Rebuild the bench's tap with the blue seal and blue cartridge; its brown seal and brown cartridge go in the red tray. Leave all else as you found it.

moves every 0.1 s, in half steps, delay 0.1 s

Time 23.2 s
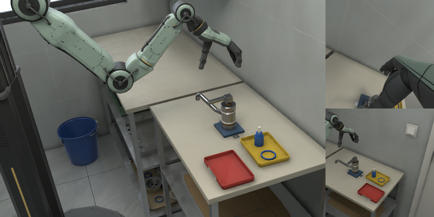C530 R539666614500600500600500509115t519487648i527625649m505626650r484626645e443662595

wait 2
Ri501500500m501500500r500488501
Ri502500500m502500500r500451492
Ri503500500m502500500r502430465
Rm502500500r503442438
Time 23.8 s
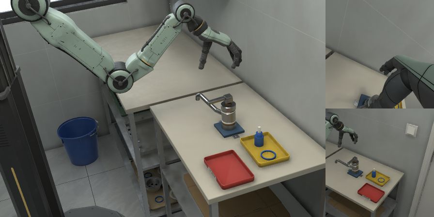C530 R539666614500600500600500509115t519487648i529625649m507626650r483590642e443662595

Rr503474446
hold
hold
R500500500500502500500i500499500
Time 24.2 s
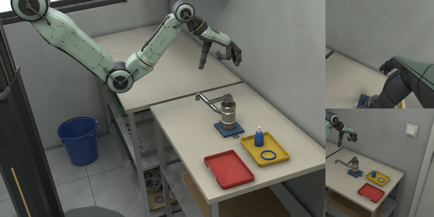C530 R539666614500600500600500509115t519487647i530625649m508626650r486548581e443662595

R502504495500508500500t500504501i500494501m500496500
R503508492500516500500t500507501i500491501m500493500
R503514487500526500500t500509501i500489500m500490500
R504516485500532500500t500510500i500490500m500490500
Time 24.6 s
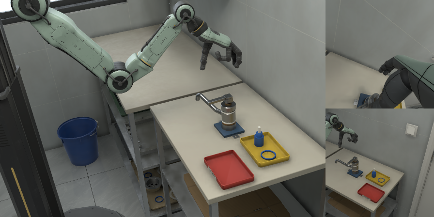C530 R539667613500600500600500503110t520491648i530619650m508622650r486548580e442662596

R505518484500534500500t500510500i500490500m500489500
R505518484500536500500t500511500i500490500m500489500
R505518484499536498500t500510500i500489500m500489500
R505518484497536499500t500511500i500490500m500490500
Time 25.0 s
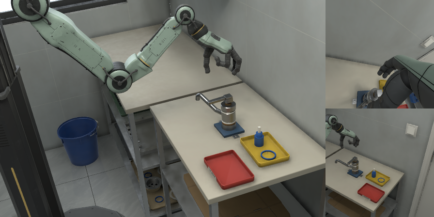C530 R540671609500600501596500473080t520506649i530603650m508606650r486548580e441663597

R504518482498534501500t500511500i500490500m500490500
R504516482500534500500t500510500i500490500m500489500
R507516483500536500500t500510500i500495500m500490500
R507518483500536500500t500502500i500496500m500495500
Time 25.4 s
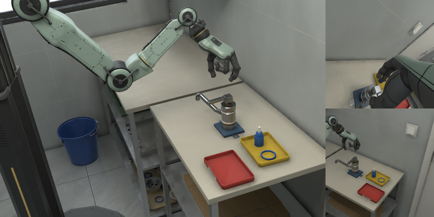C530 R541675605500600500585500448053t520519649i530590650m508592650r486548580e441663599

R505518484500536500500t500502500m500497500
R505518484498536501500t500499500m500499500
R505516484498534501500t500506499i500497499m500496499r500501498
R504516482499534498500t500501500i501500500m500499500r500500499
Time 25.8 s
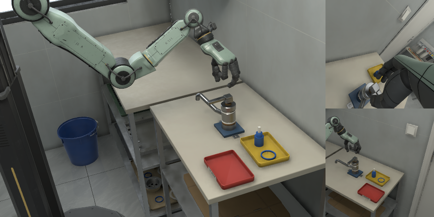C530 R543679601500600500568500426047t520522649i530587650m508588650r486548580e444660601

R504516482499536498500t500502500i501500500m500499500
R505518484500536500500i500501500m500502500
R505516484500532500500i500501500m500501500
R504514485498528501500
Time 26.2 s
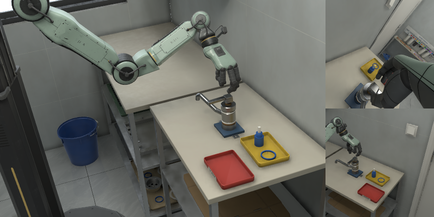C530 R544682598501600500548500412044t520524649i531587650m508587650r486548579e448657602

R504510489498520501500
R504506494500514500500
R500504496500508500500
R499502498500504500500
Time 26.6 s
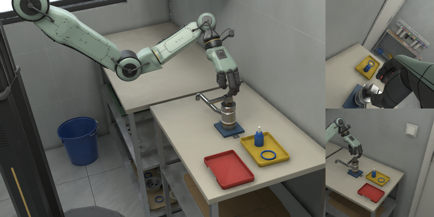C530 R545685595500600500532500405044t520524649i531588650m508588650r486548579e451654603

hold
hold
R500516500
R499532503
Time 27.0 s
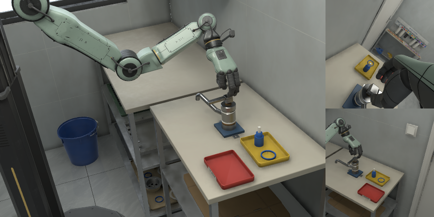C530 R545685595500600500531500405044t520524649i531588650m508588650r486548579e451654603

R498534501
R498528501
R500522500
R500516500
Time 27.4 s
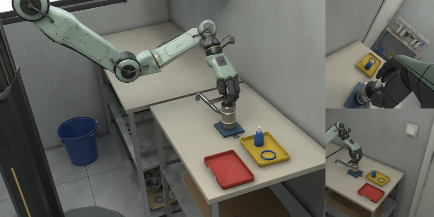C530 R544692595500600500531500405044t520524649i531588650m508588650r486548579e450655602

R500508500
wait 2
Rt500502500i500498500m500499500
Rt500505500i500495500m500495500
hold
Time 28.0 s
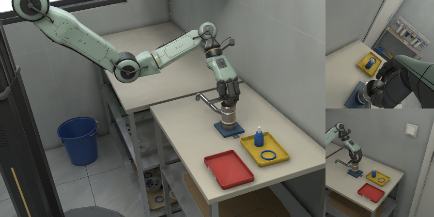C530 R544694595500600500531500405044t520525649i531587650m508587650r486548579e449656602

Rt500504500i500495500m500495500
Rt500504500i500495500m500495500
Rt499504500i500495500
Rt499504500i500495500m500495500
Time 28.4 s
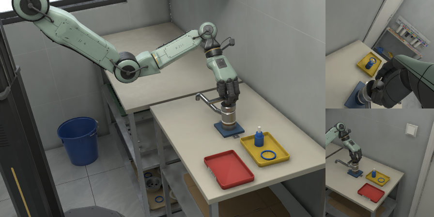C530 R544694595500600500531500405032t520530649i531581650m508581650r486548579e449656602

Rt500504500i500499500m500495500
Rt500504500i500501500m501500500
Rt501507499i499495499m500497499
Rt502521494i498488497m499490496r500501497
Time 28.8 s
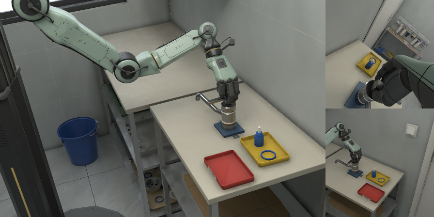C530 R544694595500600500531500405026t519534649i531579650m508578650r486548579e449656602

Rt504533487i497481494m499483492r500500496
Rt504536485i497480493m499481492
Rt504537485i498479493m499481492r500500497
Rt504536485i498479493r500500497
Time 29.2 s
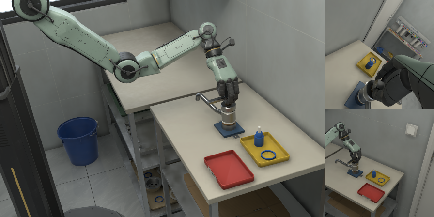C530 R544694595500600500531500405022t520536648i530577650m508577650r486548576e449656602

Rr500501497
Rr500501497
R500494500
R500470500r500501497
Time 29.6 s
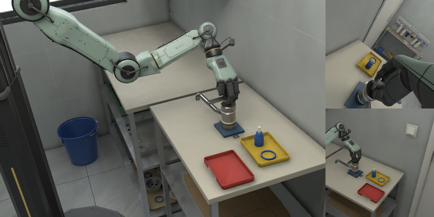C530 R544694595500600500531500405021t520536648i531577650m508577650r486549572e449656602

R496444502
R476438510502494499500
R452450520504488498500r500501498
R427472528503484496500
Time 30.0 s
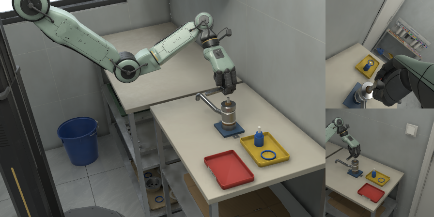C530 R541683597501600501534500406021t519536648i531577650m508577650r486550569e449656603

R412492535503484496500
R412522535504482496500
R420552531505482497500
R434578524505482497500
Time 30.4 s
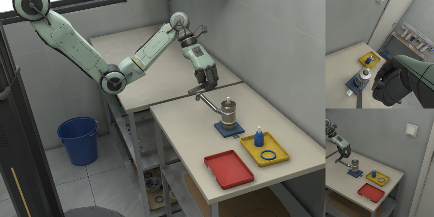C530 R523684604505600504546501411021t519536648i531577650m508577650r486551568e434667603

R452592520505482497500
R466600513505482497500
R477602507507482496500
R487600502507484496500
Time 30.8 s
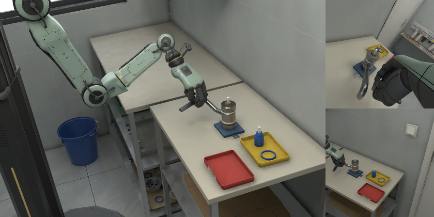C530 R514705608507599509558503419021t519536648i531577650m508577650r486551568e415676598

R494594501504486496500
R497572499503490496500
R499548498
R500528500
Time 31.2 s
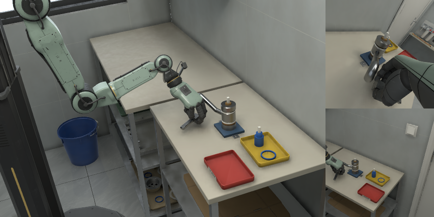C530 R512723608508599513566504425021t519536648i531577650m508577650r486551568e405680593

R500520500
hold
hold
hold
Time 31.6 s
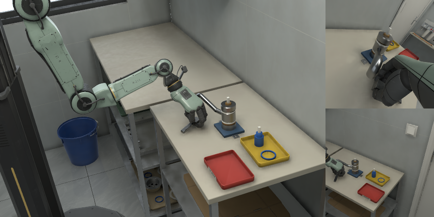C530 R512726608508599513566504425021t519536648i531576650m508577650r486551568e404680593

R500502500t504530489i497484495m499484494r500501500
R500504500t501512497i499494498m500494498r500501500
Rt500499500i501500500m500501500r500499500
Ri500501500r500499500
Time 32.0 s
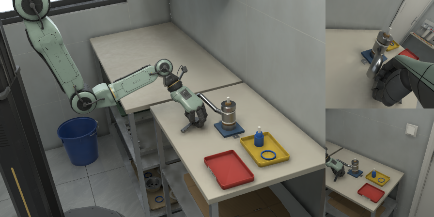C530 R512726608508599513566504425023t519535649i531577650m508577650r486552568e404680593

Ri500501500m500501500
R500500500t500501499i500501500m500501500
R499498498t500499500i500503500m500503501
R499490498t500495500i500507500m500507501r500499503
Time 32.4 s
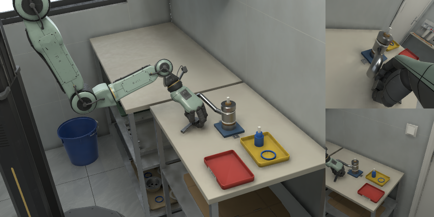C530 R512726608508599513565504425027t519533649i532578650m508579650r486551568e404680593

R498466496t500490500i499508500m500511500r500499506
R496442493500498500500t500490500i499509500m500511500r500499506
R499422489498492501500t500490500i500509500m500510500r500499507
R504412487496484504500t500491500i500510500m500509500r500499506
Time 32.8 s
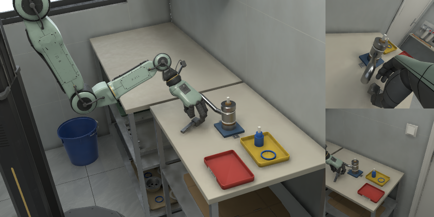C530 R512717607508599513567504425047t519523649i531589650m508591650r486549574e404680593

R517410485494482505500t501492500i500509500m500507500
R530414483493482504500i500505500r500500502
R544422480493480504500
R556430479495480503500t500499500r500500501
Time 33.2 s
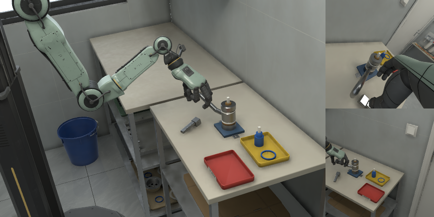C530 R515700604505599509575503434065t520515649i531598650m508599650r486549579e411678594

R569444477495482503500
R580460476492482502500
R584482476494482501500
R583506478494482501500
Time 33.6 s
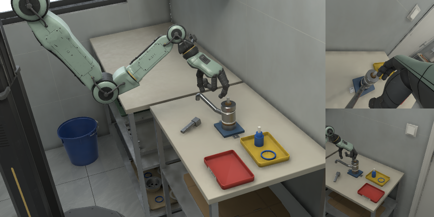C530 R532687598501600504585502447066t520514649i531598650m508599650r486549580e427672594

R564536486493482499500
R540556491495484498500
R517556498
R504546500
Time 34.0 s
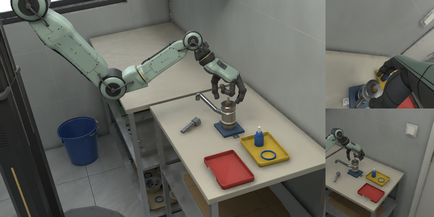C530 R544695595499600500591501458066t520514649i531598650m508599650r486549580e436667593

R498534501
R497524499499500498500
R498514501
hold
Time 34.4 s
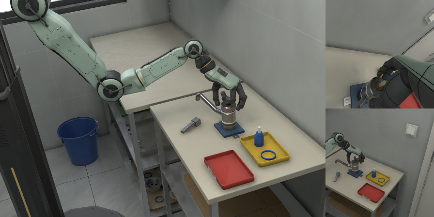C530 R544702595500600500591500458066t520514649i531598650m508599650r486549580e433668592

R500500500
hold
Rt500502500i500498500m500498500
Rt500505500i500495500m500495500
Rt500505500m500494500
Rt500505500i500495500m500494500
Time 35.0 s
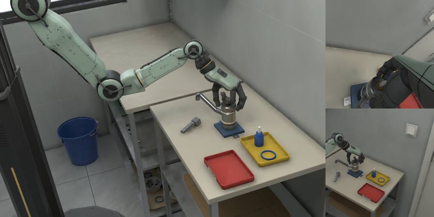C530 R544702595500600500591500458062t520516649i531596650m508597650r486549580e433669592

Rt500504500i500494500m500494500
Rt500499500i500494500m500494500
Rt500504499i500498499m500498499
Rt501512499i499496499m500496498r500500497
Rt501520497i499493498m500493497r500500496
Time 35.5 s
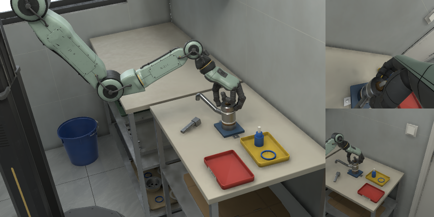C530 R544702595500600500591500458054t520517649i531591650m508590651r486549580e433669592

Rt501520497i499492499m500492498
Rt501520497i499490499m500490498r500500497
Ri499489499r500500497
Rr500500497
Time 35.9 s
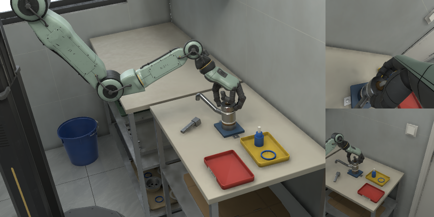C530 R544702595500600500591500458051t520520648i531591650m508591650r486549576e433669592

Rr500501497
Ri499490498r500501497
R500498500
R500486500r500501497
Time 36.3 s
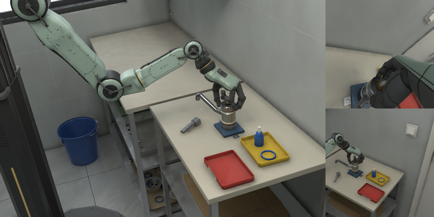C530 R544702595500600500591500458051t520520649i531591650m508590650r486550571e433669592

R500472500
R500462500
R500456500r500501498
R500446500
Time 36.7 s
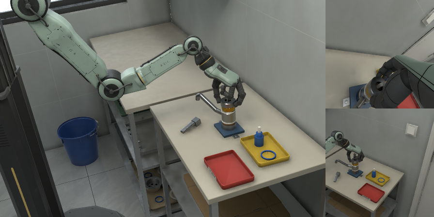C530 R544697595500600500591500458051t520520649i531590650m508590650r486550569e434668593

R503442501500498500500
R521454510500490500500
R539476521501482502500
R562510529501476502500
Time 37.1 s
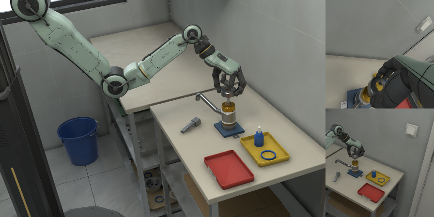C530 R546685596501600500592499461051t520520649i531590650m508590650r486551567e439665593

R573544535500472500500
R572568536499470498500
R564576533501470497500
R551578526501470497500
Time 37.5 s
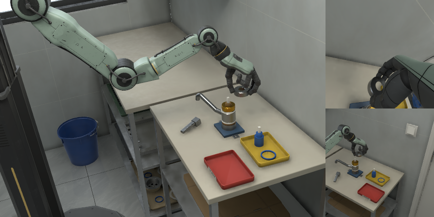C530 R561693603499600499598501481051t520520649i531590650m508590650r486551567e448658594

R540578518501474497500
R530580516501476497500
R521582512501476497500
R513580507501478497500
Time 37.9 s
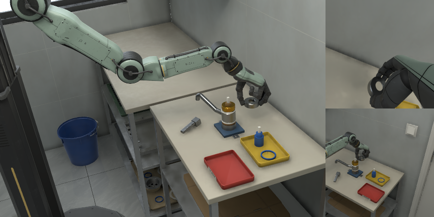C530 R570710608499600499600501502051t520520649i531590650m508590650r486551567e455651594

R505564502501486497500
R500544500
R497530499
R498520501
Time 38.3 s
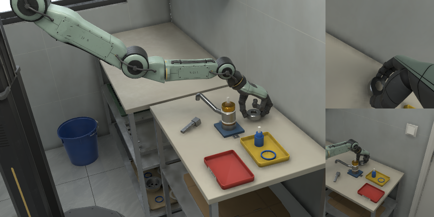C530 R572724609499600499599501513051t520520649i531590650m508590650r486551567e460647593

R500510500
hold
hold
hold
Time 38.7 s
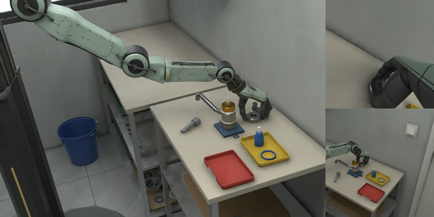C530 R572727609500600500599500512051t520520649i531590650m508590650r486551567e460646593

Rt501510499i499495500m500495499
R500502500t500501500i500499500m500499500
Rt500499500i500501500m500501500
hold
Rt500500499i500501500m500501500
R500498500t500499500i500501500m500501500
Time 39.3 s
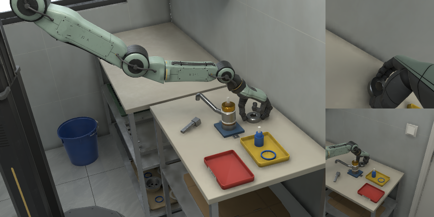C530 R572727609500600500599500512055t520518649i531592650m508592650r486551567e460646593

R500496500t500497500i500504500m500504500
R500490500
R500466500t500499500i500502500r500499504
R498442501500502500500t500501500r500499506
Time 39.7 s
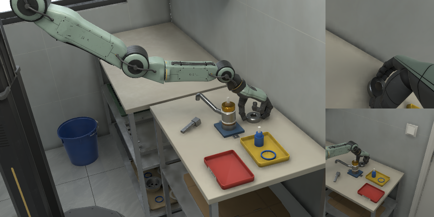C530 R572726609500600500599500512061t520515649i531595650m508595650r486551567e460647593

R492428497500512500500r500499506
R487422493500522500500r500499507
R477424489500526500500r500499506
R465430484501528502500r500499505
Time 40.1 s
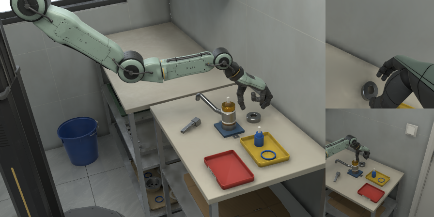C530 R571711608501600500600499504060t520516649i531596650m508596650r486550574e455652593

R450440476501530502500
R440446470499530503500
R429460466499530503500
R425474462499530503500
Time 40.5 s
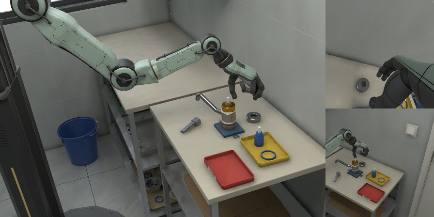C530 R562698604501600501599499484060t520516649i531596650m508596650r486549579e446660593

R431494465499526503500
R446512473499522503500
R467528483499516503500
R488536495
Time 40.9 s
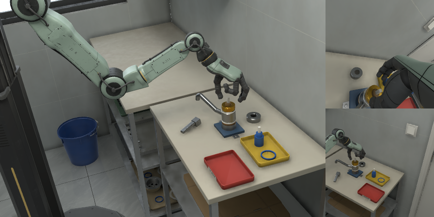C530 R546694596501600500593499462060t520516649i531596650m508596650r486549579e436667592

R500536500
R502528499
R499516498
hold
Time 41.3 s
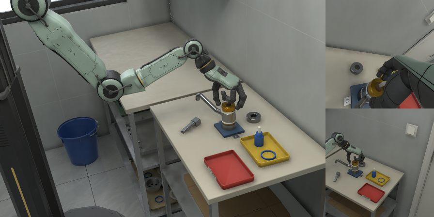C530 R544702595500600500591500459060t520516649i531596650m508596650r486549579e433669592

hold
hold
Ri500499500m500499500
Rt500504500i500496500m500496500
Rt500505500i500495500m500494500
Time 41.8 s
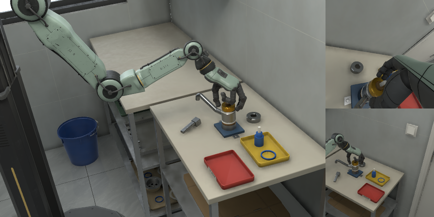C530 R544702595500600500591500459060t520516649i531595650m508595650r486549579e433669592

Rt500505500i500495500m500494500
Rt500504500i500494500m500494500
Rt500504500i500494500m500494500
Rt500504500i500499500m500499500
Rt500505499i499497499m500497498
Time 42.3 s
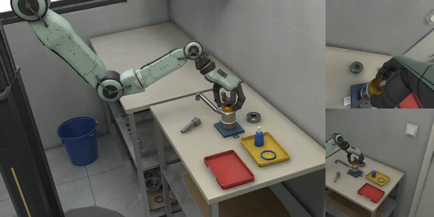C530 R544702595500600500591500459046t520523648i531588650m508588650r486549579e433669592

Rt501515497i499492498m500492497r500500497
Rt502524495i498487497m499487496
Rr500500496
Rt502525494i499486497m499487496r500500497
Rr500500497
Rr500501497
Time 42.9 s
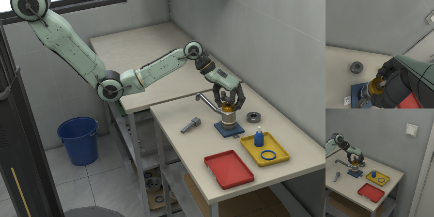C530 R544702595500600500591500460044t519524648i531587650m508587650r486549574e433669592

Rr500501497
hold
R500500500500484500500t503535490i497481496m500481494r500501497
R500500500500460500500t504538488i497480495m500480493r500501497
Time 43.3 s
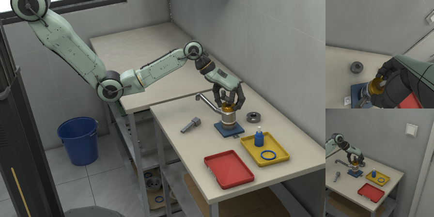C530 R544702595500600500591500460043t520524648i532587650m508587650r486550571e433669592

R500500500500444500500t503540488i497479495m500479493r500501497
R500500500500440500500t503540487r500501498
R500500500500440500500
R498500501502438499500
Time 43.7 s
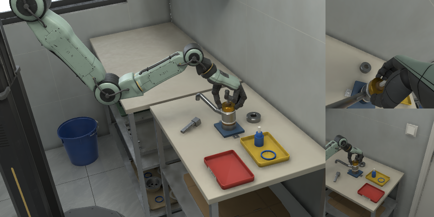C530 R544702595500600499600500502043t520524648i531586650m508586650r486551568e432670588

R500500500502438499500
R500500500500440500500
R500500500500440500500
R500500500500440500500
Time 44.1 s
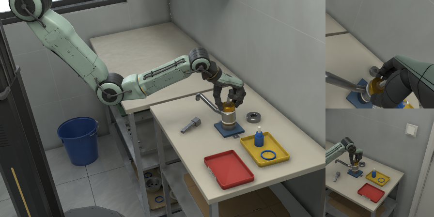C530 R544702595500600500588500547042t520525648i531586650m508586650r486552567e436667583

R500500500500440500500
R500500500501440502500
R500500500501456502500
R500500500500482500500
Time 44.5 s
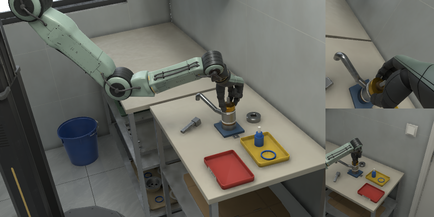C530 R544702595500600500559500580042t520525648i531586650m508586650r486552567e445660578

R498500501500496500500
hold
Rt502538489m500481494
R517502503t500519496i499490498m500491497
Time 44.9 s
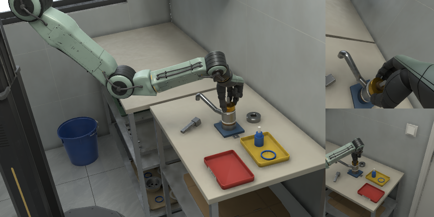C530 R544702595500600500556500583042t520525648i531586650m508586650r486552567e448658577

R544508507t500500499i500500501m500499500
R562508521t499501499i500502500m500502500
R560506544m500506501
R530504561t502508500i500503500
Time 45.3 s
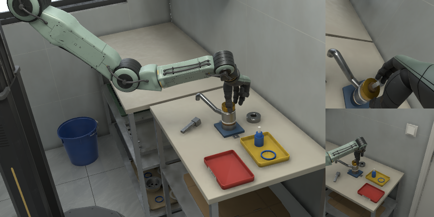C530 R553703597499600500556501583053t517513648i531586650m508585650r486552567e454652577

R496500569i500503500m500503500
R464498558t511503501i500506500m500505500r500499501
R443500533t514495502i500508500m500508501r500498506
R445506496t514483502i500510500m500510500
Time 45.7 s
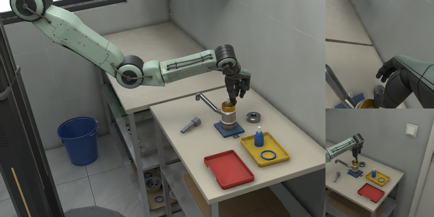C530 R554702608500600500555500584042t512528647i531590650m508589650r486551568e455652583

R460508464t508477501i499509500m500510500r500499507
R485506447t502477500r500499506
R512502445t496482499i500502500r500499505
R536500460t494491499
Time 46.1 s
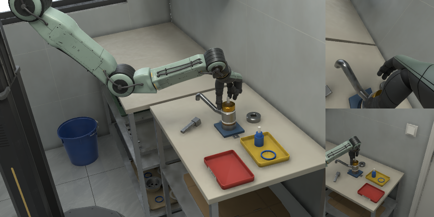C530 R545703603500600500556500583077t529505649i530602650m508601650r486549577e447659581

R550498484t493498500r500500502
R549498509t494505500
R542498535t494509501
R521498552t497512501
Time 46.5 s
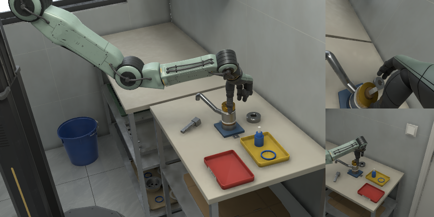C530 R555703600499600500556500583084t518498648i531602650m508602650r486548580e456651579

R493498562t503513501
R464500554t510514501
R442502531t516509501
R437504496t517499501
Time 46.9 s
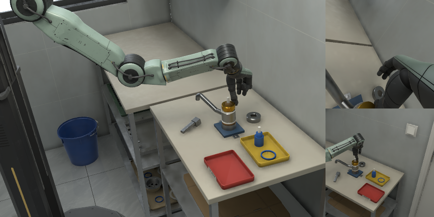C530 R554702611500600500554500584062t510521647i531602650m508602650r486549580e456651583

R449506461t513490501
R478506442t506487501
R506506436t498485501
R534504452t495488501
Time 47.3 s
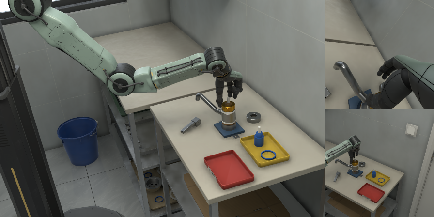C530 R545702604500600500556500583067t533515648i531602650m508602650r486549580e448659582

R553502476t493493500
R554500509t491501500
R546498538t490508501
R522498558t490513500
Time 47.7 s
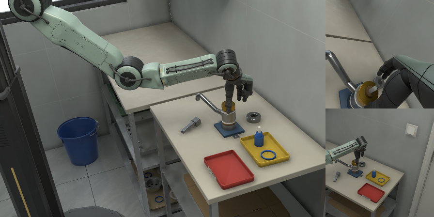C530 R555703599499600500556501583085t522497648i531602650m508602650r486549580e456651578

R493500566t498515500
R464500554t506515501
R441500530t513509502
R438504493t514499502
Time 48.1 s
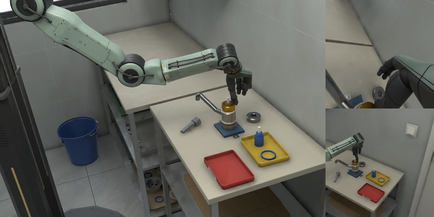C530 R553702611500600500554500584062t508521647i531602650m508602650r486549580e457651583

R449508461t513490502
R478508442t507485501
R508506436t499482501
R535504449t493485500
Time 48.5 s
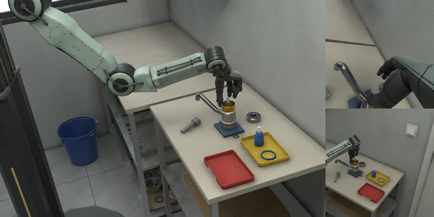C530 R545702604500600500556500583066t532516649i531602650m508602650r486549580e448659582

R555500475t488492500
R554498509t491501500
R543498537t490508500
R521498555t494511500
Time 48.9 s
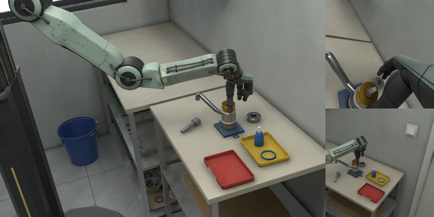C530 R555703599499600500556500583085t519498648i531602650m508602650r486549580e456651579

R492498564t501513500
R463500552t508512501
R443504529t514508502
R439506495t515498502
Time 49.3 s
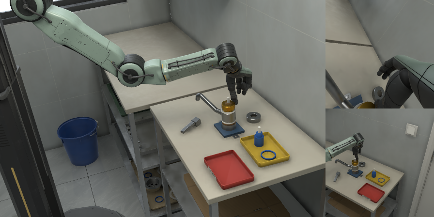C530 R553701611500600500554500584062t508521647i531602650m508602650r486549580e456651583

R449508461t514489502
R475508441t508484501
R507506434t499482501
R535504449t494486500
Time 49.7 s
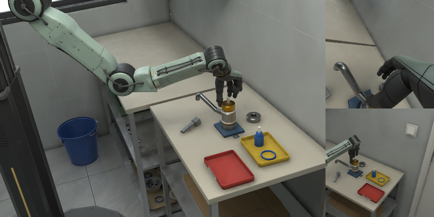C530 R545702604500600500556500583068t532514649i531602650m508602650r486549580e448659582

R555500475t493493500
R554498509t492501500
R542498539t492507500
R519498555t495510500
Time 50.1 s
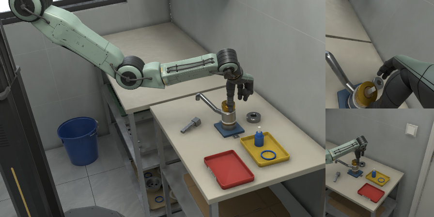C530 R555702599499600500556500583083t519499648i531602650m508602650r486549580e456650578

R489498564t502511501
R461500551t508510501
R439504526t514504502
R436506489t513495501
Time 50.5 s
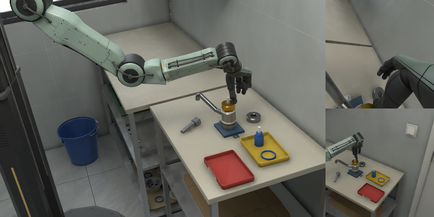C530 R553701611500600500555500584062t513521648i531602650m508602650r486549580e456651584

R448506459t508489501
R470502432t502487500
R495498413t497489500
R504498431t494494500
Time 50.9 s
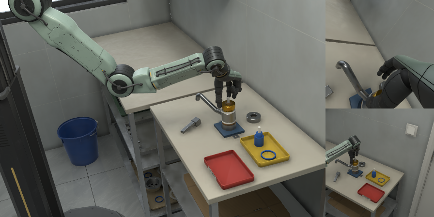C530 R544701601500600500556500583072t526511649i531602650m508602650r486549580e447659581

R501498470t495499500
Rt496502500
Rt498503500
Rt499501500
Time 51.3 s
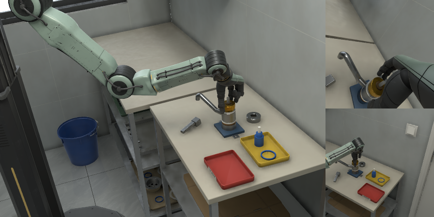C530 R544701595500600500556500583074t520508649i531602650m508602650r486549580e448658577

Rt500503500i500497500m500496500
Rt500505500i500495500m500495500
Rm500495500
Rt499504500i500495500m500495500
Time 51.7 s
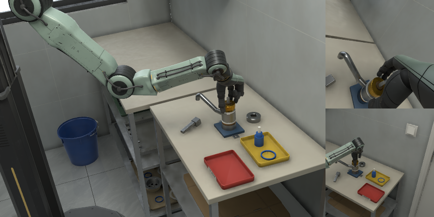C530 R544701595500600500556500583066t520512649i531598650m508598650r486549580e448658577

Rt499504500i500495500m500495500
Rt500504500i500495500m500495500
Rt500504500i500495500m500495500
Rt500504500i500494500m500495500
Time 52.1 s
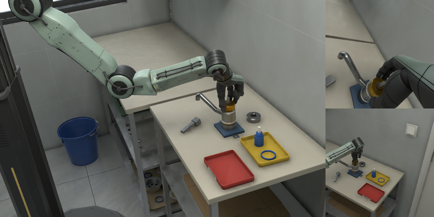C530 R544701595500600500556500583056t519517649i531592650m508592650r486549580e448658577

Rt500504500i500494500m500495500
Rt500504500i500494500m500495500
Rt500505500i500499500m501500500
Rt500501500i500498500m500499500
Rt501510498i499493498m500494498r500500498
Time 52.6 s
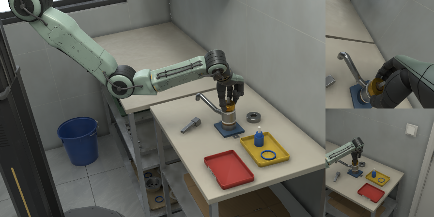C530 R544701595500600500556500583047t519521649i531587650m508587650r486549580e448658577

Rt501519496i498488497m499489496r500500496
Rt502525494i498485496m499486495
Rm500487496r500500496
Rt502525495r500500497
Ri498485497r500500497
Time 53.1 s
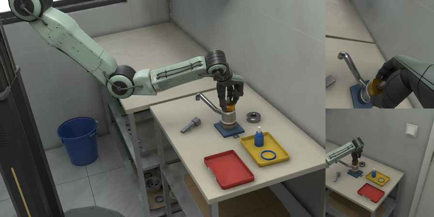C530 R544701595500600500556500583043t520524648i531586650m508586649r486549575e448658577

Rr500501497
hold
Rr500501497
R500492500
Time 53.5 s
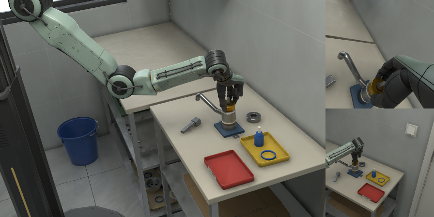C530 R544701595500600500556500583043t520524649i531586650m508586649r486549571e448658577

R500482500r500501497
R500470500
R500462500
R500452500
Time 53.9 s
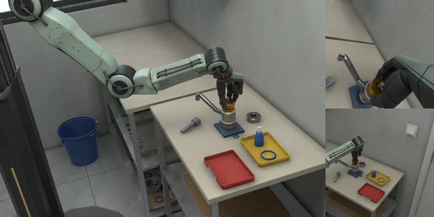C530 R544698595500600500556500583043t520523649i531585650m508586649r486551568e448658577

R500442500
R491446491500510500500
R479460477500524500500
R469484464500532500500
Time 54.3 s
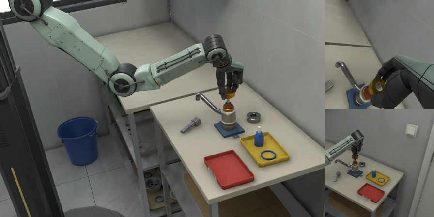C530 R544686594500600500558500581043t520523649i531585650m508586649r486551568e449657577

R463508458500534500500
R462528456501536502500
R465534457501536502500
R467540461500536500500
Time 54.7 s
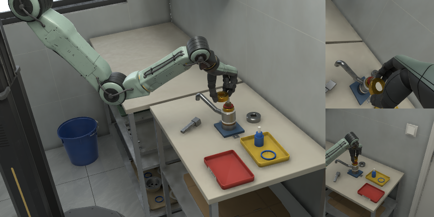C530 R536687585500600500577500563043t520523649i531585650m508586649r486551568e439665576

R468544462498536501500
R469546464498536501500
R472548467500536500500
R474552470500536500500
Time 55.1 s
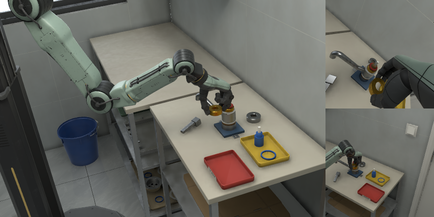C530 R529696577500600500592500539043t520523649i531585650m508586649r486551568e426672576

R476554474498536501500
R479558477498534501500
R484560481499534498500
R489560487499536498500
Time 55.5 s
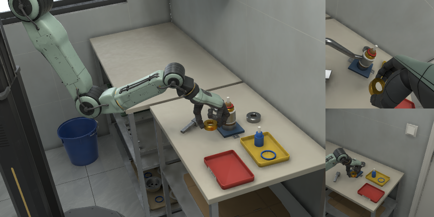C530 R524709571500600501599500513043t520523649i531585650m508585649r486551568e415677579

R492560493498534501500
R496552497498522501500
R500544500500510500500
R500532500
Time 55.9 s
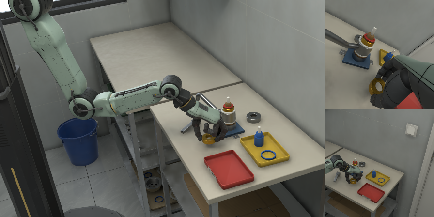C530 R522721569500600500599500489043t520523649i531585650m508585649r486551568e408679581

R498522501
R498510501
hold
R500500500
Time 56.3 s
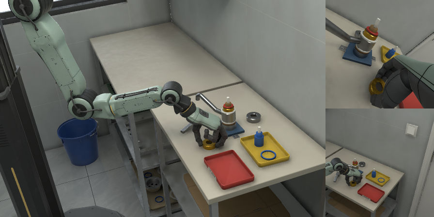C530 R522727569500600501599500488043t520523649i531585650m508586649r486551568e407679581

hold
Rt501524494i499487497m499489497r500501499
R500502500t500512498i499494499m500495499r500501500
Rt501500500i499500500m501500500r500499500
Rt501499500i500501500m501500500r500499501
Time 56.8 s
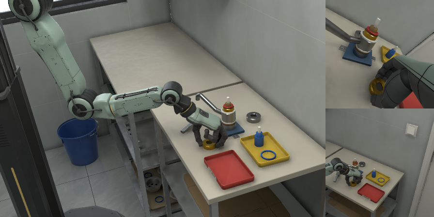C530 R522727569500600501599500488043t519523649i531585650m508586650r486551567e408679581

R500504500m500501500
Rt500499500i500501500
R498500501i500502500m500502500
R498498501t500496500i500506500m500506500r500500501
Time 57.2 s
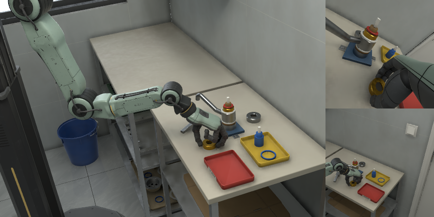C530 R522727569500600501599500488047t520520649i531587650m508587650r486550568e408679581

R501496502t500497500i499507500r500499506
R500476500t500499500i499504500r500499506
R500450500t500501500i500501500r500499507
R505428506499500498500t500502500r500499506
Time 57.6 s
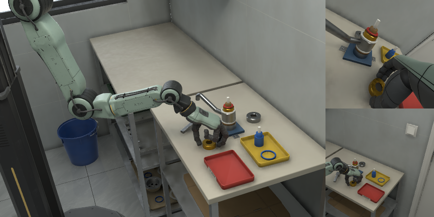C530 R522726569500600501599500488056t520518649i531593650m508593650r486550572e408679581

R515414517499502498500
R526410530
R537416542500502500500r500500501
R545426554500502500500
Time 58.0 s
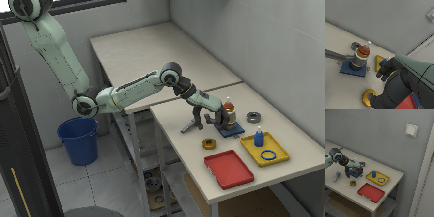C530 R525707572501600500599499487055t520519649i531593650m508593650r486548579e413678581

R550436560500504500500
R555450564
R558464567499502498500
R549496558499502498500
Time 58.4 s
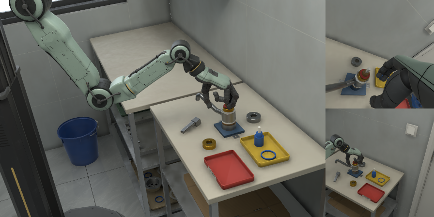C530 R536693585501600500599499485055t520520649i531593650m508593650r486548579e427672585

R535532543501502497500
R519550524501502497500
R505552506
R499538498
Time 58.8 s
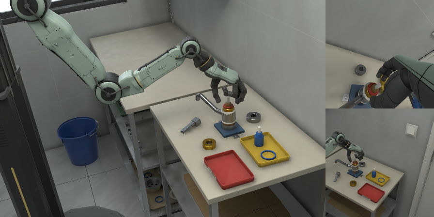C530 R544697595502600499599498483054t520520649i531593650m508593650r486548579e432670589

R497518499
hold
R500500500
Ri500499500
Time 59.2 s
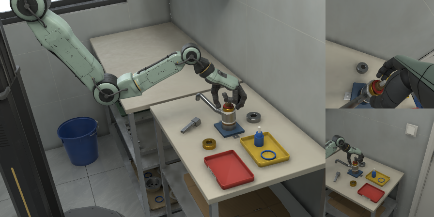C530 R544702595503600500599497483054t520520649i531593650m508593650r486548579e430671589

Rt500504500i500496500m500496500
Rt500505500i500494500m500495500
Ri500494500m500495500
Rt500504500i500494500m500495500
Rt500504500i500494500m500495500
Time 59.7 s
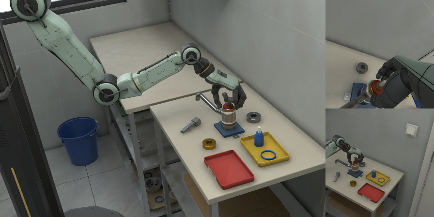C530 R544702595503600500599497483046t520523649i531588650m508589650r486548579e430671589

Rt500504500i500494500m500495500
Rt499504500i500494500m500495500
Rt499500500i500499500m500495500
Rt500501500i499497500m500499500
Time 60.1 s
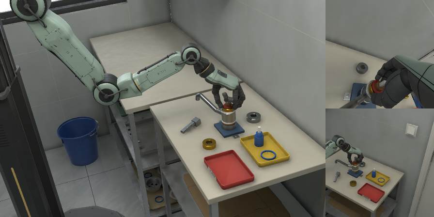C530 R544702595503600500599497483036t520527649i531582651m508582650r486548579e430671589

Rt500506499i499495499m500498499r500500499
Rt500508499r500500497
Rt500508499i500494499m500497499r500500496
Rm500497499
Ri499494498r500501497
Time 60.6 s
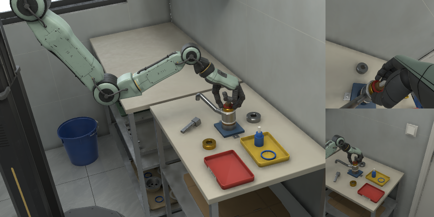C530 R544702595503600500599497483033t520529649i531581651m508581650r486549576e430670589

hold
hold
hold
hold
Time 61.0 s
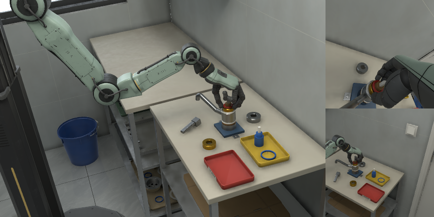C530 R544702595503600500599497483033t520529649i531581650m508581650r486550574e430670589

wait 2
R500482500
R500462500
R500442500t501507498m500497499r500500499
R501434497t502509498i499494499m500496499r500500498
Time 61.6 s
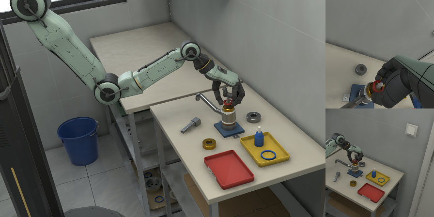C530 R544696595503600500599497483032t519529649i531580650m508581650r486550574e431670589

R513448482500496500500
R528472466500490500500t501511498i499493499m500495499r500501497
R542506445500486500500
R555530430500484500500t501513497i499492498r500501498
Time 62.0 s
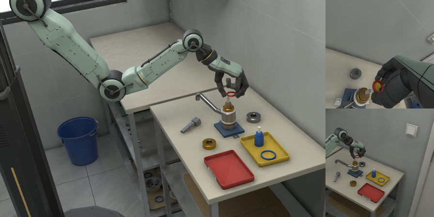C530 R548687590503600500599497488032t520529649i531580650m508580650r486550571e437667588

R555544423500484500500
R555550426500484500500t501514497r500501498
R552552429499484498500
R548548436501486497500
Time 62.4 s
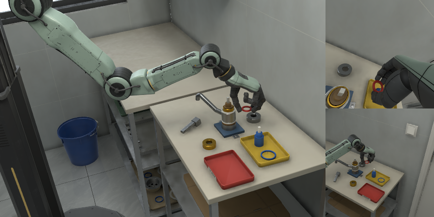C530 R561697574502600500600498501031t520530649i531580650m508580650r486551569e445661579

R536538451501490497500
R523528466499492498500
R513516482
R507508492499498498500
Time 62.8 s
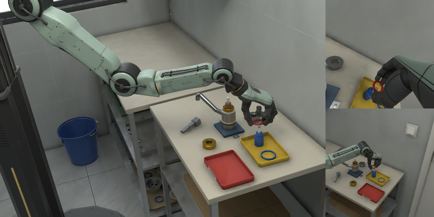C530 R568705564502600500600498509031t520530649i531580650m508580650r486552568e452654573

Rt501511498r500500499
R501502497t501509499i500494499m499497499
hold
Rt501510498
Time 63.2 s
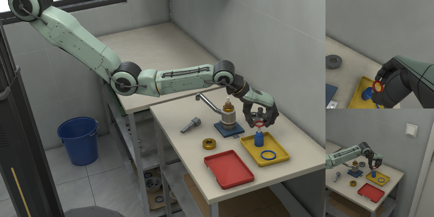C530 R568706563503600500600497509032t520529649i531580650m508580650r486552567e453653572

hold
hold
R498520501
R498538501
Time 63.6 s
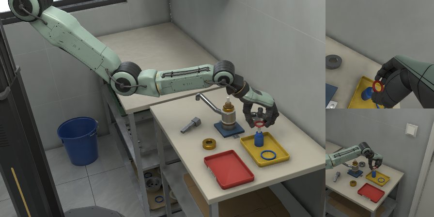C530 R569706563503600500600497509032t520529649i532580651m507580650r486552567e453653572

R500542500
R502534499
R500526500
R498522501
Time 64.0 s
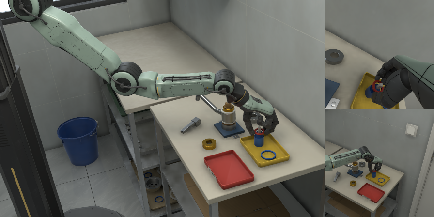C530 R568715563502600500600498509032t520529649i532580651m507580650r486552567e453653572

R500518500
R500514500
R500506500
hold
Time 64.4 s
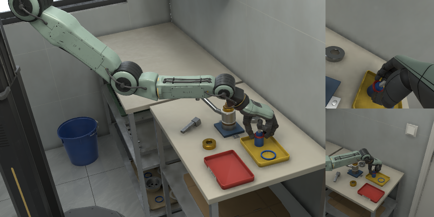C530 R568718563503600500600497509032t520529649i532580651m507580650r486552567e453653572

hold
R500502500t501507499i499495499
Rt500502500i500498500m500499500
Rt500499500i500501500m500501500
hold
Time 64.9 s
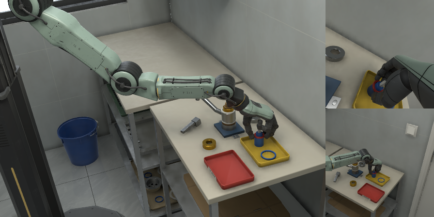C530 R568718563503600500600497509032t520529649i532580651m507580650r486552567e453653572

Ri500501500m500501500
R500500500t500499500i500501500m500501500
R500496500t500497500i500503500m500503500
R500488500t500493500i500508500m500507500r500499504
R500460500t500496500i499507499r500499506
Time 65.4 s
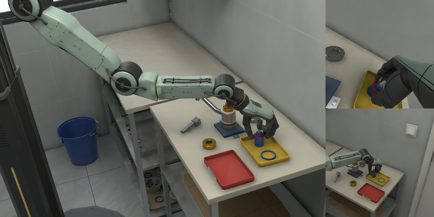C530 R568718563503600500600497509037t519527649i532583651m508582650r486552567e453653572

R497432504t500499500i499504499r500499506
R488426517500506500500r500499507
R476436532501514502500i500499500m501500500r500499506
R462442550501520502500t500501500r500499505
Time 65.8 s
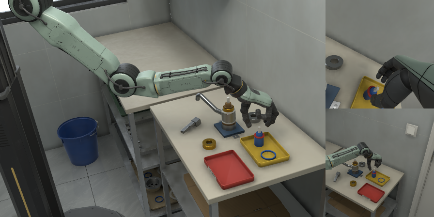C530 R566704566503600500600497506046t519523649i531589650m508589650r486550576e451655573

R454444564499522503500
R448450571499524503500r500499501
R445456574500524504500
R444470575500522504500
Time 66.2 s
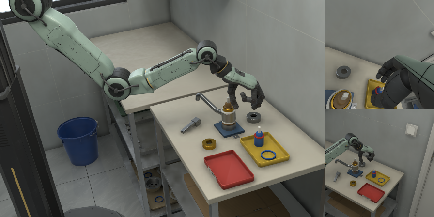C530 R558694577503600500600497491045t520524649i531588650m509588650r486549579e443662581

R445484574502522504500
R456514560502520504500
R471542541499516503500
R486552521499508503500
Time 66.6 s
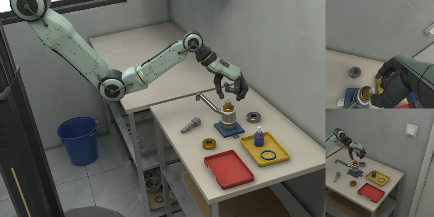C530 R545692593501600500596499473045t520524649i531588650m509588650r486548579e436667589

R496546506501502502500
R500526500
R500508500
hold
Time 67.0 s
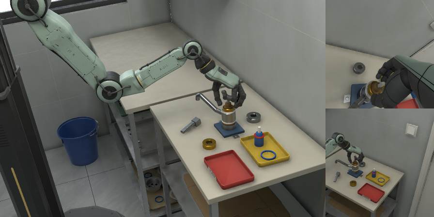C530 R544700595500600500596500471045t520524649i531588650m509588650r486548579e433669591

hold
Rt500504500i500496500m500496500
Rt500506500i500495500m500495500
Ri500495500m500495500
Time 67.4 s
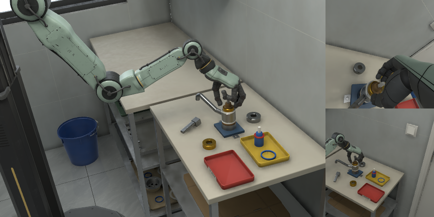C530 R544700595500600500596500471041t520526649i531586650m509586650r486548579e433669591

Rt500505500i500495500m500495500
Rt500505500i500495500m500495500
Rt500505500i500495500m500494500
Rt500505500i500495500m500494500
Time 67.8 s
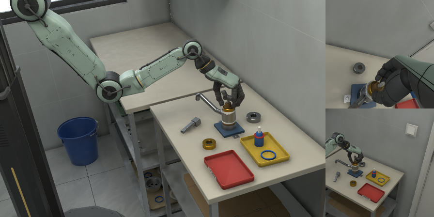C530 R544700595500600500596500471028t520533649i531579650m508580650r486548579e433669591

Rt500505500i500495500m500494500
Rt500505500i500495500m500499500
Rt500500499i500495500
Ri500494500
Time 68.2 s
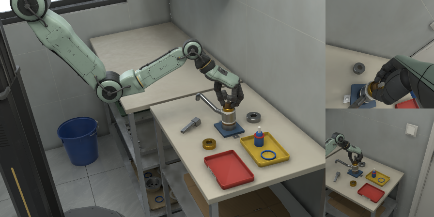C530 R544700595500600500596500471019t520536649i531573650m509577651r486548579e433669591

Rt500508498i499497499m499495498
Rt501520495i498493497m499490496r500501497
Rt502525493i498491496m499487495r500500496
R499500498
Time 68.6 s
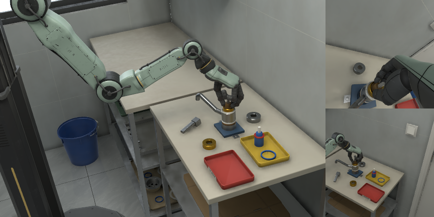C530 R544700595500600500596500471017t519538649i531571650m508576650r486549578e433669591

Ri498490496r500500497
Rt503525492i498489496m500485494r500500497
Rt503525491r500500497
Rt503526491m499484493r500501497
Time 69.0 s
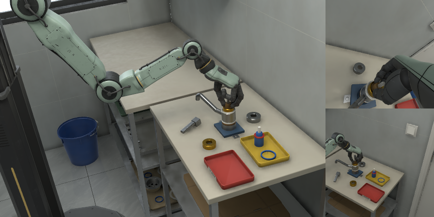C530 R544700595500600500596500471016t520539649i531571650m508577651r486549573e432669591

R500494500i497488496r500501497
R500482500t503527490r500501497
R502468499t503528489i497485494m500488495r500501497
R502454499t503530488i497483493
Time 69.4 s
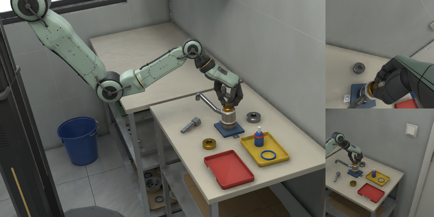C530 R544698595500600500596500471014t520540648i531573650m507573649r486550570e433669591

R500444500r500501498
R500438500m499487494r500501499
R498442487
R495464462500498500500
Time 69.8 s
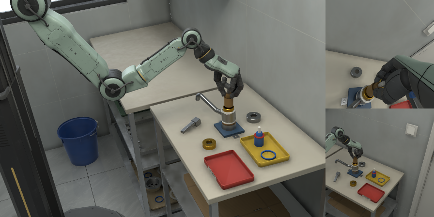C530 R545687595501600500596499471013t519540648i531572650m507573650r486551567e436667591

R491500433501496502500
R489520411501494502500
R487526399500494500500
R488530396500494500500
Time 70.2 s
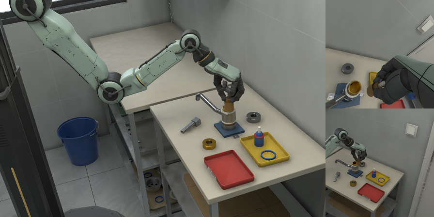C530 R543687579500600500597500474013t519540648i530572650m507573649r486551567e436667585

R487534399500494500500
R487540399499494498500
R489546403497494499500
R489550407498494501500
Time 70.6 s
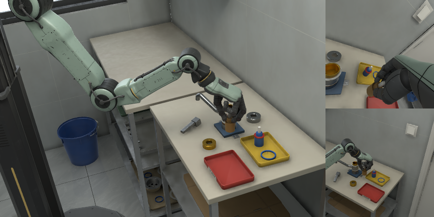C530 R540695556501600500598500479013t519540648i530572650m507573649r486551567e432669576

R491552424500494500500
R492550448499496498500
R496540473499498498500
R498526492
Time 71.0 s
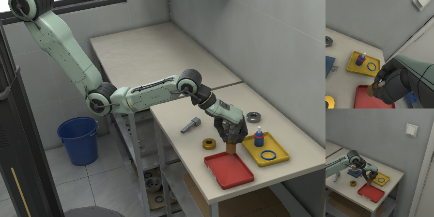C530 R539705542500600500598500483013t519540648i530572650m507573649r486551567e429670569

R499514498
R500506500
R500502500
hold
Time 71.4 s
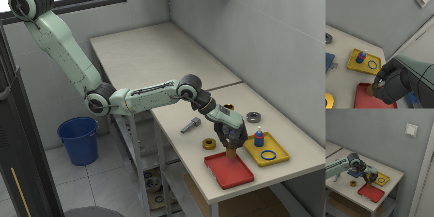C530 R538709541501600500599499483013t519540648i530572650m507573649r486551567e428670569

hold
hold
R498514501
R497526504
R497526504
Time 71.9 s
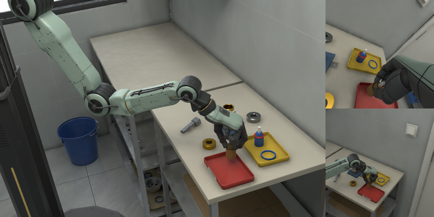C530 R538710541501600500599499483013t519540648i530572650m507573649r486551567e428670569

R500520500
R500516500
R500512500
hold
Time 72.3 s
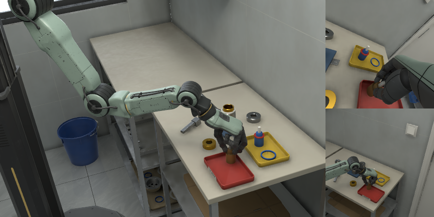C530 R538716541501600500599499483013t519540648i530572650m507573649r486551567e427671570

R498502501
Rt504529488i497483493m500488495
hold
Rt503522492i498487495m500491496
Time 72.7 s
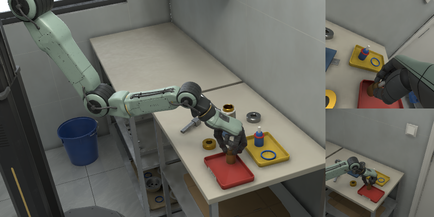C530 R538716541501600500599499483013t519541648i530572650m507573649r486551567e426671570

R500504500t501507498i499495499m500497499
Rt500499500i500500501m500501500
Ri500501500
Rm500501500
Rt500499500i500501499m500501500
R500500500t500498500i500503500m500503500
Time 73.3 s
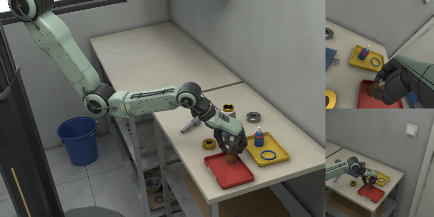C530 R538716541501600500599499483017t519538648i531574650m507575649r486551567e426671570

R500498500t500493500i500507500m500508500r500499503
R500492500t500490500i500511500m501513500r500498507
R500476500t500489500i500511500m501512500r500497508
R500460500t500489500i500510500m501510500r500499507
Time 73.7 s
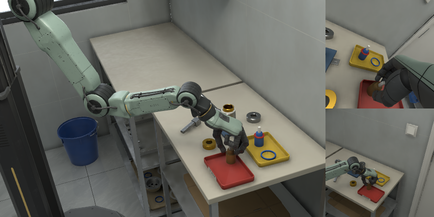C530 R538716541501600500599499483031t519532648i531581650m507583649r486550571e427671570

R500452500t500489500i500509500m500509500r500500505
R501450502500498500500t501490500i500509500m500509500
R504456521500496500500m500505500r500500502
R506464544500492500500
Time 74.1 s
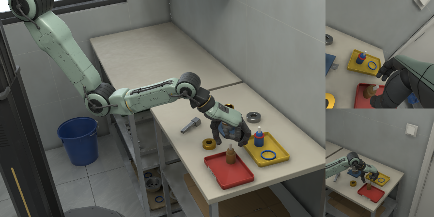C530 R538707541501600500599499483055t519520649i531593650m508594649r486549578e428670569

R508470570500490500500
R510474587500488500500t500499500
R510482596500486500500
R513484597500486500500
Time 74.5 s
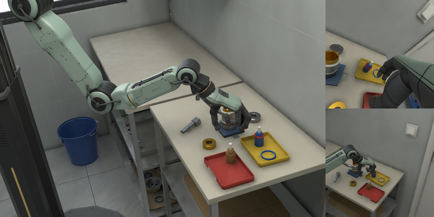C530 R540699555502600500600498490063t520515648i531597650m508598649r486549579e429670574

R513488597500488500500
R513490597502488499500
R511496597502486499500
R510500591502486499500
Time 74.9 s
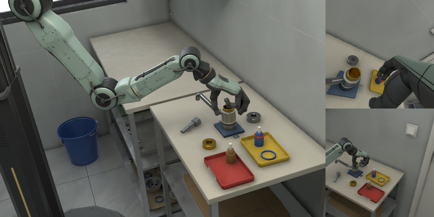C530 R542696574502600499600498499064t520515648i531597650m508598649r486549579e431670580

R509508576502490499500
R507518555502492499500
R504534530
R500544509
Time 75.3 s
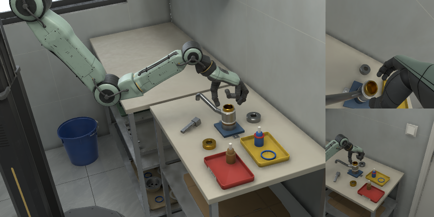C530 R544697593502600500600498508064t520515648i531597650m508598649r486549579e432670586

R499540498
R499530498
R500516500499500498500
R500504500
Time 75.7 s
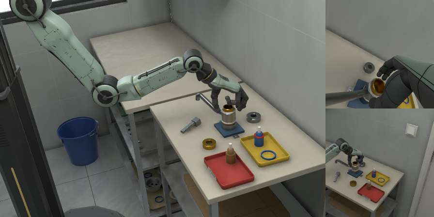C530 R544706595502600501600498509064t520515648i531597650m508598649r486549579e430671586

hold
hold
Rt500502500i500498500m500499500
Rt500505500i500495500m500496500
Rt500505500i500495500
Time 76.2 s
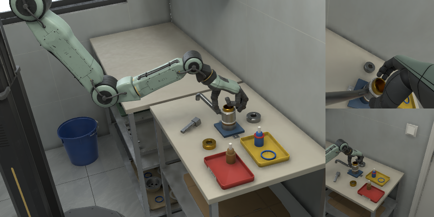C530 R544707595503600500600497509062t520516649i531596650m508597649r486549579e429671586

Rt500505500i500495500m500496500
Rt500504500i500495500m500496500
Rt500504500i500495500m500496500
Rt500499500i500500499m500496500
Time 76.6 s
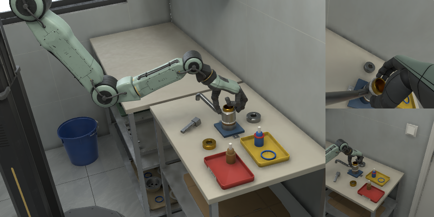C530 R544707595503600500600497509052t520520649i531591650m508592649r486549579e429671586

Ri500501500m500496501
Rm500496500
Rt500507499i500497500m500499499
Rt501514498i499493499m500497498r500500497
Rt501518497i499491498m500494498
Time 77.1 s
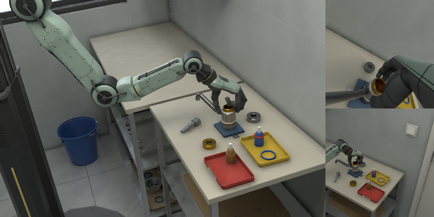C530 R544707595503600500600497509051t520519649i531590650m508589650r486549579e429671586

Ri499492499r500500496
Rt501516498i499491499m500492499r500500497
Rr500500497
Rr500500497
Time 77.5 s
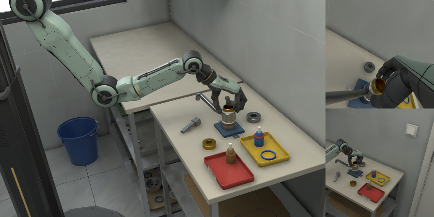C530 R544707595503600500600497509048t520522648i531589650m508589649r486549575e429671586

Rm500493498r500501497
R500498500
R500490500r500501497
R500478500
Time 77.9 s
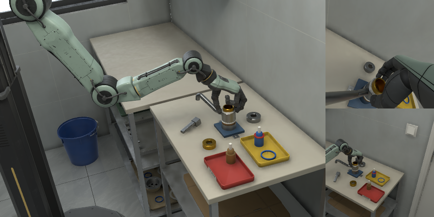C530 R544707595503600500600497509048t520522649i531589650m508588650r486550571e429671586

R500466500r500501497
R503460501
R518458509500498500500
R536464518501494502500
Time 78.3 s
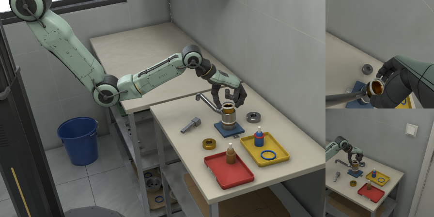C530 R545700595503600500600497509048t520522649i531589650m508588650r486551568e431670586

R559488529501492502500
R575514538500492500500
R575534538499492498500
R566544534499492498500
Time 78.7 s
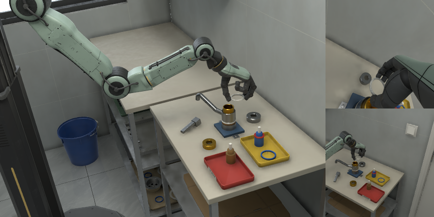C530 R556697601502600500599498514048t520522649i531589650m508588650r486551568e443662588

R555552529501494497500
R545558522501494497500
R533562517501494497500
R521558510501496497500
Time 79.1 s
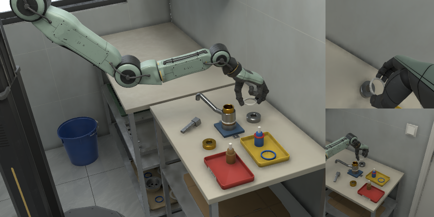C530 R568707607502600500598498519048t520522649i531589650m508588650r486551568e454653590

R509546504501496497500
R503530501
R499516498
R499508498
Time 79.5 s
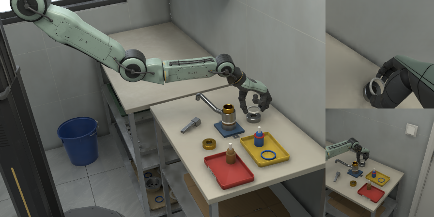C530 R572718609502600501597498523048t520522649i531589650m508588650r486551568e457649591

hold
hold
hold
R500508500501500502500
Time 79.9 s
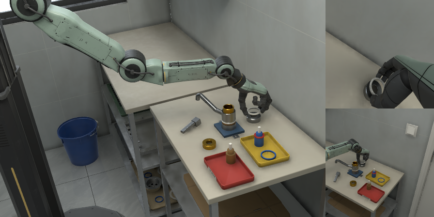C530 R572719609503600501597497522048t520522649i531589650m508588650r486551568e457650591

R500518500502500504500
R500520500
R500520500
R500512500
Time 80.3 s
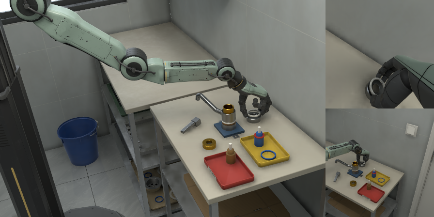C530 R572722609501600502597498522048t520522649i531589650m508588650r486551568e459648591

hold
hold
hold
R500504500t500509499i500496499m500496499
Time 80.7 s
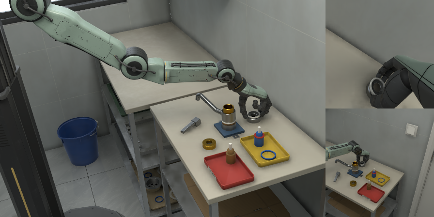C530 R572723609502600502597498522048t520521649i531589650m508588649r486551568e459647591

R497506499t500501500i500499500m500499500
Rt500499500i500501500m500501500
hold
R500504500t500499500i500501500m500501500
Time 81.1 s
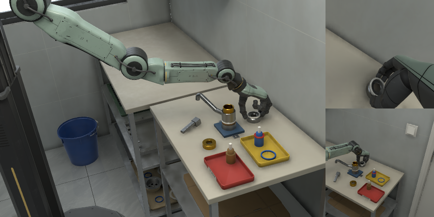C530 R572724609502600502597498522050t520520649i531590650m508589649r486551568e459647591

R500502500i500501500m500501500
R500498500t500496500i500506500m500506500r500500501
R500492500t500492500i500509500m500510500r500498506
R500476500t500492500i500509500m500511500r500499506
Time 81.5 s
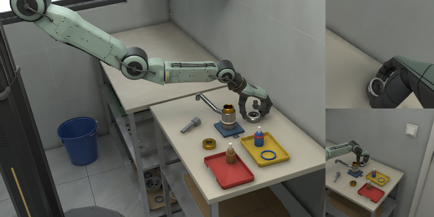C530 R572723609501600502597498522058t519517649i531594650m508594649r486551568e459647591

R497458499500498500500t500496500m500505500r500499507
R492438497500486500500r500499506
R487424493499474503500r500499505
R475422486499468503500
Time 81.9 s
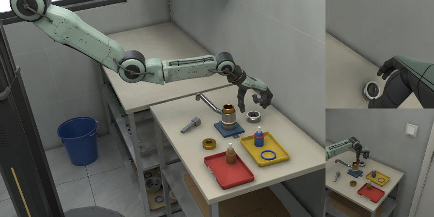C530 R571713608502600501596498529071t519511649i531601650m508601649r486548578e457650590

R461428479500466500500
R446442473500466500500
R436454470499464503500
R428470464499464503500
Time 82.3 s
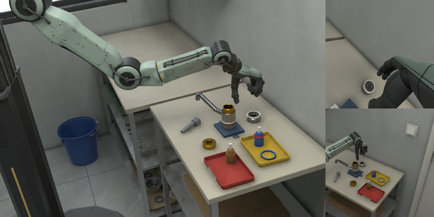C530 R561698603502600501585498552070t519511649i531601650m508601649r486548579e453654585

R428486462499466503500
R435508468499470503500
R450524476499474503500
R473542487500484504500
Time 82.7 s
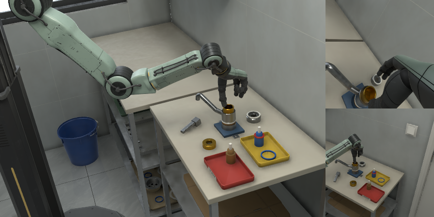C530 R547697596501600500570499571070t519511649i531601650m508601649r486548579e446660580

R491554496
R500550500
R502540499
R500530500
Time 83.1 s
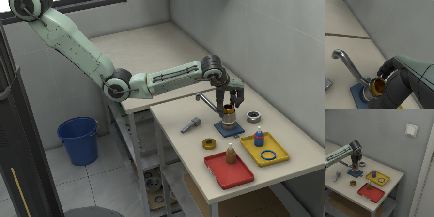C530 R545707595500600500567500574070t519511649i531601650m508601649r486548579e444662578

R497524499
R500512500
hold
hold
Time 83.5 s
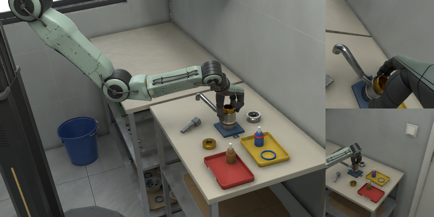C530 R544712595500600500567500574070t519511649i531601650m508601649r486548579e443662578

hold
Rt500504500i499497500m500497501
Rt500505500i499495500m500495501
Rt500505500i500495500m500495500
Rt500504500i500495500m500495500
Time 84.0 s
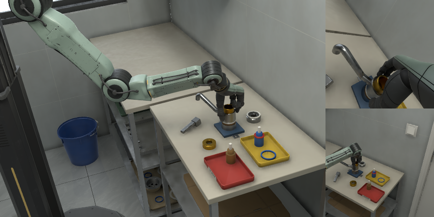C530 R544711595500600500567500574065t520514649i530598650m508598650r486548579e443662579

Rt500504500i500495500m500495500
Rt500504500i500495500m500495500
Rt500504500i500495500m500495500
Rt500504500i500495500m500495500
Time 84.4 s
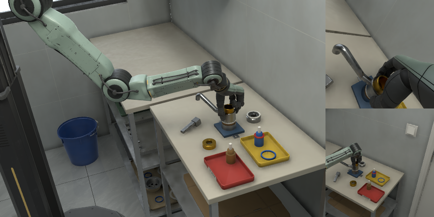C530 R544711595500600500567500574053t520519649i531591650m508591650r486548579e443662579

Rt500505499i500497499m500497499
Rt501520496i499490498m500491497r500500498
Rt503534491i498484496m500484494r500500496
Rt503538489i498481496m500482494
Rt503539489i498479496m500480494r500500497
Rr500500497
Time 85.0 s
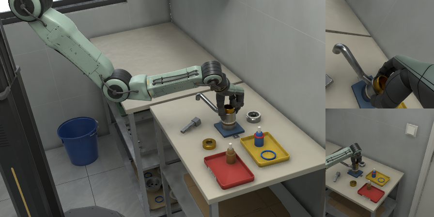C530 R544712595500600500567500574048t520522648i531589650m508589649r486548576e443662578

Rm499480494r500500497
Ri498480495r500501497
Rt504539488r500501497
R500492500
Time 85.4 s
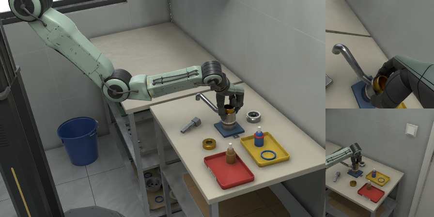C530 R544711595500600500567500574047t519522649i531588650m508588650r486549572e443662579

R500480500r500501497
R500468500
R500460500
R500454500r500502499
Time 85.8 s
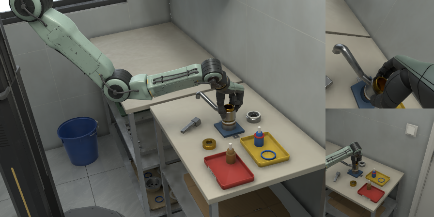C530 R545709595500600500567500574047t520522649i531589650m508588650r486550569e443662578

R498450501
R500446500
R500440500
R502446508499502498500
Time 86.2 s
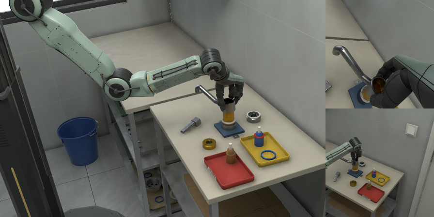C530 R544699595500600500567500574047t521522649i531589650m508588650r486552568e445661578

R506464526496508497500
R512488550496514496500
R516518572493518495500
R518540585490520494500
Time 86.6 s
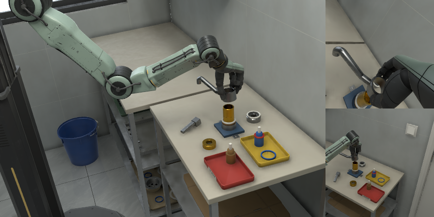C530 R546691600503600497571500570047t521522649i531589650m508588650r486552568e445661582

R518552585489520492500
R518558580489520492500
R518564576492520493500
R514562564492518493500t501539488m500482494
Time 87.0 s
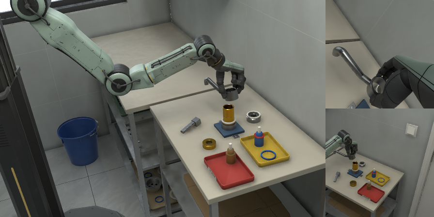C530 R551702618507599488581502558047t521522649i531589650m508588650r486552568e442663593

R508556547492516493500
R505546529496510496500
R501532511499504498500
R500516500
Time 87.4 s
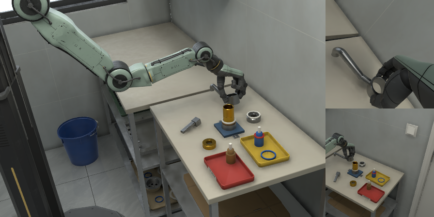C530 R553714629509598481588501548047t520522649i531588650m508588649r486552568e441663600

R497508499
R500502500
hold
R500498500
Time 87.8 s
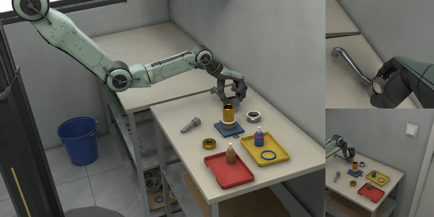C530 R553717629509598481588501548047t520522649i531588650m508588650r486552568e440663600

hold
hold
R497508499500500496500
R497518499498500492500
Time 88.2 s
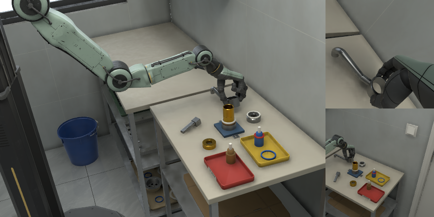C530 R553717629509598481588501548047t520522649i531588650m508588650r486552568e440663600

R498520501
R500512500501500497500
R500510500
R499508498
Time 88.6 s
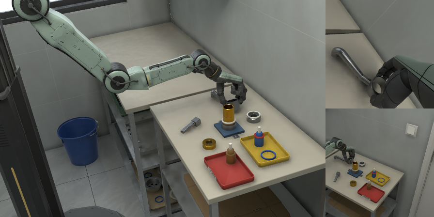C530 R553720629513597480588498548047t520522648i531588650m508588649r486552568e438665600

hold
R500500500
hold
hold
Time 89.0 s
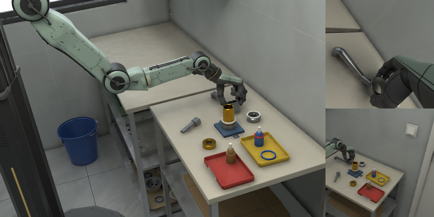C530 R553722629514597481588497548047t519522648i531588650m508588650r486552568e438665600

R499502498498500501500t502530493i498485497m500486496
Rt501510499i499495499m500495499
Rt500499500i500501500m499500500
R500502500m500501500
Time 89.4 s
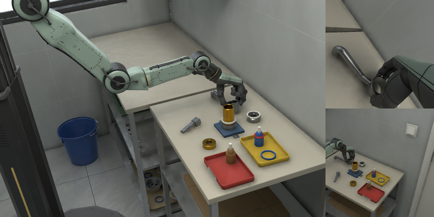C530 R553722629513597480588498548048t520521649i531589650m508588650r486552568e438664600

R500502500i500501500
R500500500t500500499i500501500m500501500
R500498500t500498500i500503500m500503500
R498490501t500494500i500507500m500507500r500498503
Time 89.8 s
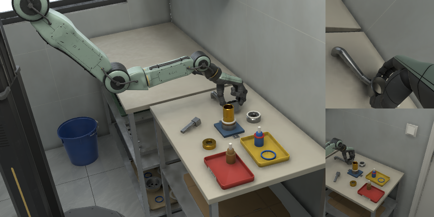C530 R553722629513597480588498548052t520519649i531591650m508590650r486552568e438664600

R495460507t500493500i500508500m500508500r500497507
R490434512502502499500t500496500i500504500m500505500r500497508
R488434495505508502500t500499500m500501500r500499507
R489450470507514505500t500501500r500500505
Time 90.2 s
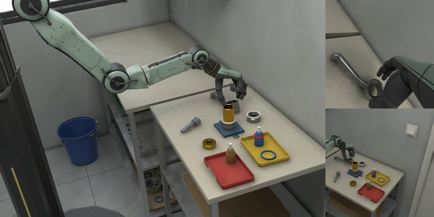C530 R552714630514597480588497548066t519513648i531598650m508598650r486549574e437665600

R490456445510520506500r500500503
R487458426513524504500t500501500
R483462417513524504500r500500501
R482468415514524506500
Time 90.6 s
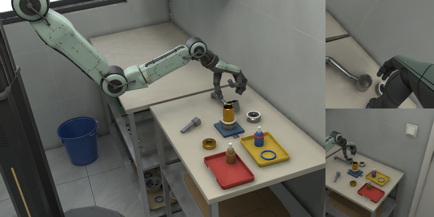C530 R549703620508599487594497534065t520514648i531598650m508598650r486549579e436667596

R485472416513524504500
R487482420513524504500
R488496432511520504500
R493510450508514503500
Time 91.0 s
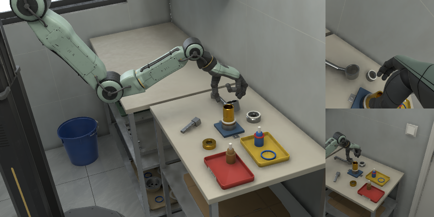C530 R545697602504600497599497516065t520514648i531598650m508598650r486549580e433669589

R496536475504508500500
R499558494
R500562500
R500554500
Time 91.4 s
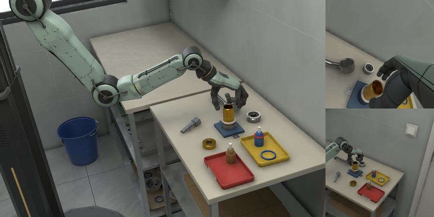C530 R544705595503600501600497509065t520514648i531598650m508598650r486549580e430671586

R500546500
R498538501
R498530501
R500524500
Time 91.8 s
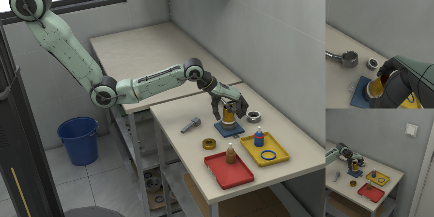C530 R544715595503600501600497509065t520514648i531598650m508598650r486549580e428672586

R500514500
hold
hold
hold
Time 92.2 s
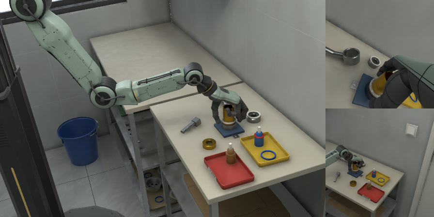C530 R544718595503600500600497509065t520514648i531598650m508598650r486549580e428672586

Rt500504500i500497500m500497500
Rt500505500i500495500m500495500
Rt500505500i500495500m500495500
Rt500504500i500495500m500495500
Rt500504500i500494500m500495500
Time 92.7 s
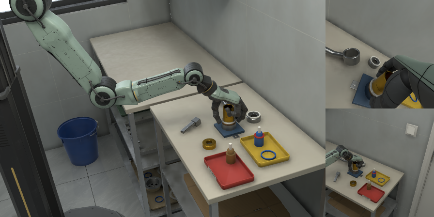C530 R544718595503600500600497509056t520518648i531594650m508593650r486549580e427672586

Rt500504500i500494500m500495500
Rt500499500i500499500m501500500
Rt500506499i499498499m500498499r500500499
Rt501513499i499495499m500495499r500500496
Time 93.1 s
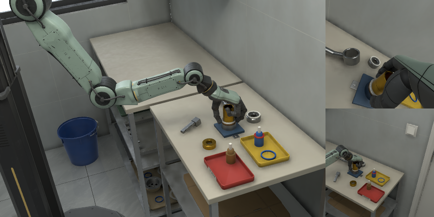C530 R544718595503600500600497509051t520519649i531589650m508589650r486549580e427672586

Rt501517498i499492499m499493498
Rm500493498r500500496
Rt501517497i499490498m500490498r500500497
Rr500500497
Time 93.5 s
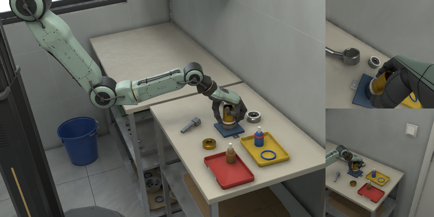C530 R544718595503600500600497509048t520522649i531589650m508589650r486549575e427672586

Rm500491498r500501497
Rr500501497
R500494500
R500482500r500501497
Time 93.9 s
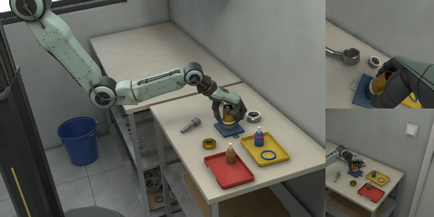C530 R544718595503600500600497509048t520522649i531588650m508589650r486549572e428672586

R500472500
R500466500
R500462500i499491499r500501498
R500456500
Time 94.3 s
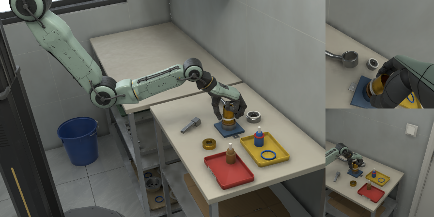C530 R544714595503600500600497509048t520522649i531588650m508588650r486551569e428672586

R500450500
R500444500
R493444490
R480452474
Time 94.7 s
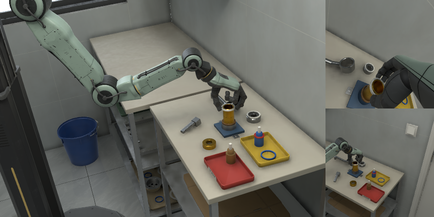C530 R544704595503600500599497509048t520522649i531588650m508589650r486552567e430670586

R462474454
R446500437
R439526428
R440542429
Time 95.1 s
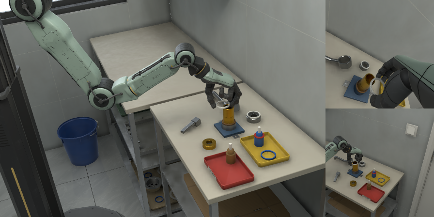C530 R537696586504600500599496509048t520522649i531588650m508589650r486552567e426673583

R446556437
R455568446
R465570462
R480564479
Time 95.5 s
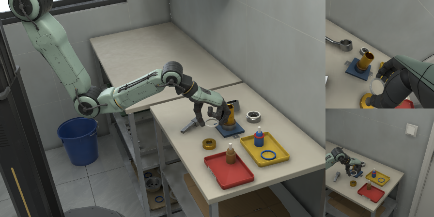C530 R525708572503600501599497510048t520522649i531588650m508589650r486552567e413678579

R493548490
R496530497
R500514500
hold
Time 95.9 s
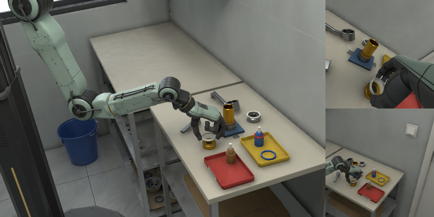C530 R522719568503600501599497510048t520522649i531588650m508589650r486552567e408679579

hold
R500500500
hold
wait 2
R501508502
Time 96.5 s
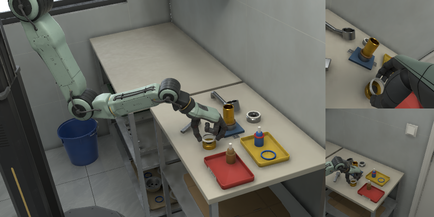C530 R522720568503600500600497509048t520522649i531588650m508589650r486552567e408679579

R501518502
R499522503
R498520501
hold
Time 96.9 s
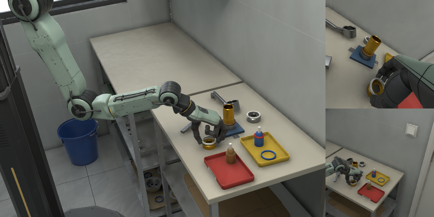C530 R522723569503600500600497509048t520522649i531588650m508589650r486552567e408679580

R500502500
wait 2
Rt500513498i499493499m500494498
R500502500t500504500i500498500m500498500
Rt500499500i500501500m500501500
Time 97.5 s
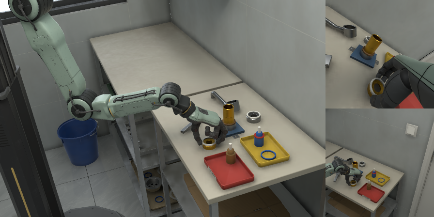C530 R522724569503600500600497509048t520521649i531588650m508589650r486552567e407679580

hold
Ri500501500m500501500
R500502500t500499500i500501500m500501500
Rt500497500i500503500m500503500
Rt500493500i500508500m500507500r500499504
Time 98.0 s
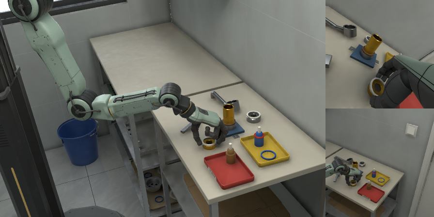C530 R522724569503600500600497509052t520519649i531590650m508591650r486552567e407679580

Rt500495500r500498506
Rt500498500r500499507
Ri500501500r500499507
Rr500499506
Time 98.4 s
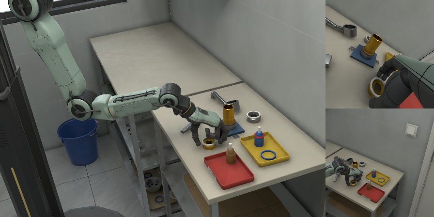C530 R522724569503600500600497509065t519514649i531598650m508597650r486550574e407679580

Rr500499504
Rr500499502
hold
Rr500500501
R500498500
R500496500
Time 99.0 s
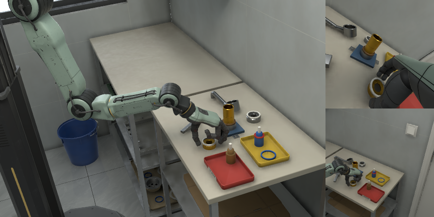C530 R522724569503600500600497509064t519514649i531598650m508598650r486548579e407679580

R500490500
R500476500
R501460502500502500500
R511448513500508500500
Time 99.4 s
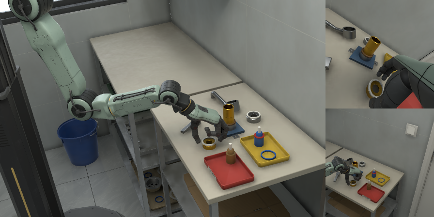C530 R522720569503600500600497509064t519514649i531598650m508598650r486548580e408679580

R522444527500514500500
R536442540500520500500
R544442552501522502500
R549442558500524500500
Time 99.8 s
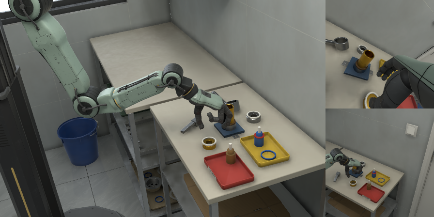C530 R528708576503600500600497497064t519514649i531598650m508598650r486548580e413678581

R552446559498524501500
R553456561500522500500
R550468560500522500500
R539492547500518500500
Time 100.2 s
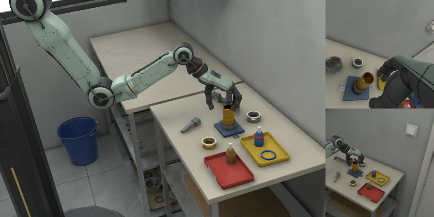C530 R539697589503600500598497479064t519514649i531598650m508598650r486548580e425673586

R529516535500514500500
R515540517
R504556504
R497558499
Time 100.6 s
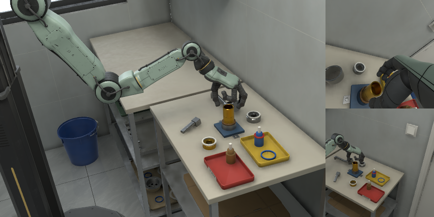C530 R545702595502600499596498471064t519514649i531598650m508598650r486548580e431670591

R497552499
R500544500
R500538500
R499532498
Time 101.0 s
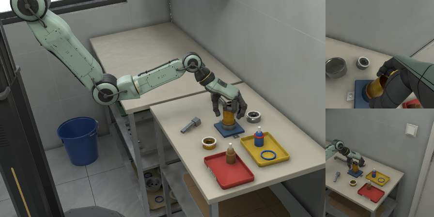C530 R544713595502600499596498471064t519514649i531598650m508598650r486548580e429671591

R499528498
R500524500
R500518500
R500512500
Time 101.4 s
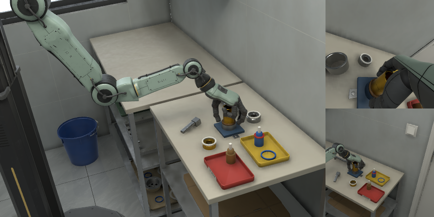C530 R544719595502600499596497471064t519514649i531598650m508598650r486548580e428672590

hold
hold
hold
Rt500504500i499497500m500496500
Rt500505500i499493500m500495500
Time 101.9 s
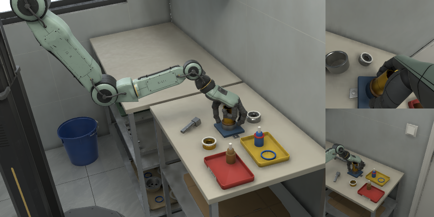C530 R544720595503600499596497471064t519514649i531598650m508598650r486548580e427672590

Rt500505500i500495500m500495500
Rt500504500i500495500m500495500
Rt500504500i500495500m500495500
Rt500504500
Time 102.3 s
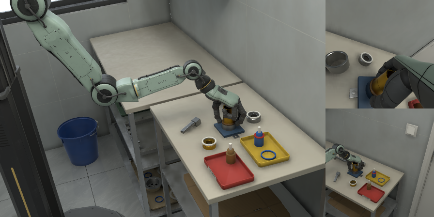C530 R544720595503600499596497471052t520520649i531591650m508591650r486548580e427672590

Rt500504499i500497499m500498499
Rt501514498i499493499m500493498r500500497
Rt502522496i499489498m500489497r500500496
Rt501520496i499490498m500491497
Ri499489498m500490498r500500497
Rt501516497i499491498m500492498r500500497
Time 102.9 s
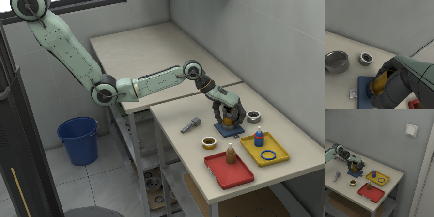C530 R544720595503600499596497471047t520522649i531588650m508588650r486549577e427672590

Rt501514498i499492499m500493498r500500497
R500496500t501511499i499494499m500494499r500501497
R500492500t501510499r500501497
R500486500t501509499m500495499r500501497
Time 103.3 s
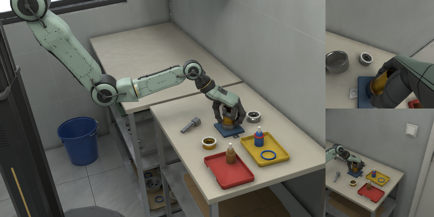C530 R544720595503600499596497471047t520522649i531588650m508588650r486549572e428672590

R500480500t500508499i500495499r500501497
R500476500t500507499i500496499m500496499
R498474501m500497499r500501499
R500478500t500506499i499497500r500501501
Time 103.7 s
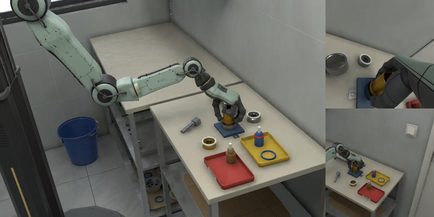C530 R544718595503600499596497471048t520521649i531588650m508588650r486550569e428672590

R500486500r500500501
Rt500508499i499496500
Rm500496499
hold
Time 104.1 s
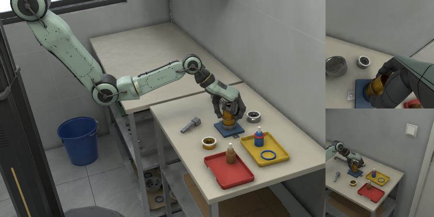C530 R544714595503600499596497471048t520521649i531588650m508588650r486551569e428671590

Rt500507499
Rm500497499
R500492500t500506499i500497499
R500480500r500500501
R500472500
R498470501t501509499i499496499m500496499
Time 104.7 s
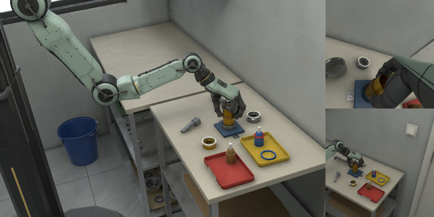C530 R545712595503600499596497471048t520521649i531588650m508588650r486551570e428671590

R498470501t501511499i499495500m500495499r500500499
R500470500i499495499r500501498
R500472500
R500476500t500509499r500501498
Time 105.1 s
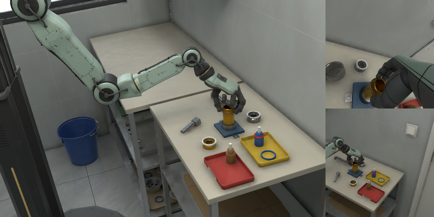C530 R544707595503600499596497471048t520521649i531588650m508588650r486551569e429671591

R500478500t500508499i500496500m500496499r500500499
R500478500t500507499
R500478500r500499501
R498480501
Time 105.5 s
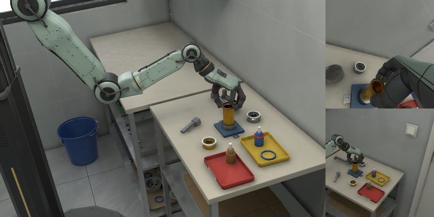C530 R544702595503600499596497471046t520522649i531587650m508587650r486552568e431670591

R497484499t500503500i500497500r500499503
R499486498t500501500r500499503
R498480487500504500500m500498500r500499504
R493468468500510500500r500499504
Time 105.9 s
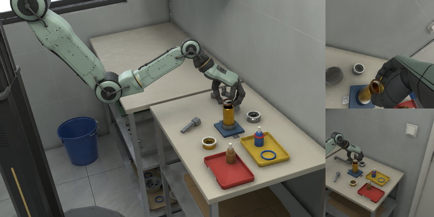C530 R544697595503600499596497471039t520526648i531584650m508585649r486550571e432670591

R487468442500516500500
R483480417500518500500r500499503
R481494404501520502500
R480502403499520503500r500500502
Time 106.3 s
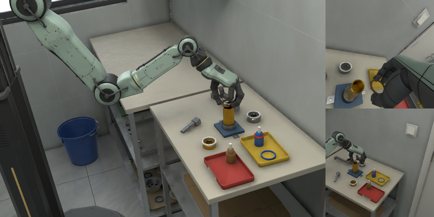C530 R541692580503600499591497459038t520526648i531583650m508584650r486549575e431670587

R481508404498520501500
R481514404500522500500r500500501
R479520405500522500500r500500501
R480526407498520501500
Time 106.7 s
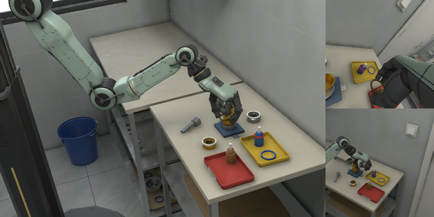C530 R537694559502600499583498445038t520526648i531583650m508584650r486549577e429671581

R481532409498520501500r500500501
R482540411497520499500
R484550419497520499500
R484560428499520498500
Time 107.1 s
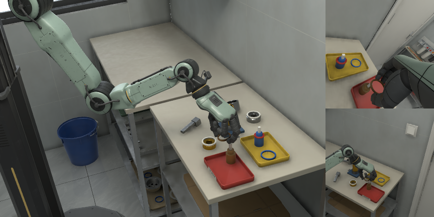C530 R533702538502600498574498433038t520526648i531583650m508584650r486549578e427672576

R488564445499518498500
R493564468498516501500
R498550487498510501500
R501532497499504498500
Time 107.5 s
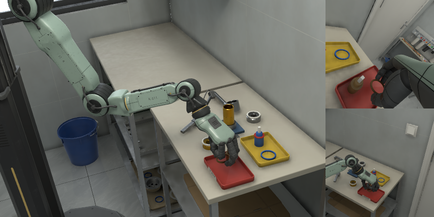C530 R531716528501600499565498424038t520526648i531583650m508584650r486549578e425672573

R500518500
R498508501
R501502502
hold
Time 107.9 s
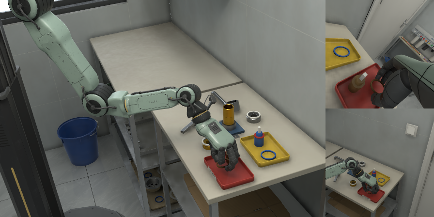C530 R531720528502600498564497423038t520526648i531583650m508584650r486549578e424672573

hold
hold
hold
R500514500
R500528500
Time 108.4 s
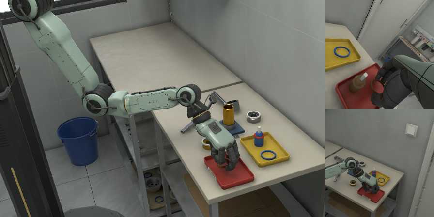C530 R531720528502600498564497423038t520526648i531583650m508584650r486549578e425672573

R498530501
R500522500
R500512500
hold
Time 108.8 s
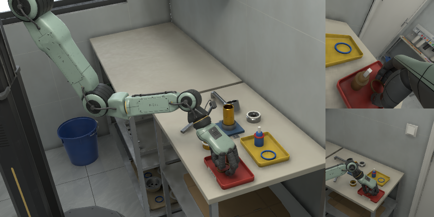C530 R531725528502600498564497423038t520526648i531583650m508584650r486549578e424673573

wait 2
R500502500
Rt500499500i500501500m500501500
hold
Rt500498500i500502500m500502500
hold
R498500501t500495500i500503500m500503500
R498498501t500491500i500508500m500507500
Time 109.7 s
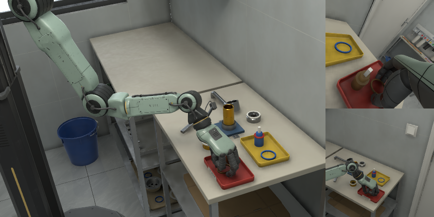C530 R531726528502600498564497423041t520525648i531585650m508586650r486549578e424673573

R500496500t500490500i500508500m500507500r500500501
R500490500t500494500m500505500
R500470500t500500501r500500501
R500450500t500503501r500500501
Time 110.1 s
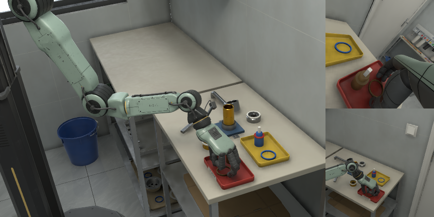C530 R531725528502600498564497423059t520516648i531594650m508593650r486549579e424673573

R500440500t500503500
R500446500
R500468500
hold
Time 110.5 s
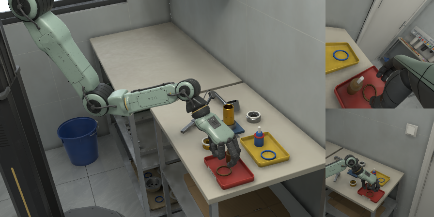C530 R531713528502600498564497423056t520518649i531594650m508594650r486549579e425672573

hold
hold
Rt500499500i500501500m500499500
Rt499493501i497509501m499489496
Rt499482501i494519501m498469476
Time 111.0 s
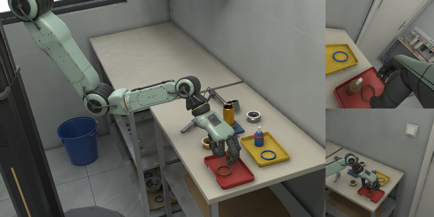C530 R531712528502600498564497423057t520518649i531595650m508593650r486549579e425672573

Rt500476500i491525499m499462453
Rt501477498i493518498m501476454
Ri495511497m501491471
Rm501499487
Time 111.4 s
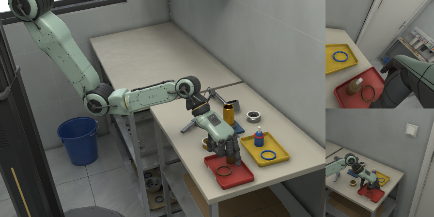C530 R531712528502600498564497423075t519494649i522621650m507554605r486549579e425672573

Rm501499493
Rt500499500
R512492505t500507501i500497501m500500498
R533480517501498502500t500511501i500493501
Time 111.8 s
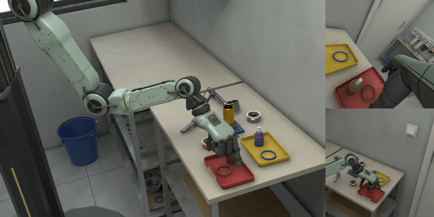C530 R531712528502600498564497423082t520487648i520625648m508552590r486549579e425672573

R556476532501494502500t500512501i500490501
R578484544501494502500i500490500
R590494551500494500500t500506500i500491500
R593502552500492500500i500491500
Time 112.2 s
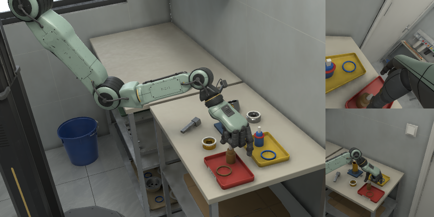C530 R545708536501600499567499426062t520501651i520612650m508553590r486549579e436667573

R584510547503492501500t499502498i499490499
R574518541502494499500t499505499i499489493
R565526537502494499500t500507500i501490488
R547534526t500509495i502491484
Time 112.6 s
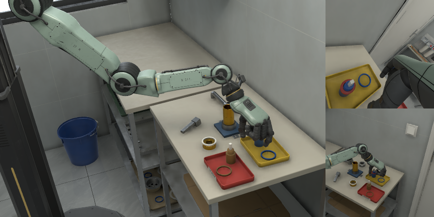C530 R563711546500600500571500429049t519506648i519597645m508553590r486549580e451655576

R528534515499496498500t501510488i502492488
R509522504t502510484i502491494
Rt502509485i502490498
R497502499t501509491i501490499
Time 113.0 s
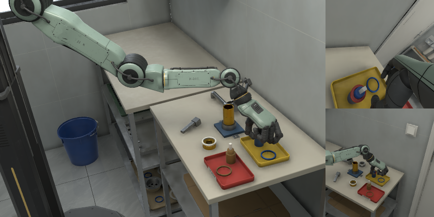C530 R568716549500600499572500431030t521520635i522586631m508553590r486549580e459648577

Rt501510497
Rt500509499i500495500
R500508500i500495500e500508500
R500522500t500506499e500522500
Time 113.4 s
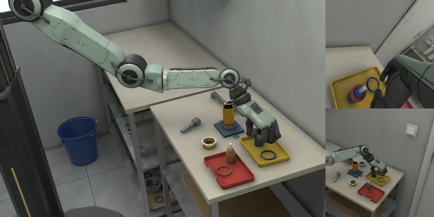C530 R568717549500600500572500431014t522531629i523577630m508553590r486549580e458648577

R500532500t500507500i500498500e500532500
R500528500t501502499i501495498m500500499r500500499e500530500
R500514500t500497500i500499500m500499500r500499500e500518500
Rt500499500i500501500m500500501
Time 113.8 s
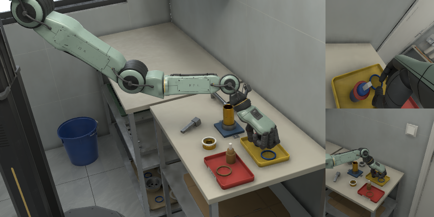C530 R568723549500600500572500431006t523537628i524572630m508553589r486549579e458654577

Ri500500501m500500501r500500501
Rt500508497i501493497m500500497r500501498
Rt500501500i500501500m500500499r500501500
Rt500501501r500500501
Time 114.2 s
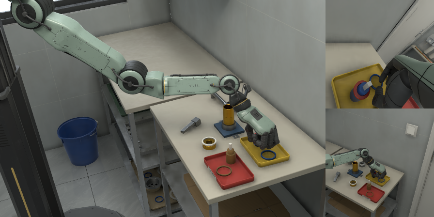C530 R568723549500600500572500431005t522538628i524571630m508552589r486548579e458655577

R500512500m500500502
R500524500
R500528500
R500524500
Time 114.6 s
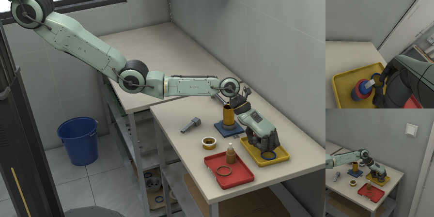C530 R568726549500600500572500431005t522539629i524574630m508552590r486548580e459654577

R500520500
R500514500
R500510500
R500510500
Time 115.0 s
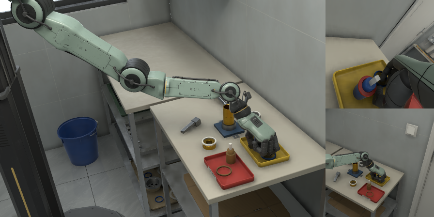C530 R568730549500600500572500431005t522539629i524574630m508552590r486548580e460652576

R500506500
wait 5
R498504501i499500501
hold
hold
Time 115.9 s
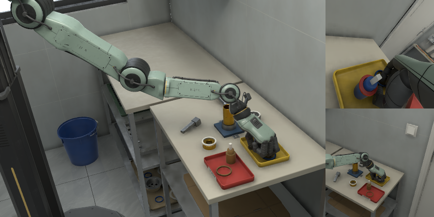C530 R568731549500600500572499431005t522539629i524574630m508552590r486548580e460652576

hold
Rt500503500i500498501
Rt500505500i501496501
Ri501495500
Rt500504500i501495500
Rt500503500i500496500
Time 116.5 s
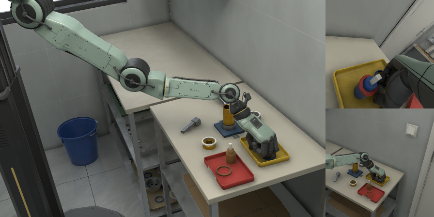C530 R568731549500600500572499431000t522543629i525570630m508552590r486548580e460652576

Rt500503500i500496501
Rt500503500i500496501
Rt500501500i500501501
Rt500501498i500499499m500500499r500500499
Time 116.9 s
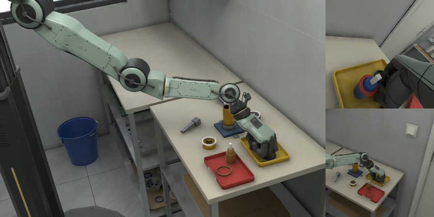C530 R568731549501600500572499431000t522546629i525565631m508552590r486548580e460652576

Rt500503497i500498498m500500496r500500496
Rt500502498
R500502500t500503499i500497499m500500496r500500496
Rm500500496r500500497
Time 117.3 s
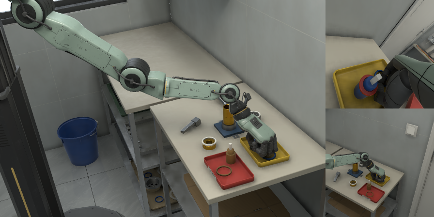C530 R568731549500600500572499431000t522546628i525565630m508552587r486549577e460652576

Rm500500496r500500497
Rm500500496r500501497
R500498500m500500496r500501497
R500488500
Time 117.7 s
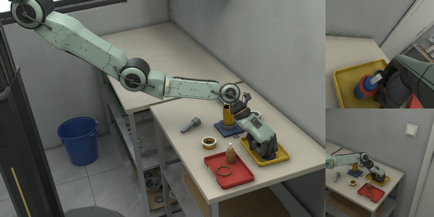C530 R568731549500600500572499431000t522546628i525565630m508552582r486549573e460652576

R500474500m500501498r500501498
R500460500
R498462501
R498480501
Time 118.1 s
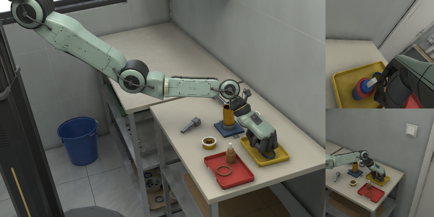C530 R568726549500600500572499431000t522546628i525565630m508553578r486550570e458654577

hold
R502500499
hold
hold
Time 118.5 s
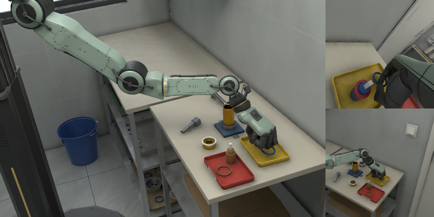C530 R568724549500600500572500431000t522546628i525565630m508553578r486550570e458655577

hold
hold
R502498499
hold
hold
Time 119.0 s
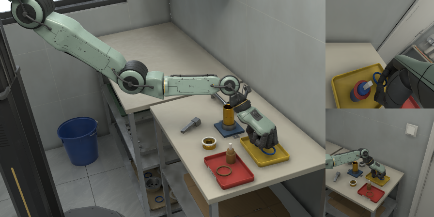C530 R568724549500600500572500431000t522546628i525565630m508553578r486550570e458654577

hold
R498498501
R500486500e500486500
R500474500e502470499
R500468500e502464499
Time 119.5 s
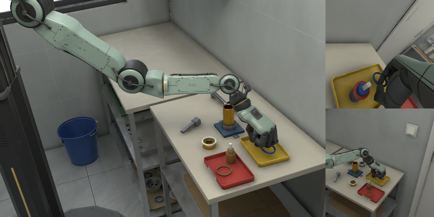C530 R568722549500600500572500431000t522546628i525565630m508553578r486550570e458654577

R498478501e500476500
hold
hold
hold
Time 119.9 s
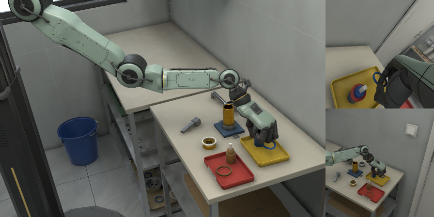C530 R568717549500600500572500431000t522546628i525565630m508553578r486550570e458648577

R500498500
hold
R497492504
R489472519503492501500
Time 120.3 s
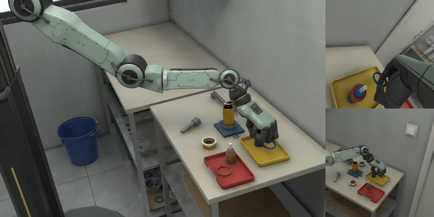C530 R568717549500600500572500431000t522546628i525565630m508553578r486550570e458648577

R478454536503486501500
R466452553501482502500
R460454567501480502500
R455460576502478504500
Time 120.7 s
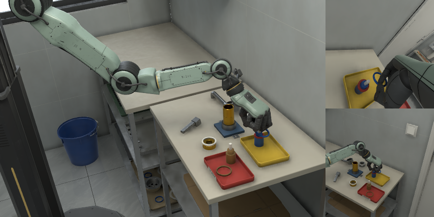C530 R563709556500600501578500437000t522546628i525565630m508553578r486550570e451655579

R451464585502478504500
R446468589502476504500
R444470593503476505500t501502500i501496498m500500499r500501499
R445476592503476505500
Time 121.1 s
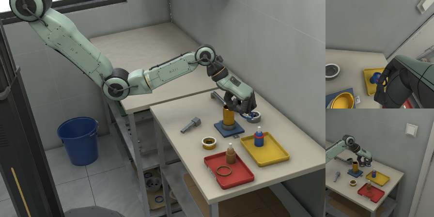C530 R551700576498600501588502453000t522546628i525565630m508553578r486550570e441664585

R446484589502476504500
R456496573502480504500
R467508555502486504500
R482512531502492504500
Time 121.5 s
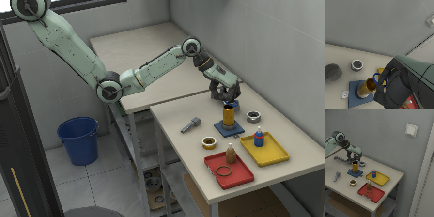C530 R541697594496600501595504468000t523546629i525564630m508553577r486551569e433669590

R494512510501496502500
R500510500
R500506500
hold
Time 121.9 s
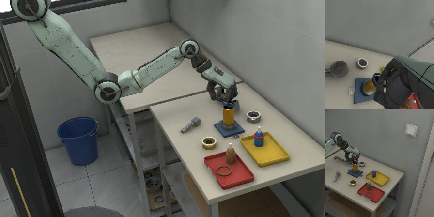C530 R539700596495600501595505470000t523546629i525564630m508553577r486551569e431670591

hold
hold
R501504497504502491500
R501506497508504480500
R498508496508504476500
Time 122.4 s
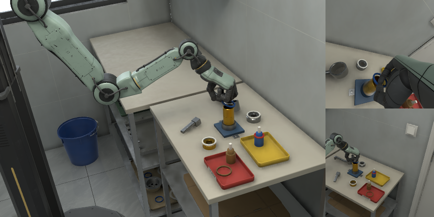C530 R539701596500600504595501470000t523546629i525564630m508553577r486551569e430671590

R498510496509504478500
R501512497506502486500
R502514499
R501512502
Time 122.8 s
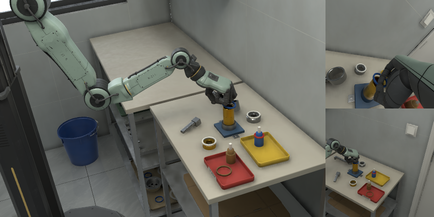C530 R540702596513599509594491467000t523546629i525564630m508553577r486551569e421675589

R498510501
R496506500
R492504502
R492504502t501503498
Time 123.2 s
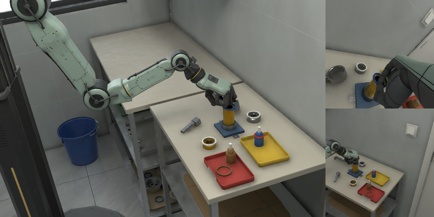C530 R539704596513599509594490467000t523546629i525564630m508553577r486551569e420675589

R495504503
R496502502
R496502502
hold
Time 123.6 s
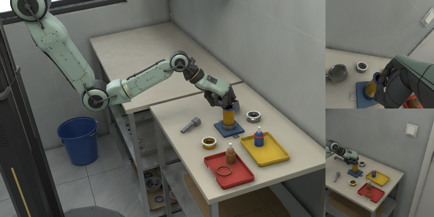C530 R539705596513599509594490467000t523546628i525565630m508553577r486551569e419676589

hold
R500498500
hold
hold
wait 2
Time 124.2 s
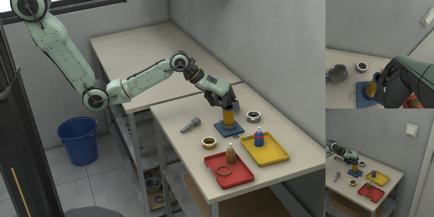C530 R539705596513599509594490467000t523546628i525565630m508553577r486551569e419676589

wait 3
Rt500502499i500497498
Rt500501500i500499500
Rt500499500i500501500
hold
Rt500498500i500501500
Rt500498500i500502500
Rt500496500i500504500
Rt500496500i499506500m500499504r500499503
Rm500500507r500499506
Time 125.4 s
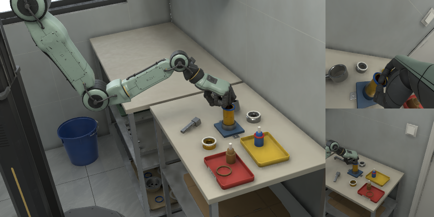C530 R539705596513599509594490467000t523543629i525568630m508553577r486551569e419676589

Rm500500507r500499506
Rm500500507r500499506
Rm500499504r500498505
Rm500500503
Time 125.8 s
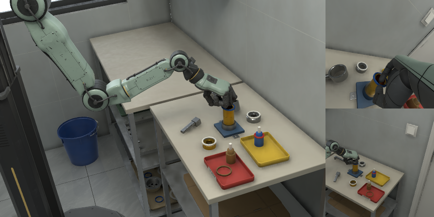C530 R539705596513599509594490467003t523541629i524572631m508553585r486550575e419676589

Rm500500502
hold
R500496500
R498482501
R500468500496500502500
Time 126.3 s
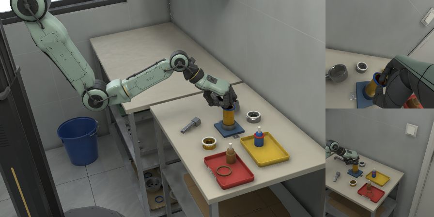C530 R539705596513599509594490467003t523540629i524572631m508552589r487548579e419676589

R510464502488498508500
R519466502481498516500
R525472501479498517500
R525478501480498514500
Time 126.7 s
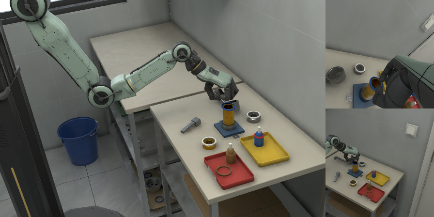C530 R540698596507600501595493469003t523540629i524572631m508552589r487548579e426673591

R516486501487498509500
R509492500494500505500
R504496500496500502500
hold
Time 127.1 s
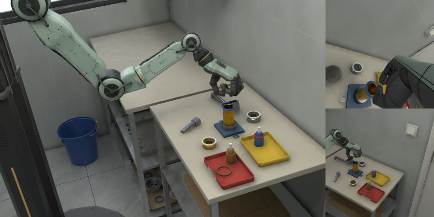C530 R544694596500600491595497470003t523540629i524572631m508552589r487548579e434668593

hold
hold
Rt500498502i499503503m499500501
Rt500490511i498514514m499502515
Rt500470520i499532520m498514540
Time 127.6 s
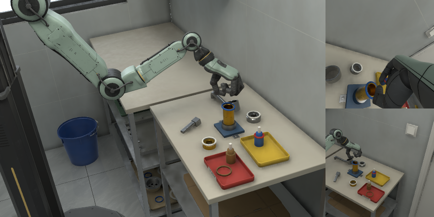C530 R544694596500599490595497470004t523540629i524573631m508552590r487548579e434668594

Rt500461517i504543513m498549554
Rt499463507i507534503m500563542
Rt497476499i507518499m502553518
Rt497487498i504507499m502530502
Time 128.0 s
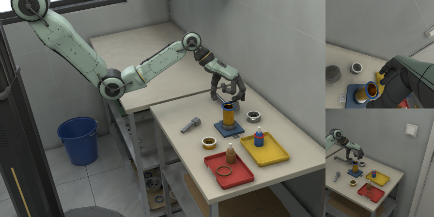C530 R544694596500599490595497470074t522505650i525614651m506583642r487548579e434668594

hold
hold
Rt500506501i501496501m500498500
R500502500t500510501i501493501m500493500
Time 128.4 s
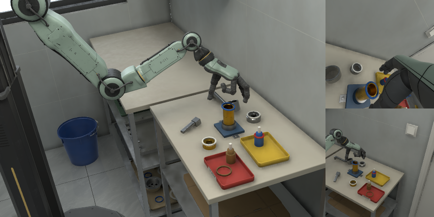C530 R544694596500599490595497470115t519487647i530625649m508626650r487548579e434668594

Rt500512501i500490500m500490500
R500504500t500511500i500490500m501490500
Rt500511500i500491500m501490500
R500502500t500511500i500491500m500490500
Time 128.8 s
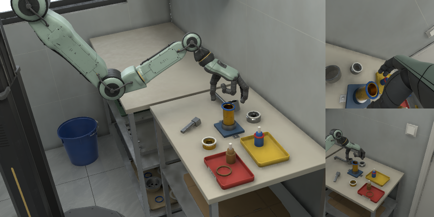C530 R544695596500599490595497470092t520502649i531612650m508614650r487548579e434668594

R500502500t500511500i500490500m500489500
R500504500t500511500i500489500m500489500
Rt500510500i500489500m500489500
R500502500t500510500i500489500m500489500
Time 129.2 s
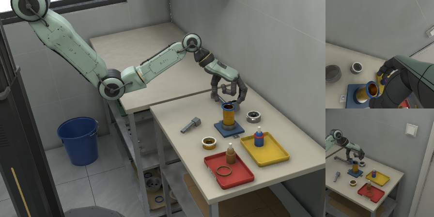C530 R544695596500599490595497470064t519516649i531599650m508600650r487548579e434668593

R500504500t500508500i500490500m500489500
Rt500509500m500489500
R500502500t500502500i500494500m500495500
R500502500t500502500i500495500m500496500
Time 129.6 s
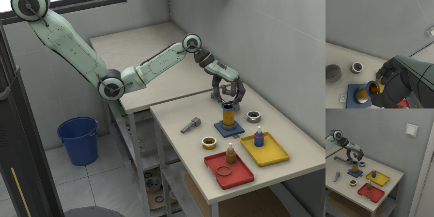C530 R544696596500599490595497470041t519527649i531587650m508586650r487548579e434668593

R500504500t500501499i500498499
Rt501510498i500495499m500494498r500501498
R500502500t500502500i500499500m500499500r500500501
R500502500t500503500i500498500m500498500r501500500
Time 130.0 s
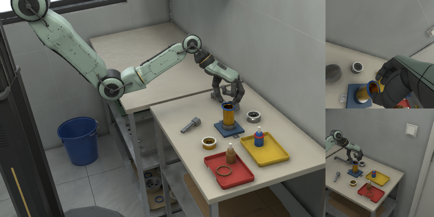C530 R544697596500599490595497470030t520532648i531582649m508581649r486549578e434668593

R500504500t499497501i500502500m500502501r500500501
hold
R500502500
R500502500t500499500
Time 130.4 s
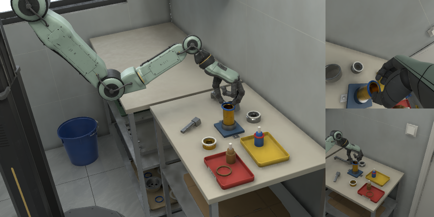C530 R544697596500599490595497470034t519530649i531583650m508583650r487549579e434668593

hold
R500502500
R500504500
hold
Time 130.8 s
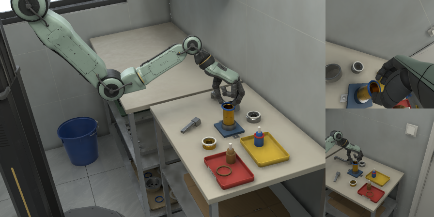C530 R544698596500599490595497470035t519529648i531583650m508583650r487549579e434668593

R500502500
R500504500
R499508498
R499512498
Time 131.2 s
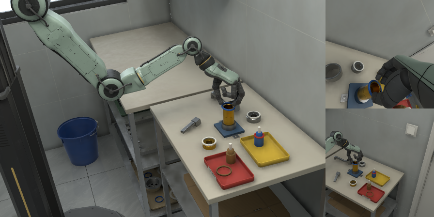C530 R544699596500599490595497470035t519529648i531583650m508583650r487549579e433668593

R500514500
R498516501
R500518500
R500524500
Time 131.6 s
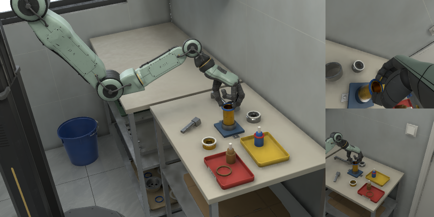C530 R544701596500599490595497470035t519529648i531583649m508583650r487549579e433669593

R500526500499500503500i500500501
R500526500
R498530501m500501501
R497536499i500499500m500502501
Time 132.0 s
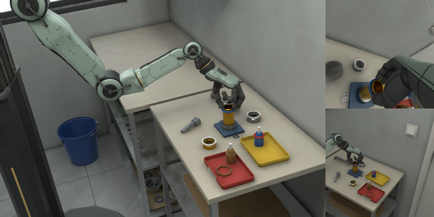C530 R544703596500599489595497470037t519527649i531584650m508582649r487549579e433669593

R498540501
R498534501t501502501
R497530499t501503500i500496499m500499500
R497530499t502507499i500495499m500497500r500500498
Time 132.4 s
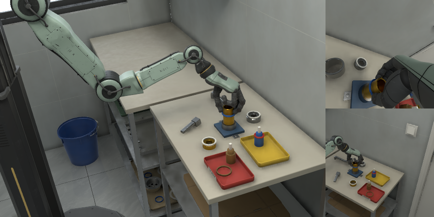C530 R544708596499599489595497470038t518527649i531584650m508585650r487549579e432669593

Rr500500496
Rm500497499
R498516501r500500497
Rr500500497
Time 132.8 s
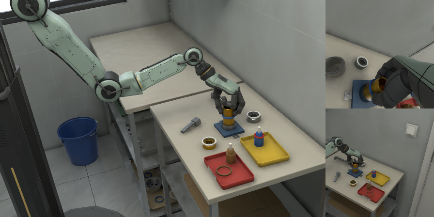C530 R544709596500599489595497470037t518528649i531583650m508584650r487549576e431670593

R498512501t501505500i499497500m500498500
R498494501t500502500i500499500m500499500r500500501
R498470501t500499500i500501500m500501500
R500446500r500500502
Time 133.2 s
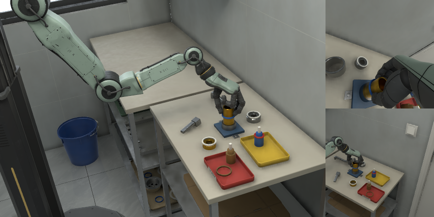C530 R544708596499599490595498470038t519528649i531584651m508586650r487549574e431670593

R496432497t500499500i500501500
R482444482502492499500t500499500i500501500m500501500
R471466465504484498500t500496500i500505500m500504500r500500502
R456500444506480499500t501493500i500508500m500507500r500500503
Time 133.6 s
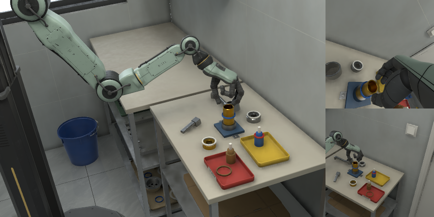C530 R542696593500600490597497474041t518526649i531585650m508586650r487549576e432669592

R443526430507478501500t501491500i499510500m500509500r500500503
R439544428507476501500t501492500i499508500m500508500
R443552430506474499500r500500501
R450560440506476499500r500500501
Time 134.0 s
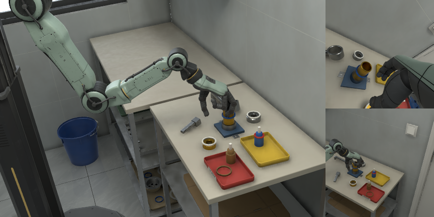C530 R532701581502600495599498489059t519517649i531595650m508596650r487549579e420675584

R457562450504478500500
R471554465503484501500
R486540480503490501500
R494526492503494501500
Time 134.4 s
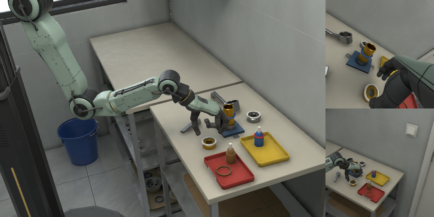C530 R522714569503600499600497507063t519515649i530597650m508598650r487549580e409679580

R496514497
R500506500500498500500
R500502500
hold
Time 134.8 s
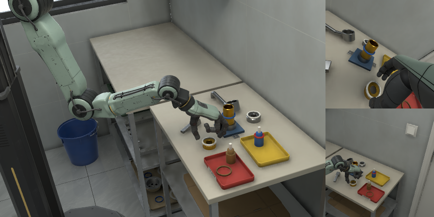C530 R521717569503600500600497509063t519515649i530597650m508598650r487549580e408679579

hold
hold
R503512501
R503526501
R501530502
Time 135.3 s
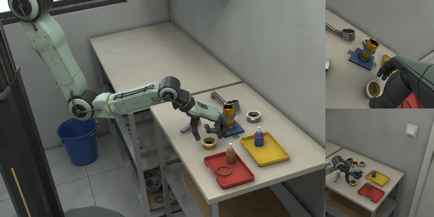C530 R522719569503600500600497509063t519515649i530597650m508598650r487549580e408679579

R500528500
R500518500
hold
hold
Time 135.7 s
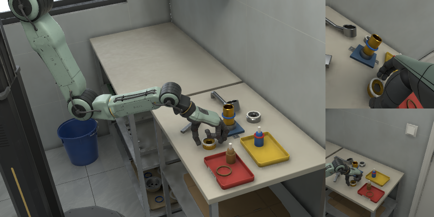C530 R522724569503600500600497509063t519515649i530597650m508598650r487549580e408679580

Rt500502500i500498500m500499500
Rt500506500i500495500m500495500
hold
Rt500505500i500495500m500495500
Rt500504500i500494500m500495500
Rt500504500i500494500m500495500
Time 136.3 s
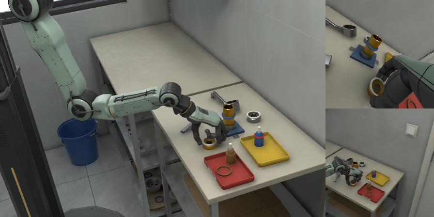C530 R522724569503600500600497509054t520520649i530593650m508593650r487549580e408679580

Rt500499499i500500499m500495500
Rt500506499i500497499m500499500r500500499
Rt501513498i500494499m500497499r500500496
Rt501519497i499491499m500495498
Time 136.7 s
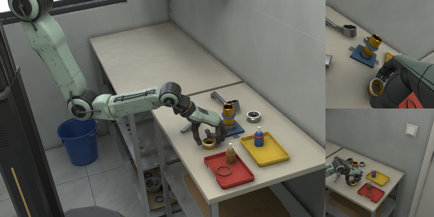C530 R522724569503600500600497509051t519520648i531589650m508589650r487549580e408679580

Rm500493498r500500496
Ri499490498m500492498r500500497
Rr500500497
Rr500501497
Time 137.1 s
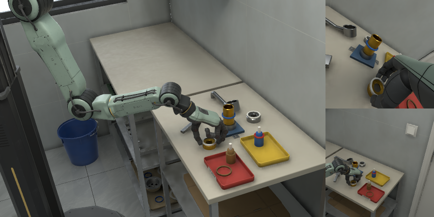C530 R522724569503600500600497509048t519522648i531589650m508589650r487549574e408679580

hold
R500498500r500501497
R500486500
R501470502t502517497r500501497
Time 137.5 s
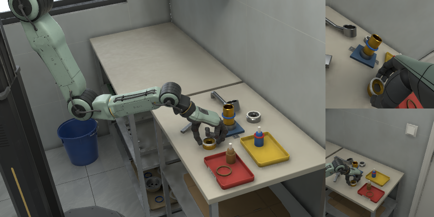C530 R522724569503600500600497509048t519522648i531589650m508589650r487550571e408679580

R506446508501498497500
R513428518501494493500
R528420533501492493500r500501499
R539426547501492493500
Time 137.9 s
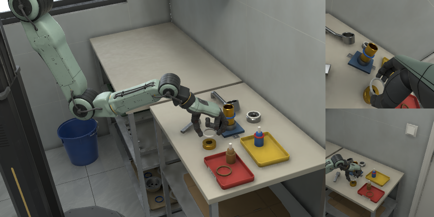C530 R523713571506600501599494511048t520522648i531589650m508589650r486551568e409679580

R547434557501492493500
R551446562501492493500
R555458566503492492500
R554474567503494492500
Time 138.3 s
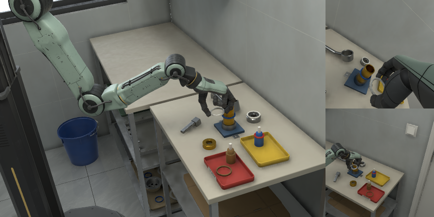C530 R533698583511599501598489517048t520522648i531589650m508589650r486552567e419676581

R542500553503494492500
R526522534
R512526514501498497500
R502518504
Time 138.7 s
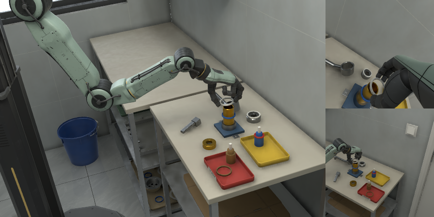C530 R543697594515599503597485521048t520522648i531589650m508589650r486552567e425673584

R499510498
R500506500
hold
hold
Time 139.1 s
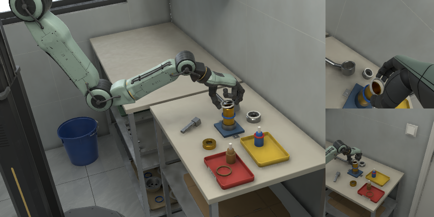C530 R543700595516599503596484522048t520522648i531589650m508589650r486552567e424673584

hold
R499504498499500498500
R499510498
R500512500497500499500
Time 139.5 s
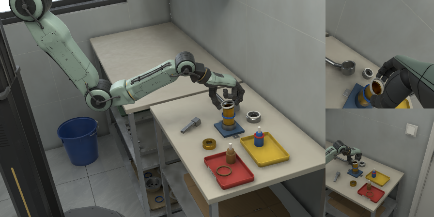C530 R543701595516599503596483522048t520522648i531589650m508589650r486552567e424674584

R500510500
R503508501
R504506500499500503500
R505504502500500509500
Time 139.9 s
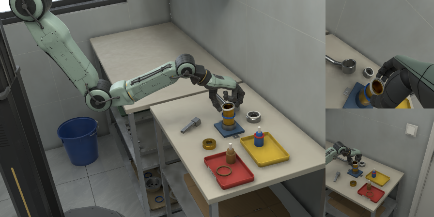C530 R544703595516599502596484522048t520522648i531589650m508589650r486552567e423674584

R505504502498500514500
R504506500496500515500
R503506501496500515500
R501502502496500511500
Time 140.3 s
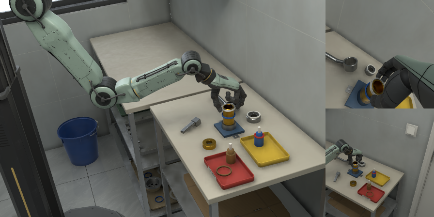C530 R544704595506600500597494522048t520522648i531589650m508589650r486552567e429671585

hold
hold
R500510500
R500520500
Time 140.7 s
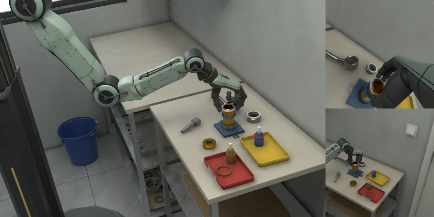C530 R544704595503600499597497522048t520522648i531589650m508589650r486552567e431670585

R500522500
R500518500
R500514500
R500512500
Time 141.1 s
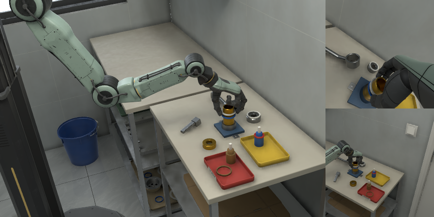C530 R544709595503600499597497522048t520522648i531589650m508589650r486552567e430671585

hold
hold
hold
R500502500t501509499i499495499m500496499
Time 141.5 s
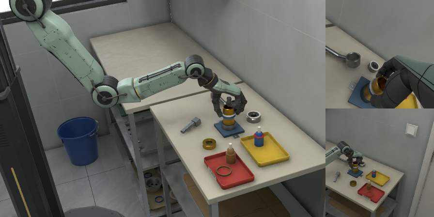C530 R544710595503600499597497522048t520522648i531589650m508589650r486552567e430671585

Rt500501500i500499500m500499500
Rt500499500i500501500m500501500
hold
Rt500499500i500501500m500501500
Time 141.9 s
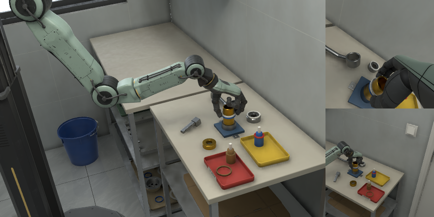C530 R544710595503600499597497522051t520520649i531590650m508590650r486552567e430671585

R498498501i500501500m500501500
R500496500t500496500i500506500m500506500r500500501
R500490500t500493500i500509500m500509500r500498505
R500474500t500493500i500508500m500508500r500497508
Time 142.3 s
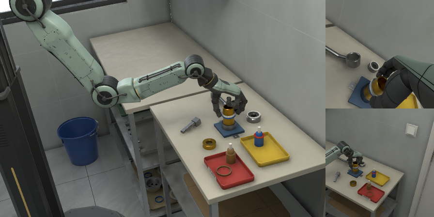C530 R544710595503600499597497522058t519517649i531594650m508594650r486551568e430671585

R500458500r500497508
R500448500r500499506
R499448503i499501500r500500504
R504464521496496500500
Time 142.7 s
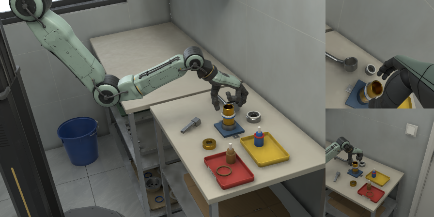C530 R544700595503600499597497522069t519512649i531600650m508600650r487548578e432670585

R509488545488490499500
R513512570483486497500r500500501
R514528587478484496500
R513536594477482494500
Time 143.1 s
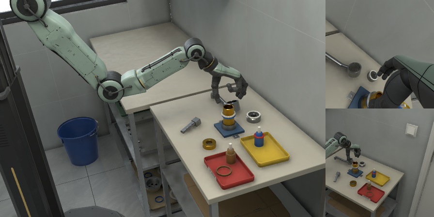C530 R546698604505600492596498528070t519511649i530600650m508600650r487548579e434668589

R513538594477482494500
R513538585479482493500
R513536576483484493500
R508530556487488493500
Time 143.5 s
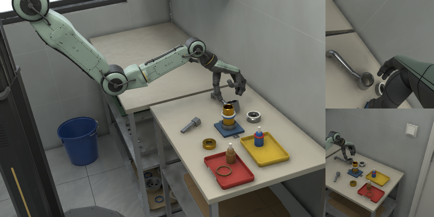C530 R550708625512596473590501543070t519511649i530600650m508600650r487548580e436666599

R505520538491492496500
R502510521496496497500
R502504508499498498500
R501502502
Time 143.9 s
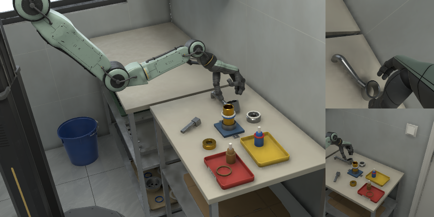C530 R551711632516594468588501547070t519511649i530600650m508600650r487548580e437665604

R501502502
hold
R498500501
hold
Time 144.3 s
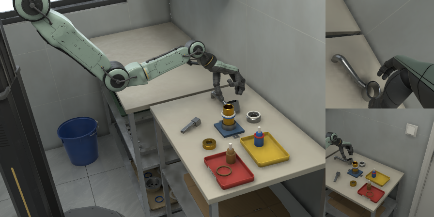C530 R551712633516594468588501547070t519511649i530600650m508600650r487548580e437665604

hold
R505518493498498501500
R510538488499498503500
R507538487
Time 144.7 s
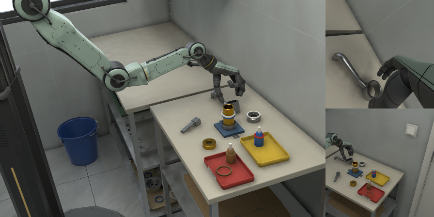C530 R551713632516593468588501548070t519511649i530600650m508600650r487548580e437665604

R505528488
R503522492
R502518495
hold
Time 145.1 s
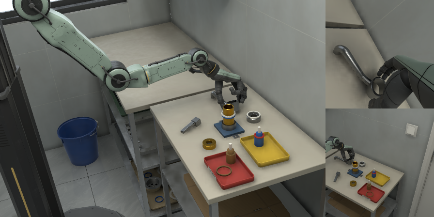C530 R553721630515594468588502548070t519511649i530600650m508600650r487548580e438664603

R502502499
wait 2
Rt500502500i500498500m500498500
Rt500506500i500495500m500495500
Rm500495500
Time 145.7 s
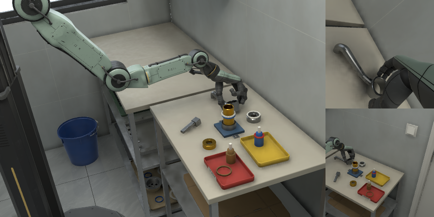C530 R553721630515594468588502548069t519512649i530600650m508600650r487548580e438664603

Rt500505500i500495500m500495500
Rt500504500i500495500m500495500
Rt500504500i500495500m500495500
Rt500504500i500495500m500495500
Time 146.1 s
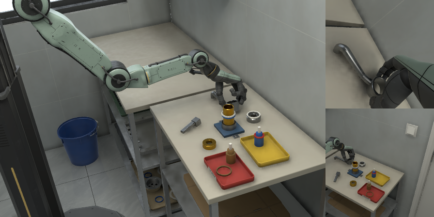C530 R553721630515594468588502548058t520518649i530594650m508594650r487548580e438664603

Rt500504500i500495500m500495500
Rt500505499i500498499m500497499
Rt501521496i499491498m500491497r500500497
Rt503535491i499485497m500485495r500500496
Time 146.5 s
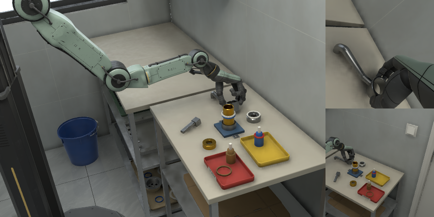C530 R553721630515594468588502548051t520519649i530590650m508589650r487548580e438664603

Rt503539489i499482496m499482494
Rt503539489i498480496m499480494r500500497
Rr500500497
Rr500500497
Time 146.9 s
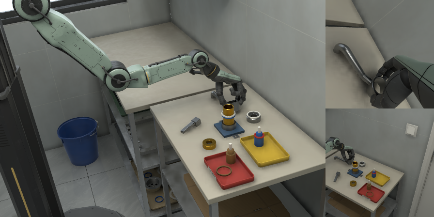C530 R553722630515594468588502548047t520523648i531589649m508589650r487548575e438664603

Rr500501497
Rr500501497
R500496500
R500478500r500501497
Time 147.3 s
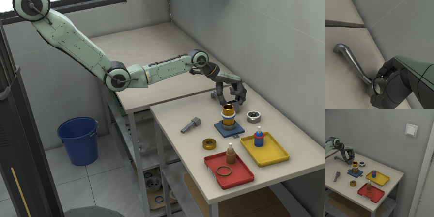C530 R553722630515594468588502548047t519522648i530588650m508588650r487549571e438664603

R498458496
R495442480509494504500
R491432460519486511500r500502498
R487426439524482513500
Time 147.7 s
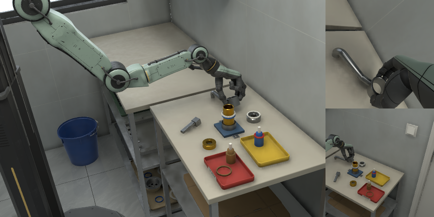C530 R552714628515594471587502550047t520522648i530589650m507588649r486550569e438665602

R486428427526482516500
R485434420525480519500
R484436419525480519500
R483442417523482520500
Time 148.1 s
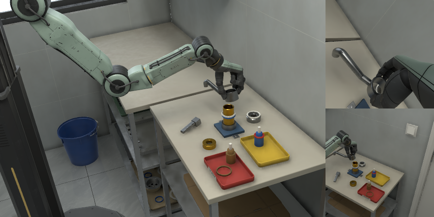C530 R549699614507599490578501562047t519522649i530588650m507588650r486552567e441664590

R483454417521482521500
R487480430518484518500
R490506449514488515500
R494518474509494509500
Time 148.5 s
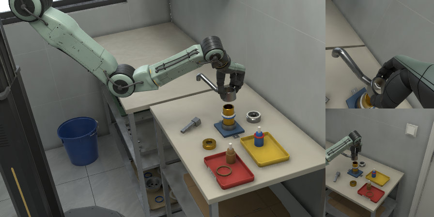C530 R545690598495600505569500572047t519522649i530588650m507588650r486552567e449658578

R498516492
R500510500499500503500
R500504500
R500500500
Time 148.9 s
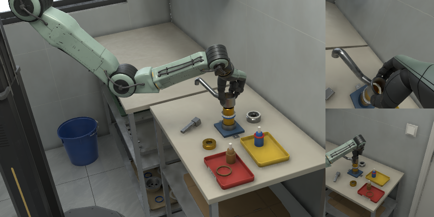C530 R544694595491599508567500574047t519522649i530588650m507588649r486552567e450656576

hold
hold
R499504503
R501512502
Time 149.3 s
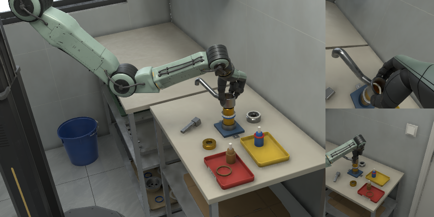C530 R544694595490599508567500574047t519522649i530588650m507588649r486552567e450656576

R500520500
R500522500
R500524500
R500524500502500499500
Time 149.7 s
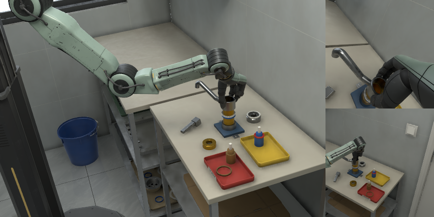C530 R545698595490599508567501574047t519522649i530588650m507588649r486552567e450657576

R498524501
R498524501
R500524500
R500530500
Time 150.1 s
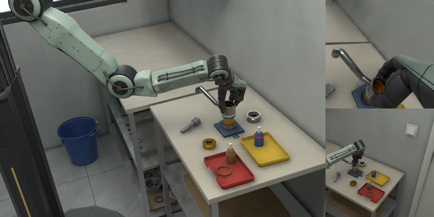C530 R544703595491599509567500574047t519522649i530588650m507588649r486552567e449658576

R500536500
R500536500
R498538501
R498536501
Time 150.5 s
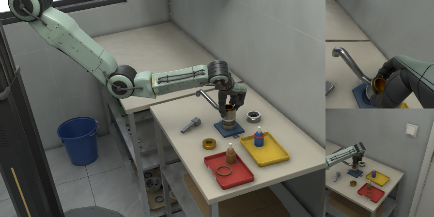C530 R545709595491599509567500574047t519522649i530588650m507588649r486552567e448658576

R498524501
hold
hold
R498510501t502521496i499490498m500491498
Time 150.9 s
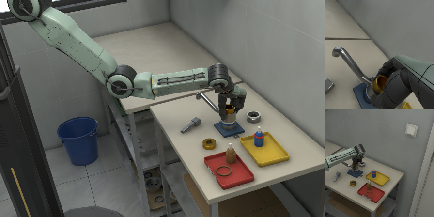C530 R545712595491599509567500574047t520522648i530588650m507588649r486552567e448658576

R498504501t500501500i500500501m500499500
R498502501t500499500i500501500m500501500
hold
Rt500501500i500501500m500501500
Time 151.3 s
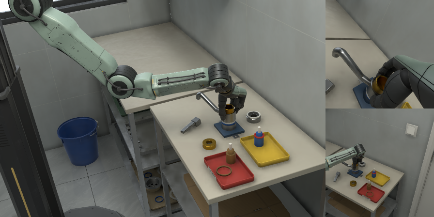C530 R545711595491599509567500574051t520520649i531590651m507589650r486552567e448658576

Rt500500499i500501500
R500498500t500496500i500505500m500504500r500500501
R500492500t500492500i500508500m500509500r500498505
R500472500t500494500i500506500r500498506
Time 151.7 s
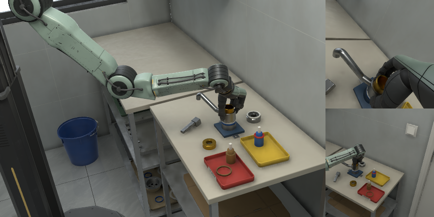C530 R544712595491599509567500574054t520518648i531592650m507591650r486552567e448658576

R500454500t500498500m501503500r500499506
R500440500t500501500r500499506
R504438503500502500500r500499506
R523450511499508498500t500501500r500498505
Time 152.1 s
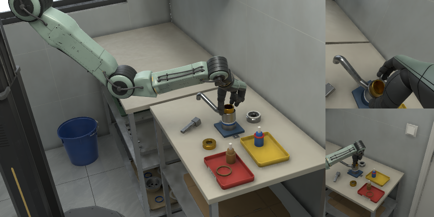C530 R544704595491599509567500574066t519513648i531598650m508598650r486550574e449658576

R542468521496516497500
R564490535496526496500
R580512543495530494500
R580536543495530494500
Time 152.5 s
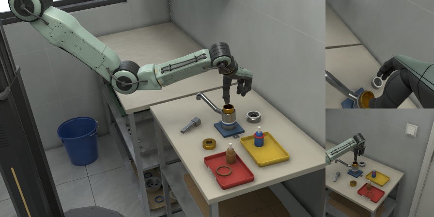C530 R551695598493599508574500568065t519514648i531598650m508598650r487548580e453654579

R572554538494532492500
R554568527494530492500
R534574519494526492500
R519562511494522492500
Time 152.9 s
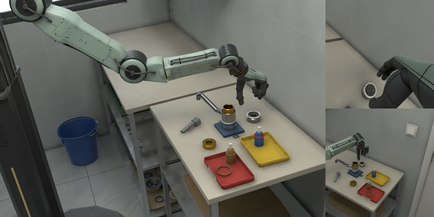C530 R569706608499600504589499546065t519514648i531598650m508598650r487548580e459648586

R507546505495516494500
R501528502
R500516500499504498500
hold
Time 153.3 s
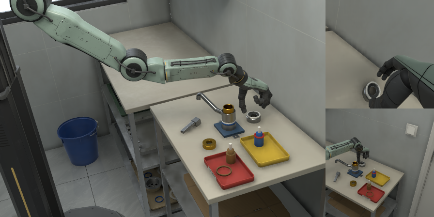C530 R572716609502600501593498536065t519514648i531598650m508598650r487548580e459648589

R499504498
hold
hold
hold
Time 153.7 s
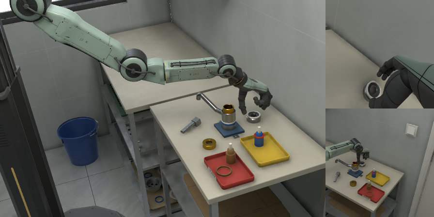C530 R572717609502600501594497535065t519514648i531598650m508598650r487548580e459648589

R500512500
R500526500
R500530500
R500526500
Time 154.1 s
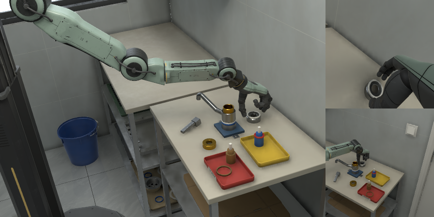C530 R572721609502600501594497535065t519514648i531598650m508598650r487548580e459648589

R500516500
hold
hold
hold
Rt500502500i500499499m500499500
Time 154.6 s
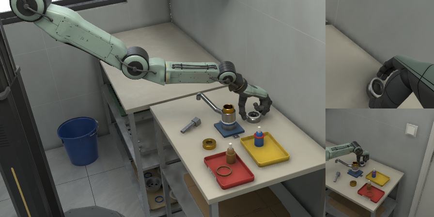C530 R572724609502600501594497535065t519514648i531598650m508598650r487548580e460646589

Rt500506500i500495499m500495500
Ri500495500
Rt500505500i500495500m500495500
Rt500504500i500496500m500495500
Ri500496500m500495500
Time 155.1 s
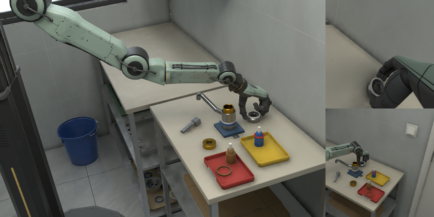C530 R572724609502600501594497535054t520520648i531592650m508593650r487548580e460646589

Rt500499500i500496500m500501500
Rt500501500i500501500m500499500
Rt500508499i500499500m500497499r500501499
Rt501515498i500496499m500493498r500500496
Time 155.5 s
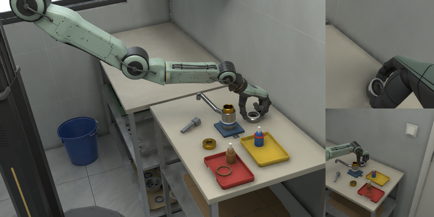C530 R572724609503600501594497535052t519519649i531590650m508591650r487548580e460646589

Rt501517498i499492499m500492498
Rt501515498r500500496
Rt501516497i499491499m499490498r500500497
Rr500500497
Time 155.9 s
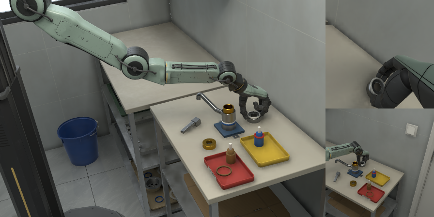C530 R572724609503600501594497535049t520522649i531590650m508590649r487548576e460646589

Rr500501497
R500498500m500492498r500501497
R500486500
R500472500r500501497
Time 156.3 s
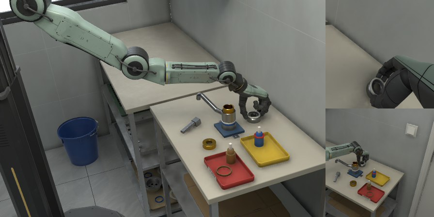C530 R572723609502600501594497535048t520522648i531589650m508589650r487549572e460646589

R496454497501502497500
R489438496502504495500
R482434491502506495500r500502498
R471436487503506496500
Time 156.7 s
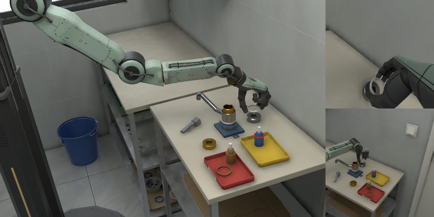C530 R571714609505600502594495533048t520522648i531589650m508589650r486550569e456652589

R465440484503506496500
R455446478502506495500
R443450471502506495500
R432458467502506495500
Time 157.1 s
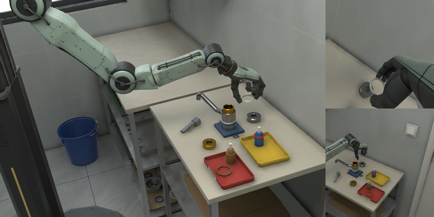C530 R564700605510600503595490529048t520522648i531589650m508589650r486552567e446660587

R423472462502506495500
R423492462502506495500
R441516471503506496500
R465532484501504497500
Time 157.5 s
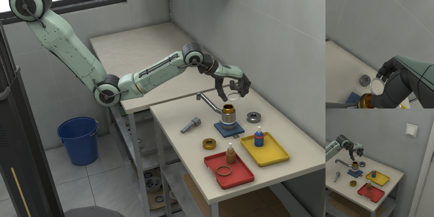C530 R548694597515599504596484524048t520522648i531589650m508589650r486552567e430671584

R487530491
R496520497
R500510500
hold
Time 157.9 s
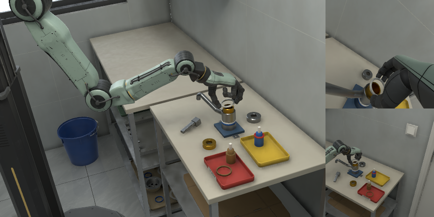C530 R543699595517599504596483522048t520522648i531589650m508589650r486552567e424674584

R500500500
hold
hold
R502506499501500502500
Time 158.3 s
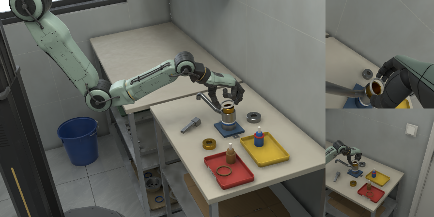C530 R543700595517599504596483522048t520522648i531589650m508589650r486552567e424674584

R502510499
R502510499
R501510502
R501508502
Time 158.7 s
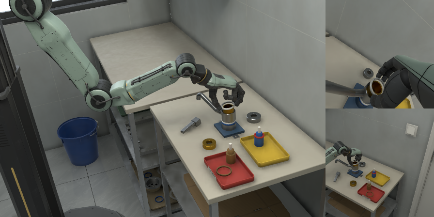C530 R544702595516599504596484522048t520522648i531589650m508589650r486552567e424674584

R504506503499500503500
R505506502497500508500
R504506500497500513500
R504506500497500517500
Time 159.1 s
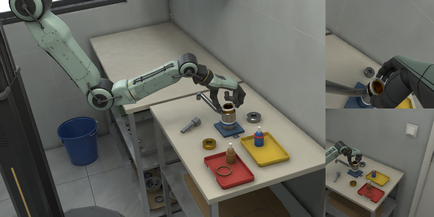C530 R544703595512599503597488522048t520522648i531589650m508589650r486552567e426673584

R504506500497500517500
R503502501498500510500
hold
hold
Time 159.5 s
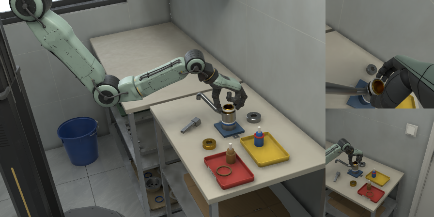C530 R544704595502600502597497522048t520522648i531589650m508589650r486552567e432670584

hold
R500510500
R500518500t500516497m501492498
R500514500
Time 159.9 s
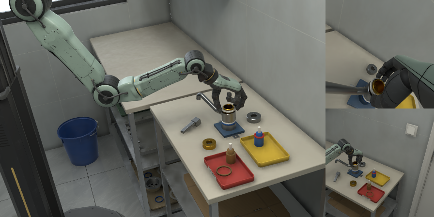C530 R544706595502600502597497522048t520522648i531589650m508589650r486552567e431670584

hold
hold
R499502498t501513498i499494499m500494499
Rt500504500i500498500m500498500
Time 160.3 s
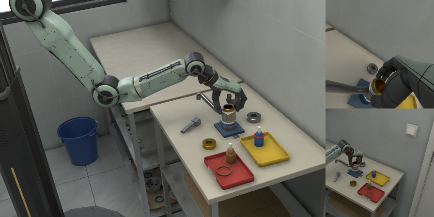C530 R544707595502600502597497522048t519522648i531589650m509589649r486552567e431670584

R500502500t500499500i500501500m500501500
hold
Ri500501500m500501500
R500500500t500499500i500501500m500501500
R500496500t500497500i500503500m500503500
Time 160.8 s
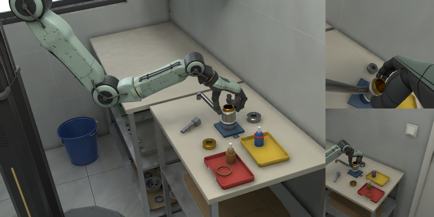C530 R544707595502600502597497522052t519520648i531590650m509591650r486552567e431670584

R500488500t500496500i500504500m500504500
R500462500t500498500i500504500r500499502
R503442496t501500500r500497507
R513450482498502501500r500497508
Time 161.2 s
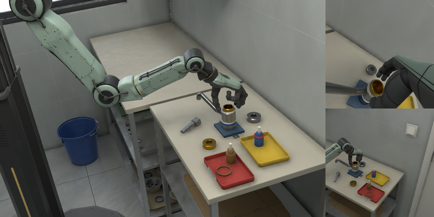C530 R544701595503600502597497522059t519516648i531594650m509595650r487551568e432670584

R527474464499504503500r500498508
R542496445501508502500r500499506
R553512431498508501500m499500500
R558518424498508501500r500500502
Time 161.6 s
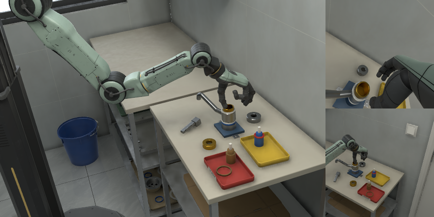C530 R551697586501600501598499518059t519517648i531595650m509595650r487548578e438666582

R558520424498510501500
R553522431500510500500
R546520439499508498500
R535516453497504499500
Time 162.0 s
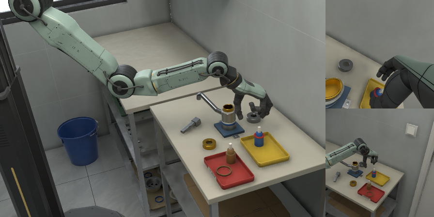C530 R562701572500600501599500512059t519517648i531595650m508595650r487548580e449657575

R523510470497504499500
R513506485
R505504493
R503502496
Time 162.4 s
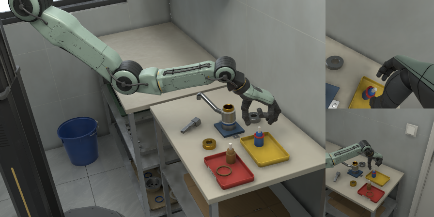C530 R568704564500600500600500509059t519517648i531595650m508595650r487548580e454652572

R501500497
hold
R500500500
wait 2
R500522500t500502500i500498500m500498500
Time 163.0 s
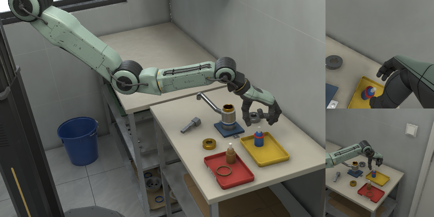C530 R568704563500600500600500509059t519517648i531595650m508595650r487548580e454652572

R499544498t500505500i500495500m500495500
R499544498
R502534499t500504500i500495500m500495500
R500526500t500504500i500496500m500496500
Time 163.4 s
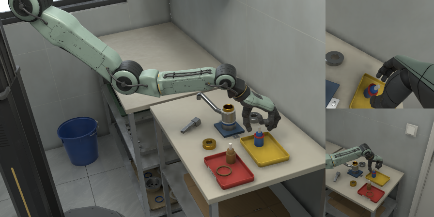C530 R568710563500600500600500509053t520520648i531592650m508592650r487548580e454652572

R498520501
R500510500i499499500
Rt500509499i499495499m500495499r500501498
Rt500501500i500499500m500499500r500500501
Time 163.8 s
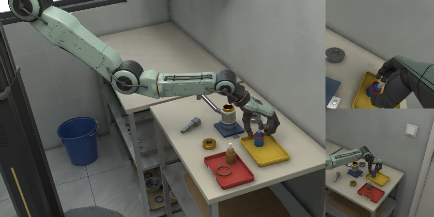C530 R568715563500600500600500509044t520524648i531587650m508587650r487548580e454652572

Rt500505500i500497500m500497500r500500499
Rt500499501i500500501m500500501r500500501
Rt500503500i500496500m500496500
Rt500504500i500495500m500495500r500500501
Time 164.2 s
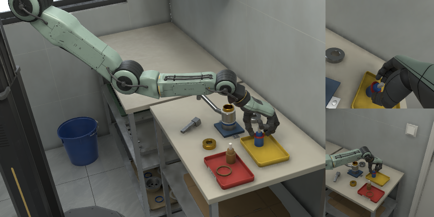C530 R568715563500600500600500509036t520529648i530584650m508584650r487548579e454652572

Ri500495500m500495500
Rt500504500i500495500m500495500
Rt500503500i500495500m500495500
Rt500503500i500495500m500495500
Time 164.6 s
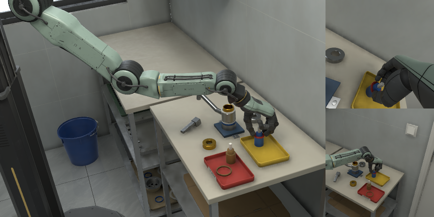C530 R568715563500600500600500509027t520533648i530579650m508579650r487548580e454652572

Rt500504500i500495500m500495500
Rt499499500i500495500m501500500
Ri500495500
Rt500501500i500499500m500498499
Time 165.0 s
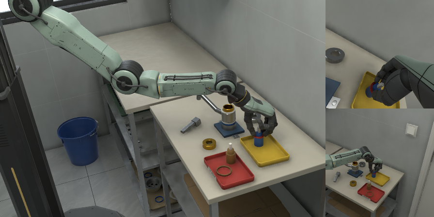C530 R568715563500600500600500509020t520534649i531572650m508575651r487548580e454652572

Rt501510498i500498499m499495498r500500499
Rt501514497i499496498m499493498r500500496
Rt501512497i499496498m500494498
Rt501512497i499495498m500493497r500500496
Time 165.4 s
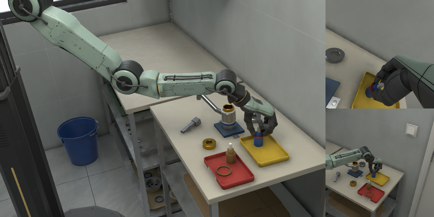C530 R568715563500600500600500509018t520535649i531571650m508575650r487549578e454652572

Rt501514496i499494498m500492496r500500497
Rr500500497
Rm500492497r500501497
Rt502511498m500497500r500501497
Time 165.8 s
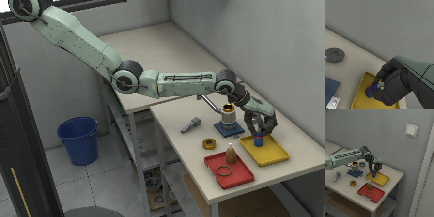C530 R568715563500600500600500509015t519537648i531572650m508572648r487549574e454652572

R500498500t502512497i499492498r500501497
R500472500t502513497m500496499r500501497
R499444503t502513496i498492497r500501497
R488428517t502515496i498490497m499493498r500501498
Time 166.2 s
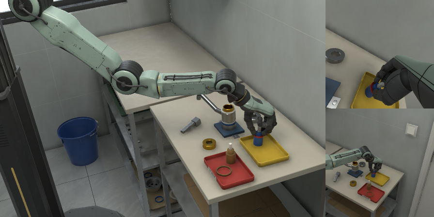C530 R568713563500600500600500509015t519537648i531572650m508572649r487550570e454652572

R472426534501498502500t502517495m499493497r500501499
R462432550t503518494i498488496m500492497
R455438563500498500500t503519494
R450448570500496500500m500493497
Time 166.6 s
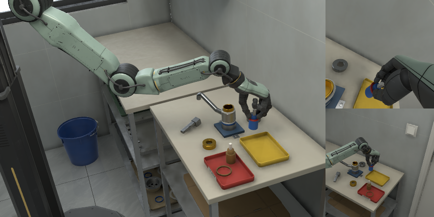C530 R563697570500600500599500510014t520538648i531571650m508571649r486551568e450656575

R446454572
R445462572501498502500
R447470573501496502500
R457486562
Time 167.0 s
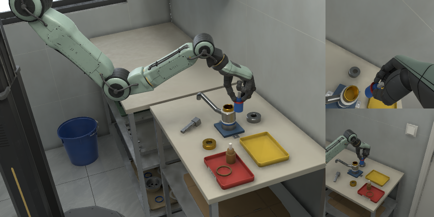C530 R552687585501600500599499512014t520538648i531571650m508571649r486551568e442663582

R469502545
R483512524
R495512507
R500510500
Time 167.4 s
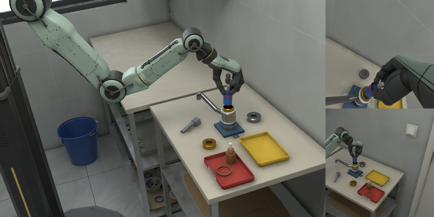C530 R544686595501600499599499513014t520538648i531571650m508571649r486551568e437667586

hold
R500502500
hold
hold
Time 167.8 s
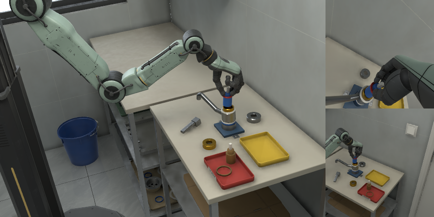C530 R544688595500600500599500513014t520538648i531571650m508571649r486551568e437667586

hold
R499504498497500495500
R499510498496500488500
R497516499497500490500
R498518501
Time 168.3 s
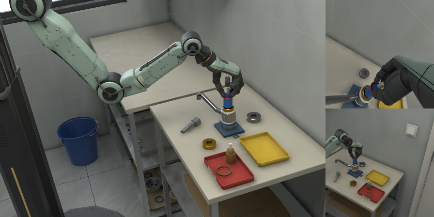C530 R544689595503600499599497513014t520538648i531571650m508571649r486551568e434668586

R500520500
R500524500
R500528500
R500528500
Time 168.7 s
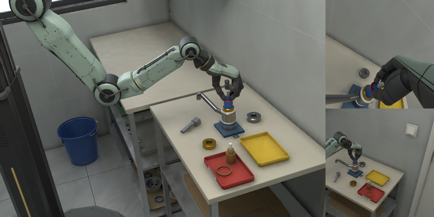C530 R544692595507600498599494513014t520538648i531571650m508571649r486551568e432670586

R500530500
R500530500
R500530500
R500528500
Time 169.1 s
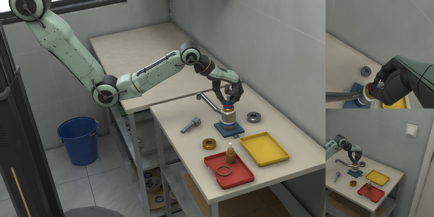C530 R544697595507600498599494513014t520538648i531571650m508571649r486551568e430670586

R500520500
hold
R500518500
hold
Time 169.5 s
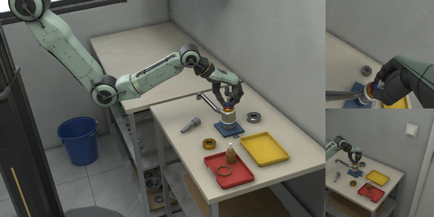C530 R544699595507600498599493513014t520538648i531571650m508571649r486551568e430671586

Rt503514496i498491497m500495498
R500510500t501505499i499497499m500498499
R500504500t500499500i500501500m500501500
R500502500
Rt500499500i500501500m500501500
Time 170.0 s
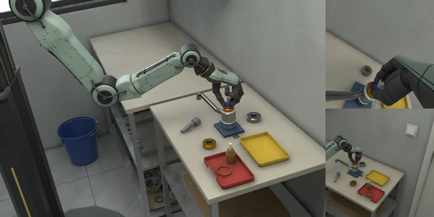C530 R544699595506600498599494513016t520537648i531572650m508572649r486551568e430671586

Rt500499500i500501500m500501500
Rt500497500i500503500m500503500
R500500500t500493500i500509499m500509500r500499503
R500494500t500488500i499512499m500514500r500498507
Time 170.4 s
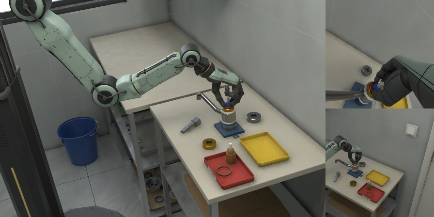C530 R544699595506600498599494513019t520536648i531574650m508573649r486551568e430671586

R500478500t500486500i499512500m500513500r500497508
R500464500t500489500i500510500m500510500r500499507
R500452500t500491500i500510500m500509500r500500505
R499446498500498500500r500500503
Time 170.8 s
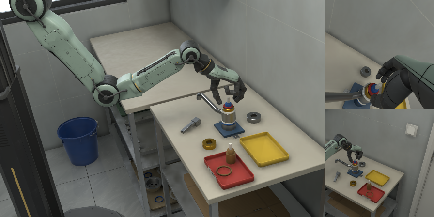C530 R544695595507600498599494513049t520521648i531589650m508589649r487548576e431670586

R489450487501494502500t500498500
R479462475501490502500
R465496457500486504500r500500501
R454532445500484504500
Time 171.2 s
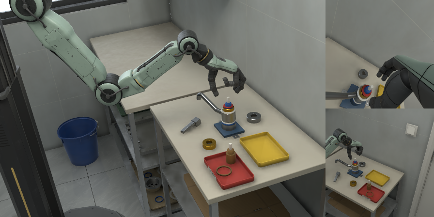C530 R543685593506600498598494516060t520516648i531595650m508595649r487548579e433669584

R450558440502482504500
R451570442502482504500
R455576446500482504500
R460578451500482504500
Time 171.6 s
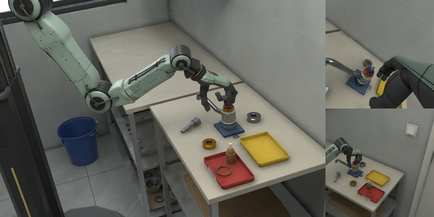C530 R531695580504600500595496530060t520516648i531595650m508595649r487548580e424673579

R465578457500484504500
R471574465500486504500
R479560477499488503500
R488540486500492500500
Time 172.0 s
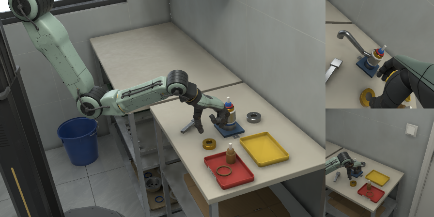C530 R523712570501600500591499542060t520516648i531595650m508595649r487548580e417676575

R495522494500496500500
R497512499
R500506500498498501500
hold
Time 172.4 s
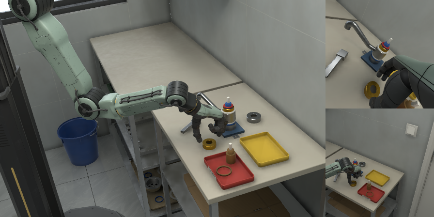C530 R522718568501600500589499546060t520516648i531595650m508595649r487548580e416676575

hold
R500500500
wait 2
R501516502
R502530504
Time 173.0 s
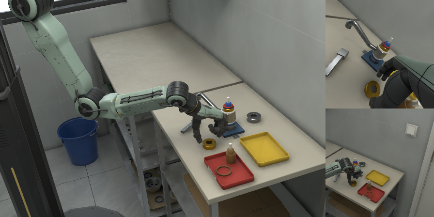C530 R522719568500600500588500547060t520516648i531595650m508595649r487548580e416676575

R499534503
R498530501
R498520501
hold
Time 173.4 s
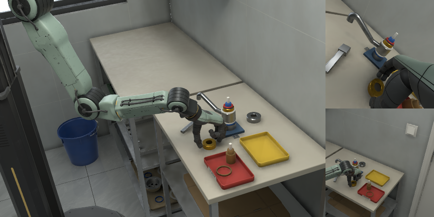C530 R522725569500600500588500547060t520516648i531595650m508595649r487548580e416676575

hold
R500500500
Rt500502500i500499500m500499500
Rt500505500i500495500m500496500
hold
Rt500505500i500495500m500496500
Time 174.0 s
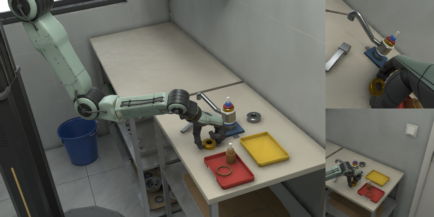C530 R522726569500600500588500547054t520519648i531592650m508593649r487548580e415676575

Rt500504500i500496500m500496500
Ri500496500m500496500
Rt500499500i500501500m500496500
Rt500505500i500498500m500499500r500500499
Rt501515498i499494499m500495499r500500497
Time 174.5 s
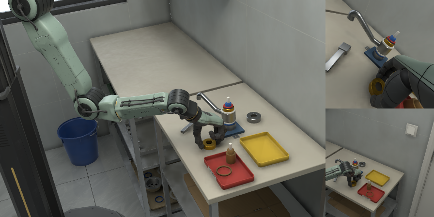C530 R522726569500600500588500547048t520521649i531589650m508588650r487548580e415676575

Rt502525495i499489498m500491497r500500496
Rt502525494i499488498m499489497r500500496
Rt502525494i499486497m499487496r500500497
Rr500500497
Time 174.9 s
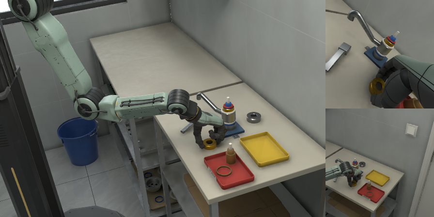C530 R522726569500600500588500547044t520525648i531588650m508588650r487549575e415676575

Rr500500497
Rr500501497
R500498500t501525494r500501497
R500486500
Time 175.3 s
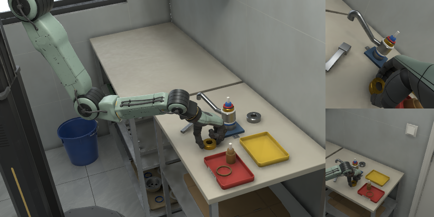C530 R522726569500600500588500547044t520525649i531587650m508588649r487549572e415676575

R500470500500498500500r500501497
R504444504500488500500
R510422511500478500500
R519412520500472500500t502525494r500501499
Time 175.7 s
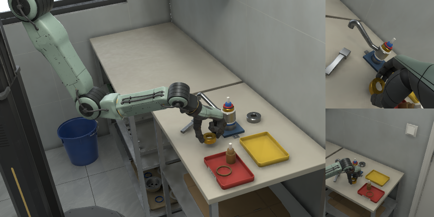C530 R522717569500600499585500552044t519525648i531587650m508588649r487550568e417676575

R526412530501470502500
R532414538501470502500
R538420546500468500500
R543428550500468500500
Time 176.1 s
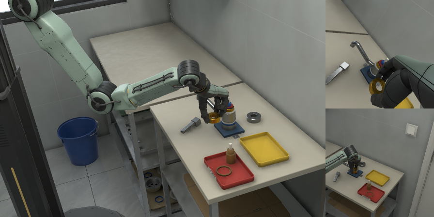C530 R528699576500600499572500570044t519525648i531587650m508588649r487551568e429670573

R547434555501470502500
R549444558503470501500
R550458560502472499500
R540486549499476498500
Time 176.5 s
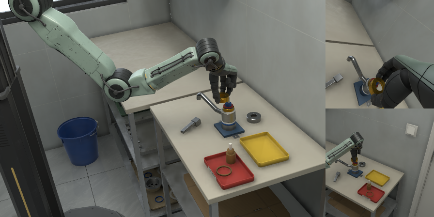C530 R539686589500600500553500585044t519525648i531587650m508588649r487551568e446660574

R530512537499482498500
R515536517502490499500
R504544504
R499534498
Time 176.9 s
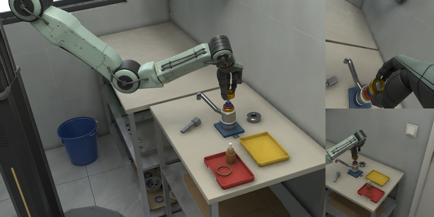C530 R544690595500600500543500590044t519525648i531587650m508588649r487551568e453653576

R499518498
R500508500
R500504500
hold
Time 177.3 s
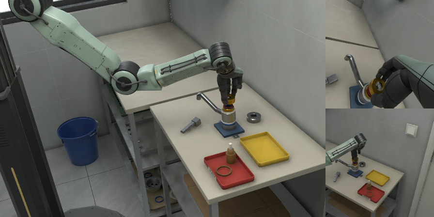C530 R544694595500600500543500590044t519525648i531587650m508588649r487551568e452654576

hold
hold
R497504499
R497510499
R500516500
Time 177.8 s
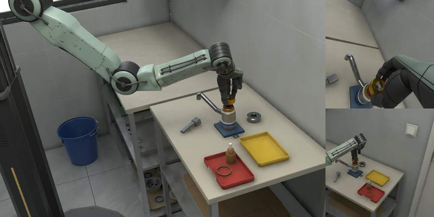C530 R544694595501600500543500590044t519525648i531587650m508588649r487551568e452655576

R500520500
R500520500
R500516500
R500512500
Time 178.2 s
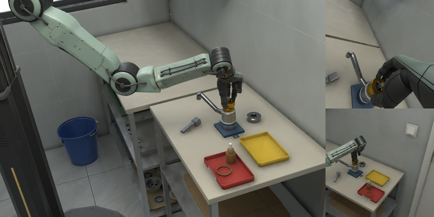C530 R544699595500600500543500590044t519525648i531587650m508588649r487551568e451655576

R498510501
R500506500
R500502500
hold
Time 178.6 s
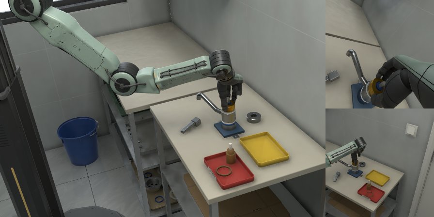C530 R544701595501600500543500590044t519525648i531587650m508588649r487551568e451655576

hold
R500502500500532500500
R500502500500564500500
R498502501500574500500
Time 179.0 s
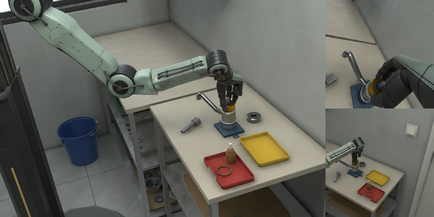C530 R544701595500600500557500582044t519525648i531587650m508588649r487551568e449658577

R500502500500572500500
R500502500499572498500
R499502498499562498500
R499500498500534500500
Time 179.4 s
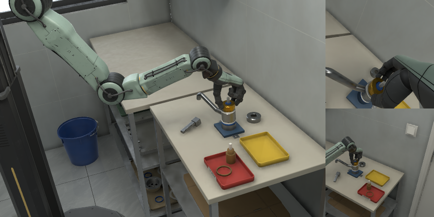C530 R544701595500600500591500541044t519525648i531587650m508588649r487551568e437667582

R499500498500512500500t504525494i498487497
hold
hold
R512508528t502517497i499491499m500491498
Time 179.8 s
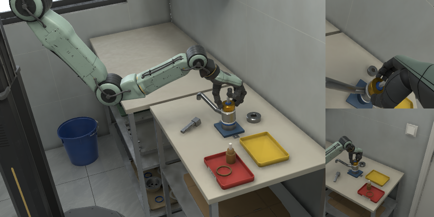C530 R544701595500600500595500531044t520525648i531587650m508588649r487551568e434668584

R524512553t500504500i500498500m500498500
R547510553t501502500i501504501m500503501
R568506533i501507501
R571504498t496505499i500505500m500504500
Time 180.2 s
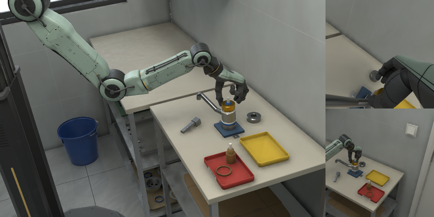C530 R548702603500600500595500531048t524518649i531584649m508586649r487551568e438666587

R558500464t494503499i500503500m500503500
R531496442t491498499i500505500m500505500
R499498436t490488500i500507500m500507500r500498504
R469504451t491478500i500510500m500510500r500497507
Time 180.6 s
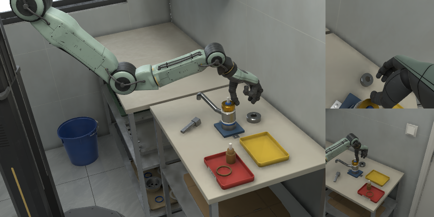C530 R560702597500600500595500531042t522530647i531591650m508592650r487551568e448659585

R448506477t496472500i500509500m501508500r500497508
R445506512t502475500r500499507
R456502538t505485500r500500505
R481500552t505496500m500501500
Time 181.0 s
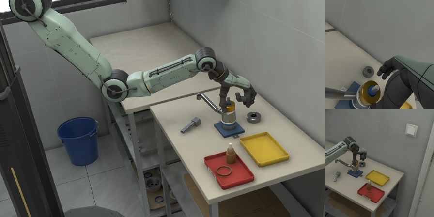C530 R552703593501600500595500531078t514504647i531601650m508601650r487548576e441664583

R507502555t503507501
R534500541t502511501
R552500523t501513501
R557498494t497515500
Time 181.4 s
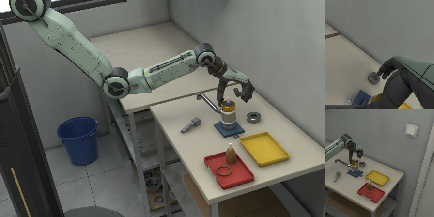C530 R552703604500600500595500531084t522499648i531602650m508602650r487548579e441664587

R553498462500498500500t493514500
R528500439t489510500
R495502433t487501500
R463504445t490493500
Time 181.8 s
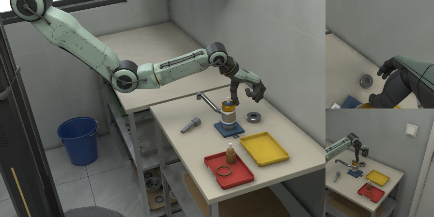C530 R562702600500600500595500531060t524522648i531602650m508602650r487548579e450657586

R441506471t495487500
R438506506t500486500
R450504534t505488501
R476502555t509492501
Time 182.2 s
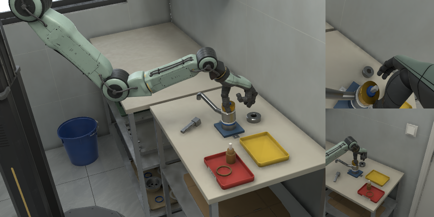C530 R551703594500600500595500532072t508511647i531602650m508602650r487548579e441664583

R504502563t512498501
R534502550t511505501
R555500526t507510501
R558500491t501512501
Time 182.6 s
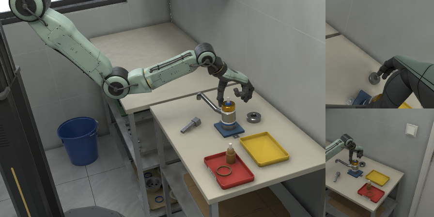C530 R553703605500600500595501532082t524501648i531602650m508602650r487548579e441664587

R550498462t496511500
R524498441t493507500
R495502431t490500500
R464504442t488492500
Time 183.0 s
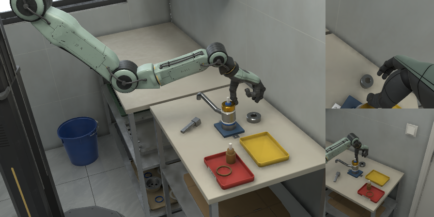C530 R562702599500600500595500531058t528524648i531602650m508602650r487548579e450657586

R441508467t489484500
R435508508t496480500
R445506538t501483500
R474504555t506490500
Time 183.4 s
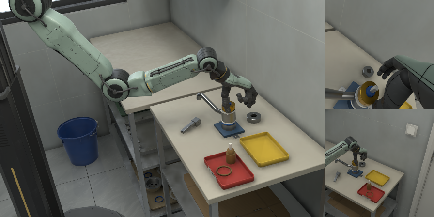C530 R551703594500600500595500532074t510509647i531602650m508602650r487548579e442664583

R504504561t509498501
R535500547t509503501
R556500523t506507501
R559500493t501510501
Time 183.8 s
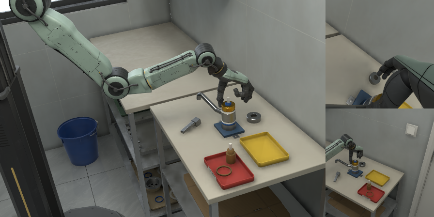C530 R553703605499600500595501532083t524499648i531602650m508602650r487548579e441664587

R551500463t495512501
R526498440t491511500
R497500428t485505500
R463504440t486494500
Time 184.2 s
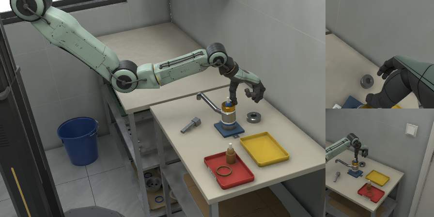C530 R562702599500600500595500531060t529523648i531602650m508602650r487548579e449657586

R440508465t488486500
R435508508t496483500
R447506538t501486500
R474504555t506491500
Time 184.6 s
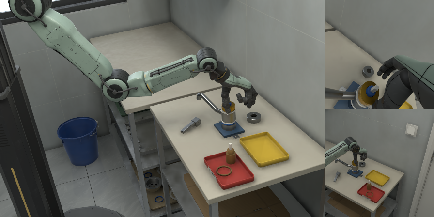C530 R551703594500600500595500532072t509510648i531602650m508602650r487548579e441664583

R501502564t509497501
R532500551t510503501
R559500529t507507501
R565500492t503510500
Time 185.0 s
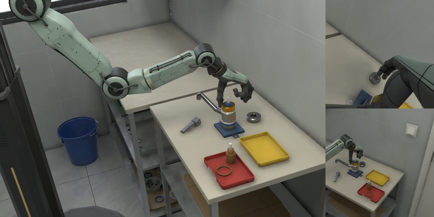C530 R553704605499600500595501532083t522500648i531602650m508602650r487548579e441664587

R554500460t498512500
R526498436t493510500
R496500426t490504500
R462506434t488494501
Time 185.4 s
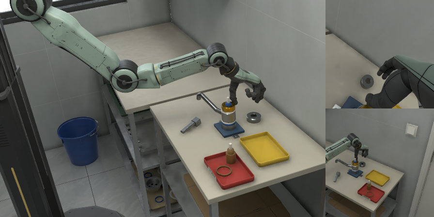C530 R562703599500600500595500531060t533523648i531602650m508602650r487548579e450657586

R433510455t485486501
R414506494t490478501
R413500528t498478500
R446494527t502490500
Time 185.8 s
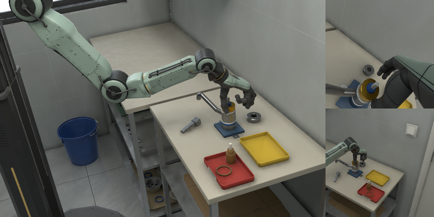C530 R549703592500600500595500531071t513511648i531602650m508602650r487548579e440665582

Rt505500500
Rt505504500
Rt504505500
hold
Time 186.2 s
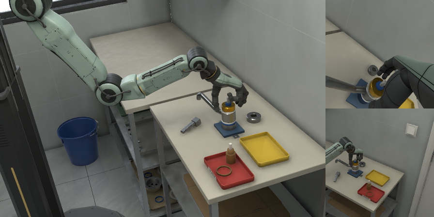C530 R545703595500600500595500532074t518509648i531602650m508602650r487548579e434668584

hold
R497498504
hold
hold
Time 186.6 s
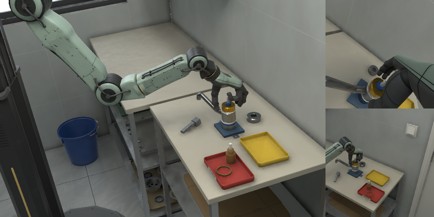C530 R544702595500600500595500532072t519510648i531602650m508602650r487548579e434668584

hold
hold
Rt500503500i500498500m500498500
Rt500506500i500494500m500495500
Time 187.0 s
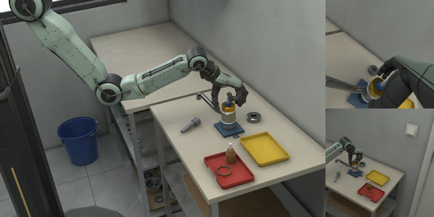C530 R544702595500600500595500532072t519510648i531602650m508602650r487548579e434668584

hold
Rt500505500i500495500m500495500
Rt500504500i500495500m500495500
Rt500504500i500495500m500495500
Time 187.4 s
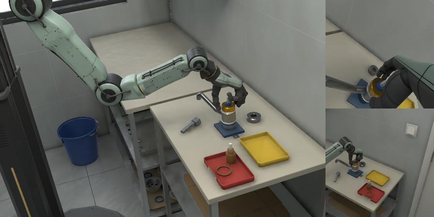C530 R544702595500600500595500532060t520517648i531595650m508596650r487548579e434668584

Rt500504500i500495500m500495500
Ri500495500m500495500
Rt500504500i500495500m500495500
Ri500495500m500499500
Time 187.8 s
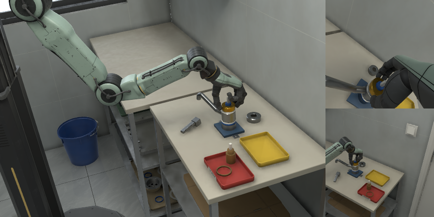C530 R544702595500600500595500532049t520521648i531589650m508590650r487548579e434668584

Rt500504500i499501500m500501500
Rt500506499i499497499m500496499
Rt501521496i499489498m500488497r500501497
Rt503533491i498481496m499482494r500500496
Rt503536489i498480495m499481493
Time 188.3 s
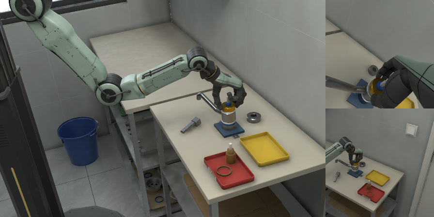C530 R544702595500600500595500532044t520524648i531587650m508588650r487549577e434668584

Rt503538489i498480495m499480494r500500497
Rr500500497
Rr500500497
Rr500501497
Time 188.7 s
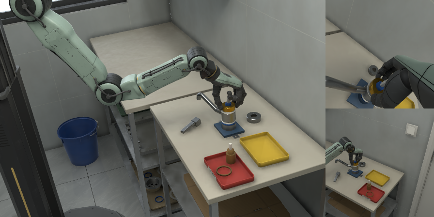C530 R544702595500600500595500532043t520525648i531586650m508588650r487549574e434668584

R500500500500504500500r500501497
R500500500500524500500
R499500498500544500500r500501497
R499500498499552498500
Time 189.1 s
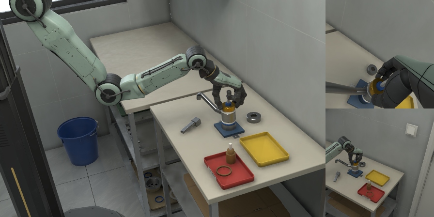C530 R544702595500600500598500520042t516525648i532586650m508588650r487549570e434669585

R499500498499556498500t509537488r500501498
R498500496500558500500
R500500496500554500500t514537488m499479492r500501499
R498498496498542501500
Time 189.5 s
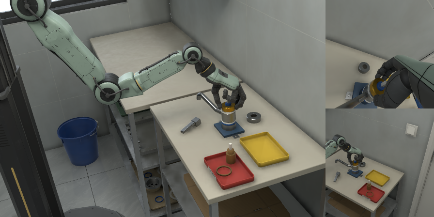C530 R544702596500600501598500480041t512526648i533585650m508588650r487551567e431670589

R498498496498528501500
R498498496500522500500t517536489i495482495m499478492
R497498495500522500500
R497498495498522501500
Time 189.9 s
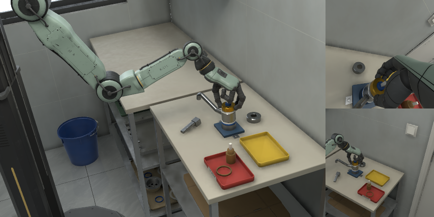C530 R544702596501600500593499463041t512526647i533584650m509589650r487551567e432669592

R499498498500496500500t518537488
hold
Rt519537488i496481495
hold
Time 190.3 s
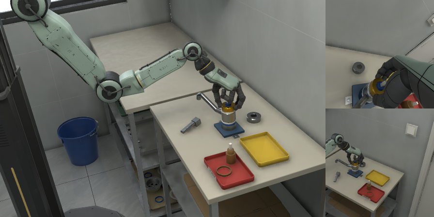C530 R544702596501600501593499463042t515526648i532585650m508588650r487551567e432669592

hold
R498500501t511527493i497486497m499485495
Rt503508499i499496499m500495499
Rt500499500i500501500m501500500
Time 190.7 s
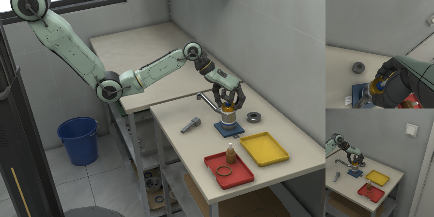C530 R544702596501600501593499463042t517525648i533585650m508589650r487551567e432669592

Rm500501500
Rt501499500
Ri500501500m499500500
R499496498t501497500i500503500m500502500
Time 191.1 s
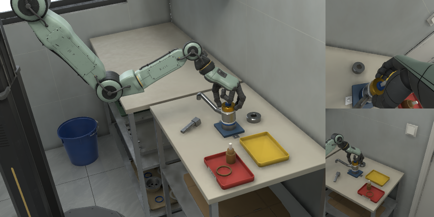C530 R544702596501600500592499462047t516523648i533587650m509591650r487551567e432669592

R499490498t502493500i499507500m500506499r500498504
R500466500t502491500i498510500m500509499r500497507
R504446503t502492500r500498509
R521448510500494500500t501496500m500503500r500499507
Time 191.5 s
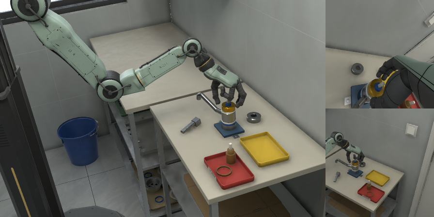C530 R544699596501600500592499462059t518517648i532594650m508597650r487549571e433669592

R538470519500486500500m500499500r500500505
R561502528500482500500r500500503
R576532536501480502500
R576550536500478500500r500500501
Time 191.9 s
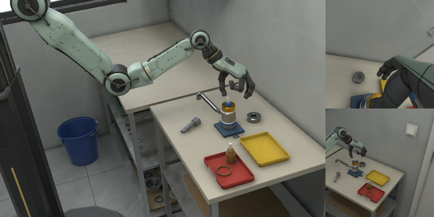C530 R554694601500600500596500472067t519513648i531598650m508599650r487548579e441664593

R565558532499480498500
R553564525499482498500
R544566521501482497500t501500500
R532564515501484497500
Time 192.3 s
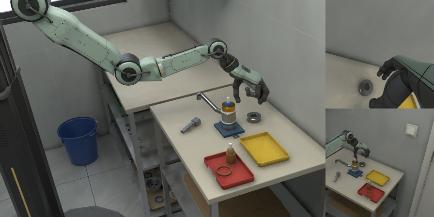C530 R568707607499600500599501486067t519513648i531599650m508599650r487548580e452655595

R520554508501488497500
R509540504501490497500
R501522502
R500510500
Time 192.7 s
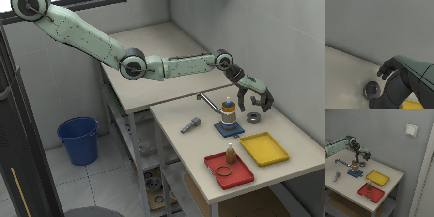C530 R572717609499600500600501496067t520513648i531599650m508599650r487548580e457650595

R500506500
R500504500
R500502500500498500500
R500500500
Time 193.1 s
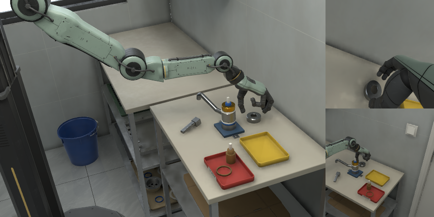C530 R572718609500600500600500496067t520513648i531599650m508599650r487548580e457650595

hold
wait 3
R502500499
hold
hold
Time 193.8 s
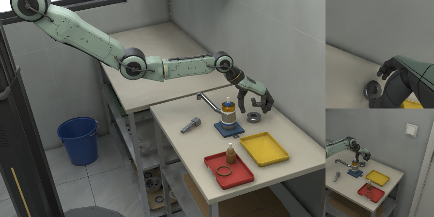C530 R572718609500600500600500496067t520513648i531599650m508599650r487548580e457649595

hold
R500516500
R497530499
R497536499
R500532500
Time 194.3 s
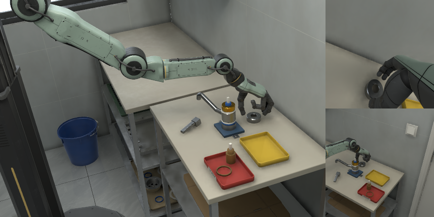C530 R572722609500600500600500496067t520513648i531599650m508599650r487548580e458649595

R500520500
hold
hold
hold
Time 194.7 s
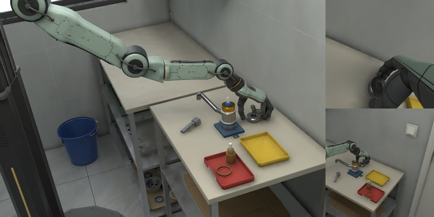C530 R572726609500600500600500496067t520513648i531599650m508599650r487548580e459647595

Rt500502500i500498500m500498500
Rt500506500i500495500m500495500
hold
Rt500505500i500495500m500495500
Rt500504500i500495500m500495500
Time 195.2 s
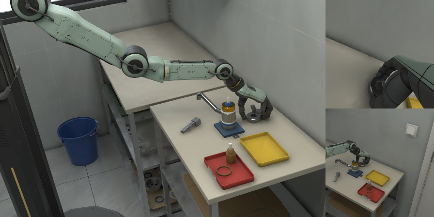C530 R572726609500600500600500496057t520518648i531594650m508594650r487548580e459647595

Ri500495500m500495500
Rt500499500i499500500m500499500
Rt500507499i499498499m500498499r500500499
Rt501516498i499494499m500495498r500500496
Rt501520497i499491499m500492498
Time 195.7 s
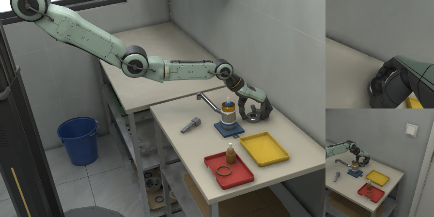C530 R572726609500600500600500496054t520518648i531591650m508592650r487548579e459647595

Rr500500496
Rt501519497i499489499m499490498r500500497
Rr500500497
Rm500490498r500501497
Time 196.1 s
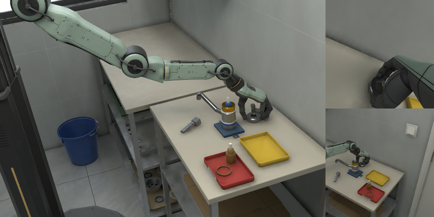C530 R572726609500600500600500496051t519521648i531591650m508591650r487548574e459647595

hold
R500498500r500501497
R500486500
R500470500r500501497
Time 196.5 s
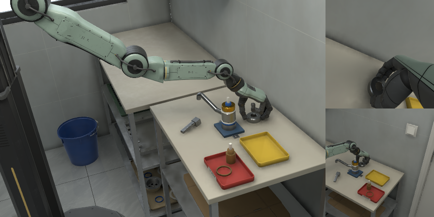C530 R572726609500600500600500496051t519521648i531590650m508591650r487550571e459647595

R496446497500496500500
R492426497500490500500
R486416494500488500500r500501499
R476414487501488502500
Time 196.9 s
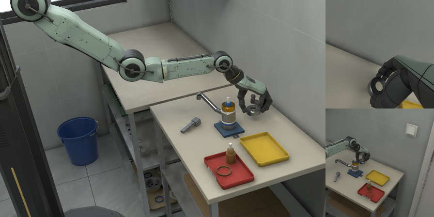C530 R571715608501600500600499500051t519520648i531590650m508591650r487550568e456651594

R467416483501488502500
R455418478501486502500
R444424472501486502500
R431432465501486502500
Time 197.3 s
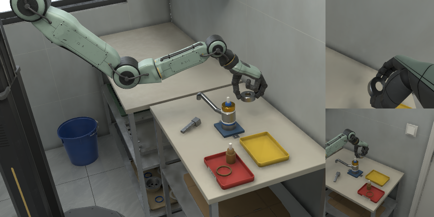C530 R566699606501600500600499508051t519520648i531590650m508591650r486551567e450657591

R422448461499486503500
R428474464499486503500
R443502471499490503500
R470530484
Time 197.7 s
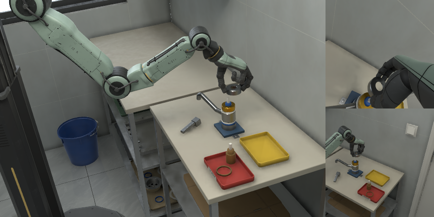C530 R548685597501600500598499520051t519520648i531590650m508591650r486551567e441664586

R491544496501498502500
R500536500
R500520500499500503500
R500508500
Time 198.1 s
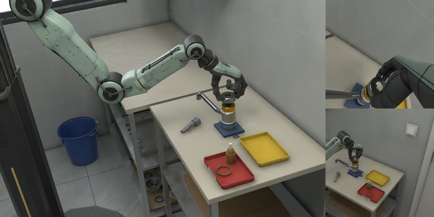C530 R545692595501600500598499522051t519520648i531590650m508591650r486551567e436667585

R500504500500500500500
hold
hold
hold
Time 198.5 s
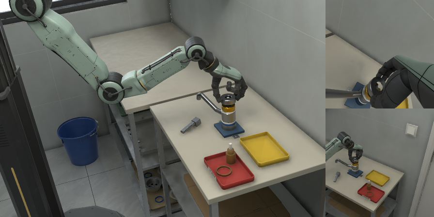C530 R544694595500600500598500522051t519520648i531590650m508591650r486551567e436667585

R500512500
R500526500
R500528500
R499524498
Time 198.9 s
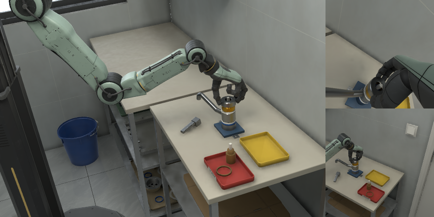C530 R544697595500600500598500522051t519520648i531590650m508591650r487551567e435668585

R499520498
R498516501
R500510500
hold
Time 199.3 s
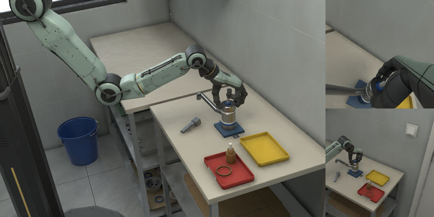C530 R544701595500600500598500522051t519520648i531590650m508591650r486551567e434669585

R500500500
hold
Rt502515498i499493499m500493499
Rt501505500i500498500m500498500
R500502500t500499500i500501500m500501500
hold
Ri500501500m500501500
R500500500t500499500i500501500m500501500
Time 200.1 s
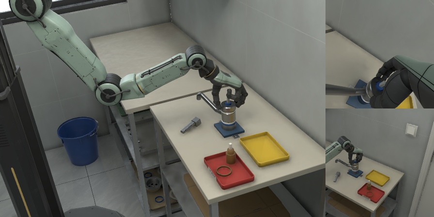C530 R544702595500600500598500522055t519518649i531592650m508592650r487551567e434669585

Rt500497500i500503500m500503500
R500496500t500496500i500504500m500504500
R500490500t500498500m500502500r500499502
R500470500t500501500r500498506
R500450500500502500500t500501500r500499506
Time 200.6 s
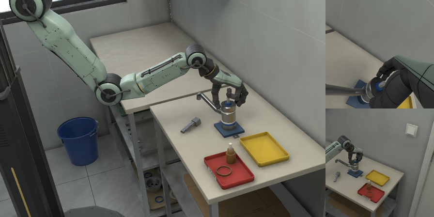C530 R544700595500600500598500522061t519515649i531596650m508596650r487551569e434669585

R494440501503516501500r500499507
R485440505506530499500r500499506
R466456513507534501500r500499505
R448476517507536501500
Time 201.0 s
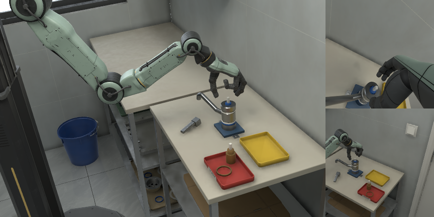C530 R542687596501600503600499507061t519516649i531596650m508596650r487549577e435668586

R441502521506536499500
R439522521506536499500r500500501
R441536521507536501500
R447542520506536499500
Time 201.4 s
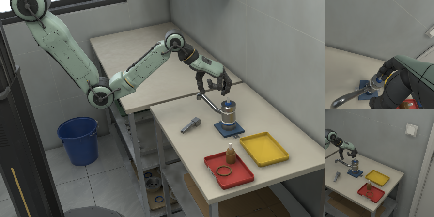C530 R529689601503600508598499479061t519516649i531596650m508596650r487549579e424674589

R453546517504536500500
R453550517506534499500
R456552515505534497500
R460556513505536497500
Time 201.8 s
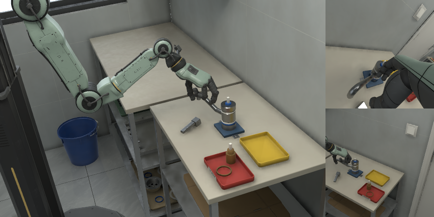C530 R520697604507599511590499456061t519516649i531596650m508596650r487549580e411678591

R466558513505536497500
R471560510504534496500
R479552508503528496500
R487540506504522498500
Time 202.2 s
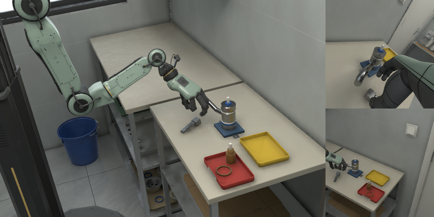C530 R512712607514598512573498431061t519516649i531596650m508596650r487549580e401681591

R495526503502514499500
R498516501502508499500
R500508500
R499502498500502500500
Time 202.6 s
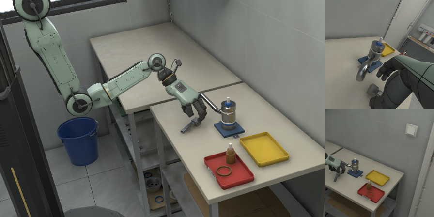C530 R511717608516598512566499425061t519516649i531596650m508596650r487549580e399681592

hold
hold
hold
R505518502t500504500i500496500m500496500
R509534504501500502500t500505500i500494500m500495500
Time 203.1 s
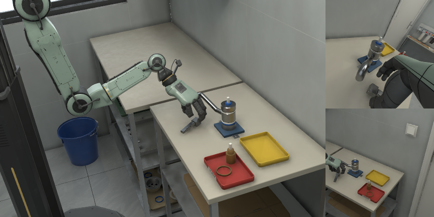C530 R510717607516598512565499424061t519516649i531596650m508596650r487549580e399681592

R506534504t500505500m500495500
R504526503t500504500i500495500m500495500
R501520502t500504500
R501514502t500502500i500497500
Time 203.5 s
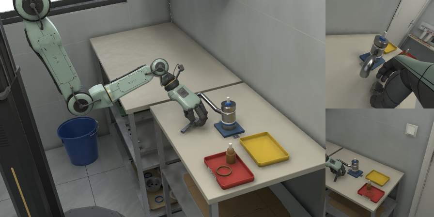C530 R512724608515598512565500424049t520521649i531590650m508590650r487549580e400681592

R501508502t500509499i499495499m500495499r500500498
Rt500501500i500500499m500500499r500499500
Ri500502500m500501500r500500501
Rr500500501
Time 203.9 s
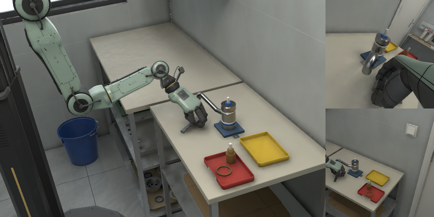C530 R512726608515598513565500424038t520528648i530585650m508585649r487548579e400681592

Rt500501500i500499500m500499500
Rt500505500i500495500m500495500
Ri500495500
Rt500504500i500495500m500496500
Rt500503500i500495500m500495500
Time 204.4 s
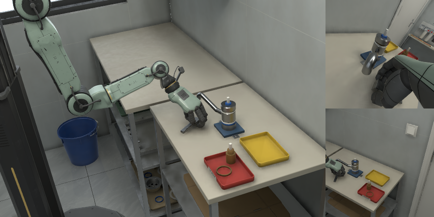C530 R512726608515598513565500424035t520529648i531584650m508583650r487548580e400681592

Rt500503500i500495500
Rt500504500i500495500m500496500
Rt500504500i500495500m500495500
Rt500499500i500498500m500495500
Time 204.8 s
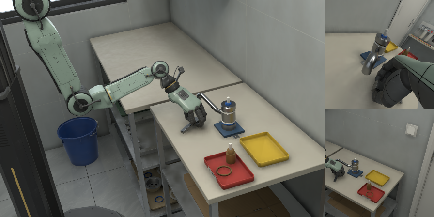C530 R512726608515598513565500424027t520532649i531578650m508578650r487548580e400681592

Rt500507498i499497499m500498499
Rt502523493i498490497m499492496r500500497
Rt504536487i498484494m499486493r500500496
Rt504537485i498482493m499484492
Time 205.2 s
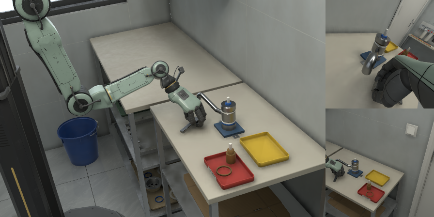C530 R512726608515598513565500424023t520534648i530576650m508576650r487548579e400681592

Rt504537485i497481493m499483492r500500496
Ri497481493
Rr500500497
Rr500501497
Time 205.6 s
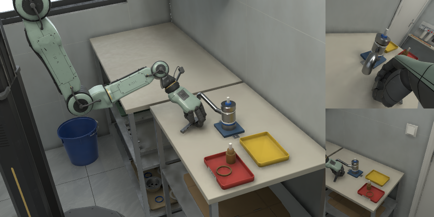C530 R512726608515598513565500424021t520535648i530576650m508576649r487548574e400681592

R500498500
R500486500r500501497
R502470499
R507444496502506504500r500501497
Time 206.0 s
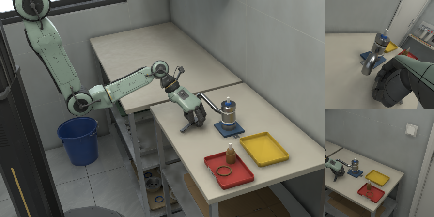C530 R512725608515598513565500424021t520535648i530576650m508576649r487549571e400681592

R513422494503514505500
R526414489501518506500
R537416484502518508500r500501499
R547418479504518507500
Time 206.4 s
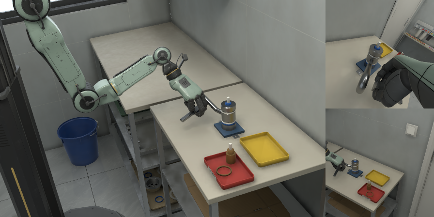C530 R515710607514598513558502419021t520535648i530576650m508576649r487550568e408679595

R556424474504520507500
R562430471504520507500
R565436470503518505500
R569446468503518505500
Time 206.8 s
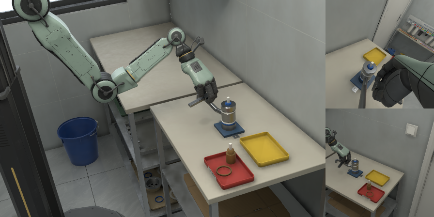C530 R527693602510598514545508411021t519535648i530576650m508576649r487551567e428671598

R568456466503518505500
R557476471504514503500
R541496479503510501500
R521508489
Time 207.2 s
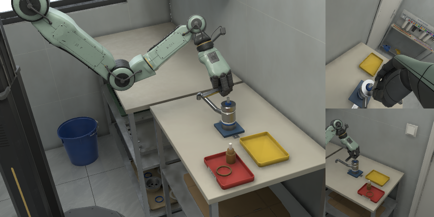C530 R541684595508598515533512406021t520535648i530576650m508576649r487551567e445660598

R506510499
R498508501500500500500
R498504501
hold
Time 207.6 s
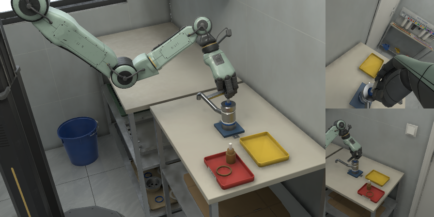C530 R544686594508598516531512406021t520535648i530576650m508576649r487551567e447659597

hold
R500500500
hold
R500500500
R502508499498500501500
R502514499496500500500
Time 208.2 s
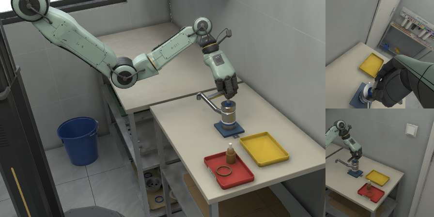C530 R544687594508598516531512406021t520535648i530576650m508576649r487551567e447659597

R500514500
R500510500
R502506504
R504502507
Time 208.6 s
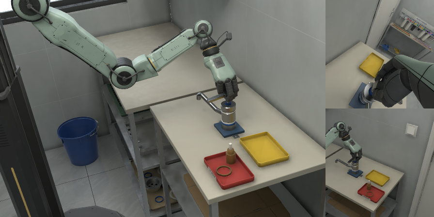C530 R544690593508599514531510406021t520535648i530576650m508576649r487551567e446659598

R504500509
R504500509
R504500509
R505502511500498500500
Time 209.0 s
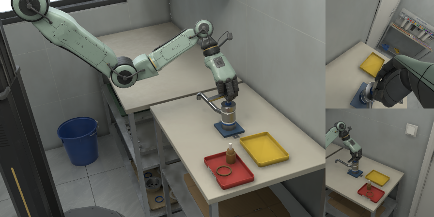C530 R545690594508599514531510406021t519536648i530576650m508576649r487551567e447659598

R506502513495498503500
R506504513489500505500
R507506514487500506500
R505506511486498507500
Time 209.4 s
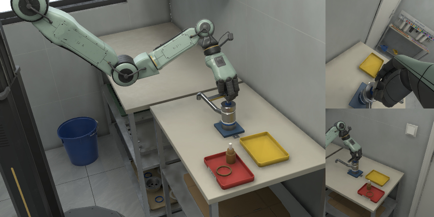C530 R545690595506599510531508405021t519536648i530576650m508577649r487551567e448657600

R503506510487498506500
R503504505489498505500
R501506502
R500506500498500501500
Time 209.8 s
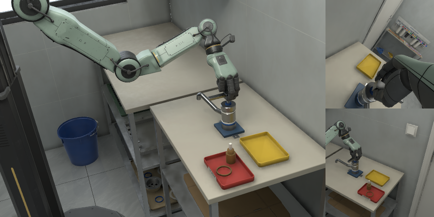C530 R545691595501600499531499405021t518536648i530576650m508577649r487551567e450655603

R500504500
hold
hold
R500506500
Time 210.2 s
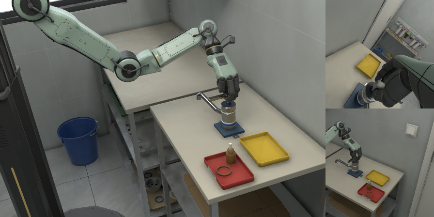C530 R545692595500600498531498405021t519536648i530576650m508577649r487551567e450655603

R500512500
R500512500
R500510500
hold
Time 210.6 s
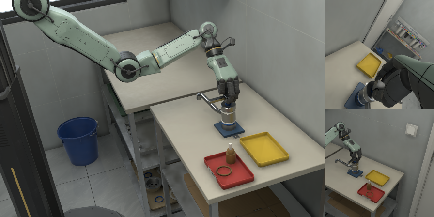C530 R545694595500600498531498405021t519536648i530576650m508577649r487551567e450655603

hold
hold
R500504500t502519495i499490497m500491497
R500506500t501500500i500500501m500499500
Rt500499500i500501500m500501500
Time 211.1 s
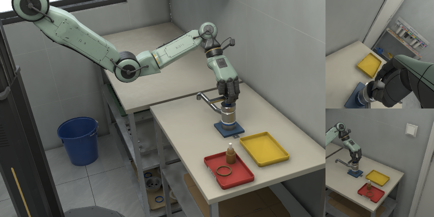C530 R545694595501600498531498405022t519535648i531576650m508577649r487551567e450655603

hold
R500504500t500500499i500501499m500501499
R500500500m500501500
R500496500t500496500i500505500m500505500r500500501
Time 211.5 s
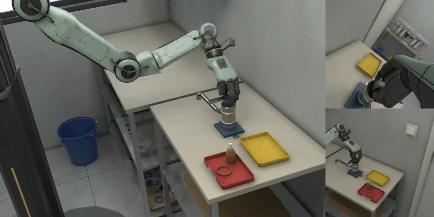C530 R545695595500600498531498405026t519533648i531578650m508579649r487551567e449655603

R500488500t500491500i500510500m500509500r500498506
R500462500t501489501i500511500m500511500
R500440500500498500500t501489501i500511500m500511501r500499506
R494442501500484500500t500491501i500508501m500509501r500499507
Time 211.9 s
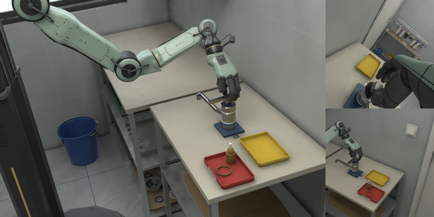C530 R545689595501600498532498405047t519523648i531589650m508589649r487549573e450655603

R487456500501470502500t500495500i500505500m500505500
R479466497501466502500
R476468496500464500500r500500502
R472472498500464500500r500500501
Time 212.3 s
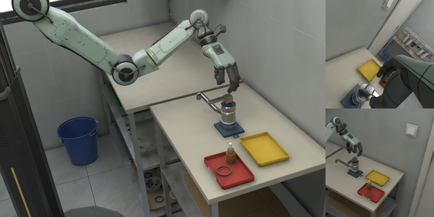C530 R542679595500600499551499414060t519517648i531595650m508596650r487548579e447658602

R470474497501464502500
R470474497503464501500
R470474497503464501500
R472478498501468502500
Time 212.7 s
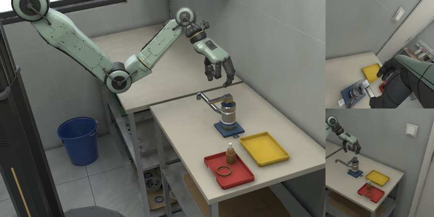C530 R535673595501600500573499432060t519517648i531595650m508596650r487548580e440663598

R477484498500474500500
R484490499500484500500
R491494500501490502500
R496496500501494502500
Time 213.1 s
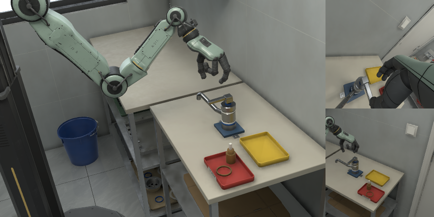C530 R531670594501600500583499445060t519517648i531595650m508596650r487548580e436666595

hold
hold
R500500500500500500500
hold
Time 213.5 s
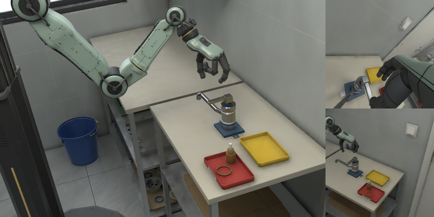C530 R530669594500600500585500447060t519517648i531595650m508596650r487548580e436666595

hold
hold
hold
hold
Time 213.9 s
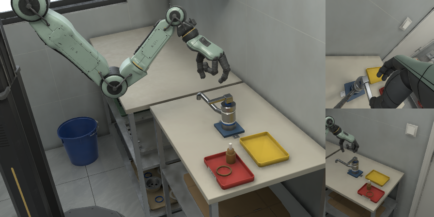C530 R530669594500600500585500447060t519517648i531595650m508596650r487548580e436666595

done
